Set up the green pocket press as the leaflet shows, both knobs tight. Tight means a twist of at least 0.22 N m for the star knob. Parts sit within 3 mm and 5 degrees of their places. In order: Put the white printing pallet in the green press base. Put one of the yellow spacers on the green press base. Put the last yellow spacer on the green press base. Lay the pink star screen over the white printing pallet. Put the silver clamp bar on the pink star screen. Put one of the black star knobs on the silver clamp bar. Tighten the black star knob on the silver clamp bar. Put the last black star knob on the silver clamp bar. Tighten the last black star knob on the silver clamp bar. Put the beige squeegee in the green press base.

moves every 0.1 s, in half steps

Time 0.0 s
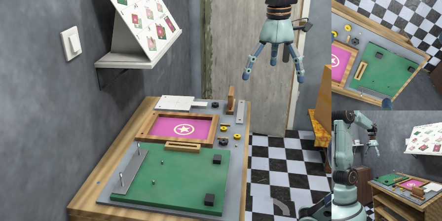C528 R572584458500600500469500405142t500418647i571541647m429541647e654509481

hold
B502502501
B508508502
B516515504
B524522506
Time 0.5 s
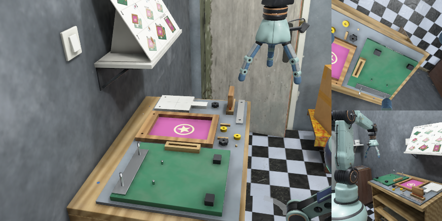C528 R567584455500600500470500405142t500418647i571541647m429541647e650509479

B530528508
B533532509
B534533510
B534532509
B531529508
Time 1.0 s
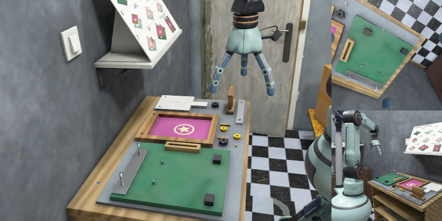C528 R544584441500600500473500404142t500418647i571541647m429541647e629509468

B526525507
B520519506
B512511504
hold
hold
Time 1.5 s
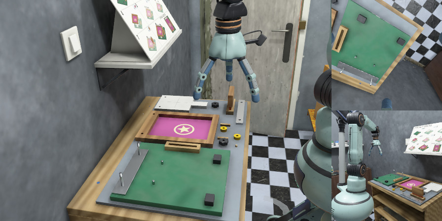C528 R535584435500600500474500403142t500418647i571541647m429541647e617509462

hold
hold
hold
hold
hold
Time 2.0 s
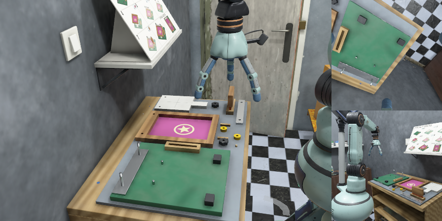C528 R536584435500600500474500403142t500418647i571541647m429541647e618509463

hold
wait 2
Rt500494497i505503497m495503497
Rt500485491i514508492m487508492
Rt500478485i520512486m480512486
Rt500479484i519511485m480511485
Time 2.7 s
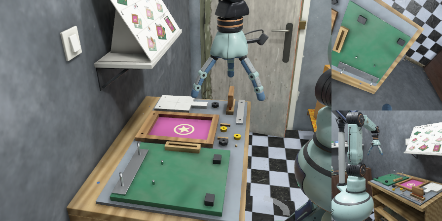C528 R536584435500600500474500403142t500404638i583548640m418548640e617509463

Rt500487489
hold
hold
hold
R505506509500504500500t500507506i493496504m507496504
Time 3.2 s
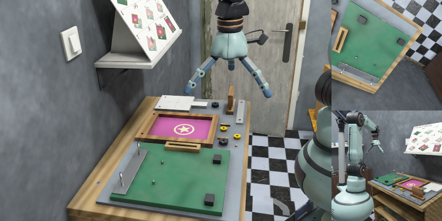C528 R536584435500600500474500403142t500391627i594555629m405554629e617509463

R511512523500508500500t500512510i489494508m511494508
R519522542500516500500i489493509m510495507
R527534559500524500500t500507505i496497503m509495506
R533544579500532500500t500506504i495497504m506497504
R539550592500536500500i494497504m506496504
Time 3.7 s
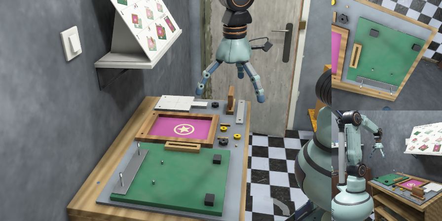C528 R543593451500600499454499411142t500405639i582547639m419547639e625509463

R541552596502536500500t500512506i482490509m516491508
R544554598502538500500t500504502i494497503m505497503
R542554598502538500500t500499499i503502498m496502498
R542554598502538500500t500495498i508505496
R542554598502538500500
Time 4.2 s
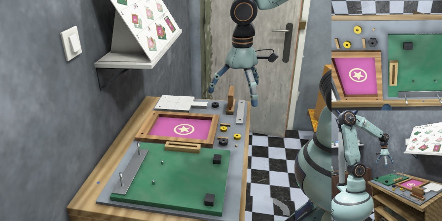C528 R554608477500600499426499433142t500408640i579546641m421545641e631509457

R544554600502538500500
R544554600502538500500
R542554600504540500500
R542554600504540498500
R542554600502538498500
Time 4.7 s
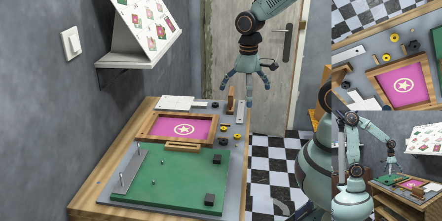C528 R566622504500600499407500464142t500407640i580546640m420546640e620509455

R542554600502536500500
R542556600502538500500
R542554600502538498500
R542554600502538498500
R542556600504538500500
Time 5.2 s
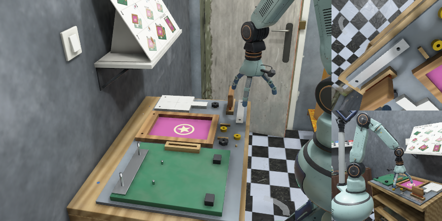C528 R577637530500600499400500499142t500407640i580546640m420546640e605512473

R539556594504538500500
R533560577502534500500
R522562554502528500500
R509552529502520498500
R501534510502510498500
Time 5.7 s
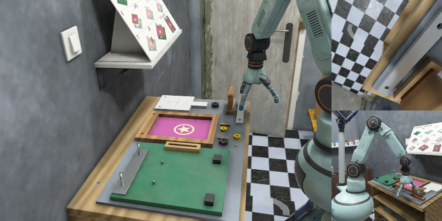C528 R584652545500600500403500524142t500407640i580546640m420546640e599520493

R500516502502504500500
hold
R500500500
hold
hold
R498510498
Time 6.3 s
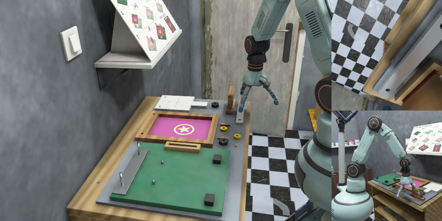C528 R584653545500600500403500525142t500407640i580546640m420546640e598521495

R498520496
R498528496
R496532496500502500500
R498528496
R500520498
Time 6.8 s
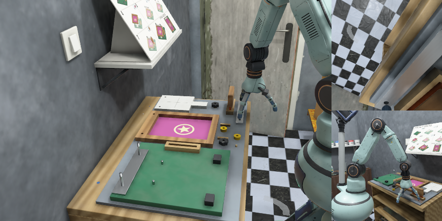C528 R583660544500600500403500526142t500407640i580546640m420546640e596524499

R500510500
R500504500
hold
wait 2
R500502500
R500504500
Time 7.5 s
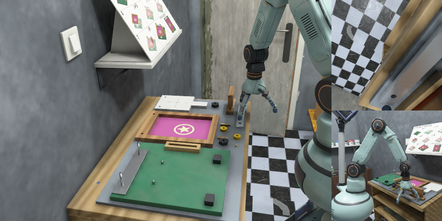C528 R583662544500600500403500526142t500407640i580546640m420546640e595524500

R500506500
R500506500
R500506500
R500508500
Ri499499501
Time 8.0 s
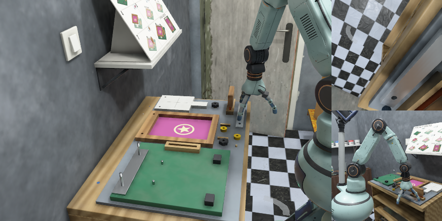C528 R583662544499600500403499526142t500407640i582548639m419546640e595525501

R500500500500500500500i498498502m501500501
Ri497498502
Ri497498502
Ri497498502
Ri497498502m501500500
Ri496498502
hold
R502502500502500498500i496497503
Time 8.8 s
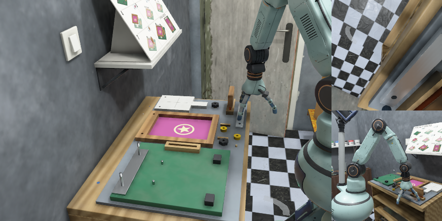C528 R583662544499600499403499526142t500407640i581547640m420546640e595525501

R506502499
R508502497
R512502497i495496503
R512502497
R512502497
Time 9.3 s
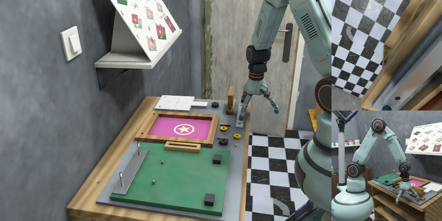C528 R585662544499600500404499526142t500407640i580547640m420546640e596524501

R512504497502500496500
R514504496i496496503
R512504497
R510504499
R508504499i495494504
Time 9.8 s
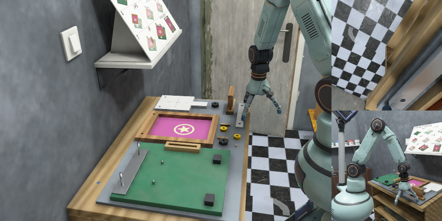C528 R588662543500600500404500527142t500407640i581548639m420546640e597524501

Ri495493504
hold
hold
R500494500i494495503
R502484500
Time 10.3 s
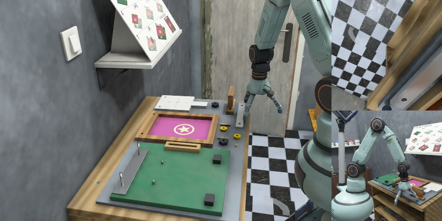C528 R588661543500600500404500527142t500407640i577543642m420546640e597524500

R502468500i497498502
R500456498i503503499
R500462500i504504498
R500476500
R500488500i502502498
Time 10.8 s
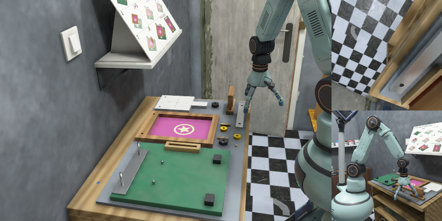C528 R588653543501600500404501526142t500407640i579545641m420546640e600520494

hold
hold
hold
R498488500t500497498i503502498m497502498
R496470502
R485444506500500502500
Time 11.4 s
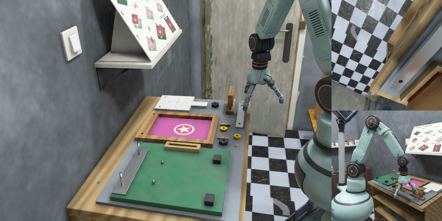C528 R588649543501600500404501526142t500405639i582547639m418547639e601518491

R467426514500500504500t500499499
R437434526500500504500
R406454539501500506500
R387478547501500506500
R381494550501500506500
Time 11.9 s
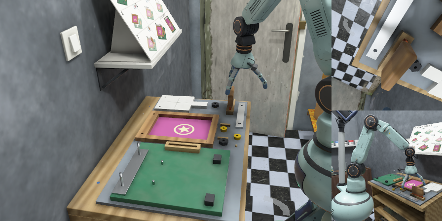C528 R568635551497600501404497526142t500404638i583548638m417548638e598518488

R379500550503500506500
R381500548503500506500
R383502548501498506500
R383506550501500506500
R385520550503500508500
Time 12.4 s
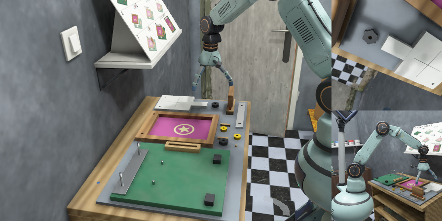C528 R536635564493600502404493526142t500404638i583548638m417548638e584530501

R394538543503500508500
R421562533503500508500
R452576522
R479564510503500506500
R492544503
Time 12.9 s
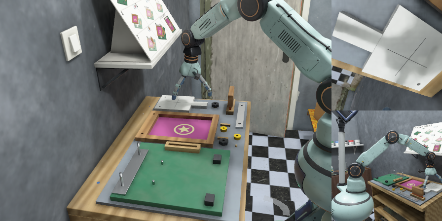C528 R517650572489599503404489526142t500404638i583548638m417548638e572545510

R500520500
hold
hold
hold
R502512498498500498500
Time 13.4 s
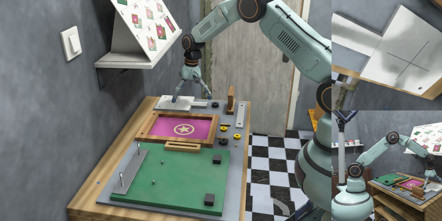C528 R517653572488599504404488526142t500404638i583548638m417548638e572546511

R502526496497500494500
R500540496497500490500
R500544496496500486500
R500540498496500486500
R500528500497500488500
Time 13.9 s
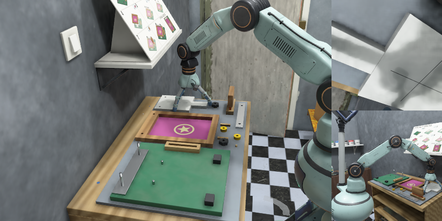C528 R518663571498600501404498526142t500404638i583548638m417548638e567554514

R500514500
R500504500500500498500
hold
Rt500506504i494497504m505497504
hold
Ri495497504m505496504
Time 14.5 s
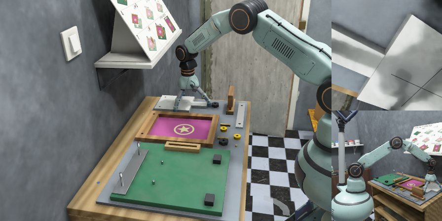C528 R518664571500600500404500526142t500408641i579546641m420546641e566556514

Rt500499499i499500500m505497504
Rt500504502i493496504m508495504
Rt500518507i475485509m526486509
Rt500531509i457475509m544475508
Rt500535508i451474507m549473506
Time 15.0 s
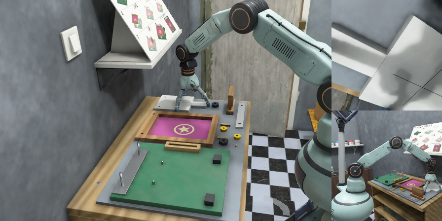C528 R518663571500600500404500526142t500414643i576539643m425539644e566556514

Ri451478507m549476506
R496504500m549479505
Rt500529506i450480506m550480505
hold
hold
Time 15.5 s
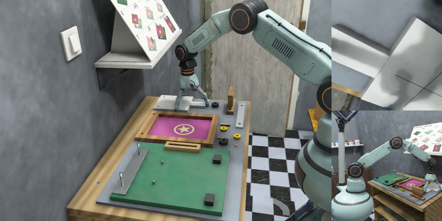C528 R518663571501600500404501526142t500418645i576540643m425538644e566556514

Ri449480506m551481505
hold
hold
Rt500525505i450481506m552482505
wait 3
R508496497t500523505i449482506m553483505
R515484494
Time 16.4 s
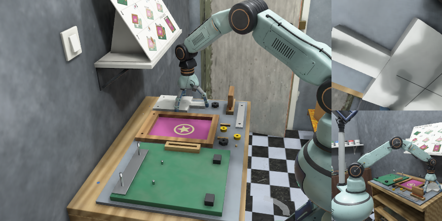C528 R518663571501600500404501526142t500419645i576540643m426539644e566556514

R527462493
R535438490t500521504i448483506m554483505
R532416480
R524408465
R524438433t500520504i447483506m555483505
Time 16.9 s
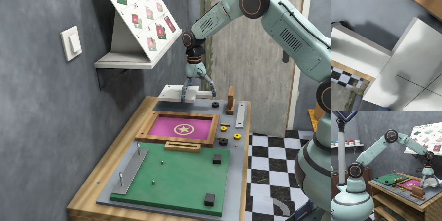C528 R526646566500600500404500526142t500419645i576540643m426540644e574541507

R527476400
R515496384t500518504
R500498379i446484505m556484504
R490498378
R486498379
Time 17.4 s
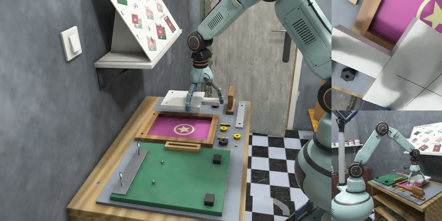C528 R529643536501600501404500526142t500419645i576540643m426540644e579527489

R484498377t500516504i445485506
R484498377
R482498379498500500500
R482498381t500515504i444485505m557484504
R482498379m557485504
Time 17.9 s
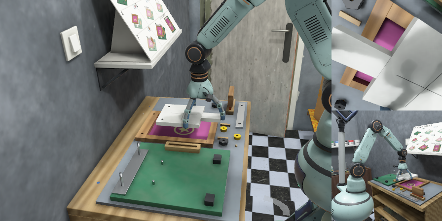C528 R525643503501600501404501527142t500419645i576541643m426540644e581521475

R484498379t500514503i444486505
R484498379m558485504
R484498379498500500500t500513503i443486505
R482498379
R482498379
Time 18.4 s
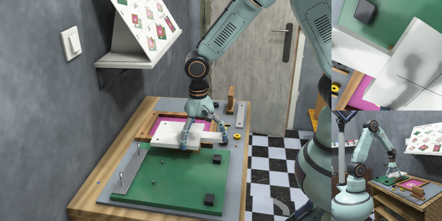C528 R521643470502600501404501527142t500419645i576541643m426540644e581520464

R482500379t500512503i442487505
R482502383m559486503
R485520403t501511503
R490540431
R492540463t501510503
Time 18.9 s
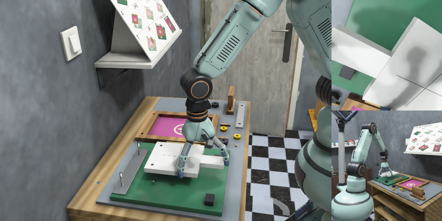C528 R517648442502600501404502527142t500419645i576541643m426540644e576523454

R496530486i441488505m560487504
R500516498t501509502m560487503
hold
Ri441488504
Rt501509503
Rt501508503
Rt501508503
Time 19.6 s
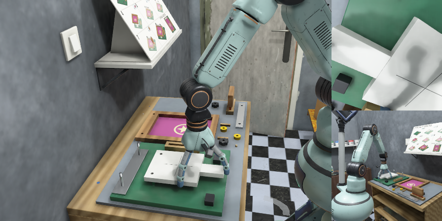C528 R517652441502600500404502526142t500418645i576541643m426540644e573525453

hold
R500502498t501508502i440488504
R502506496500498502500t501508502
R502508496500498504500t501508502
R502508498t501508502
R502508500t501508502m561486503
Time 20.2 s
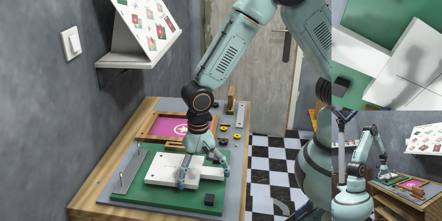C528 R517654440500600500403500526142t500418644i576541643m426540644e572525453

R500508500t501508502
R500508500t501508502
R500508500t501508503
R500510500t501508503
R500510500t501508502
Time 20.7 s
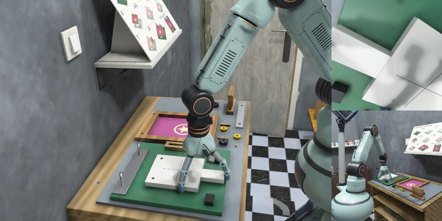C528 R517657440500600500403500526142t500418645i576541643m426540644e570527453

R500508500t501508502
R500506500t501508502
Rt501507502
Rt501507502
Rt501507502
Rt501507502
R500500500500500500500t501505502i452486507m548485506
Rt500502501i486496505m515495505
Rt500499500i501501499m499501500
Rt500498500i502503498m498503500
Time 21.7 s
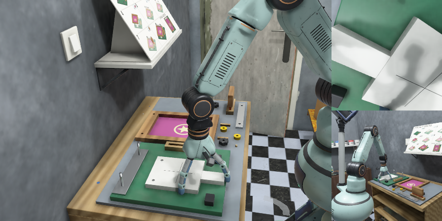C528 R517659440500600500403500526142t500416644i578541642m423540643e569527452

Rt500496499i503503497m497503499
Rt500488493i511509491m492508493
Rt500490494i512510490m493508493
Rt500494497i506506495m497505496
Rt500499500i498500501m501501500
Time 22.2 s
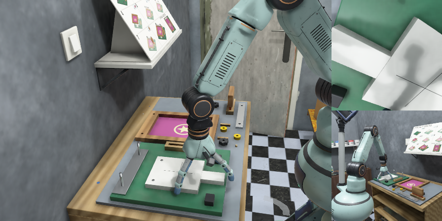C528 R517659440500600500403500526142t500405638i588550634m416548637e569527452

Rt500501501i494497505m502499502
Ri494497505
Rm501499501
hold
R500498500
R502488502500498500500
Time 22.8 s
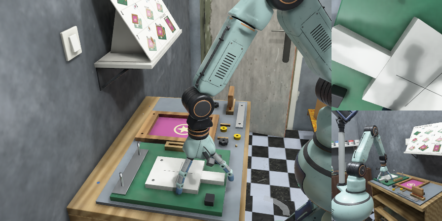C528 R517658440500600500403500526142t500406639i581547639m418547639e569527452

R504474504500494500500t500505504i495497504m506497505
R512460517500486500500t500511507i490494507m512494507
R522454532500480500500t500512507i490494507m512493507
R532466547500478500500t500511503i490494504m512493503
R539484556500480500500t500508501i490494502m509495501
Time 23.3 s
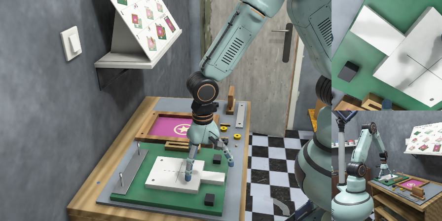C528 R522649446500600500401500512142t500419646i571541646m431540647e578521456

R541496560502480498500i489494500m510494500
R541498562502480498500t500502500i490494500m510494500
R541500562500482500500t500503500i490495500m510494500
R543500561500482500500t500510500i490494500m510494500
R543500561502480500500t500511500i490494500m510494500
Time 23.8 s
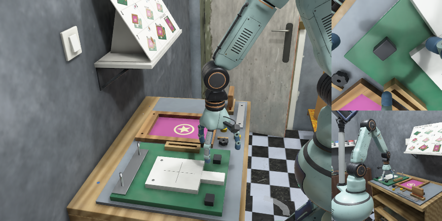C528 R533649463500600499400500494114t500428647i554531647m447531647e586517462

R543500561502480500500t500510500i490494500m510494500
R541500562502480500500t500509500i490494500m510494500
R541500562502482500500t500509500i490494500m510494500
R543500561502482500500t500509500i490494500m510494500
R543500561502480498500t500510500i490494500m510494500
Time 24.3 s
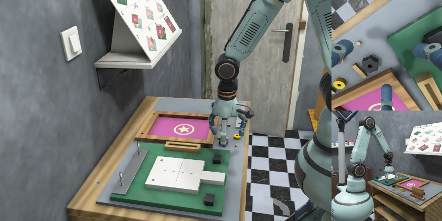C528 R545649480499600500403499476080t500444647i539522647m462522647e593515466

R541500562502480498500t500510500i489494500m510494500
R541500562500482500500t500510500i489494500m511494500
R543500561500482500500t500512500i490495500m509495500
R541502556502482500500t500512500i495497500m505497500
R527510539502484500500t500512500i496498500m503498500
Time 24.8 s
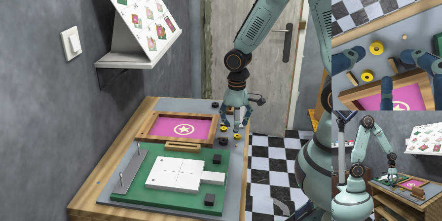C528 R556649496500600500409499459047t500462647i525514647m476514647e597514470

R514516520502490498500t500512500
R505512509t500507498i489494496m511494496
R502504502502498500500t500504500i499500500m501500500
Rt500502500
R500500500500500500500m495503502
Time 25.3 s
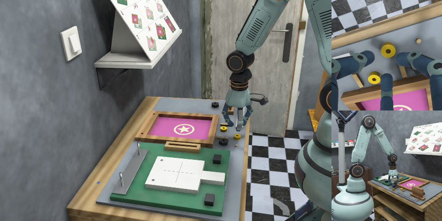C528 R558651499500600501411500454033t500473646i520512646m480512646e596515472

hold
Ri501500500
Ri501500500
hold
hold
R500510498
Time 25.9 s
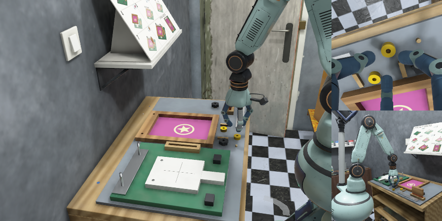C528 R558651499500600500411500454036t500474646i523513647m477513647e596515472

R500522498
R502536498
R502546496
R502540498
R502528498
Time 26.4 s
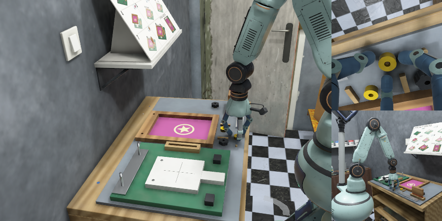C528 R558661498500600500411500454037t500474646i523513647m477513647e588519476

R502514500
R500504500
hold
Rt500504500i496498500m504497500
hold
Rt500504500i495498500m505497500
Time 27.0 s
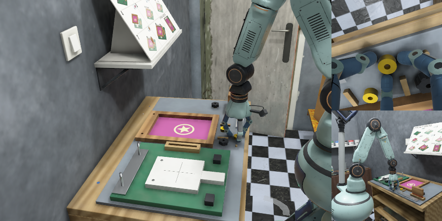C528 R558662499500600500411500454032t500477646i521512647m478513647e586519477

Rt500504500i495497500m505497499
Rt500504500i496497500m506496499
Rt500504500i495497500m506497499
Rt500504500i495497500m505497500
Rt500501500i497497499m502499499
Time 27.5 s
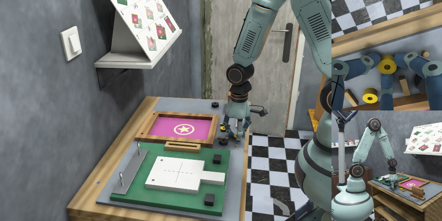C528 R558662498500600500411500454022t500481647i516510648m483510647e586519477

Rt500504497i493495496m506496496
Rt500508496i489493494m510494494
Ri489493494m511494495
Rm510495495
hold
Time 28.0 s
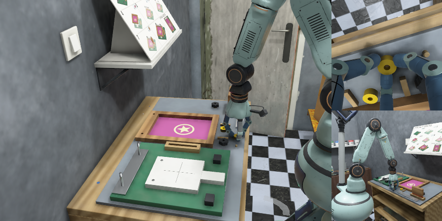C528 R558662498500600500411500454020t500482646i515509646m484509646e586519477

hold
R500490500
R498476498
R485464490500496500500
R465460476500492500500
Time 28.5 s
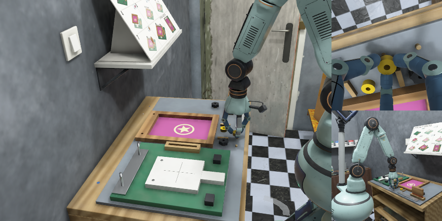C528 R556656497500600500412500453020t500482646i515509646m484509646e590517475

R435468459500490500500
R411478446500488500500
R402482439500488500500
R400482437498486500500
R400480437498486500500
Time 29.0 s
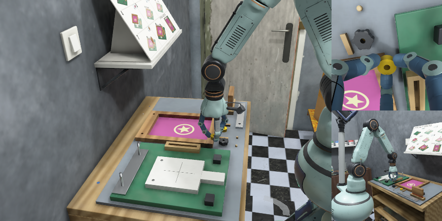C528 R532650482501600501418501443020t500482646i515509646m484509646e585518468

R400482437498486502500
R400482437498486502500
R400482437498486500500
R400482437498486500500
R402482439498486502500
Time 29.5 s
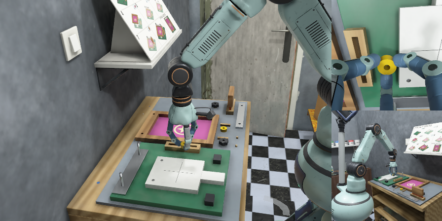C528 R505645464501600500426501432020t500482646i515509646m484509646e572525463

R402480439500488502500
R402482439500488502500
R400482437498486502500
R402482437498486502500
R402482437500486502500
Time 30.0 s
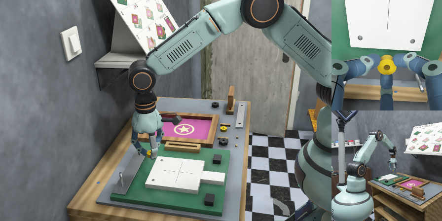C528 R478640447500600501435501424020t500482646i515509646m484509646e557538456

R404482441500486502500
R413484446498488502500
R426486456498490502500
R448490470
R470494481500496502500
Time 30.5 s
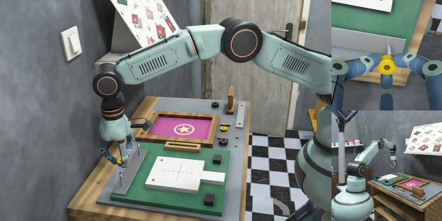C528 R459636435500600500442501418020t500482646i515509646m484509646e544556448

R487496491
hold
hold
R498502500
R498506500
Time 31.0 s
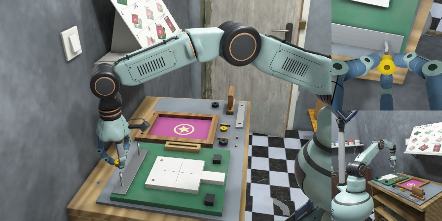C528 R458636435500600501443500418020t500482646i515509646m484509646e543558447

R498510500
R500510502
R500510502
R498512502
R498512500
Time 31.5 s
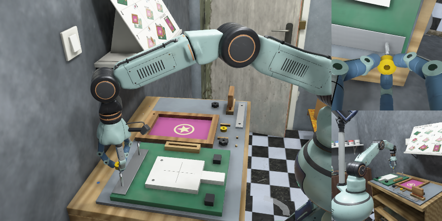C528 R458639435500600501443500418020t500482646i515509646m484509646e542559448

R498512500
R500512500
R500512500
R500510500
R500512500t500508496m509495496
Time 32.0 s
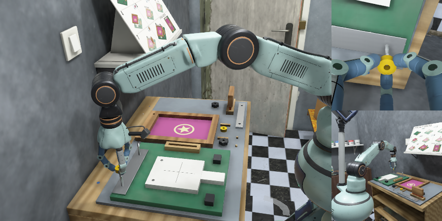C528 R457642435500600501443500418020t500482646i515509646m484509646e542561448

R500512500
R500512500
R500510500
R500508500
R500506500
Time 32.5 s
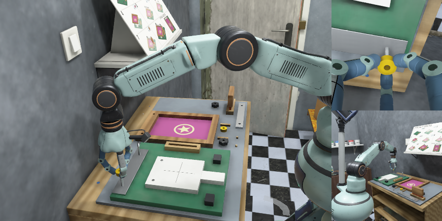C528 R457645435500600500443500418020t500482646i515509646m484509646e541561448

hold
hold
hold
R500510500
R500522500
R500536500
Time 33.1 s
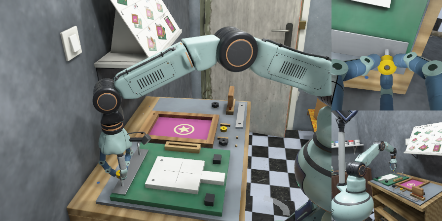C528 R458648435500600500443500418020t500482646i515509646m484509646e541562447

R500546500
R500542500
R498526500
R500512500
hold
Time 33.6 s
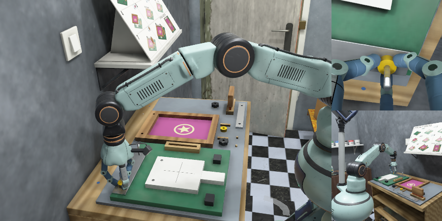C528 R458656435500600501443500418020t500482646i515509646m484509646e539566447

hold
Rt500506498i492495496m507497497
Rt500502499i497498499m502499499
Rt500499500i501501500m499500500
Rt500497500i503502500m497501500
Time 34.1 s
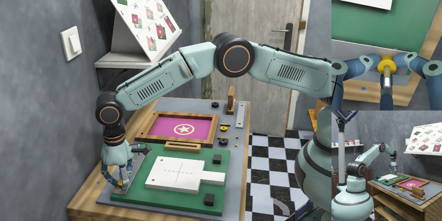C528 R458656435500600500443500418023t500480646i516510647m483509646e539566447

Rt500495500i504502500m496502500
Rt500493500i507503500m494504500
Rt500495500i505502500m496503500
hold
hold
hold
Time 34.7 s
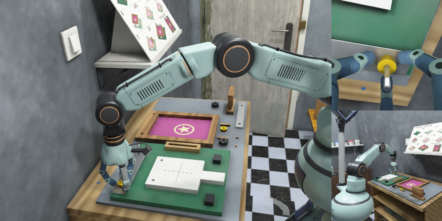C528 R458656435500600500443500418036t500474646i523513647m477513646e539566447

R500488502500504498500t500500501
R507474505500508498500
R527466523502516500500
R554466546506522499500
R576478566506528499500
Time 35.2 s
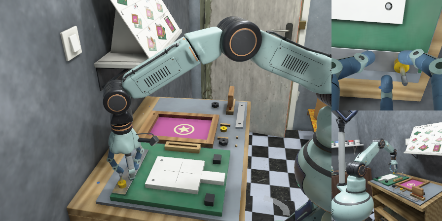C528 R465649442500600503432502427036t500474647i523513647m477513646e544556450

R590492578506530499500
R596498581508530497500
R598500581508530497500
R598500583508530499500
R598500583508532499500
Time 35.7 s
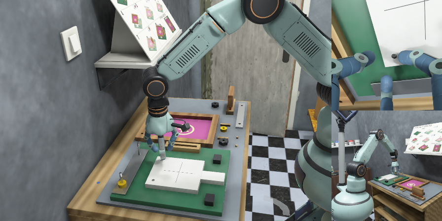C528 R492649465502600509414506449036t500474647i523513647m477513646e559536459

R596500583508530499500
R596502583508530499500
R598500583508532501500
R598500583508532501500
R596500581508530501500
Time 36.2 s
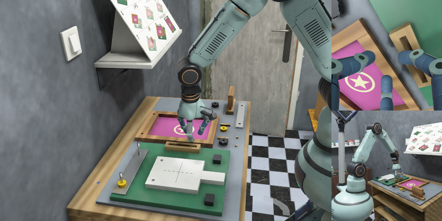C528 R518649488503599514403507477036t500474647i523513647m477513646e574524467

R596500583508530501500
R596500583508530501500
R596500581508530501500
R587500574508526503500
R572500564508522503500
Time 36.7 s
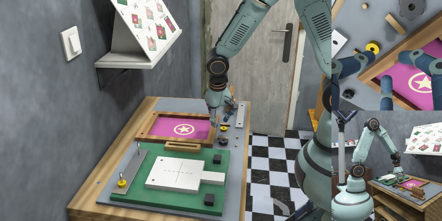C528 R544649509504598519400504503036t500474647i523513647m477513646e587518472

R549504545506516501500
R527508525504510500500
R509506511502506498500
hold
R500500500
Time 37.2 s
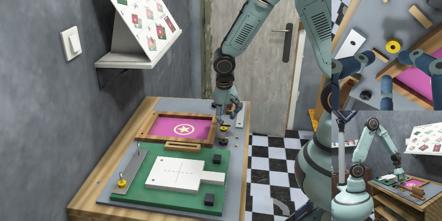C528 R549650514506598521401504511036t500474647i523513647m477513646e588518474

hold
hold
hold
R500510498494502503500
R500524498489506505500
R500542498479510509500
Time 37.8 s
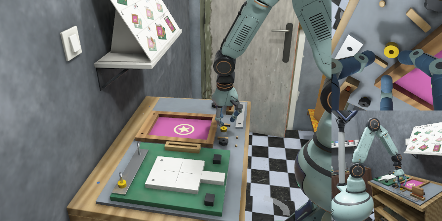C528 R549653513504599515401502513036t500474647i523513647m477513646e587519476

R500550498473512509500
R500544500477510509500
R500530500485508506500
R500514498
hold
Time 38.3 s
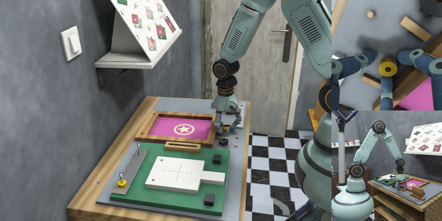C528 R549662512500600500402500520036t500474647i523513647m477513646e582524484

hold
Rt500506500i495498500m504498500
hold
R498502500t500506499i495497500m504498500
Rt500506500i495497500m504498500
Ri496497500m504498500
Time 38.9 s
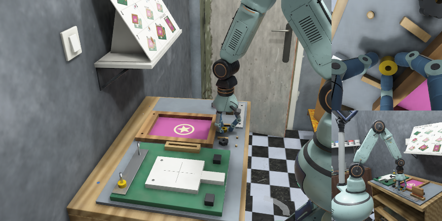C528 R549662512500600500402500520025t500480647i518510647m482511646e581524484

Rt500506500i495497500m504498500
Rt500507499i499499499m501500500
Rt500503498i497498498m502499499
Rt500505497i492496496m507496497
Rt500508496i488493494m511493494
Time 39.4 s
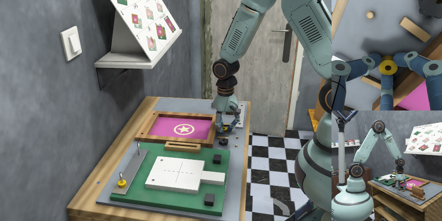C528 R549662512500600500402500520021t500483647i516509647m483510647e581524484

Rt500510496i487493494m512493494
hold
hold
Rt500509496
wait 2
R500488500500498500500
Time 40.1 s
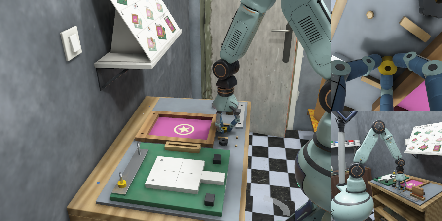C528 R549662512500600500402500520019t500484647i516509646m483509646e581524484

R496474496500494500500
R484458480500486500500
R467450460500478500500
R448454436500472500500
R432462417498470500500
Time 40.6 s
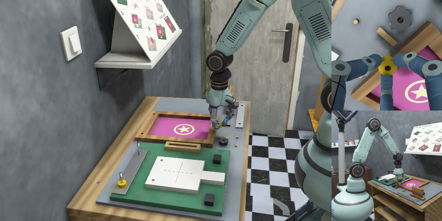C528 R540650502500600501400500502019t500484647i516509646m483509646e586519476

R425466412498470500500
R421466413498468500500
R414468419498466500500
R407472428498466500500
R400474437498466500500i487495494m513494494
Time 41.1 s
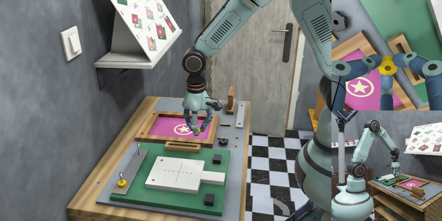C528 R517642480501600500404501472019t500484647i516509646m484509646e581520468

R395476448500464502500
R389480463500464502500
R384484475498466500500
R382486486498466500500
R385490497498468502500
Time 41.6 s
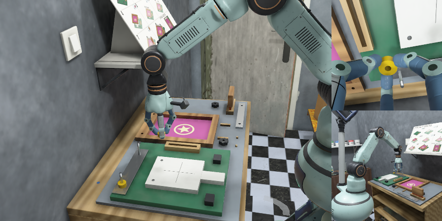C528 R486637472501600500419501442019t500484647i515509646m484510646e564532465

R396492504500472502500
R413496510500476502500
R437498509500484502500
R461498507500490504500
R482498502
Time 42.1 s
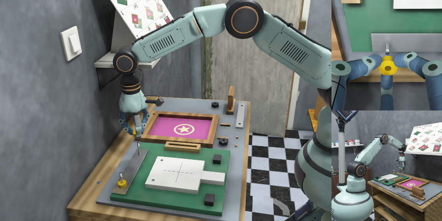C528 R468636474500600500429500429019t500484647i515509646m484510646e550546466

hold
hold
hold
R500504500
R502508500
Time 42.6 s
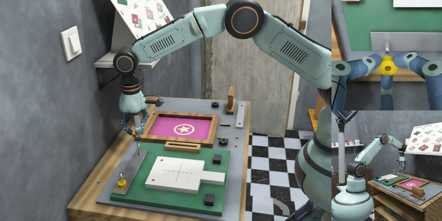C528 R468637474500600500429500429019t500484647i515509646m484510646e550546466

R502510502
R502510502
R500512500
R500512500
R500510500
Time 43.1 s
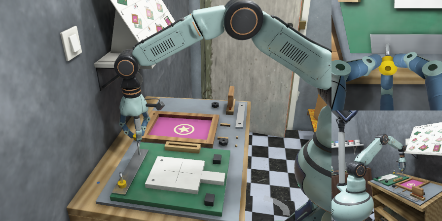C528 R468640474500600500429500429019t500484647i515509646m484510646e550547466

R502510500
R502512500
R500512500
R500512500
R500512500
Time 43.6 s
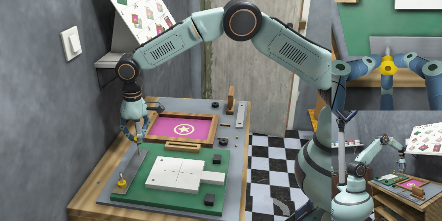C528 R468643474500600500429500429019t500484647i515509646m484510646e549548466

R500512500
R500510500
R500510500
R500508500
hold
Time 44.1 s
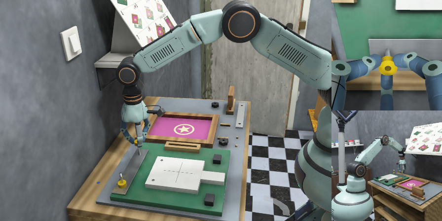C528 R468645474500600500429500429019t500484647i515509646m484510646e549549466

hold
R500500500
hold
R500502500
R500510500
R500520500
R500536500t500508497i488495495m514495494
R500546500
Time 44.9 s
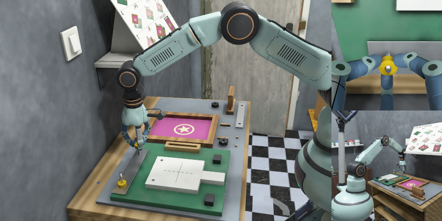C528 R468650474500600500429500429019t500484647i515509647m484510646e547550466

R500540500
R500526500
R500514500
hold
hold
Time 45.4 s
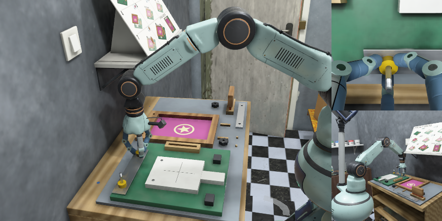C528 R468656474500600500429500429019t500484647i516510647m484511646e546553467

hold
Rt500504498i493498497m507496497
Rt500499500i499500500m501500500
Rt500498500i502501500m498501500
R500500500500500498500t500496500i504502500m497502500
Rt500490500i508504500m493504500
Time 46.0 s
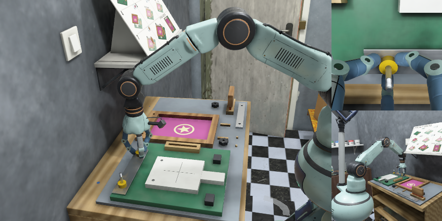C528 R468656474500600500429500429026t500480647i519511647m481512647e545554467

Ri506503500m493503500
Rt500495500i503502500m497501500
hold
hold
Rm500499500
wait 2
R500488500t500491500i508505500m492505500
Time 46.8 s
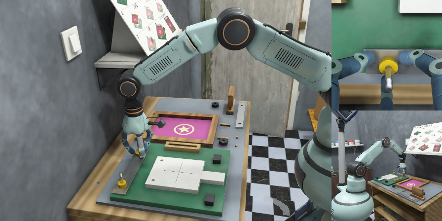C528 R469656474501600500429500429038t500473647i523514647m477513647e545554467

R502470500500498502500
R510444499500494502500
R526426497500490502500
R558424495500486504500
R592436495503484506500
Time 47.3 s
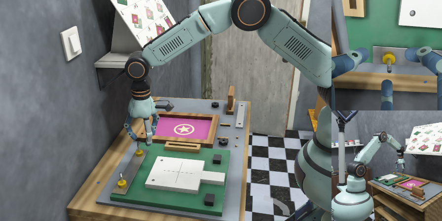C528 R477640473497600500436498423055t500464647i531518647m469518647e554541466

R612462497502484504500
R619486504502484504500
R613498533502482504500
R596500567502482504500
R564502597502482502500
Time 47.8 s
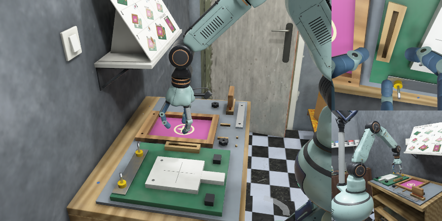C528 R506636483492600502449497414056t500464647i531518647m469518647e578522467

R532502615502484502500
R510500624502486504500
R501500627504486504500
R501500627504486504500
R498500625504486504500
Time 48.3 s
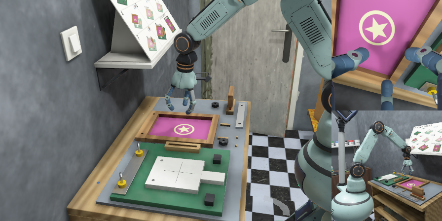C528 R508636517488599502462497408056t500464647i531518647m469518647e578524478

R498502625504486504500
R498510621504486504500
R499532597504488504500
R500552568504488504500
R500548534504492504500
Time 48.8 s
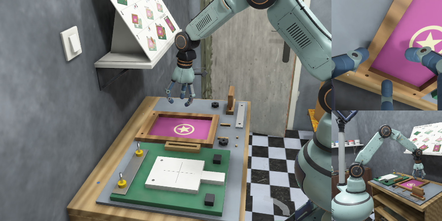C528 R508644543485599503473499404056t500464647i531518647m469518647e573533493

R499534512504496502500
R500518500
hold
hold
R500508500
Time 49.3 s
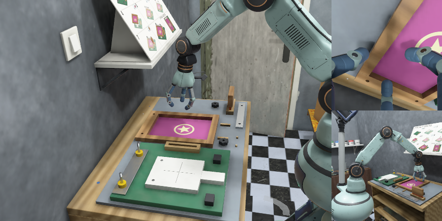C528 R508647543484599504474500403056t500464647i531518647m469518647e571535494

R498520500500500498500
R498534502498500496500
R500546502498500496500
R500546502499500492500
R498542500499500490500
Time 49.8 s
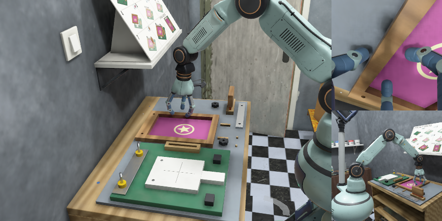C528 R508657543489599503474500403056t500464647i531518647m469518647e567540497

R498532500497500488500
R498522502497500488500t500506500i495497500m505497500
R500512502
R500506500t500506500i495496500
R500504500t500504499i496497499m504498499
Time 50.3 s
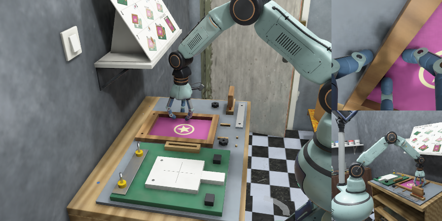C528 R508661543496600501474500403045t500471647i527516647m474516647e563545500

R500506500t500510496i487492495m512492495
Rt500520492i475486488m524486488
R498504500t500527487i470482481m530483481
Rt500522489i481486488m519486488
Rt500519492i497488497m504488497
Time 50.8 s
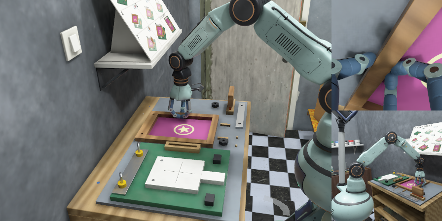C528 R507662544496600501474500403017t500476645i507511639m494511639e563546500

Rt500514495i506491502m493491502
Rt500518493i505489501m494489501
Rt500528486i493483492m506483493
Rt500533481i486480486m513480487
Rt500534480i487479486m513479487
Rt500532481m512479487
Rt500531482i489479487m511479487
hold
Rt500532482i490479488m509479488
R502494500500500502500
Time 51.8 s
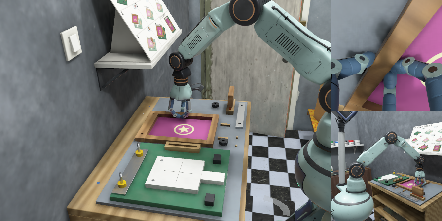C528 R507662543495600501474500403017t500475646i507510641m493510641e563546500

R502484500501500508500t500532481i492478488m508478488
R502468500503500512500
R502456500504500514500i493478489m507477489
R502446500501500512500
R502444500499500508500i494477489m506477490
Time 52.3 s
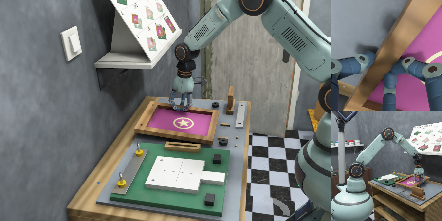C528 R508652544485599504474500403016t500475646i508509641m493510641e569538496

R500458500t500531483i481484482m519484482
R500472500
hold
Rt500529484i482482483m516481484
hold
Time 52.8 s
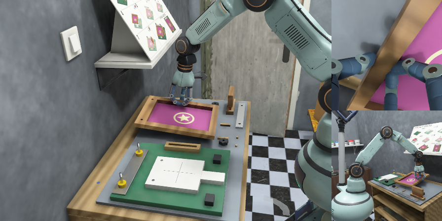C528 R508647544485599504474500403016t500476645i506511641m495511640e571535495

hold
R500486498
R502472498
R509456487498502498500
R517448470496502496500
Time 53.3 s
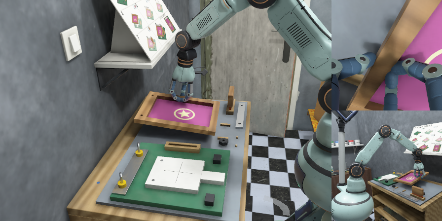C528 R509640542486599504473500404016t500476645i506511641m495511640e573532493

R523460435496500496500
R521484405495500495500
R503498391493502493500
R483500387493502493500i483481483m515480484
R472500384493502495500
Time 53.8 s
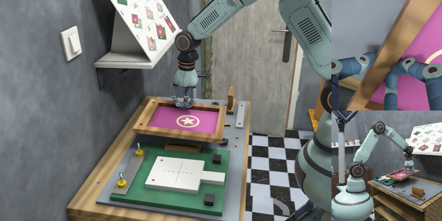C528 R510637515491600501472498404016t500476645i506511641m495511640e578525481

R472500384493500495500
R475498386493500495500
R474498384495500495500
R472498384495502495500
R473498388493502495500
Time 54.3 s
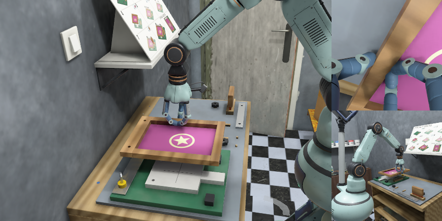C528 R503637483496600498471497404016t500476645i506511641m495511640e575524470

R476498400493500495500i483480483m515479483
R483500419494500497500
R488508447
R493514475496500498500
hold
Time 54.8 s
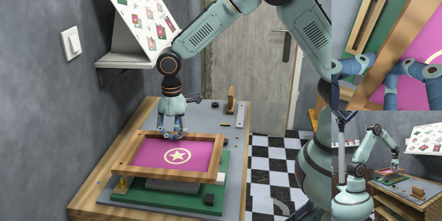C528 R499639468500600496471496404016t500476645i506511641m495511640e571526464

R500502500
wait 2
R500498500
hold
Ri484480484m514479484
R494502501
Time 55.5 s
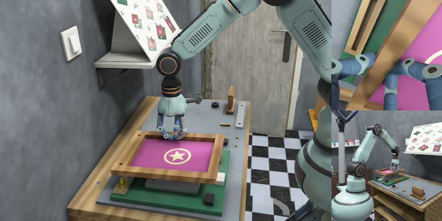C528 R499639468500600495471495404016t500476645i506510641m494511640e571526465

R488506503
R490510503
R494510503
R496506500
hold
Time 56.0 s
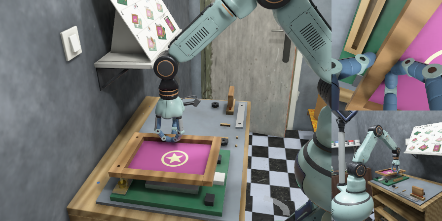C528 R497641468500600495471495404016t500476645i506510641m494511640e568528465

hold
R502498500500500500500
hold
hold
hold
R500502500498498500500t500530483i485480484m514478484
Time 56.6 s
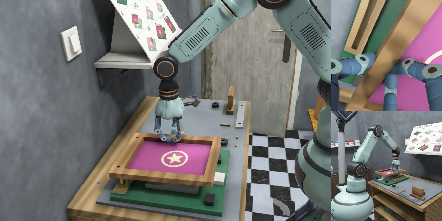C528 R497641468500600496471496404016t500476645i506510641m494511640e568528465

R500504500
R500506500
R500508500
R502508500
R500506500
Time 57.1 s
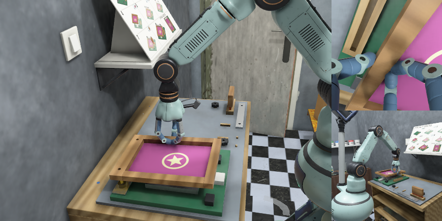C528 R497644468500600496472496404016t500476645i506510641m494511640e567529465

R500502500
hold
hold
hold
R500502500i486480484m513478484
R500504500
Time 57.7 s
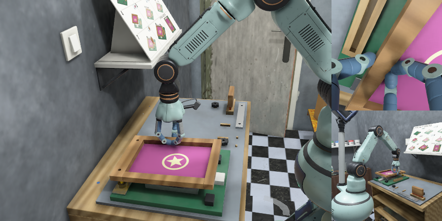C528 R497644468500600496472496404016t500476645i506510641m494510640e567529465

R500506500
R500508500
R500508500
R500508500
R500506500
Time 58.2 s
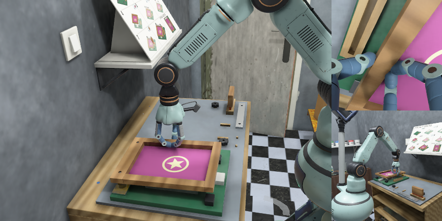C528 R497647468500600496472496404016t500476645i506510641m494510640e566530465

R500504500
R500502500
Ri487480485m512478485
hold
hold
R500502500
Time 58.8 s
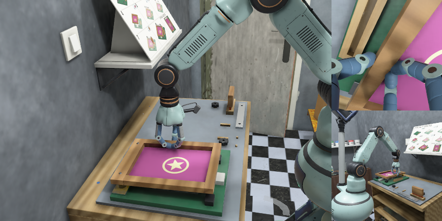C528 R497648468500600496472496404016t500476645i506510641m494510640e565531465

R500506500
R500508500
R500508500
R500510500
R500510500
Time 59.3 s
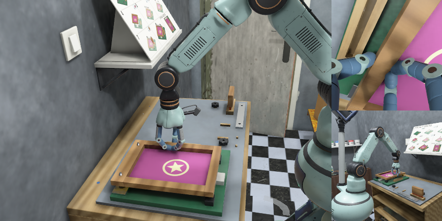C528 R497650468500600496472496404016t500476645i506510641m494510640e564532465

R500510500
R500510500
R500508500
R500506500
R500504500m511477485
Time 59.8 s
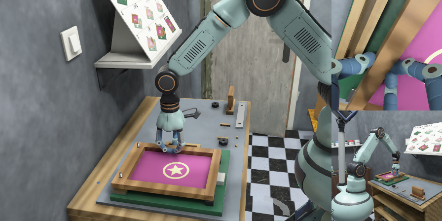C528 R497653468500600496472496404016t500476645i506510641m494510640e563533465

R500502500
hold
hold
R500500500500498500500t500516493i492492494m507489493
Rt500501500i499500500m501500500
Rt500498500i502501500m498501500
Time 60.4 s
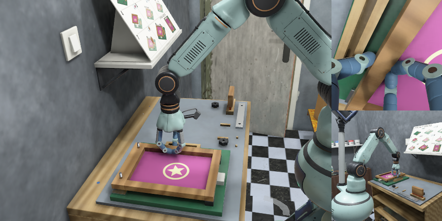C528 R497653468500600496473496404018t500475646i506511641m494511641e563533465

Rt500496500i503501500m497501500
Rt500491500i514505502m486505502
Rt500489500i520507504m480507504
Rt500495500i517505504m482505504
Rt500501501i510502503m489502503
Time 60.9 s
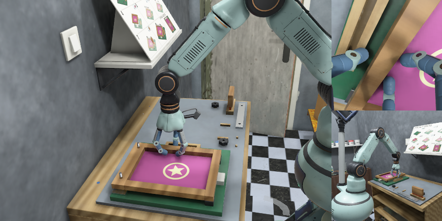C528 R497653468500600496473496404048t500464646i524517645m476517644e563533465

Rm495500502
Ri502499501
R500502500
Ri501500500
hold
R500496500
R500488500
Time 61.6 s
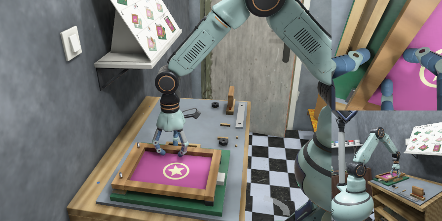C528 R497652469500600496473496404051t500466647i529517646m471518646e563533465

R500480500
R500476500
R500482500
R500492500
hold
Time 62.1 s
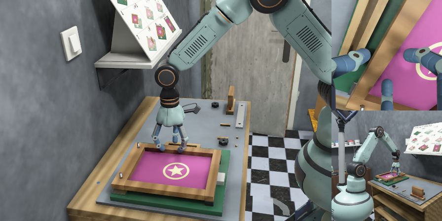C528 R497648469500600496473496404051t500466647i529517646m471518646e565531465

hold
Rt500497501i502501501m498501501
Rt500486504i512507504m488506504
Rt500469504i527515504m473515504
Rt500462500i535520500m465520500
Rt500468496i530517496m470517496
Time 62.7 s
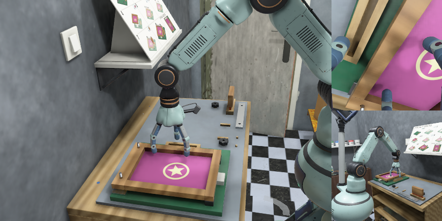C528 R497648469500600496473496404122t500431650i559534650m441535650e565531465

Rt500481495
Ri507504497
Rt500497499
hold
hold
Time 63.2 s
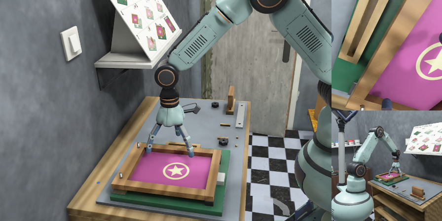C528 R497648469500600496473496404142t500417647i571541646m429541647e565531465

R502490502500508500500t500513500i490494500m510494500
R507480505500518500500i489494500
R525480521500534498500t500511500i490494500m509495500
R545484539502548498500t500507499i491494499m509495499
R559492556502558498500t500506500i490494500m509495500
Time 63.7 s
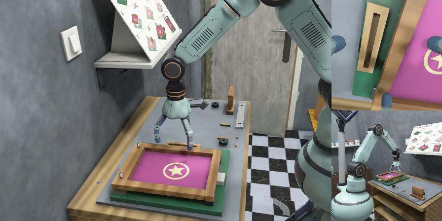C528 R504644475499600497446497416114t500434647i556532646m444533647e570527466

R570496564500564498500t500505500i490494500m509495500
R572500566500568496500t500506500i489494500m510494500
R572500566502568496500t500507500i489494500m510494500
R572500566502566496500t500508500i489494499m510494500
R576500568502568496500t500508500i489494494m510494497
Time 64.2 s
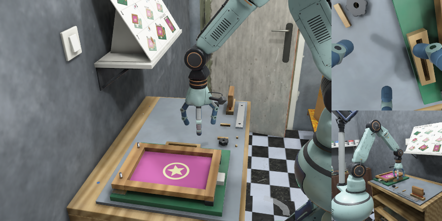C528 R524644493500600497406498465084t500444647i539523646m458524647e581521472

R574500568502568498500t500509500i490494490m510494493
R572500568502566498500t500509500i495497494m510494489
R572500566502566498500t500511496i496498494m505497494
R572500566502568498500t500512492m503498495
R574500566502568496500t500510491
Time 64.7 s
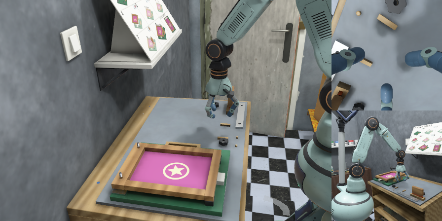C528 R544644511499600498404500528055t500462641i529517635m470517636e590517476

R574500568502568496500t500505494
R574500568502568498500t500503496
R574500568502568498500t500501501i497498499m503498499
R572502566502566498500t500498502i501500500m501500500
R570504564502566498500t500501499i501500500
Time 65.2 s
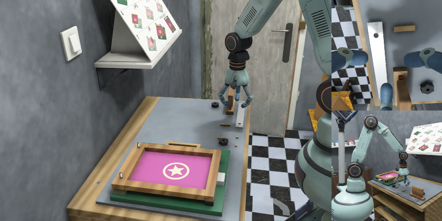C528 R564644529499600498440501580051t500464638i529516635m472516635e596517481

R556518552502562498500t500501497m499501500
R539532538504554498500
R520534520502538498500
R509528507502522500500
R502516502502510500500
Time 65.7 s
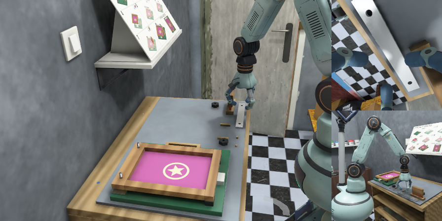C528 R572651536500600500474500597052t500466635i529517635m471517635e595519489

hold
hold
R500514500500500500500
R500530500
R498546498
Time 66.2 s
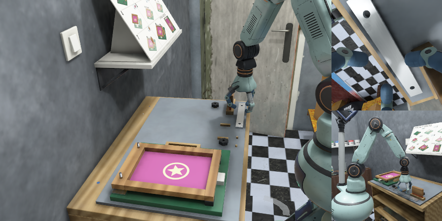C528 R572656536500600500475500597052t500466635i529517635m471517635e594521491

R498558498
R498552500
R500536500
R500518500
hold
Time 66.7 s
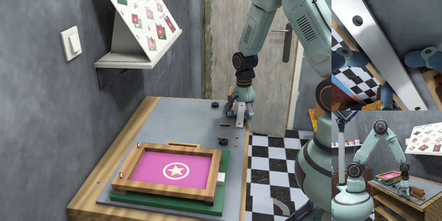C528 R571665536500600500475500597052t500466634i529517634m471517634e589526498

hold
R500506500t500504498i497498498m503498498
R500508500t500503500i496498499m504498499
Rt500505499i493496498m507496498
Rt500506498i491495496m509494496
Rt500507497i492495496m508495496
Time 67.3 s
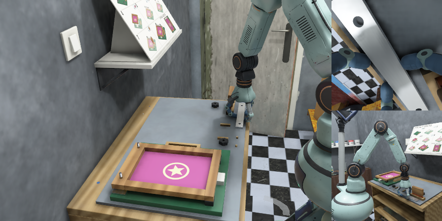C528 R571666536500600500475500597040t500470632i524514632m476513632e588527499

Ri493496496
Rt500507499i491495497m508497498
Rm507498498
R500500500
Rm506500498
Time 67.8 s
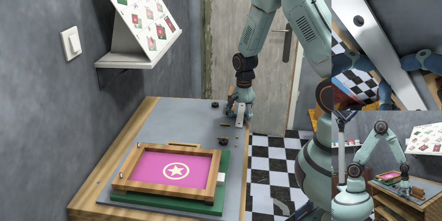C528 R571666536500600500475500597033t500475632i524513632m480509631e588527499

R500500500t500504498m506501498
R500490500
R500476500
R500460500
R500448500
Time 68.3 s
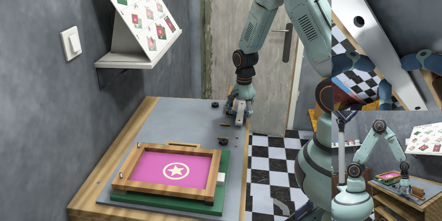C528 R571661536500600500475500597033t500476632i524514632m480509631e590524496

R500452500i491494495m506503498
R500464500
R500482500
R500494500
hold
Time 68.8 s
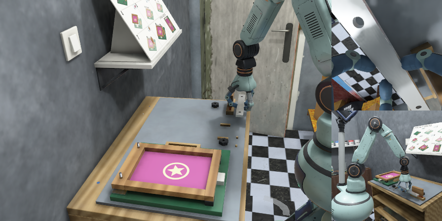C528 R571654536500600500475500597033t500476631i524514632m481510631e594520490

hold
R500486500
R500468500
R500440500t500502499i490493495m506504499
R493420495
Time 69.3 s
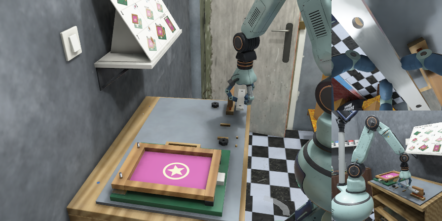C528 R571644536500600500475500597033t500476632i524514632m481510631e597518486

R466430470t500503498i490494495m505498497
R439456445
R421480431502500500500
R413494424
R412500422500500500500i491494496m505502498
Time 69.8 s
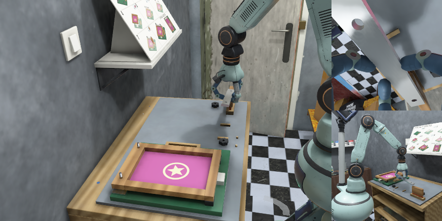C528 R553636520501600502475498597032t500476631i523514632m480508631e599514474

R415500423500500500500
R413500424
R412500422
R413502424500500500500
R413502424
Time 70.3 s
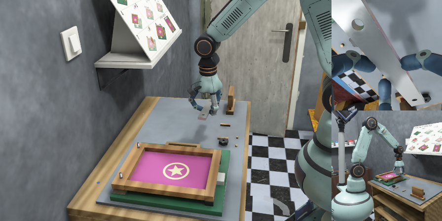C528 R530636499502600503475498597032t500476631i523514632m481508631e590516471

R413500424500500502500
R412500422
R415500423500498502500i491493495m505503498
R413500424
R413502424500500500500
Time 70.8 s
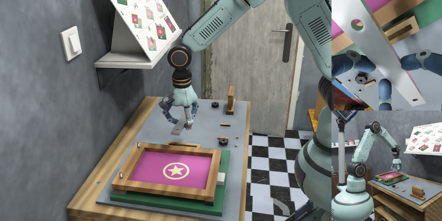C528 R506636478501600504474496597032t500477631i524514632m481508631e577522466

R413502424
R413500424
R415500423500500502500
R415500423502500502500
R415502425
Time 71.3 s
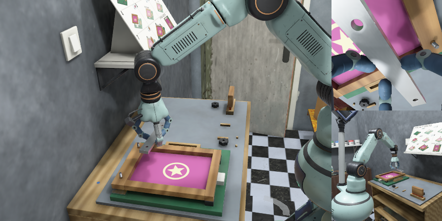C528 R483636457502600505474495597032t500476631i524514632m481508631e561534459

R428518438500498500500
R446536452
R469540473
R489532491500500502500i491492494m505504498
R500518500
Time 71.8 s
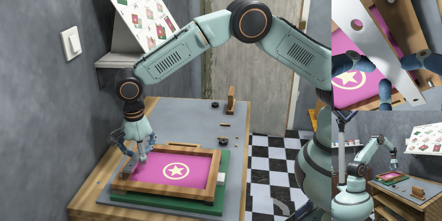C528 R473644448502600506474495596032t500476631i524513632m481509630e550546453

hold
hold
Ri490495496m504499498
hold
hold
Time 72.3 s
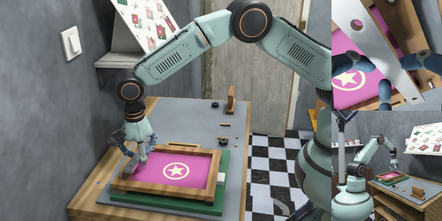C528 R473645448501600506474495596032t500476631i524514633m480508630e550546453

R504502500502500498500
R506506499504502496500
R510512497507502493500
R513516494509502493500
R515518494511500491500m506501498
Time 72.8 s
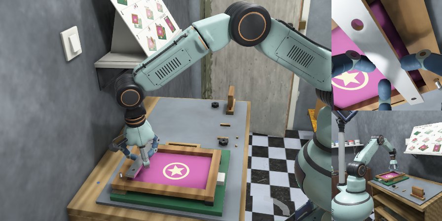C528 R476648448507599511475491596032t500476631i524514633m480508631e549547452

R514518496511502491500
R510514497509502493500
R510510497505500495500
R506504499502500498500
R502500500
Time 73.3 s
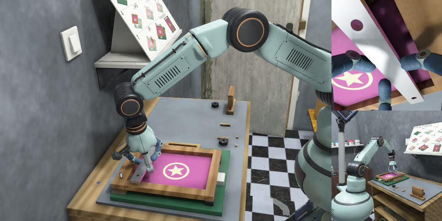C528 R478650447512598516475487596032t500476631i524514633m481508631e547550449

Ri492493495m506502497
hold
R500500500
R500502500
R500506500
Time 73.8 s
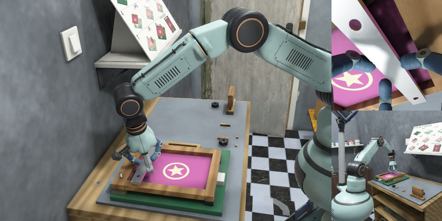C528 R478651447512598516475487596032t500476631i525513633m481508630e547550449

R500508500
R500506500
R500504500
hold
R500500500
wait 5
Ri491495496m504501499
Rt500501499i496498498m502501499
Rt500499500i501500500m499500500
Rt500497500i502501500m498501500
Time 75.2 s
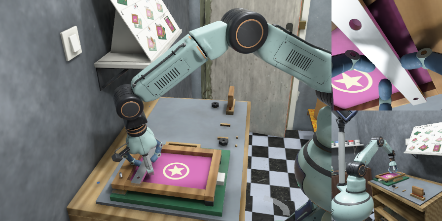C528 R478652447512598516475487596033t500475631i526513633m481508630e547551449

Rt500495500i504502501m496503500
Rt500492502i507504506m491506504
Rt500493503i505504504m492506504
Ri500502501m494505504
Rt500498502i499501498
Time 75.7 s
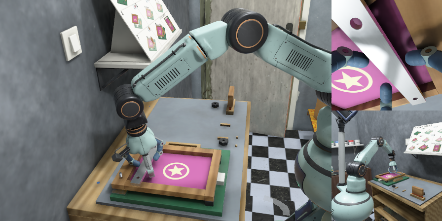C528 R478652447512598516475487596051t500466634i530517636m472515634e547551449

Rm498502501
hold
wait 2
R500500500498500500500
R500500502496500502500
R501502506491500507500
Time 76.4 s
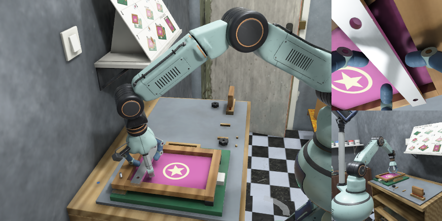C528 R478652447510598514475489596052t500466635i530517635m471517635e547550450

R501502510487500510500
R503504512485498510500
R503504510485498510500
R501502510487500510500
R501500508491500507500
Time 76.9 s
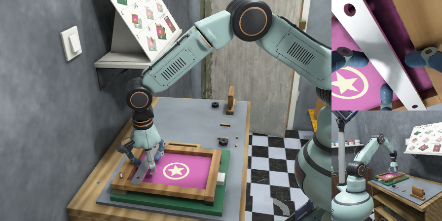C528 R478653450501600502475499597052t500466635i530517634m470517635e551545455

hold
R500502500498500502500
hold
hold
Rt500501499i498498498m502499497
Rt500502499i498498499m502499499
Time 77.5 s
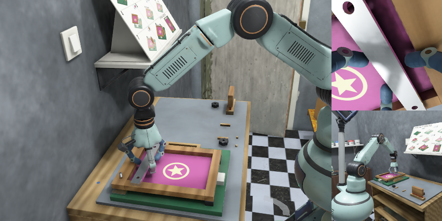C528 R478653450500600500475500597050t500467634i529516634m472516633e552544456

Rt500504498i495497498m505498498
Rt500506497i492496497m507496498
Rt500503499i496498499m504498499
Rm504498500
Rt500500501i501501501m504498501
Rt500506500m505498500
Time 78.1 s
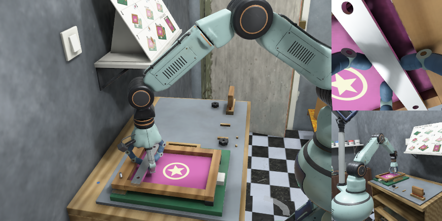C528 R478653450500600500475500597039t500471633i525514633m477512633e552544456

Rm505498500
Rm506498499
Rt500499499i497498498m503499498
Rt500501498i493496496m505498496
Rt500503497i490494495m507497495
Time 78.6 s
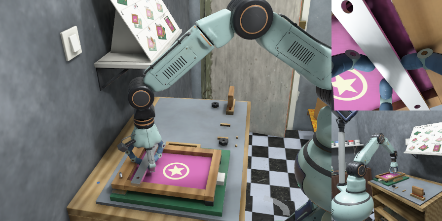C528 R478653450500600500475500597033t500476631i525514632m481509632e552544456

Rt500503498i492496496m506498496
Rt500501499i494497497m504499498
Rt500501500
hold
hold
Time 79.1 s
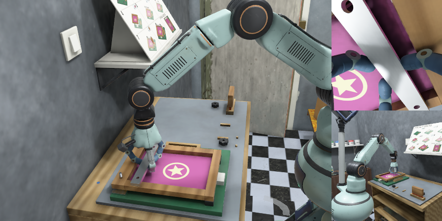C528 R478653450500600500475500597031t500476631i525514632m482508631e552544456

R496492502i494497498
R490484503
R482472504
R479464507
R483468506502500500500t500502499i493496496m505500498
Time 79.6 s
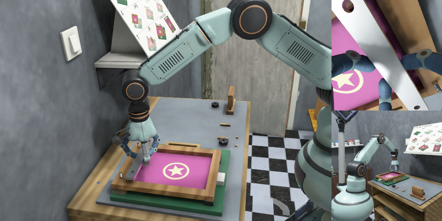C528 R474647451500600500475500597032t500476631i525514633m482508631e551544456

R488480503t500503499i492496496
R494490501t500503498i491495495m506499497
hold
hold
R492500501t500502499
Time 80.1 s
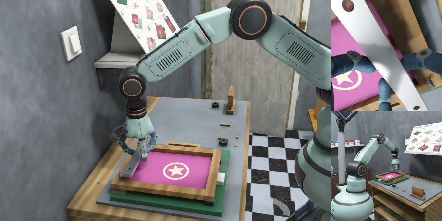C528 R473645452500600501475499597030t500477630i525514632m483507630e551545456

R482502504498498502500m505500498
R469502510498498504500
R461502513498498504500
R471508509498498504500
R484512504
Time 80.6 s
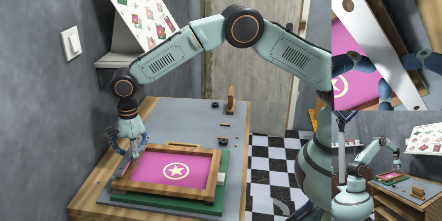C528 R465647454497600500473500596030t500477630i525514632m483507630e547550457

R494508501
R498502500m506501498
hold
hold
hold
R500502500
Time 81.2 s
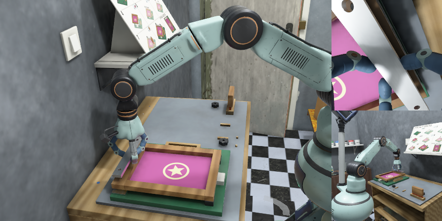C528 R465648454497600500473499596030t500477630i525514632m483507630e547551457

R500506500500502498500
R500508500
R500510500i490495495
R500510500
R500508500
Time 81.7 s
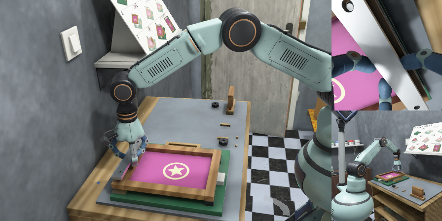C528 R465650454498600500474500597030t500477630i525514632m483507630e546552457

hold
hold
hold
R500500500
R500504500
R500508500
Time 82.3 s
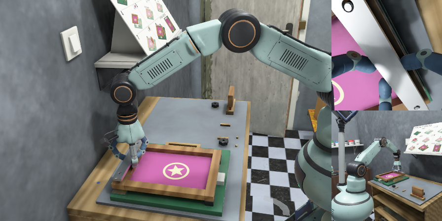C528 R465651454498600500474500597030t500477630i525514632m483507630e545553457

R500508500
R500508500
R502508500m506501498
R500498500i491496496
hold
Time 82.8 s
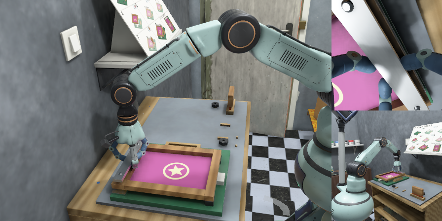C528 R465652454498600500474500597030t500478630i525514632m483507630e545553457

hold
Ri490495495
hold
Rm506502498
R500500500
hold
R498502498
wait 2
R500502500i491495496
R502502502
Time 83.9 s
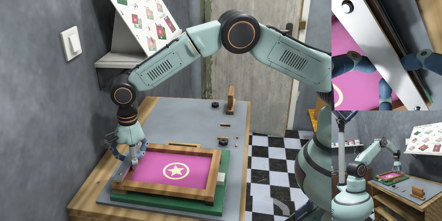C528 R465652454498600500474500597030t500478630i524514632m483508630e545553457

R504502502
R504502504
R502498502m505499498
hold
R500498498
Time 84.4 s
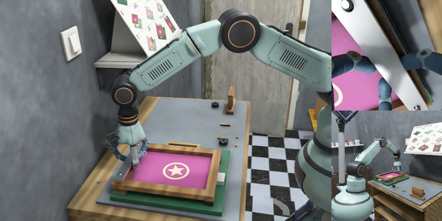C528 R465652454498600500474500597030t500478630i525514632m483507630e545553457

R498500498
hold
R498502500
R500502500m505501498
R500502500
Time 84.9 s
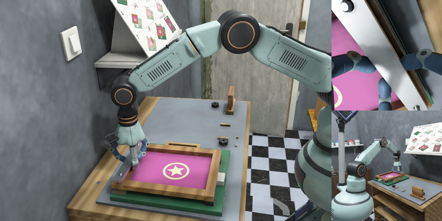C528 R465653454498600500474500597030t500478630i525514632m483507630e545553457

hold
hold
Rt500501500i496498499m503500499
Rt500501500i499500500m501500500
Rt500498500i502501500m498501500
Rt500496500i503502501m496503500
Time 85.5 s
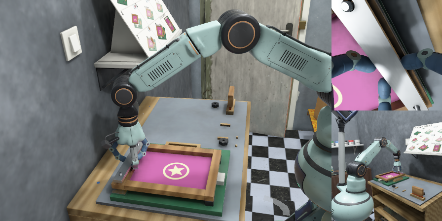C528 R465653454498600500474500597033t500476631i526514632m481507631e545553457

Rt500491501i507504506m490507501
Rt500491502i507505507m489509502
Rt500494502i508505508m493507502
Rt500498501i509506507
Ri510506506
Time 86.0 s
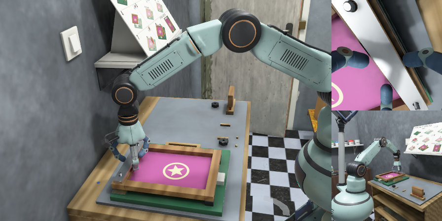C528 R465652454497600500474499597049t500467633i528516636m471516633e545553457

Rt500501500
Ri511507505
Ri501501498
Ri494497495m501500500
R500500500i493496494
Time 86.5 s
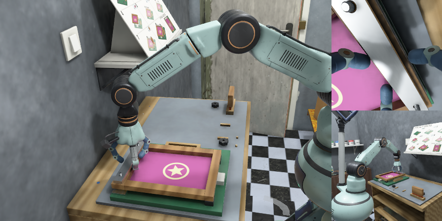C528 R465653454498600499474500597052t500469632i532519637m471516633e545553457

R500494500t500499502i497498500m502499500
R500482500t500502501i495497501m506497498
R500468500t500505499i492495500m509496497
R500468500t500506497i491495497m508496496
R500478500t500497500i501500496m496503501
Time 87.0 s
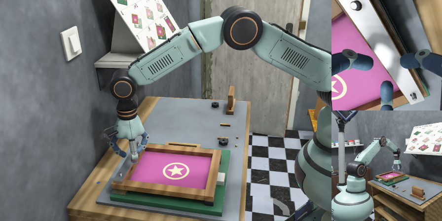C528 R465647454498600500474500597035t500473632i523513635m479512630e546551457

R498486500i504502497m493504503
hold
hold
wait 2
Rt500498502i502501502m498501502
Rt500491508i511507509m489506509
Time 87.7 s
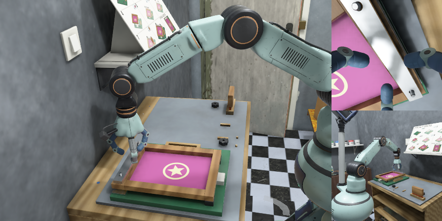C528 R465646454498600500474500597051t500466635i529517635m471517635e547551457

Rt500474514i527515514m473515514
Rt500458511i535520511m465520511
Rt500464505i530517504m470517504
Rt500482500
Rt500491498i508505498m492504498
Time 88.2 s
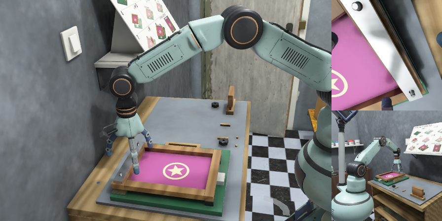C528 R465646454498600500474500597142t500422648i569540647m431540647e547551457

Ri503502499m497502499
hold
Rt500498500
R504494502500496500500t500513500i489494500m511494500
R508484503500488500500
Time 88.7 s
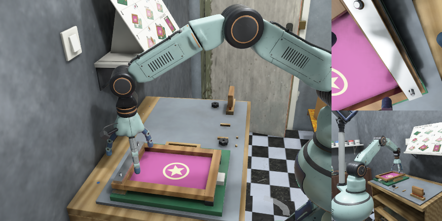C528 R465645454498600500472500596133t500425647i565537647m435537647e547550457

R525482511502478500500i490494500m510494500
R553490522502466500500t500506500i491494500m509495500
R572496532500456500500t500505500i490494500m510494500
R579500537500452500500t500505500i490494500m510494500
R581500537502450500500t500506500i490495500m509494500
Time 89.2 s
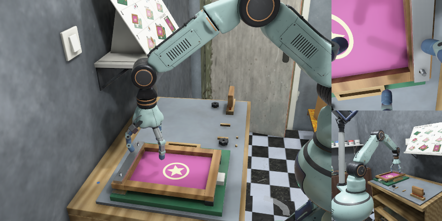C528 R482643462497600500439499579103t500436647i550528647m450529647e557538461

R583500537502450498500t500507500i490494500m510494500
R583500537502452498500t500508500i490494500m510494500
R581500537502452498500t500509500i490494500m510494500
R581500537502450498500t500509500i490494500m510494500
R583500537500450498500t500509500i489494500m511494500
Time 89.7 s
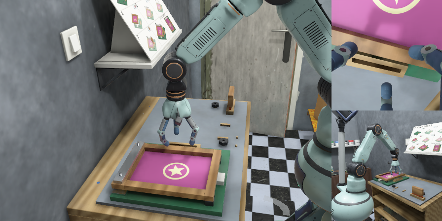C528 R504643472498600500410498543071t500450647i535520647m465520647e571526465

R583500537500450498500t500510500i491495500m510495500
R581500537502452498500t500512500i495497500m505497500
R581500537502452498500t500512500i497498500m503498500
R581500537502450498500t500502499i498499499m503499499
R583500537502450498500t500503499i493496498m507496498
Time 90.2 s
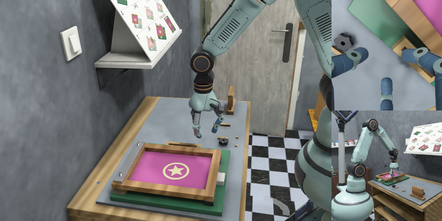C528 R527643482499600500400499497050t500463646i527515646m474515646e585518467

R581500537502450498500t500505500i499500500m501500500
R576508533500450498500t500504499i497499499m503498499
R566524529500450498500t500507499i494496498m506496498
R547534521502456500500t500502501i502501501m497501501
R523534511502470500500t500501501
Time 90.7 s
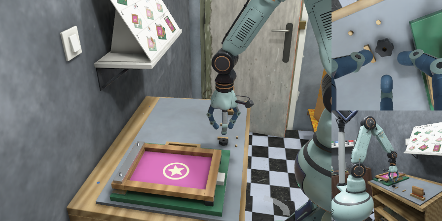C528 R544648489499600500410499456040t500469646i523513646m477513646e593515469

R506524503502484498500
R500512500
Ri501501500
hold
hold
R500510500
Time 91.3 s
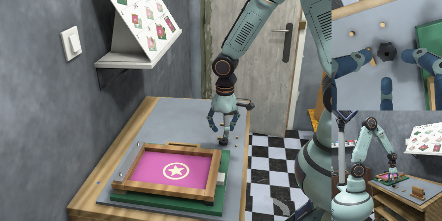C528 R544650489500600500412500452045t500469647i527515647m473515647e590516470

R500522500500498500500
R502538498500496500500
R502546498
R502542500500498500500
R500528500
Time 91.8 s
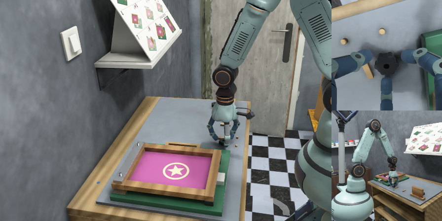C528 R544660489500600500413500450045t500469647i527515647m473515647e582520473

R500512500500498500500
R500504500
hold
Rt500505500i495497500m505497500
hold
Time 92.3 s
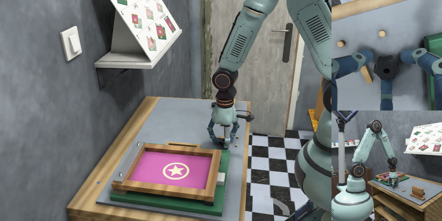C528 R544661489500600500414500449041t500472647i525514647m475514647e581521473

Rt500505500m505497500
Rt500505500i495497500m505497500
Rt500505500i495497500m505497500
Rt500505500i495497500m506497500
Rt500505500i495497500m506497500
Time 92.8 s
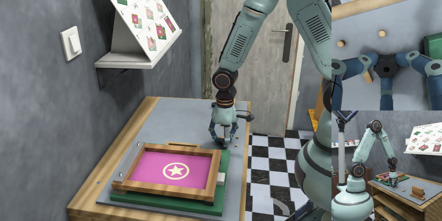C528 R544661489500600500414500449027t500479647i519511647m482510648e581521473

Rt500501500i498499499m503499499
Rt500505497i493496496m507496496
Rt500508496i489493494m512493494
Rt500510495i487492493m513492493
Rm513493493
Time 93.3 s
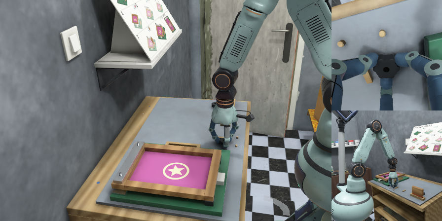C528 R544661489500600500414500449024t500480646i517510646m483509647e581521473

hold
hold
R500488500500494502500
R498472498500486502500
R487452491500470500500
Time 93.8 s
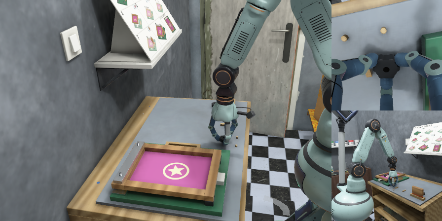C528 R544657489499600500418499443024t500480646i517510646m483509646e583520472

R470440481500452498500
R446446466500440500500
R424460452500434500500
R411474444500432500500
R404482441498432500500
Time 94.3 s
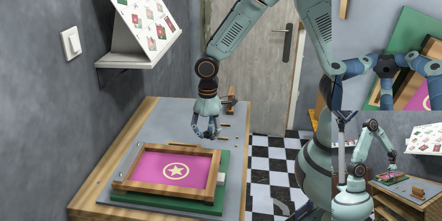C528 R526646477500600500463500407024t500480646i517510646m483509646e585518467

R402484439498430500500
R400486439500430500500
R402486439500432502500
R402486439498432502500
R404484441498432500500
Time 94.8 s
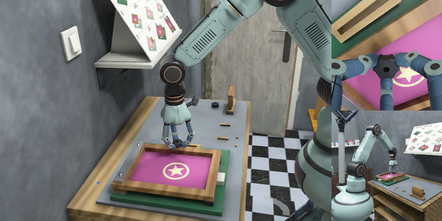C528 R499642461501600500528500404024t500480646i517510646m483509646e570526462

R402484439498430500500
R400486439498430502500
R403486441498432502500
R404484441500432502500
R404486441500432502500
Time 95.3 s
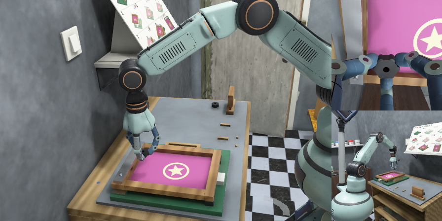C528 R473638444501600500581499441024t500480646i517510646m483509646e554541454

R413488446498440502500
R426488456498450502500
R448490468500464502500
R468494482500478502500
R485498492498490502500
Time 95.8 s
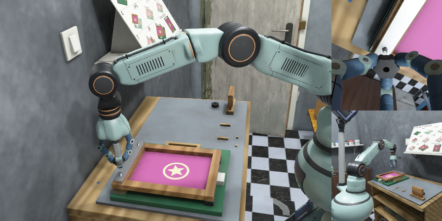C528 R458635435501600500596499473024t500480646i517510646m483509646e542559448

hold
hold
R500498500
hold
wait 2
R500504500
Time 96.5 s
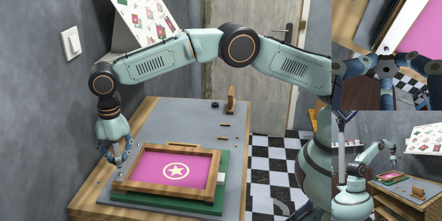C528 R458635435500600500596499473024t500480646i517510646m483509646e542559448

R500510500
R500512502
R500512502
R500510500
R500510500
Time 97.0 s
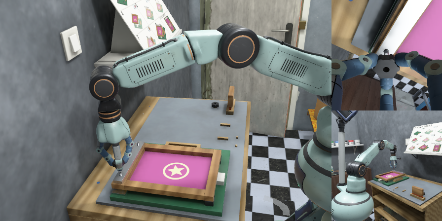C528 R458638435500600500596499473024t500480646i517510646m483509646e542560448

R500512500
R500512502
R500510500
R500510500
R500512500
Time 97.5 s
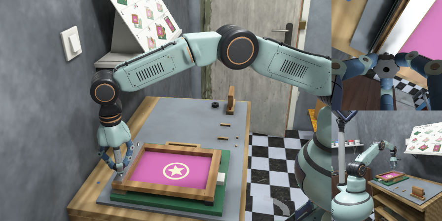C528 R458641435501600500596499473024t500480646i517510646m483509646e541561448

R498512500
R500512500
R500510500
R500510500
R500508500
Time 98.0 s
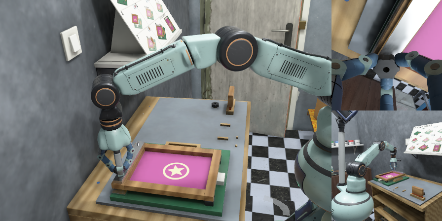C528 R458644435500600500596500473024t500480646i517510646m483509646e541562448

R500506500i488492494m511493494
hold
hold
R498500502500546500500t500511496i487490493m514491493
R498500502500592500500i486490492
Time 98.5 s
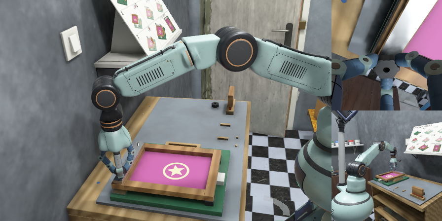C528 R458645435500600500592499461023t500480646i517510646m483510646e541562448

R500500502500610500500m515491492
R500500502500612500500
R498502502500610498500
R500500502500612498500
R500500502500614500500
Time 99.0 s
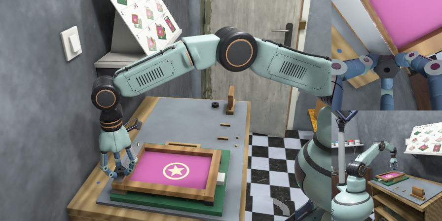C528 R457645435500600499515499401023t500480646i518510646m483510646e541562448

R500502502500614500500
R500500502500612498500
R500500502500612498500
R500502502500612498500
R500500502500612500500m513490492
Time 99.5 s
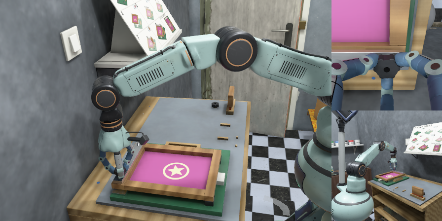C528 R457645435500600499422500438023t500480646i518510646m484510646e541562448

R500500502500612500500
R500502500500612500500
R500502500500612498500
R500500500500612498500
R500500500500610500500
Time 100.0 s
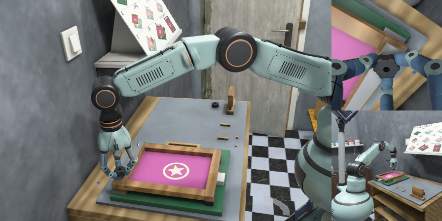C528 R457645435501600499407501536023t500480646i518509646m484509646e541562448

R500500500500612500500
R500502500500610500500
R500502500502610500500
R500500500502610500500
R500500500500612500500t501512494i485492492m513490493
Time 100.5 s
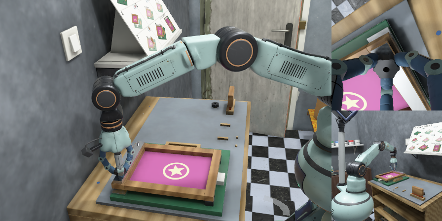C528 R458645435500600500484500599023t500480646i518509646m484509646e541562448

R500502500500610500500
R500502500500612500500t501509496i488494495m510493495
R500500500500612500500t500503499i496498498m504498498
R498500500500596498500t500499500i501500500m500501500
R498500500500518500500t500497500i503501500m498502500
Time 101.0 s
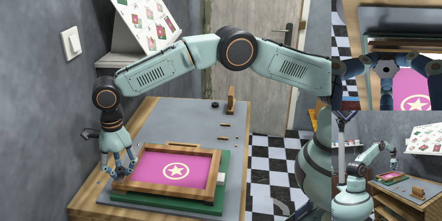C528 R458645435500600500574500567025t500479646i518510646m482510647e541562448

R500500500500436500500t500495500i504502500m496502500
R500500500500398500500t500493500i507504500m493504499
R500500500500388500500t500494500i507504500m494505499
R500500500500388502500t500497500i504502500m495504500
R500500500500390502500i501500500m499501500
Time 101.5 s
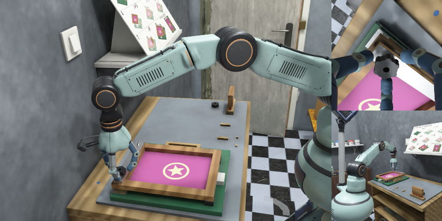C528 R457645435500600500500500600043t500471646i526515646m474515646e541562448

R500500500500390500500t500501500i499499500
R500498500500388500500m501499500
R500498500500388500500
R500500500500390500500
R500500500500390500500
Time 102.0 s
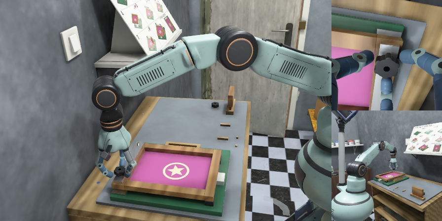C528 R458645435500600500414500551041t500472646i525514646m475514646e541562448

R500500500500390500500
R500500500500390500500
R500500500500390500500
R500498500500390500500
R500498500500390500500
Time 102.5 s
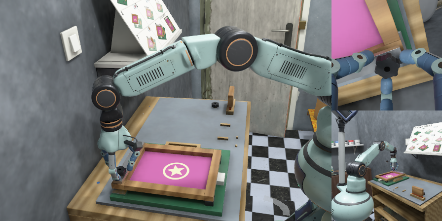C528 R458645435500600500412500452041t500472646i525514646m475514646e541562448

R500500500500388500500
R500500500500388500500
R500500500500390500500
R500500500500388500500
R500500500500390500500
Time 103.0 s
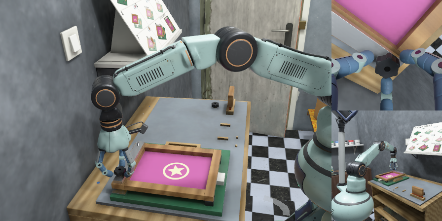C528 R457645435501600500498500400041t500472646i525514646m475514646e541562448

R500500500500390500500
R500500500500390500500
R500498500500390500500t500504500i496498500m504498500
R500498500498388500500
R500500500498398500500t500504500i496498500
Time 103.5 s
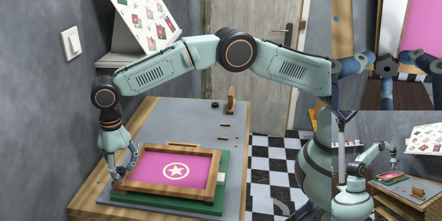C528 R457644435501600500585499447035t500475646i523513646m477513646e541562448

R500500500500434502500t500504500i496498500m504498500
Rt500504500i496498500
Rt500504500i496498500m503498500
Rt500504500i496498500m504498500
R500500500500508500500t500502499i497499499m502499499
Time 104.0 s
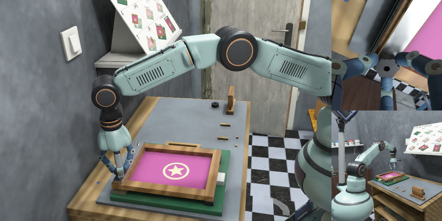C528 R457644435500600500596500473027t500479647i518511647m481511647e541562448

R500500500500546500500t500506497i492495496m508495496
R500502500500586500500t500510495i487492493m513492493
R500500500500606500500t500511495i486492492m514491493
R500500502500610498500
R500500502500610498500
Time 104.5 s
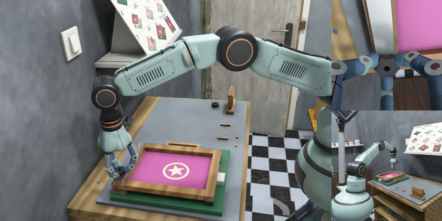C528 R457644435500600500553500415024t500481646i517509646m482510646e541562448

R500498500500612500500
R500498500500610500500
R500500500500610500500
R500500502500610500500
R500498500500610500500
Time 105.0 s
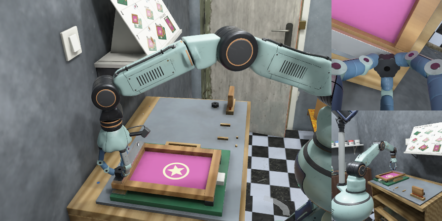C528 R457645435500600500454500411023t500481646i518509646m483511646e541561448

R500498500500612498500
R500500500500612498500
R500500500500610500500
R500500500500612500500
R500500500500610500500
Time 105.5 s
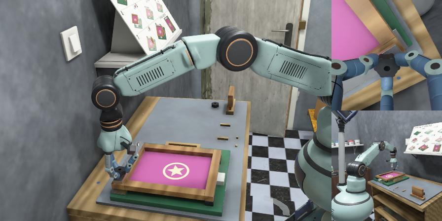C528 R458645435500600500400500495023t500481646i518509646m483510646e541562448

R500500500500610500500i485494493m511491494
R500498500500610500500
R500498502500612500500
R500500502500612500500
R500500502500610500500
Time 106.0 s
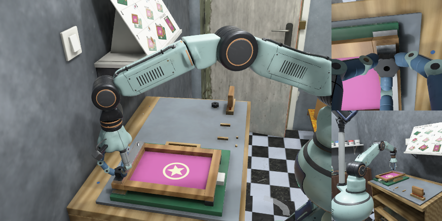C528 R458645435500600500445500584023t500480646i517509646m482510646e541561448

R500500500500610500500
R500500500500610500500
R500500502500610500500
R500500502500612500500t500508497i489495495m509494496
R500500500500612498500t500503499i496498499m503498499
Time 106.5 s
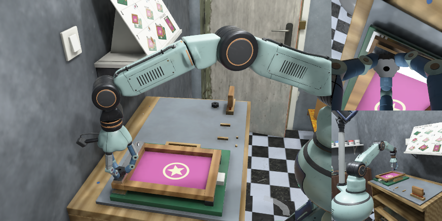C528 R458645435500600500544500590024t500480646i517509646m482509646e541561448

R500500500500596498500t500499500i501501500m499501500
R500500500500518500500t500497500i503502500m497502500
R500500500500436502500t500495500i504503500m496502500
R500500500500396502500t500493500i506504500m495503500
R500500500500390500500t500494500i506503500m495503500
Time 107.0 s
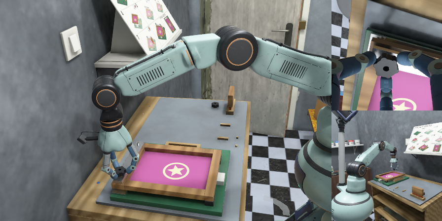C528 R457645435500600500540500592035t500474646i522513646m477512646e541561448

R500500500500390500500i504502500m498502500
R500500500500390500500t500499500i501501500
R500500500500390500500t500501500
R500500500500388500500
R500500500500390500500
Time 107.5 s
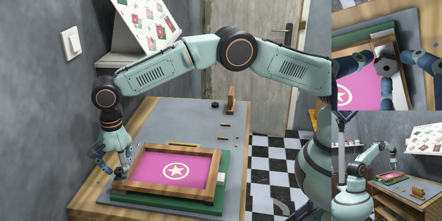C528 R458645435500600500441500581041t500471646i525515646m475514646e541562448

R500500500500390500500
R500500500500390500500
R500500500498390500500
R500500500498390500500
R500500500500390500500
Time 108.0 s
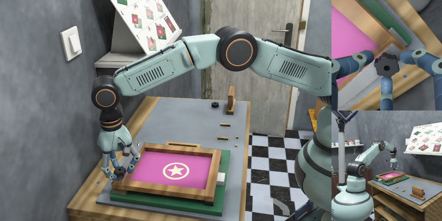C528 R458645435500600499400500491041t500472646i525515646m475514646e541562448

R500500500500390502500
R500500500500390500500
R500500500500390500500
R500500500500390500500
R500500500500390500500
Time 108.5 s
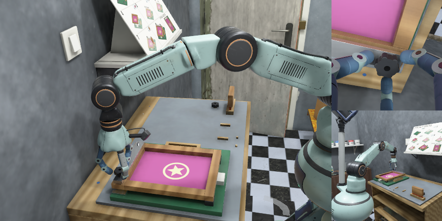C528 R458645435501600500457500410041t500472646i525515646m475514646e541562448

R500500500500390500500
R500502500500390502500
R500500500500390502500
R500500500500390500500
R500500500500390500500t500504500i497498500m504498500
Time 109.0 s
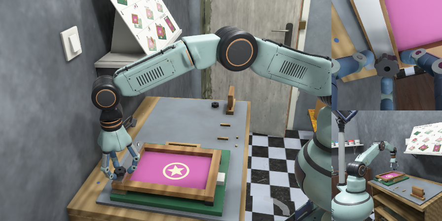C528 R457645435500600500556500417041t500472646i525515646m475514646e541562448

R500500500500390500500
R500500500500396500500t500504500i497498500
R500500500500436500500t500504500i497498500m504498500
Rt500504500i497498500
Rt500504500i497498500m504498500
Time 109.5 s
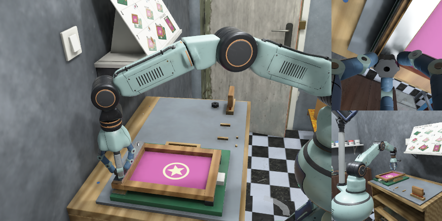C528 R457645435501600500596500473030t500478646i520512646m480512646e541562448

R500500500500500500500t500505500i496498500m504498500
Rt500499500i496498500m499500500
R500500500500508500500t500501500i500499500m501499500
R500502500500546500500t500506497i495496497m507496496
R500502500500588500500t500511496i490494495m513493494
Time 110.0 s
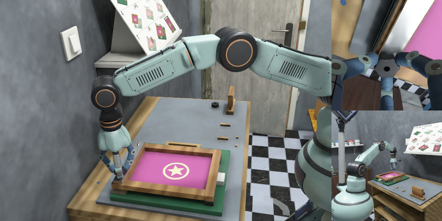C528 R457645435500600500591500459026t500479647i518510646m482511647e541562448

R500500500500606500500m511492495
R500500500500610500500m510492495
R500500500500610500500t500510495i488494494m511491494
R500500500500612500500t500511495i487494493m513490493
R500500500500612500500t500512495i486493493m513489493
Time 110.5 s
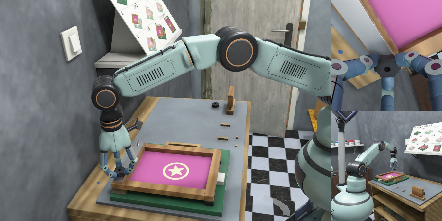C528 R458645435500600500513500401024t500481646i517510646m483511646e541562448

R500500500500610500500
R500500500500608498500
R498500500500610498500
R498500500500610500500
R500500500500610500500
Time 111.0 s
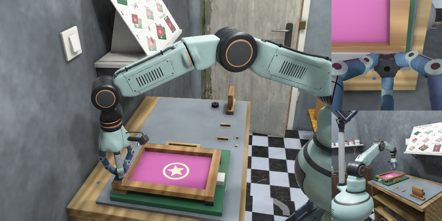C528 R458645435501600500422500438023t500480647i518509646m483511646e541562448

R500500500500610500500
R498500500500610500500
R498500502500610500500i486495493m512488493
R498500502500610500500
R498500502500610500500
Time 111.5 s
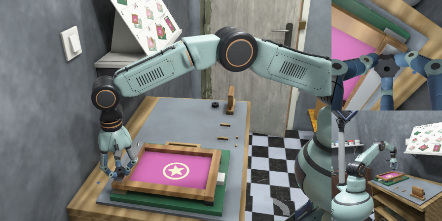C528 R458645435500600500407501536023t500480647i517509646m483510646e541562448

R500500502500612500500
R500500502500610500500
R500500502500610500500
R500500502500612500500
R500500502500612500500
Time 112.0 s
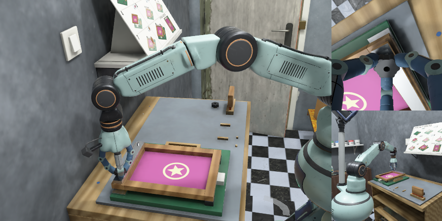C528 R457645435500600499483501599023t500480647i517510645m483510646e541562448

R500500502502610500500
R500500502502610500500t500510496i490496496m509492495
R500500502500610500500t500503499i497499499m503497499
R500500502500596500500t500499500i501500500m499501500
R502500502500518500500t500497500i503502500m498502500
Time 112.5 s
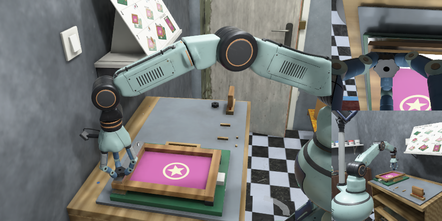C528 R457645435500600500573500568026t500479647i518510646m481511647e541562448

R500500500500438500500t500495500i504503500m496502500
R500500500500398500500t500493499i507504500m494504500
R500500500500390500500t500493499i506503501m494504500
R500500500500388500500t500497500i503502501m497503500
R500500500500390500500m499500500
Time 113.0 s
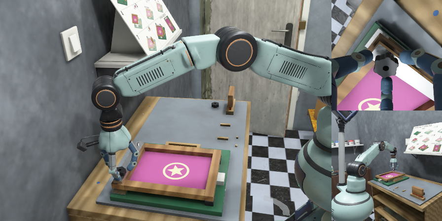C528 R457645435500600500500500600042t500470646i524514646m474515647e541562448

R500500500500390500500t500501500m501499500
R500500500500390500500t500501500
R500500500498390500500m501500500
R500500498498390500500
R500500500500390502500
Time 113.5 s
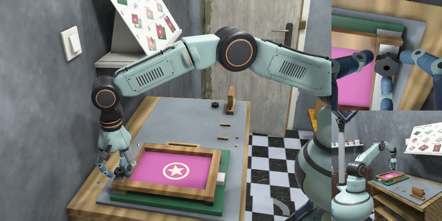C528 R457645435500600499414501551041t500471647i525515647m475514647e541562448

R500500500500390502500
R500500500500390500500
R500500500500390500500
R500500500500390500500
R500500500500390500500
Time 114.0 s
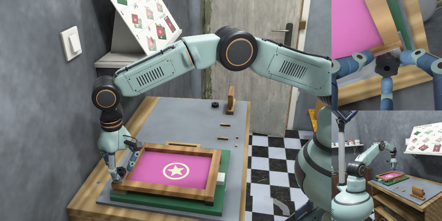C528 R457645435500600500412500452041t500471647i525515647m475514647e541562448

R500500500500390500500
R500500500500390500500
R500500500500390500500
R500500500500390500500
R500500500500390502500
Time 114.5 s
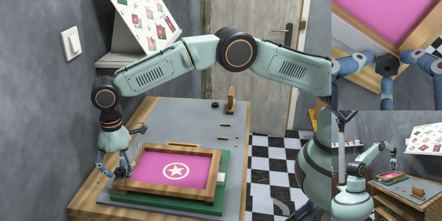C528 R457645435501600500496500400041t500471647i525515647m475514647e541562448

R500500500500390502500
R500500500500390500500
R500500500500390500500t500505500i496497500m504497500
R500500500500390500500
R500500500500398500500t500505500i496497500m504497500
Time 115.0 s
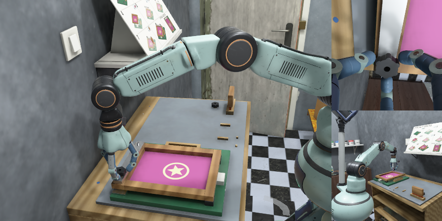C528 R457645435501600500584500446035t500475647i522513647m478513647e541562448

R500502500500436500500t500505500i495497500m505498500
R500500500500478500500t500505500i495497500m505498500
Rt500505500i495497500m505498500
Rt500502499i497498499m503498499
R500500500500508500500t500506497i491495496m509495496
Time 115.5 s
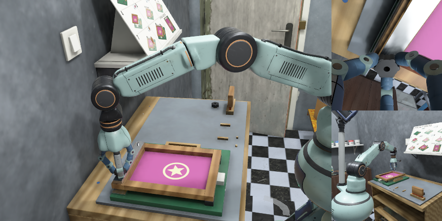C528 R457645435501600500596499472026t500479647i518510648m481511648e541562448

R500500500500546500500t500511495i486492492m514492492
R500500500500588500500t500512494i484491491m516491491
R500500500500606500500m515491492
R500500500500610500500t500511495i484492492
R500498500500612500500
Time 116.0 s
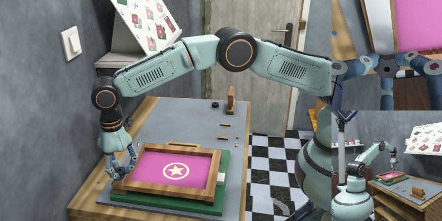C528 R458645435501600500551500414023t500481646i518509647m483510646e541562448

R500498500500612500500
R500500500500612500500
R498498500500612500500
R498498500500610500500
R498500500500610498500
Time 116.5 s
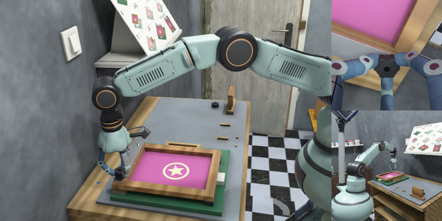C528 R458645435500600500452500412023t500481646i518509647m483510646e541562448

R500500502500612498500
R500498502500612500500
R500498502502610500500
R498500502500612500500
R498500502500612500500
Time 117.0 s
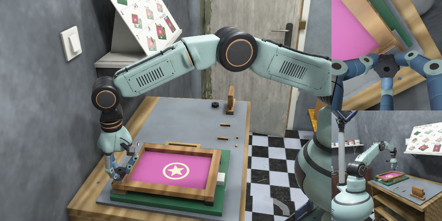C528 R457645435500600500400500498023t500481646i518509647m483510646e541562448

R500498502500610500500
R500500502500612500500i483493491m513492493
R500500502500612500500
R500498502500610498500
R500500502500610498500
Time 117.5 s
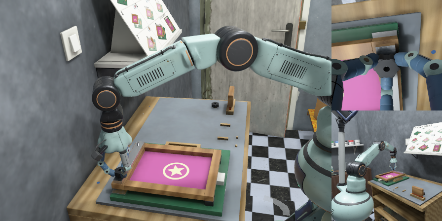C528 R457645435500600500447500585023t500480646i518509647m483510646e541562448

R500500502500612500500
R500498502502612500500
R500498502500612498500
R500500500500612500500t500508496i488495494m510494495
R500500500500610500500t500503499i496498498m504498498
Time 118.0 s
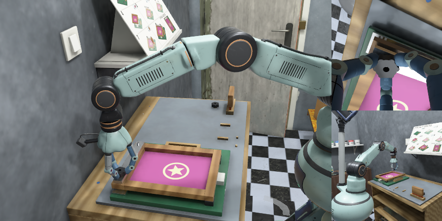C528 R457645435500600500547500588023t500480646i517510646m482509646e541562448

R502498500500594500500t500499500i501500500m500501500
R500500500500520500500t500497500i503501500m498501500
R500500500500436500500t500495500i504502500m496502500
R500500500500396500500t500492500i507504500m494504500
R500500500500390500500t500493500i506504500m494505500
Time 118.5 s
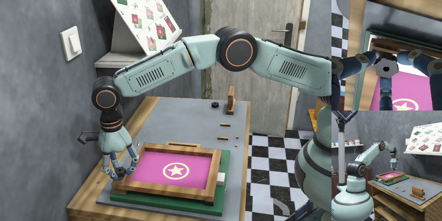C528 R457645435500600500542500591035t500474647i522512647m477512647e541562448

R500500500500390500500t500496500
R500500500500388500500t500499500i500501500m499501500
R500500500500390502500t500501500m501500500
R500500500500390502500
R500500500500390500500
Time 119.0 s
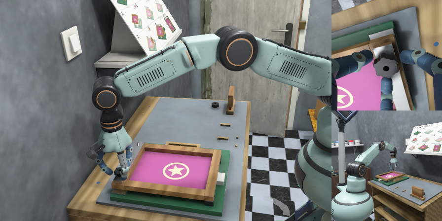C528 R457645435500600500444500583042t500471647i525515647m475515647e541561448

R500500500500390500500t500501500
R500500500500390500500
R500500500500390500500
R500500500500388500500
R500500500500390500500
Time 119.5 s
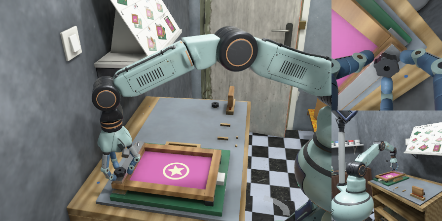C528 R457645435500600500400500493041t500472647i525514647m475515647e541562448

R500500500500390500500
R500500500500390500500
R500500500500390500500
R500500500500388500500
R500500500500388500500
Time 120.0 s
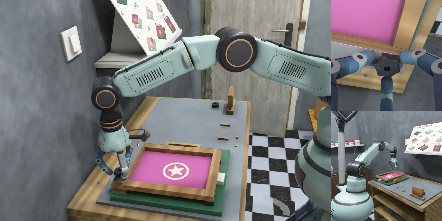C528 R457645435500600500455500411041t500472647i525514647m475515647e541562448

R500500500500390500500
R500500500500390500500
R500500500500388502500
R500500500500388502500
R500500500500390500500t500505500i496497500m504497500
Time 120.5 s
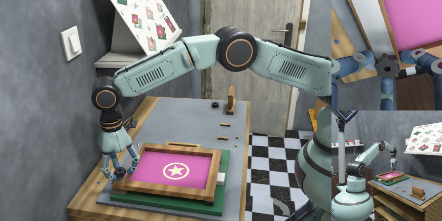C528 R457645435500600500554500416041t500472647i525514647m475515647e541562448

R500500500500390500500
R500500500500398500500t500505500i496497500m504497500
R500500500500436500500t500505500i495498500m505498500
R500500500500476500500t500505500i495498500m505498500
R500500500t500505500i495498500m505498500
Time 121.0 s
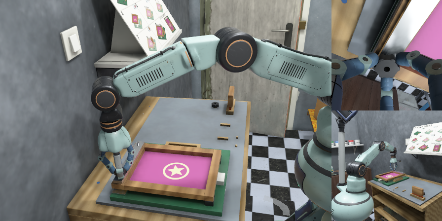C528 R457645435501600500596500471027t500479647i519511647m480511647e541562448

Rt500501499i499499499m502499499
R500502500500508500500t500505497i493495496m508495496
R500502500500546500500t500511495i486491492m515491492
R500500500500588500500t500516492i480488488m521488488
R500500502500606500500
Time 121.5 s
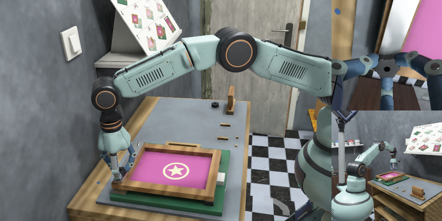C528 R457645435500600500581500441023t500481646i517509646m483510646e541562448

R500498502500612500500i480490489
R500498500500612500500m519488489
R500498500500610500500
R500498500500608500500
R500498500500610498500
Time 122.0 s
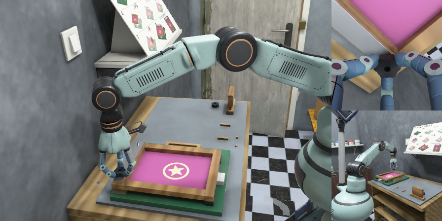C528 R457646435500600500491500400023t500481646i517509646m483510646e541562448

R500498500500612498500
R500500500500610500500
R500498500500610500500
R500498500500612500500
R500500500500612500500
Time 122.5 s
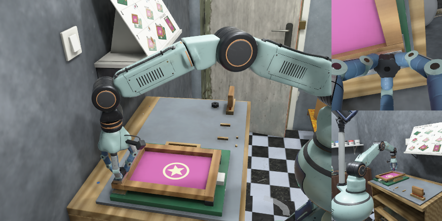C528 R458646435500600500409500458023t500481646i518509646m483510646e541562448

R500498500500610500500
R500498500500610498500
R500500500500610498500
R498500500500610500500
R498498500500610500500t500515493i479491489m518487489
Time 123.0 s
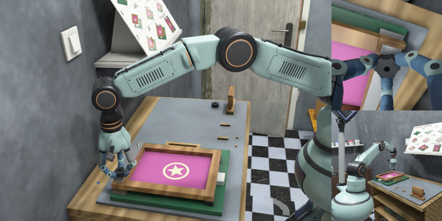C528 R458646435500600500417500556023t500481646i517509646m483510646e541562448

R500498500500612500500
R500500502500610500500
R500500502500610500500
R500498502500610500500
R500500500500612500500
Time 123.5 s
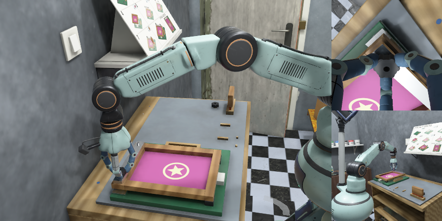C528 R457646435500600500507500600023t500481646i517509646m482509646e541562448

R500500500500612500500t500512495i485494493m514491492
R500498502500610498500t500504499i495498498m505497498
R500500502500598498500t500499500i501501500m499500500
R500500502500526500500t500497500i502502500m497501500
R498500502500456500500t500496500i503504500m495501500
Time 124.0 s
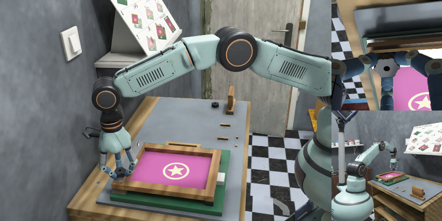C528 R458646435500600499575500567027t500478647i519509646m481511647e541562448

R498500500500440500500t500493500i505505500m493503500
R500502500500458500500m495503500
R502500500500468500500m498502500
R500500500500470500500t500499500
R500500500500470502500
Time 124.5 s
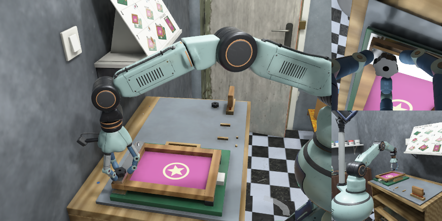C528 R457645435501600500541500591040t500471647i524514646m475514646e541562448

R500500500500470502500
R500500500500470500500
R500500500500470500500
R500500500500470500500
R500500500500470500500
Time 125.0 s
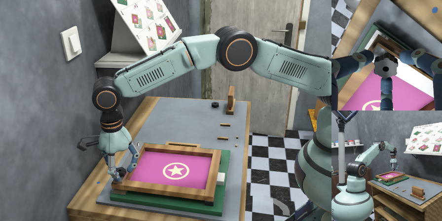C528 R457646435500600500514500599041t500471647i524514646m475514646e541562448

R500500500500470500500
R500500500500466500500t500505500i496498500m504498500
R500500500500444500500
R500500500500428500500t500505500i496498500m504498500
R500500500500448500500t500505500i496498500m504498500
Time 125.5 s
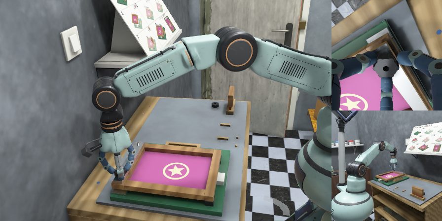C528 R457646435500600500469500595032t500476647i521512646m479512647e541562448

Rt500505500i496498500m504498500
R500500500t500500499i496497500m504498500
Rt500502499i500499499m501499499
Rt500509497i492495496m509495496
Rt500516494i485491492m516491491
R500500500500504500500t500518492i481489489m520489489
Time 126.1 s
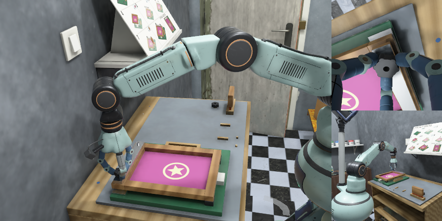C528 R457646435500600500461500592025t500479647i517511646m482510646e541562448

R500500502500522500500t500519491i479487488m522488487
R500498502500544500500t500520490i477486486m525487485
R500498500500554500500t500520489i475487484
R500498500500554500500m522485485
R498498500500544500500i473490484
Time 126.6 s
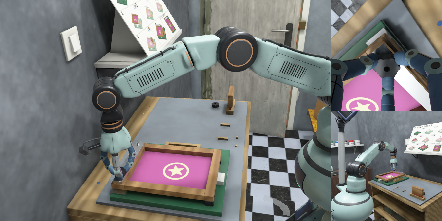C528 R458646435500600500497500600022t500481646i519507646m485511645e541562448

R498498500500534500500m520484486
R498498500500528500500
R498498500500526500500i472491485
R498498502500520500500
R498498502500512500500
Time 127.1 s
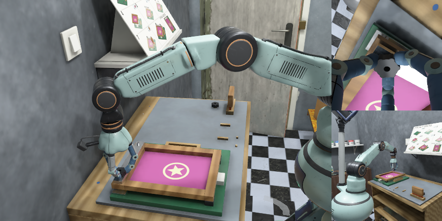C528 R458646435500600500522500598022t500481646i519508646m485511645e541562448

R498498502500510500500i472492484m520483486
R498498500500510500500
R498498500500510500500
R498498502500510500500i471492484m519482486
R498498502500510500500
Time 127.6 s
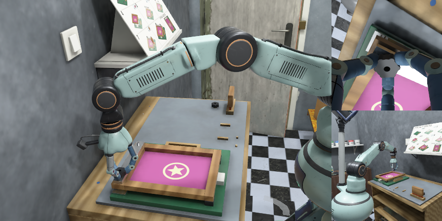C528 R458646435500600500530500595022t500481646i519508646m485511645e541562448

R498498502500510500500
R498498502500510500500
R498498502500510500500
R498498502500510500500t501520490i471493483m519481485
R498498502500510500500
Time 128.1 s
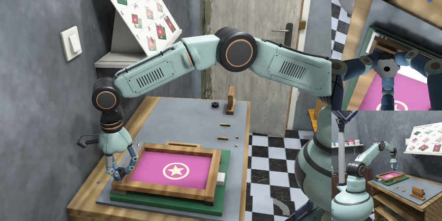C528 R458646435500600500537500593022t500481646i518509646m485511645e541562448

R498498502500510500500
R498498502500510500500
R498498502500512500500
R498498502500512500500
R498498502500510500500t501520490i470493483m518480486
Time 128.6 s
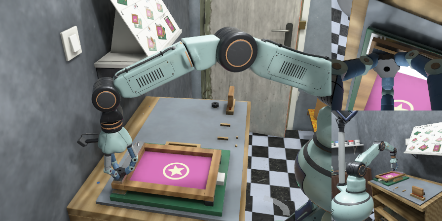C528 R458646435501600500545500589022t500481646i518509646m485510645e541562448

R498498502500510500500
R498498502500510500500
R498498502500512500500
R500500500500498500500
hold
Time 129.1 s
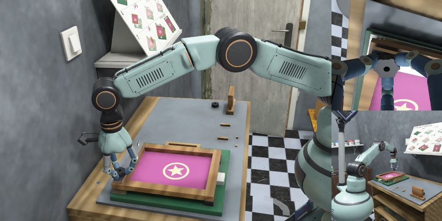C528 R458646435501600500549500587022t500481646i518510646m484510645e541562448

hold
Rt501520490m519481485
Rt501520490
Rt501516492i477491487m517487489
Rt500506497i490498496m506493496
Rt500499500i500501500m499500500
Rt500497500i502502500m497501500
R500500500500502500500t500496500i503503500m496502500
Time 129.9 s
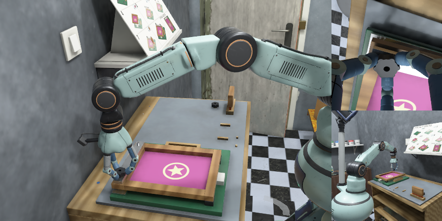C528 R458646435501600500548500588027t500479646i520510646m482511646e541562448

Rt500489500i509506500m490505500
hold
Ri505503500
Rt500498500
hold
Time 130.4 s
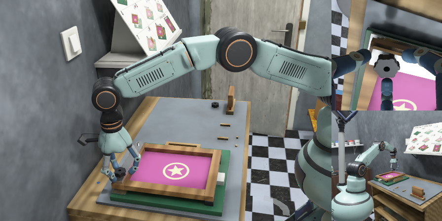C528 R458646435501600500549500587048t500468646i528516646m473516646e541562448

hold
hold
R500488500500498500500
R504470502500496500500
R519448508500492500500t500504499i495497499m505497499
R540434515500486500500t500500501i500501500m499500500
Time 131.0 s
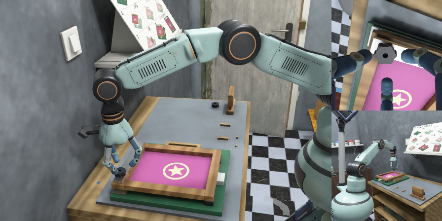C528 R460638436500600500544500590043t500470646i526514646m475515646e543558448

R574450530500482500500t500506498i493496498m507496498
R600476547500482500500t500499500i501501501m499501501
R604490566500482500500i502501501
R596496581500480498500
R582500595500480498500t500499501
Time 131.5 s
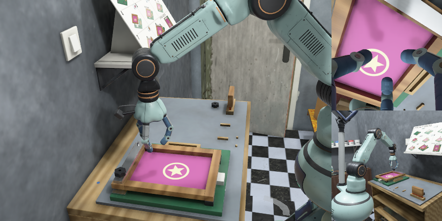C528 R485632453500600499527501596045t500469646i526515646m474516646e562533457

R569502607500482498500m499500500
R563500611502482498500
R561500612502482498500
R561500612502482500500
R561500612502482500500
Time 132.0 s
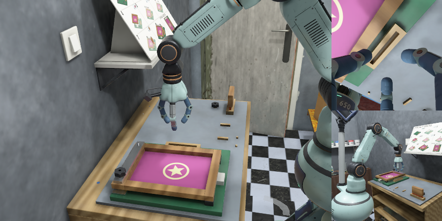C528 R503633483500600499511501599046t500469647i527515646m473515646e574524467

R563500611500482500500
R563500611500482498500
R561500612502482498500
R561500612502482500500
R561500612502482500500
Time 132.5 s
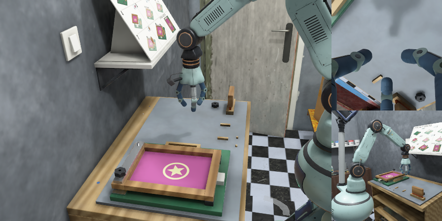C528 R520632513500600499494501600046t500469647i527515646m473515646e582521477

R561500612502482500500
R561502612502482500500
R561502612502482498500
R561500610502482498500
R561502612502480500500
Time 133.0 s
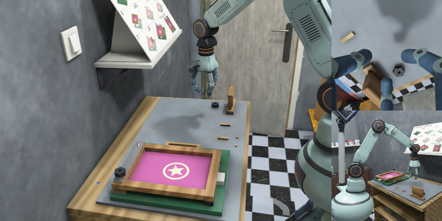C528 R536633544500600499477501597046t500469647i527515646m473515646e585523488

R561518608502480500500
R554538600502480500500
R539562574502480500500
R523574544502484500500
R510562519502490500500
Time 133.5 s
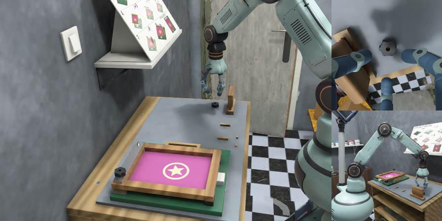C528 R547646564500600499461501592046t500469647i527515646m473515646e584531503

R502542504502494500500
R500520498
hold
R498500500
hold
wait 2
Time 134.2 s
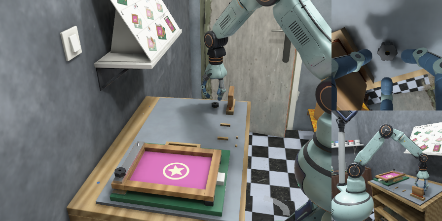C528 R547650564500600500459500591046t500469647i527515646m473515646e583534505

R500510500
R500522500
R498538500500502500500
R498546500500504500500
R500542502
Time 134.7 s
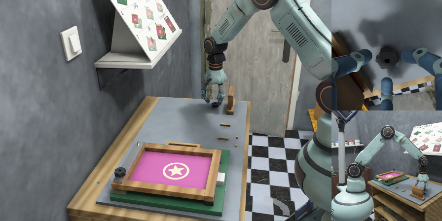C528 R547657564500600500460500592046t500469647i527515646m473515646e581537508

R500528500500502500500
R500514500
hold
hold
Rt500505500i496498500m504498500
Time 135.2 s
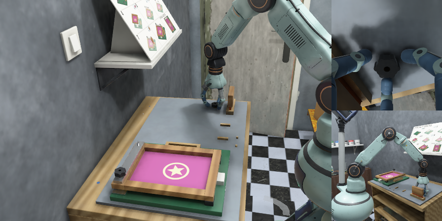C528 R547661564500600500461500592045t500469647i527515646m473515646e580539510

hold
Rt500505500i496498500m504498500
Rt500505500i496498500m504498500
Rt500505500i496498500m504498500
Rt500505500i496498500m504497500
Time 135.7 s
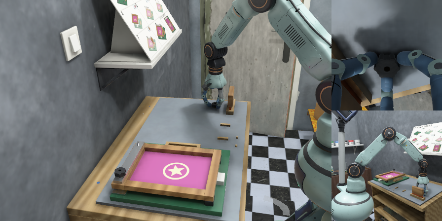C528 R547661564500600500461500592030t500478647i520512646m480512646e580539510

Rt500505500i496498500m504497500
Rt500505500i496497500m504497500
Rt500502499i498499499m502499499
Rt500505497i494496497m506496497
Rt500509495i489493494m511493494
Rt500510495i488492494m512493494
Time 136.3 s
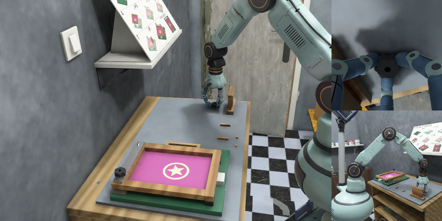C528 R547661564500600500461500592024t500481646i518511646m482511646e580539510

hold
hold
R497496490500492500500
R491494475500480500500
R481488454500464500500
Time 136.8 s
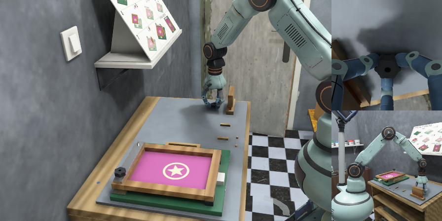C528 R546661560500600500452500588024t500481646i517511646m482511646e580538508

R474482435500450500500
R468478419500438500500
R466476411500432500500
R465476409500430500500
R465478409500428500500
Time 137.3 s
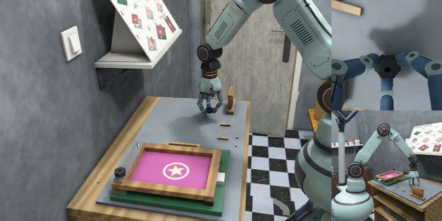C528 R537654537500600501410499544024t500481646i517511646m482511646e579530495

R466478411498430498500
R465476409498430498500
R465476409498430500500
R465476409498430500500
R466476411500430500500
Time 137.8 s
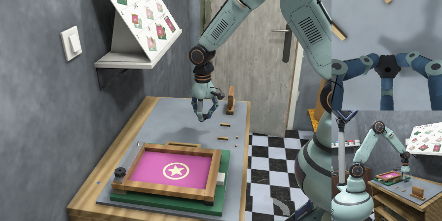C528 R528648513500600501402500479024t500481646i517511646m482511646e579524481

R466478413500430500500
R464478412498430500500
R462478414498430500500
R461478422498430500500
R457480428498430500500
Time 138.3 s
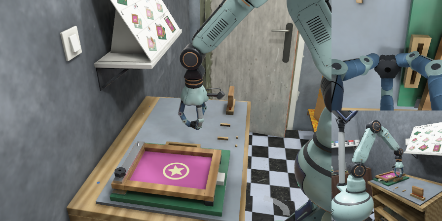C528 R517642490500600501437501423024t500481646i517511646m483511646e580521471

R452482435498430500500
R449482442500430500500
R444484450500430500500
R441486457498430500500
R438488465498430500500
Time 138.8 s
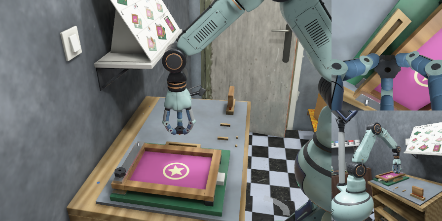C528 R503638476501600500498500400024t500481646i517511646m483511646e574524466

R434490471500428502500
R429492478500428502500i490492494m511492494
R424492487498430500500
R421494495498430500500
R420496501500430502500
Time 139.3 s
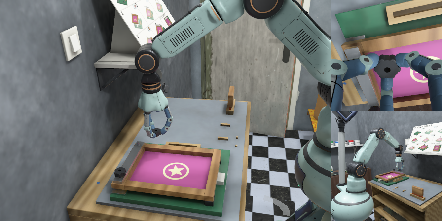C528 R482635472501600500561500421024t500480646i517510646m483510646e562534465

R424496507500436502500
R431498510500444502500
R447500512500458502500
R465500510500472502500
R482498504500486502500
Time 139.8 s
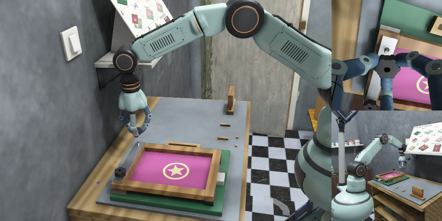C528 R468635474500600500587500451024t500480646i517510645m483510646e551546466

hold
hold
hold
R500502500
R500506500
R500508500
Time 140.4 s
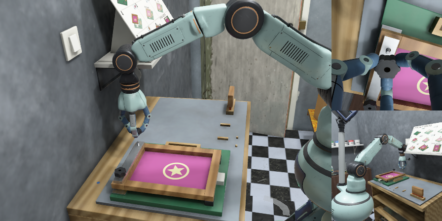C528 R467636474500600500587500451024t500480646i517510645m483510646e550546466

R500510500
R500510500
R500510500
R502510500
R502512500
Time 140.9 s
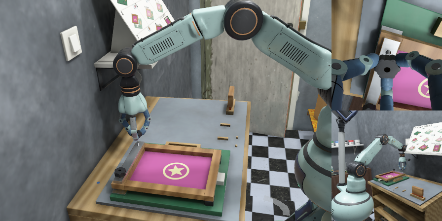C528 R468638474499600500587500451024t500480646i517510645m483510646e550547466

R500510500
R500510500
R500510500
R500510500
R500510500
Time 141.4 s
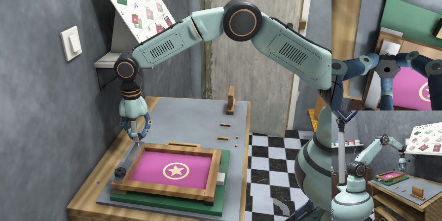C528 R468641474500600500587500451024t500480646i517510645m483510646e549548466

R500510500
R500510500i491492495m510492495
R500510500
R500510500
R500508500
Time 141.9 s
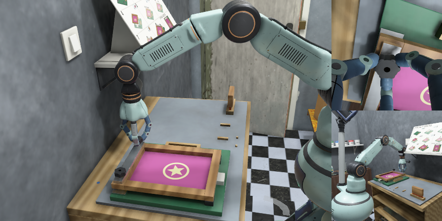C528 R468644474500600500587500451024t500480646i518510645m482510646e548549466

R500506500
hold
hold
R500502500500546500500t500511495i489491494m512491493
R500502500500592500500t500512495i488491494m513491493
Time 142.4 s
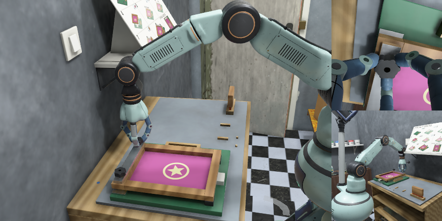C528 R468645474499600500580501440024t500480646i518510645m483510646e548549466

R500500500498610500500
R500500500498610498500
R500502500500610498500
R498502500500610500500
R500500500500610500500
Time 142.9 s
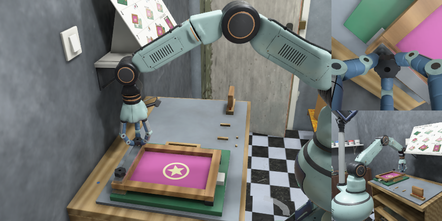C528 R468645474500600500490500401023t500480646i518509646m483510646e548549466

R500502500498612500500m511490494
R498502500498612500500
R498500500500610500500
R498502500500612500500
R498502500500612500500
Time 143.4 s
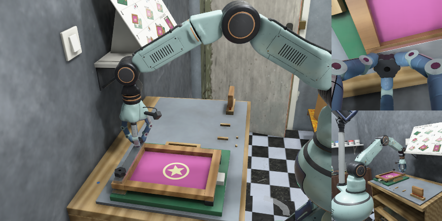C528 R468645474500600500409500459023t500480646i518509646m484510646e548549466

R498502500498610500500i486494494m510489494
R498502500498610500500
R498502500500610500500
R498502500500612500500
R498502502500610500500
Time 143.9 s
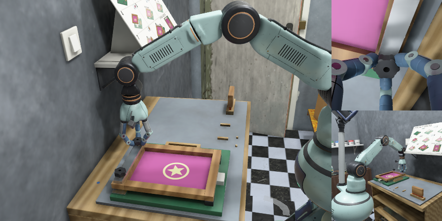C528 R468645473500600500418500557023t500480646i517510646m482509646e548549466

R498502502500612500500i489492494m512491493
R500502502500612500500
R500502502500612500500
R498502500500612500500
R498502500500612500500
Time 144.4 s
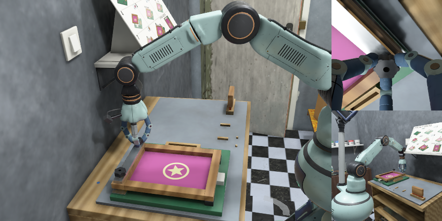C528 R468645474500600500508500600023t500480646i517509646m482509646e548550466

R500502500500610500500
R500502500500610500500t500510496i492494496m509493495
R498502500500612500500t500503499i497498499m503497499
R498502500500596500500t500499500i501500500m499500500
R500502500500518500500t500497500i503501500m497501500
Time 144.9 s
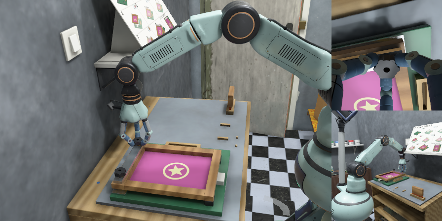C528 R468645474500600500588500547026t500479647i518510646m481510646e548549466

R500502500502436500500t500495500i504502500m496502500
R498500500502396500500t500493500i507504500m494504500
R500500500500388500500t500493500i507504500m495505500
R500500500500388500500t500497500i504502500m496504500
R500498500500390500500i501501501m499501501
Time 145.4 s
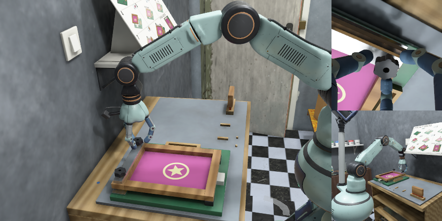C528 R468645474500600500524500597043t500470647i525515646m474515646e548549466

R500498500500390500500t500501500m501500501
R500500500500388500500m502499500
R500500500500390500500
R500500500500390500500
R500498500500390500500
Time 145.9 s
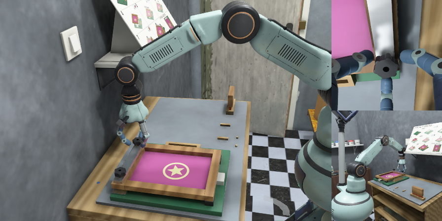C528 R468645474500600500429500570042t500471647i525515647m475514647e548549466

R500498500500388500500
R500500500500390500500
R500500500500390500500
R500500500500390500500
R500498500500388500500
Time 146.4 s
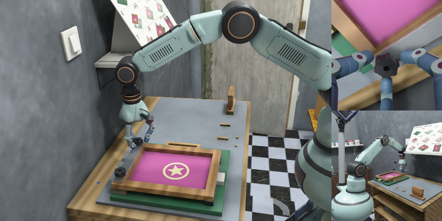C528 R468645474500600500403500475041t500471647i525515647m475514647e548549466

R500498500500388500500
R500500500500388500500
R500500500502390502500
R500500500502390502500
R500498500500390500500
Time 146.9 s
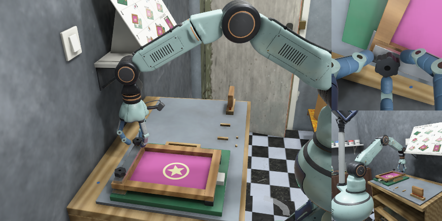C528 R468644474499600500473500404041t500471647i525515647m475514647e548549466

R500500500500388500500
R500500500500388500500
R500498500500390500500t500505500i495497500m504498500
R500500500502390500500
R500500500502396500500t500505500i495497500m504498500
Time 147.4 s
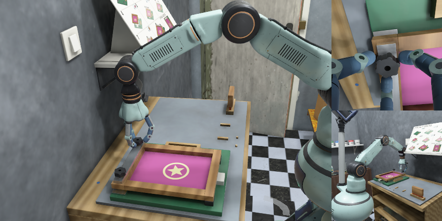C528 R468644474500600500569500428035t500475647i522513647m478513647e548549466

R500500500500434500500t500505500i495497500m504497500
Rt500505500i495497500m504497500
Rt500505500i499499500m504497500
Rt500501500i498498499m501500500
R500500500500508500500t500505498i492495496m507497497
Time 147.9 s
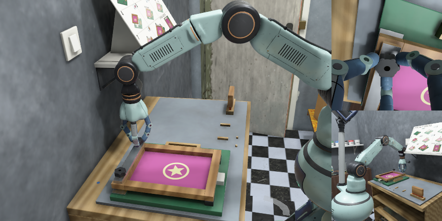C528 R468644474500600500587500451027t500480647i519511648m481511647e548549466

R500500500500546500500t500509495i486492493m512493493
R500500500500586500500t500511495i485491493m514492493
R500500500500604500500t500508496i487494494m510493495
R500498500500610500500m510493495
R498498500500612500500t500509496i485493493m512492494
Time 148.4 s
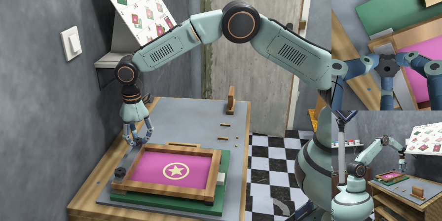C528 R468644474500600500531500405024t500481646i518510647m482511646e548549466

R498500500500612500500t500510495i484492492m513491493
R498498500500610500500t500511495i483492491m514491492
R498498500500608500500
R498498500500610500500m513491493
R498498500500610500500
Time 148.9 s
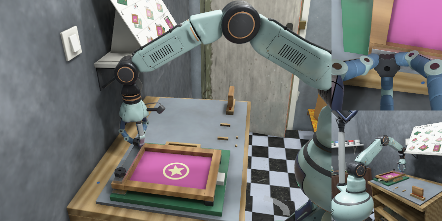C528 R468644474500600500434500425023t500481646i518510647m483510646e548549466

R498498500500610502500
R498498502500610502500
R498498502498610500500
R498498502498612500500
R498498502500612500500
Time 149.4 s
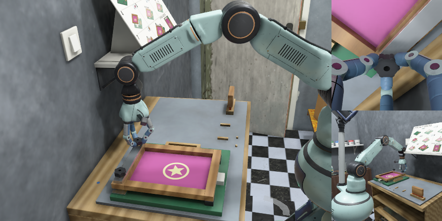C528 R468644473500600500402500518023t500481646i518509646m483510646e548549466

R498498502500610500500
R498498502500608500500
R498498502500610500500i483494492
R498498502500612500500
R500498502500610500500
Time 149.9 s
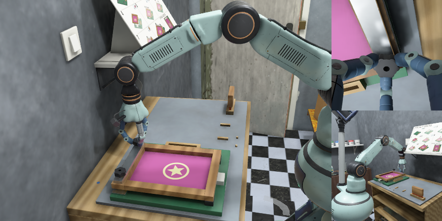C528 R468644473500600500466500594023t500481646i517510646m482509646e548549466

R500498502500610500500
R500498502500612500500
R500498502500610500500
R500500502500610500500t500509496i488495495m511494495
R500500500500610500500t500503499i496498499m504498499
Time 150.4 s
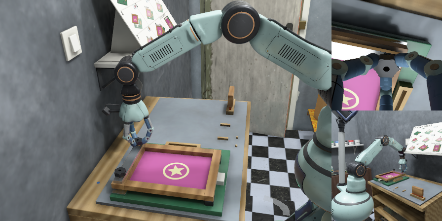C528 R468645474500600500563500578023t500481646i517510646m482509646e548549466

R500498500500596500500t500499500i501500500m499501500
R500500500500518500500t500497500i503501500m497501500
R500500500500436500500t500495500i504503500m496502500
R500500500500398500500t500492500i507504500m494504500
R500500500500392500500t500492500i507503500m495505500
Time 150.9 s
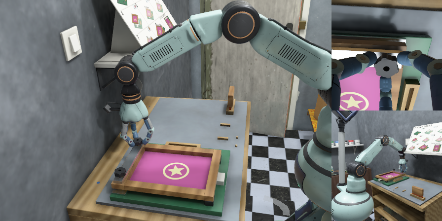C528 R468644474500600500559500581035t500474647i522513647m477512647e548549466

R500500500500390500500t500496500i503501500
R500500500500390500500t500499500m500501500
R500502500500390500500t500501500
R500502500500390502500
R500500500500392502500t500501500
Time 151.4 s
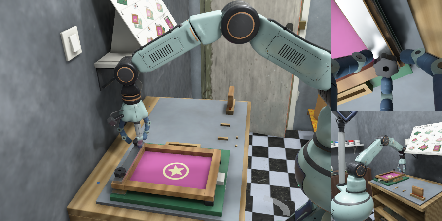C528 R468645474500600500462500592042t500471647i525514647m475515647e548549466

R500498500502390500500
R500500500502390500500
R500502500500388500500
R500500500500390500500
R500500500500390500500
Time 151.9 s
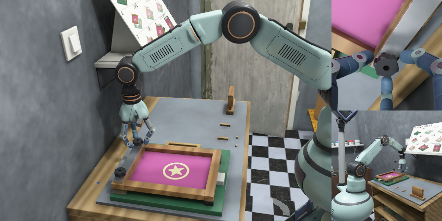C528 R468645474500600500401500514041t500471647i525514647m475514647e548549466

R500500500500390500500
R500500500500392500500
R500500500500390500500
R500500500502390500500
R500500500502390500500
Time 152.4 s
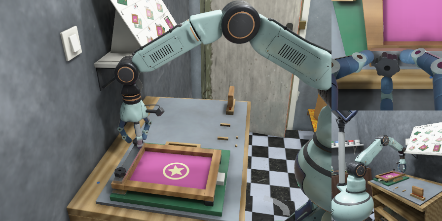C528 R468645474500600500437500423041t500471647i525514647m475514647e548549466

R500500500500390500500
R500500500500392500500
R500500500500390500500
R500500500500390500500
R500502500500390500500t500505500i495497500m504498500
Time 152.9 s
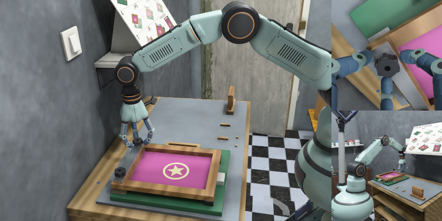C528 R468645474500600500534500406041t500471647i525514647m475514647e548549466

R500500500500392502500
R500500500500398502500t500505500i495497500m505497500
R500500500500434500500t500505500i495497500m504497500
Rt500505500i495497500m504497500
R500500500500496500500t500505500i495497500m505497500
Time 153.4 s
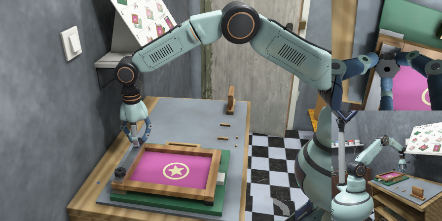C528 R468645474500600500587500450027t500479647i519511647m480511647e548549466

Rt500501500i497498499m502499500
Rt500505498i492495496m507496497
R500502500500508500500t500509495i486492492m513493493
R500500500500546500500t500512494i483490491m516491491
R498500500500588500500t500510496i486492493m513493493
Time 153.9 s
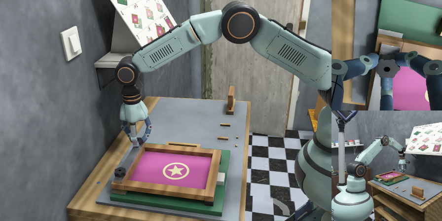C528 R468645474500600500579500438024t500481646i517509647m482510646e548549466

R498500500500608500500t500507497i488494494m510494495
R500498500500610500500t500508496i487493493m511493494
R500500500500610500500t500510495i485493492m512492493
R500500500500612500500t500511495i483492491m514491492
R500498500500610500500m513491493
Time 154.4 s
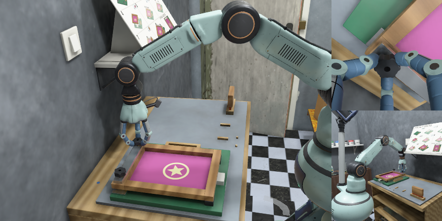C528 R468645474500600500488500401023t500481646i518509647m483510646e548549466

R500498500500610500500
R498498500498610500500
R498498500498612500500
R498498500500612500500
R498500500500610500500
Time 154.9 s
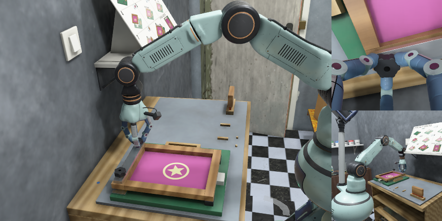C528 R468645474500600500408500460023t500481646i518509647m483510646e548549466

R498500500500610500500
R498498500500612500500
R498498500500612500500
R498500500498610500500i483494492
R498500502498612502500
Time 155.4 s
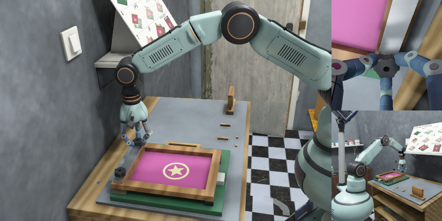C528 R468645474500600500419500559023t500480646i517509646m482509646e548550466

R498498502500610500500
R498498500500610500500
R498500500500612500500
R500498502500610500500
R500498502500610500500
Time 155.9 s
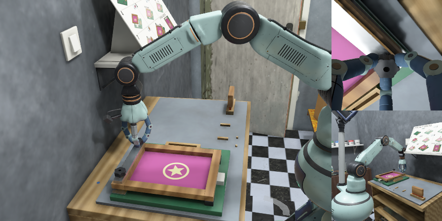C528 R468645474500600500510500600023t500480646i517509646m482509646e548550466

R498500500500610500500t500512495i485493493m515493493
R500500500500612500500t500509496i489494495m511494495
R500498500500612500500t500503499i496498499m504498499
R498500502500598500500t500499500i501500500m499500500
R498500502500520500500t500497500i502502500m497501500
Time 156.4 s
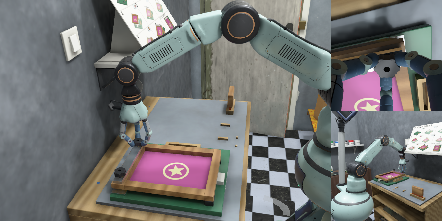C528 R468645474500600500589500546025t500480646i518510647m481510647e548549466

R500500500500436500500t500495499i504502499m496502499
R500500500500396500500t500492500i508504499m494504499
R500500500500390500500t500492500i508503499m495505499
R500500500502390500500t500495500i505502500m497504500
R500500500500390500500t500499500i501500500m500501500
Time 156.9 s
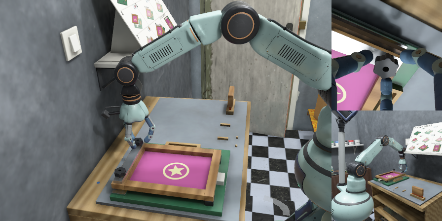C528 R468645474500600500526500597044t500470646i526515646m474515646e548550466

R500500500500390500500t500502501m501499501
R500500500500388500500
R500500500500388500500t500501500
R500500500500390500500m501500500
R500500500500390500500
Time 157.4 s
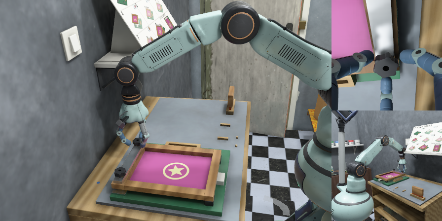C528 R468645474500600500429500571041t500472647i525514646m475514647e548550466

R500500500500390500500
R500500500500388500500
R500500500500390500500
R500500500500390500500
R500500500500390500500
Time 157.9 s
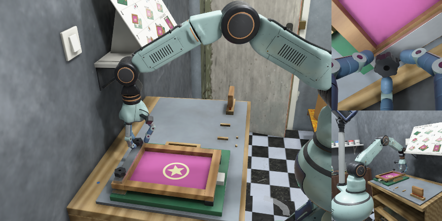C528 R468645474500600500403500476041t500471646i525514646m475514647e548549466

R500500500500390500500
R500500500500388500500
R500500500500388500500
R500500500500390502500
R500500500500390502500
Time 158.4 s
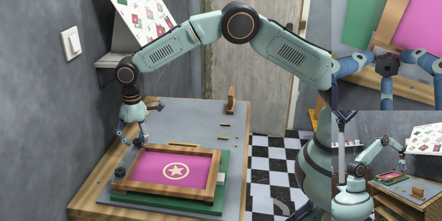C528 R468645474500600500471500404041t500471646i525514646m475515647e548549466

R500500500502388500500
R500500500502388500500
R500500500500388500500t500505500i496498500m505497500
R500500500500390500500
R500500500500398500500t500505500
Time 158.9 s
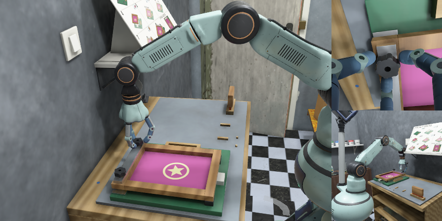C528 R468645474500600500568500427035t500475646i523513646m478513647e548550466

R500500500500436500500t500505500i496498500m505497500
Rt500505500m505497500
Rt500505500i496498501m505497500
R500500500500500500500t500499500i496498500m500500499
Rt500504498i495497498m507496497
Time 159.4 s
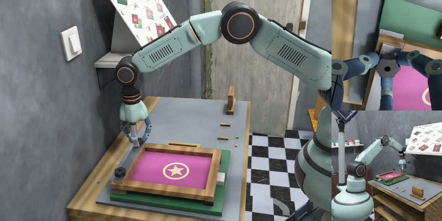C528 R468645474500600500586500449027t500479647i519511647m481511647e548550466

R500502500500508500500t500509496i490494495m513493494
R500502500500546500500m513493494
R500500500500588500500
R500500500500606500500m510492495
R500500500500610500500t500509496i490496495m510491494
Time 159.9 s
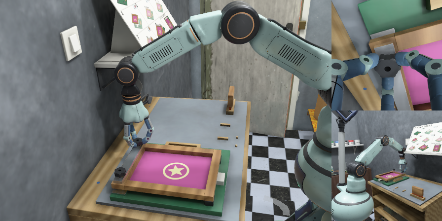C528 R468645474500600500539500408024t500480646i519510646m484511647e548550466

R500500500500610500500t500510495i488495494m511490493
R500500500500610500500t500511495i487494493m512489493
R500500500500610500500t500512495i486494493m513489493
R500500500500610500500
R500500500498610500500m512489493
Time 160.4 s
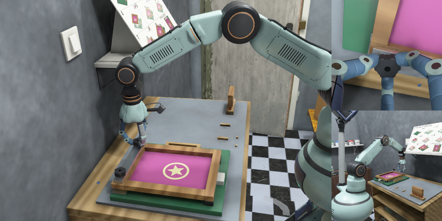C528 R468645474500600500440500420023t500480646i518510646m484510646e548549466

R500500500498610500500
R498500500500610500500
R498500500500612500500
R498500500498612500500
R498500500498610500500
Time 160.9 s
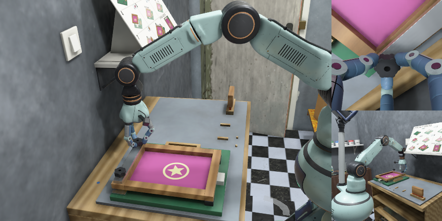C528 R468645474500600500401500511023t500480646i518509646m484510646e548549466

R498500500500610500500m512489493
R498500500500610500500
R498500500500610500500
R498500500500610500500
R498500502500610502500
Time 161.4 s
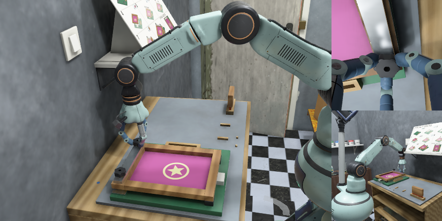C528 R468645474500600500458500591023t500480646i518510646m483509646e548550466

R498500502500610502500
R498500502500610500500
R498500502500610500500
R498500502500612500500
R498500502500610500500t500509496i491495496m509491495
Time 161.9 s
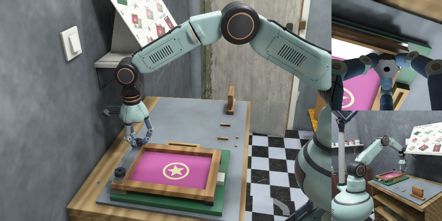C528 R468645474500600500556500583023t500480646i517510646m483509647e548550466

R498500502500610500500t500503499i497498499m503497499
R500500502500596502500t500499500i501500500m499500500
R500500502500520502500t500497500i503501500m498501500
R500500500500436500500t500495500i504502500m496502500
R500502500502398500500t500493499i508504500m494505499
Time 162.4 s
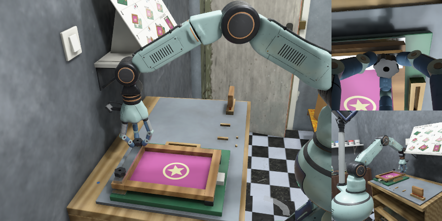C528 R468645474500600500569500572033t500475647i521512646m478511647e548549466

R500502500502392500500t500494500i508504500m495506499
R500500500500390500500t500497500i504502500m496504499
R500500500500390500500i500500501m499501500
R500500500500390500500
R500500500500388500500t500501500m501499500
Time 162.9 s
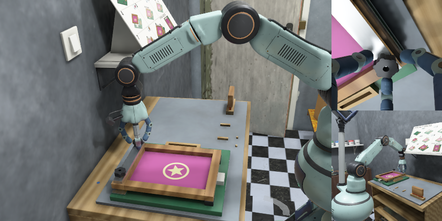C528 R468645474500600500474500597042t500471647i525514647m474515646e548549466

R500500500500388500500i499500500
R500500500500390500500
R500500500500390500500
R500500500500390500500
R500500500500390500500
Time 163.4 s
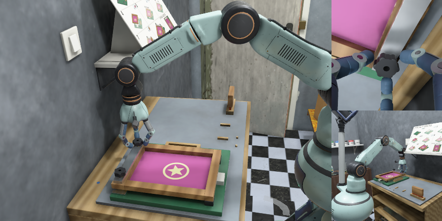C528 R468645474500600500404500526041t500472646i525514647m475515646e548550466

R500500500500390500500
R500500500500392500500
R500500500500392500500
R500500500502390502500
R500500500502390502500
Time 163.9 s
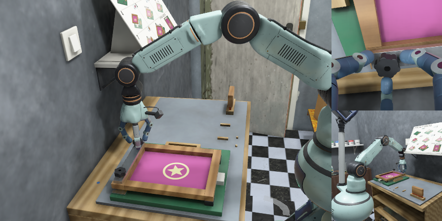C528 R468645474499600500428500431041t500472646i525514647m475515646e548549466

R500500500500390500500
R500500500500390500500
R500500500500390500500
R500500500502390500500
R500500500502390500500
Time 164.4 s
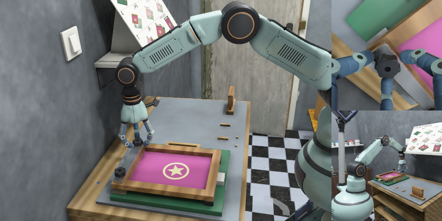C528 R468645474500600500522500402041t500472646i525514647m475515646e548549466

R500500500500390500500t500505500i495497500m504498500
R500500500500390500500
R500500500500398500500t500505500i495497500
R500500500500436500500t500505500i495497500m504498500
R500500500500476500500t500505500i495497500m504498500
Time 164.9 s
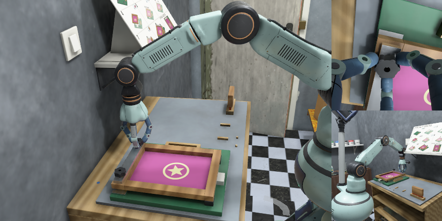C528 R468645474500600500586500448028t500479647i519511647m480512646e548550466

Rt500505500i498499499m504498500
Rt500499500i500500499m504498500
R500500500500508500500t500504498i494496497m504497498
R500500500500546500500t500509496i486492494m510494495
R500500500500588500500t500513495i483490492m513492493
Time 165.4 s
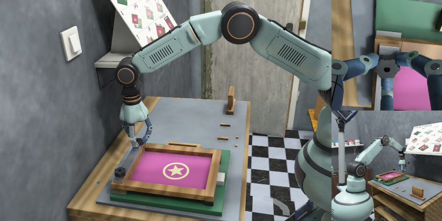C528 R468645474500600500571500430024t500481646i518510647m482511646e548550466

R500500500500608500500t500512495
R498500500500610500500i483491492m513492493
R498500500500612500500t500513494i481489490m515490492
R498500500500610500500t500515493i479488488m517489490
R498500500500610500500i478488488
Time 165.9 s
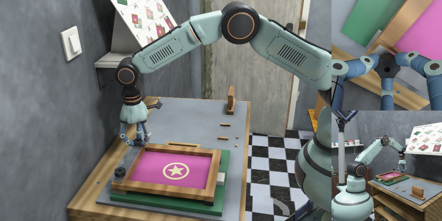C528 R468646474500600500476500403023t500482646i518510647m483511646e548550466

R498500500500612500500m517489490
R498500500500612500500t500515492
R498500500500610502500
R498500500500610502500
R498500500498610500500
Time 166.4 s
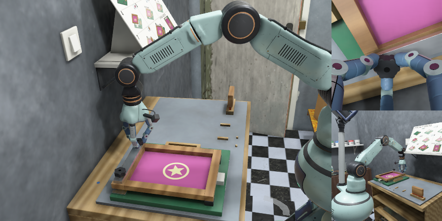C528 R468646473500600500404500471023t500481646i517509647m483510646e548549466

R498500502498612500500
R498500502500612500500
R498500502500612500500
R498500502500610500500
R498500502500610500500
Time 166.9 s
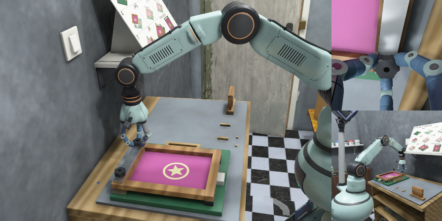C528 R468646473500600500427500568023t500481646i517509646m483510646e548550466

R498500502500610500500
R500500502500610500500
R500500502500610500500
R500500502500610500500
R500500502500612500500
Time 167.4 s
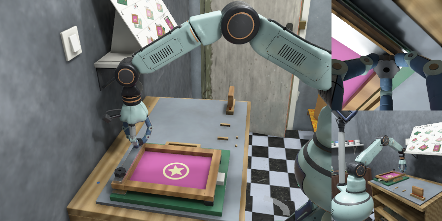C528 R468646474500600500521500598023t500481646i517509646m482509646e548550466

R500500502500610500500
R500500502500612500500t500512495i484491492m514493493
R500500500500612500500t500504498i495497498m505498498
R500500500500596500500t500499500i501501500m499500500
R500500500500526500500t500497500i502502500m497501500
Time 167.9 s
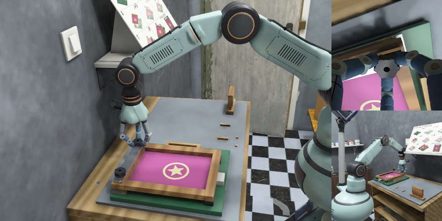C528 R468646474500600500591500542026t500479646i519510647m482511646e548550466

R498500502500452500500t500495500i503503500m495501500
R500500500500416500500t500492500i506505499m492503500
R500500500500408500500t500494500m493505500
R500498500500408500500i503502500
R500500500500408500500t500505500i497498500m503499500
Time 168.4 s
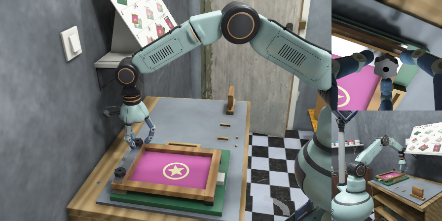C528 R468645474500600500534500594042t500472646i524515646m473515646e548550466

R500500500500410500500t500505500i497498500m503499500
R500500500500416500500t500505500i496497500m503499500
R500500500500448500500t500505500i496498500m503498500
R500500500500480500500t500505500i496498500
Rt500499500i496498500m503498501
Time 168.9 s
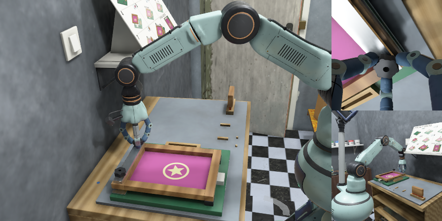C528 R468645474500600500485500599030t500478647i519511647m478512646e548550466

Ri501500500m503498500
Ri501500500m504498500
Rt500502499i498499499m501500499
R500500500500504500500t500510496i489494495m509496496
R500500500500524500500t500514494i484490492m514492493
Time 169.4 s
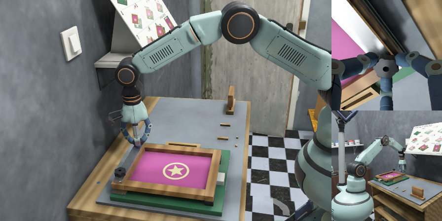C528 R468646474500600500489500599026t500478646i517511646m481511646e548550466

R500500500500544500500t500515494i483489491m517491492
R500498500500554500500t500516493i482489490m518489491
R498498500500554500500t500517493i480489489m516490491
R498498500500544500500t500518491i476490486m517486489
R498498500500532500500t500520490i474489484m519484487
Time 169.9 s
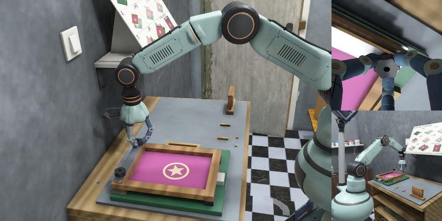C528 R468646474500600500532500595023t500480646i518508645m484511645e548550466

R498498502500526500500
R498498502500526500500
R498498502500526500500i474489484m518483487
R498498502500526500500
R498498502500520500500
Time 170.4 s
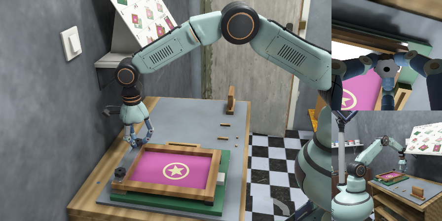C528 R468646474500600500553500585023t500480646i517508645m485511645e548550466

R498498500500514500500
R498498502500510500500i473490484m517482487
R498498502500510502500
R498498502500510502500
R498498502500508500500
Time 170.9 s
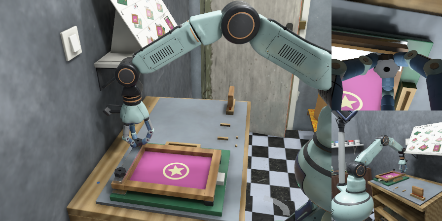C528 R468646474500600500561500580022t500480646i517508645m484511645e548549466

R498498500500508500500m517481487
R498498500500510500500
R498498502500510500500
R498498502500510500500t501520490i473491484m516480487
R498498500502510500500
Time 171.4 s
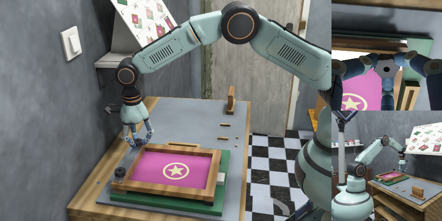C528 R468646474500600500567500575022t500480646i517508645m484511645e548550466

R498498500500510500500
R498498502500510500500
R498498502500510500500t501519490i472491484m516479487
R498498500500510500500
R498498500500510500500
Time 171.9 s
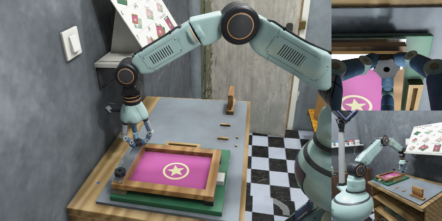C528 R468646474500600500572500569022t500480646i517508645m484511645e548550466

R498498500500510500500t501519490i472492484m515478486
R498498500500510500500
R500498502500510502500
R500498500500510502500
R500500500500496498500
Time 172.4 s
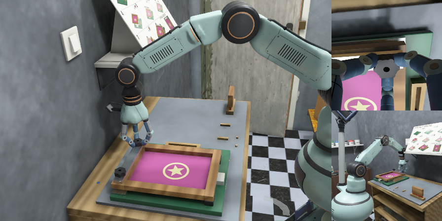C528 R468646474500600500576500564022t500480646i517508645m484510645e548549466

R500500500500494498500
hold
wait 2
Rt501510495i486495493m510491494
Rt500501500i499500500m501500500
Rt500498500i502501500m498501500
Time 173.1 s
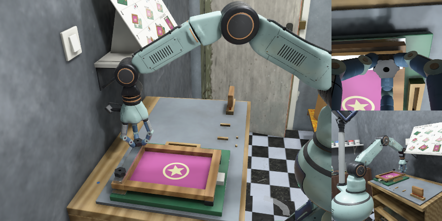C528 R468646474500600500575500566024t500479646i517508646m483511645e548550466

Rt500496500i503502500m496501500
Rt500490500i508506500m491504500
Rt500490500i510507500m490505501
Rt500494501i507505501m493503501
hold
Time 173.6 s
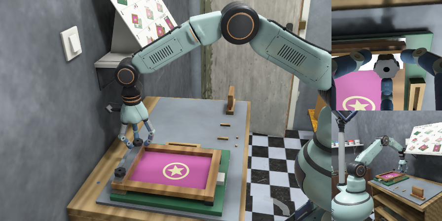C528 R468646474500600500575500566046t500468646i527515646m473516646e548550466

hold
hold
R502488500500494500500t500496500i503502500m496503500
R508474497500488500500
R533464490500476500500
R562464483500464500500m499501500
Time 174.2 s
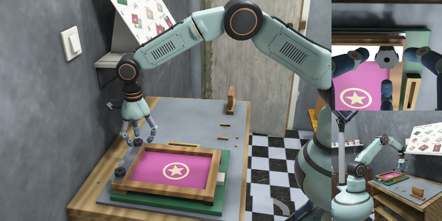C528 R471641473500600500568500573055t500464647i531517647m469518646e551545466

R592476475500456500500
R614492475500452500500
R623498486500446500500
R623500504500444498500
R614500531500442498500
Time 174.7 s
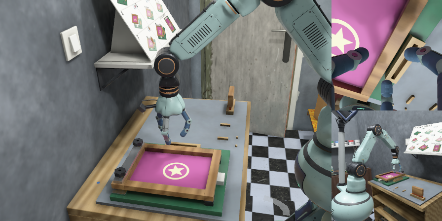C528 R501638469499600500527500596055t500464647i531517647m469518646e572525464

R605498558500440498500
R592496582500442498500
R578496598500446498500
R567498607500448498500
R561498612502450498500
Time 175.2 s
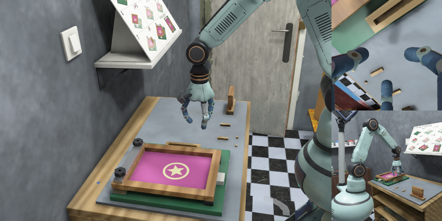C528 R525637491500600499475501597055t500464647i531517647m469518646e587518470

R559498612502452500500
R559496612502452500500
R559496612502452498500
R560496614502450498500
R560496614502450500500
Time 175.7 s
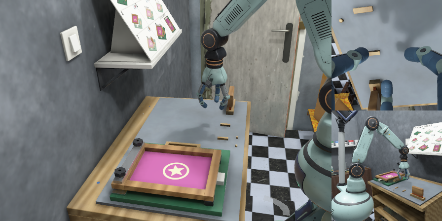C528 R541637521500600499434500575055t500464647i531517647m469518646e591517478

R560498616502452500500
R562498616502452500500
R559496612502452498500
R554496602502456498500
R544498587502464500500
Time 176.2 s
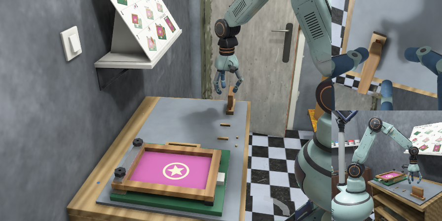C528 R557636550500600499408500539055t500464647i531518647m469518646e593521491

R531500563502474500500
R521500538502484500500
R508500517
hold
hold
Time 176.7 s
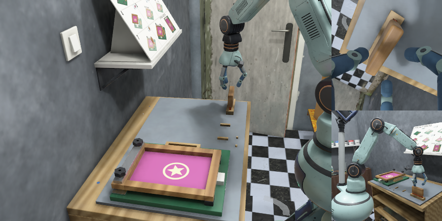C528 R562636559500600500404500527055t500464647i531518647m469518646e593523496

hold
R500510500
R500522502
R500538502
R500548500
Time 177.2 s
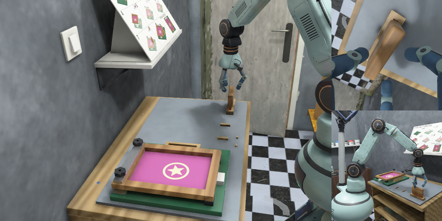C528 R562640559500600500404500527055t500464647i531518647m469518646e592524498

R500542500
R500528500
R500514500
hold
hold
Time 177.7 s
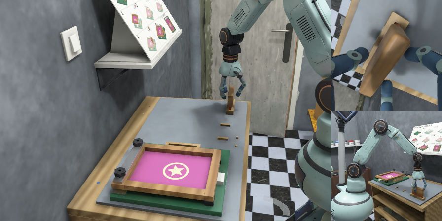C528 R562647559500600500404500527055t500464647i531518647m469518646e590527501

Rt500506500i495498500m504498500
hold
Rt500506500i495497500m504498500
R500500500500498498500t500506500i496497500m504498500
Rt500506500i496497500m504498500
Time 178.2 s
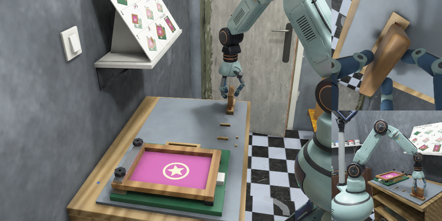C528 R562647559500600500403500526041t500473647i525514647m474515646e590527501

R500500500500500500500t500506500i495497500m504497500
Rt500506500i495498500m504497500
Rt500506500i495497500m504497500
Rt500500499i500500499m504498500
Rm501499500
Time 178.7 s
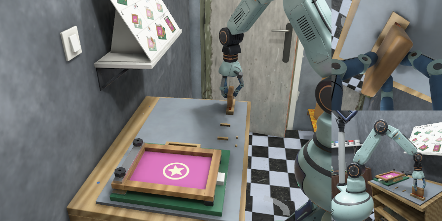C528 R562647559500600500404500526032t500477647i521513647m479513647e590527501

Rt500508497i493495497m505496498
Rt500514495i487491494m510493495
Rt500517493i483489492m515490492
Ri488489493m512490493
Rt500515494i493489496m507491496
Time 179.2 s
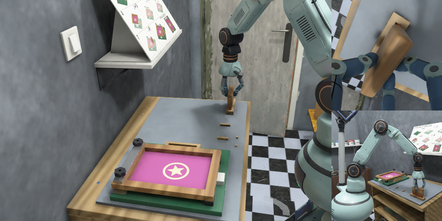C528 R562647559500600500404500526020t500479647i511511643m487511643e590527501

Ri497489497m503491497
Rm502490498
R500498500
R498486500500496500500t500516493i498488496m501489497
R496472496500488500500
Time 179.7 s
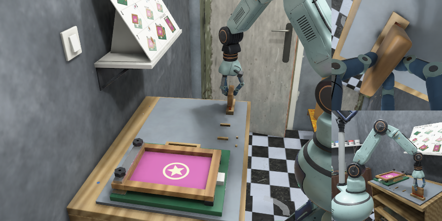C528 R562645559500600500403501524020t500478647i511510644m487510644e591526500

R488452481500476500500
R476438463500462500500t500517493i499487497m501490497
R456452435500452500500
R439476408500448500500t500518492i501488498m500491498
R432492397500448500500
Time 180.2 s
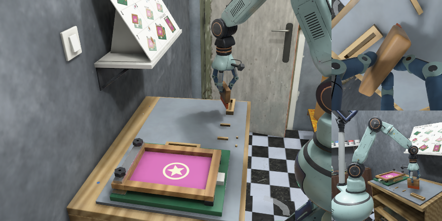C528 R551634543501600501401501484020t500477648i511510644m486509644e592520488

R430498397500448500500i501487497m499490498
R430500397498450502500
R432500397498450502500
R431500395498448500500
R430500397498450500500
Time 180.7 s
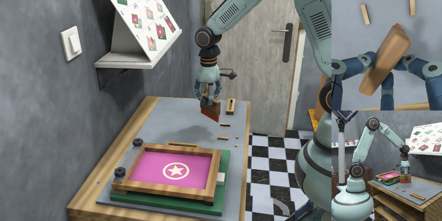C528 R532634515500600501420501440020t500477648i511509644m486509644e589518477

R427500396498450500500
R430500397500450500500
R432500397498450500500
R432500399498450500500
R437500409498454502500
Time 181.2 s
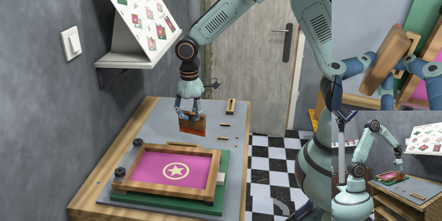C528 R514634487501600501456501410020t500477648i511509644m486509644e582520469

R449500423498462502500
R466506450498472500500t500519491i502488497m498490498
R481512474498484500500
R493510491
R498502498500498502500
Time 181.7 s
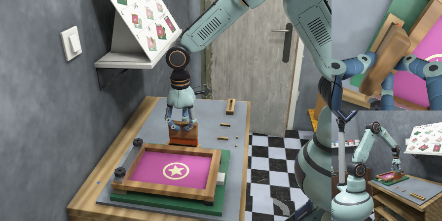C528 R507636477500600500473500404020t500477648i511509644m486509644e577523466

hold
hold
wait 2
R498502502502498498500
R496506502504498498500
R494508501506498499500
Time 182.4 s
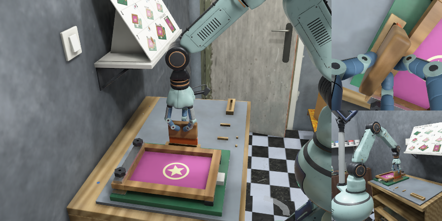C528 R507637478501600502474502403020t500477648i511509643m486509644e576523466

R494508501506498499500
R496508502
R498510502
R500510500
R500510500
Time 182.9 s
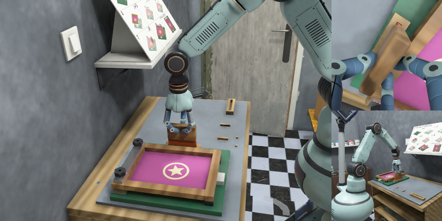C528 R506639478501600504475505403020t500477648i511509643m486509644e574524466

R500508500
R500510500
R500510500
R500510500
R500508500
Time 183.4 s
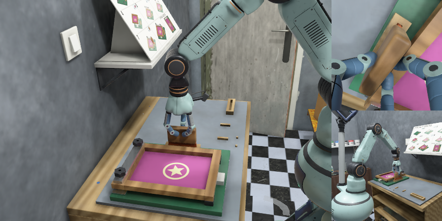C528 R506642478501600504475505403020t500477648i511509643m486509644e573525466

R500506500
hold
R500500500
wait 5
Rt500512495i501493499m500496499
Rt500502499i500499500m500499500
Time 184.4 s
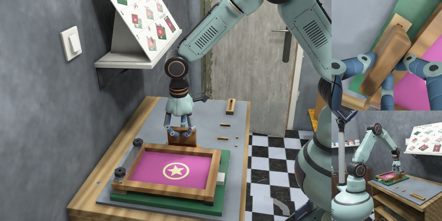C528 R506643478501600504475505403020t500477648i512510643m486510644e572525466

Rt500498500i502501500m498501500
Rt500496500i504502500m496501500
Rt500496499i505502500m495502500
hold
Ri504501501m498501501
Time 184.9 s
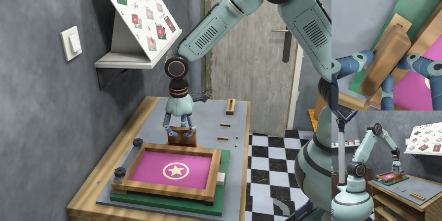C528 R506643478501600504475505403031t500471647i516512643m482512644e572525466

Rt500501500i505501502m497501502
Ri505501502m496501502
Ri505501502
Rt500493499i510505501m490505501
Rt500492500
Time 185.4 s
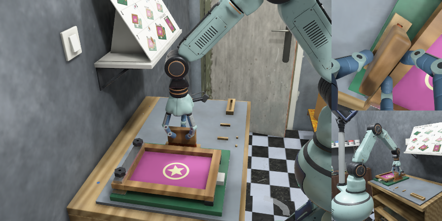C528 R506643478501600504475505403044t500469647i525515646m474515646e572525466

Rt500494500
hold
hold
hold
R500488500
R502472500
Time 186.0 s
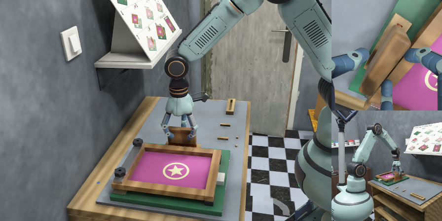C528 R506642478501600504475505403053t500465647i530518646m470517646e573525466

R508448497
R517430494t500494500i506503501m495503501
R541428489t500482500i516509501m484509501
R562438483t500473500i524513500m477513500
R578452479m481511499
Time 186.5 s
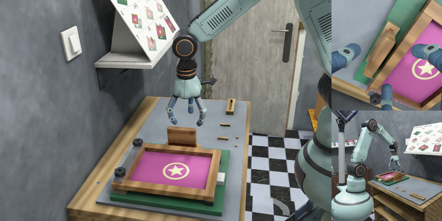C528 R514625476500600505475505403086t500448647i544525647m456525648e587517464

R584462476
R582468478
R574472479
R554480484
R535488490
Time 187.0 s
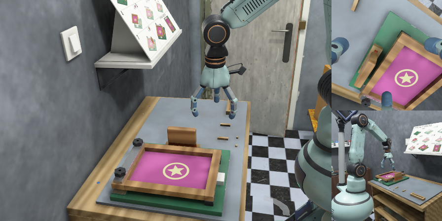C528 R534617470500600505475505403110t500437647i554531646m446531646e608510461

R516494496
hold
hold
hold
hold
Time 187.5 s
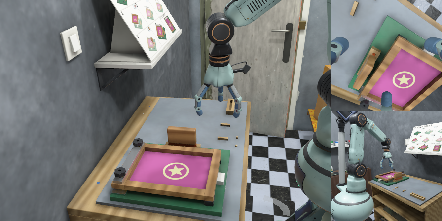C528 R536616470501600505475505403110t500437647i554531646m446531646e610510461

hold
hold
hold
hold
hold
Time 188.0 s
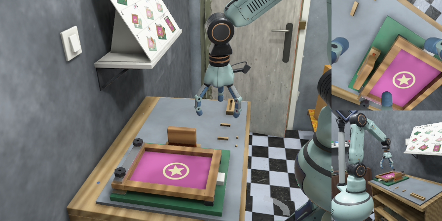C528 R536616470501600504475505403110t500437647i554531646m446531646e610510461

hold
hold
hold
hold
hold
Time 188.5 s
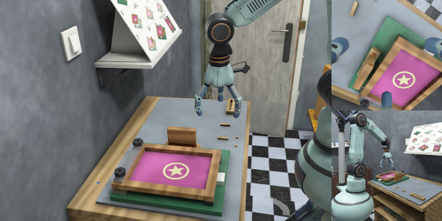C528 R536616470501600504475505403110t500437647i554531646m446531646e610510461

done
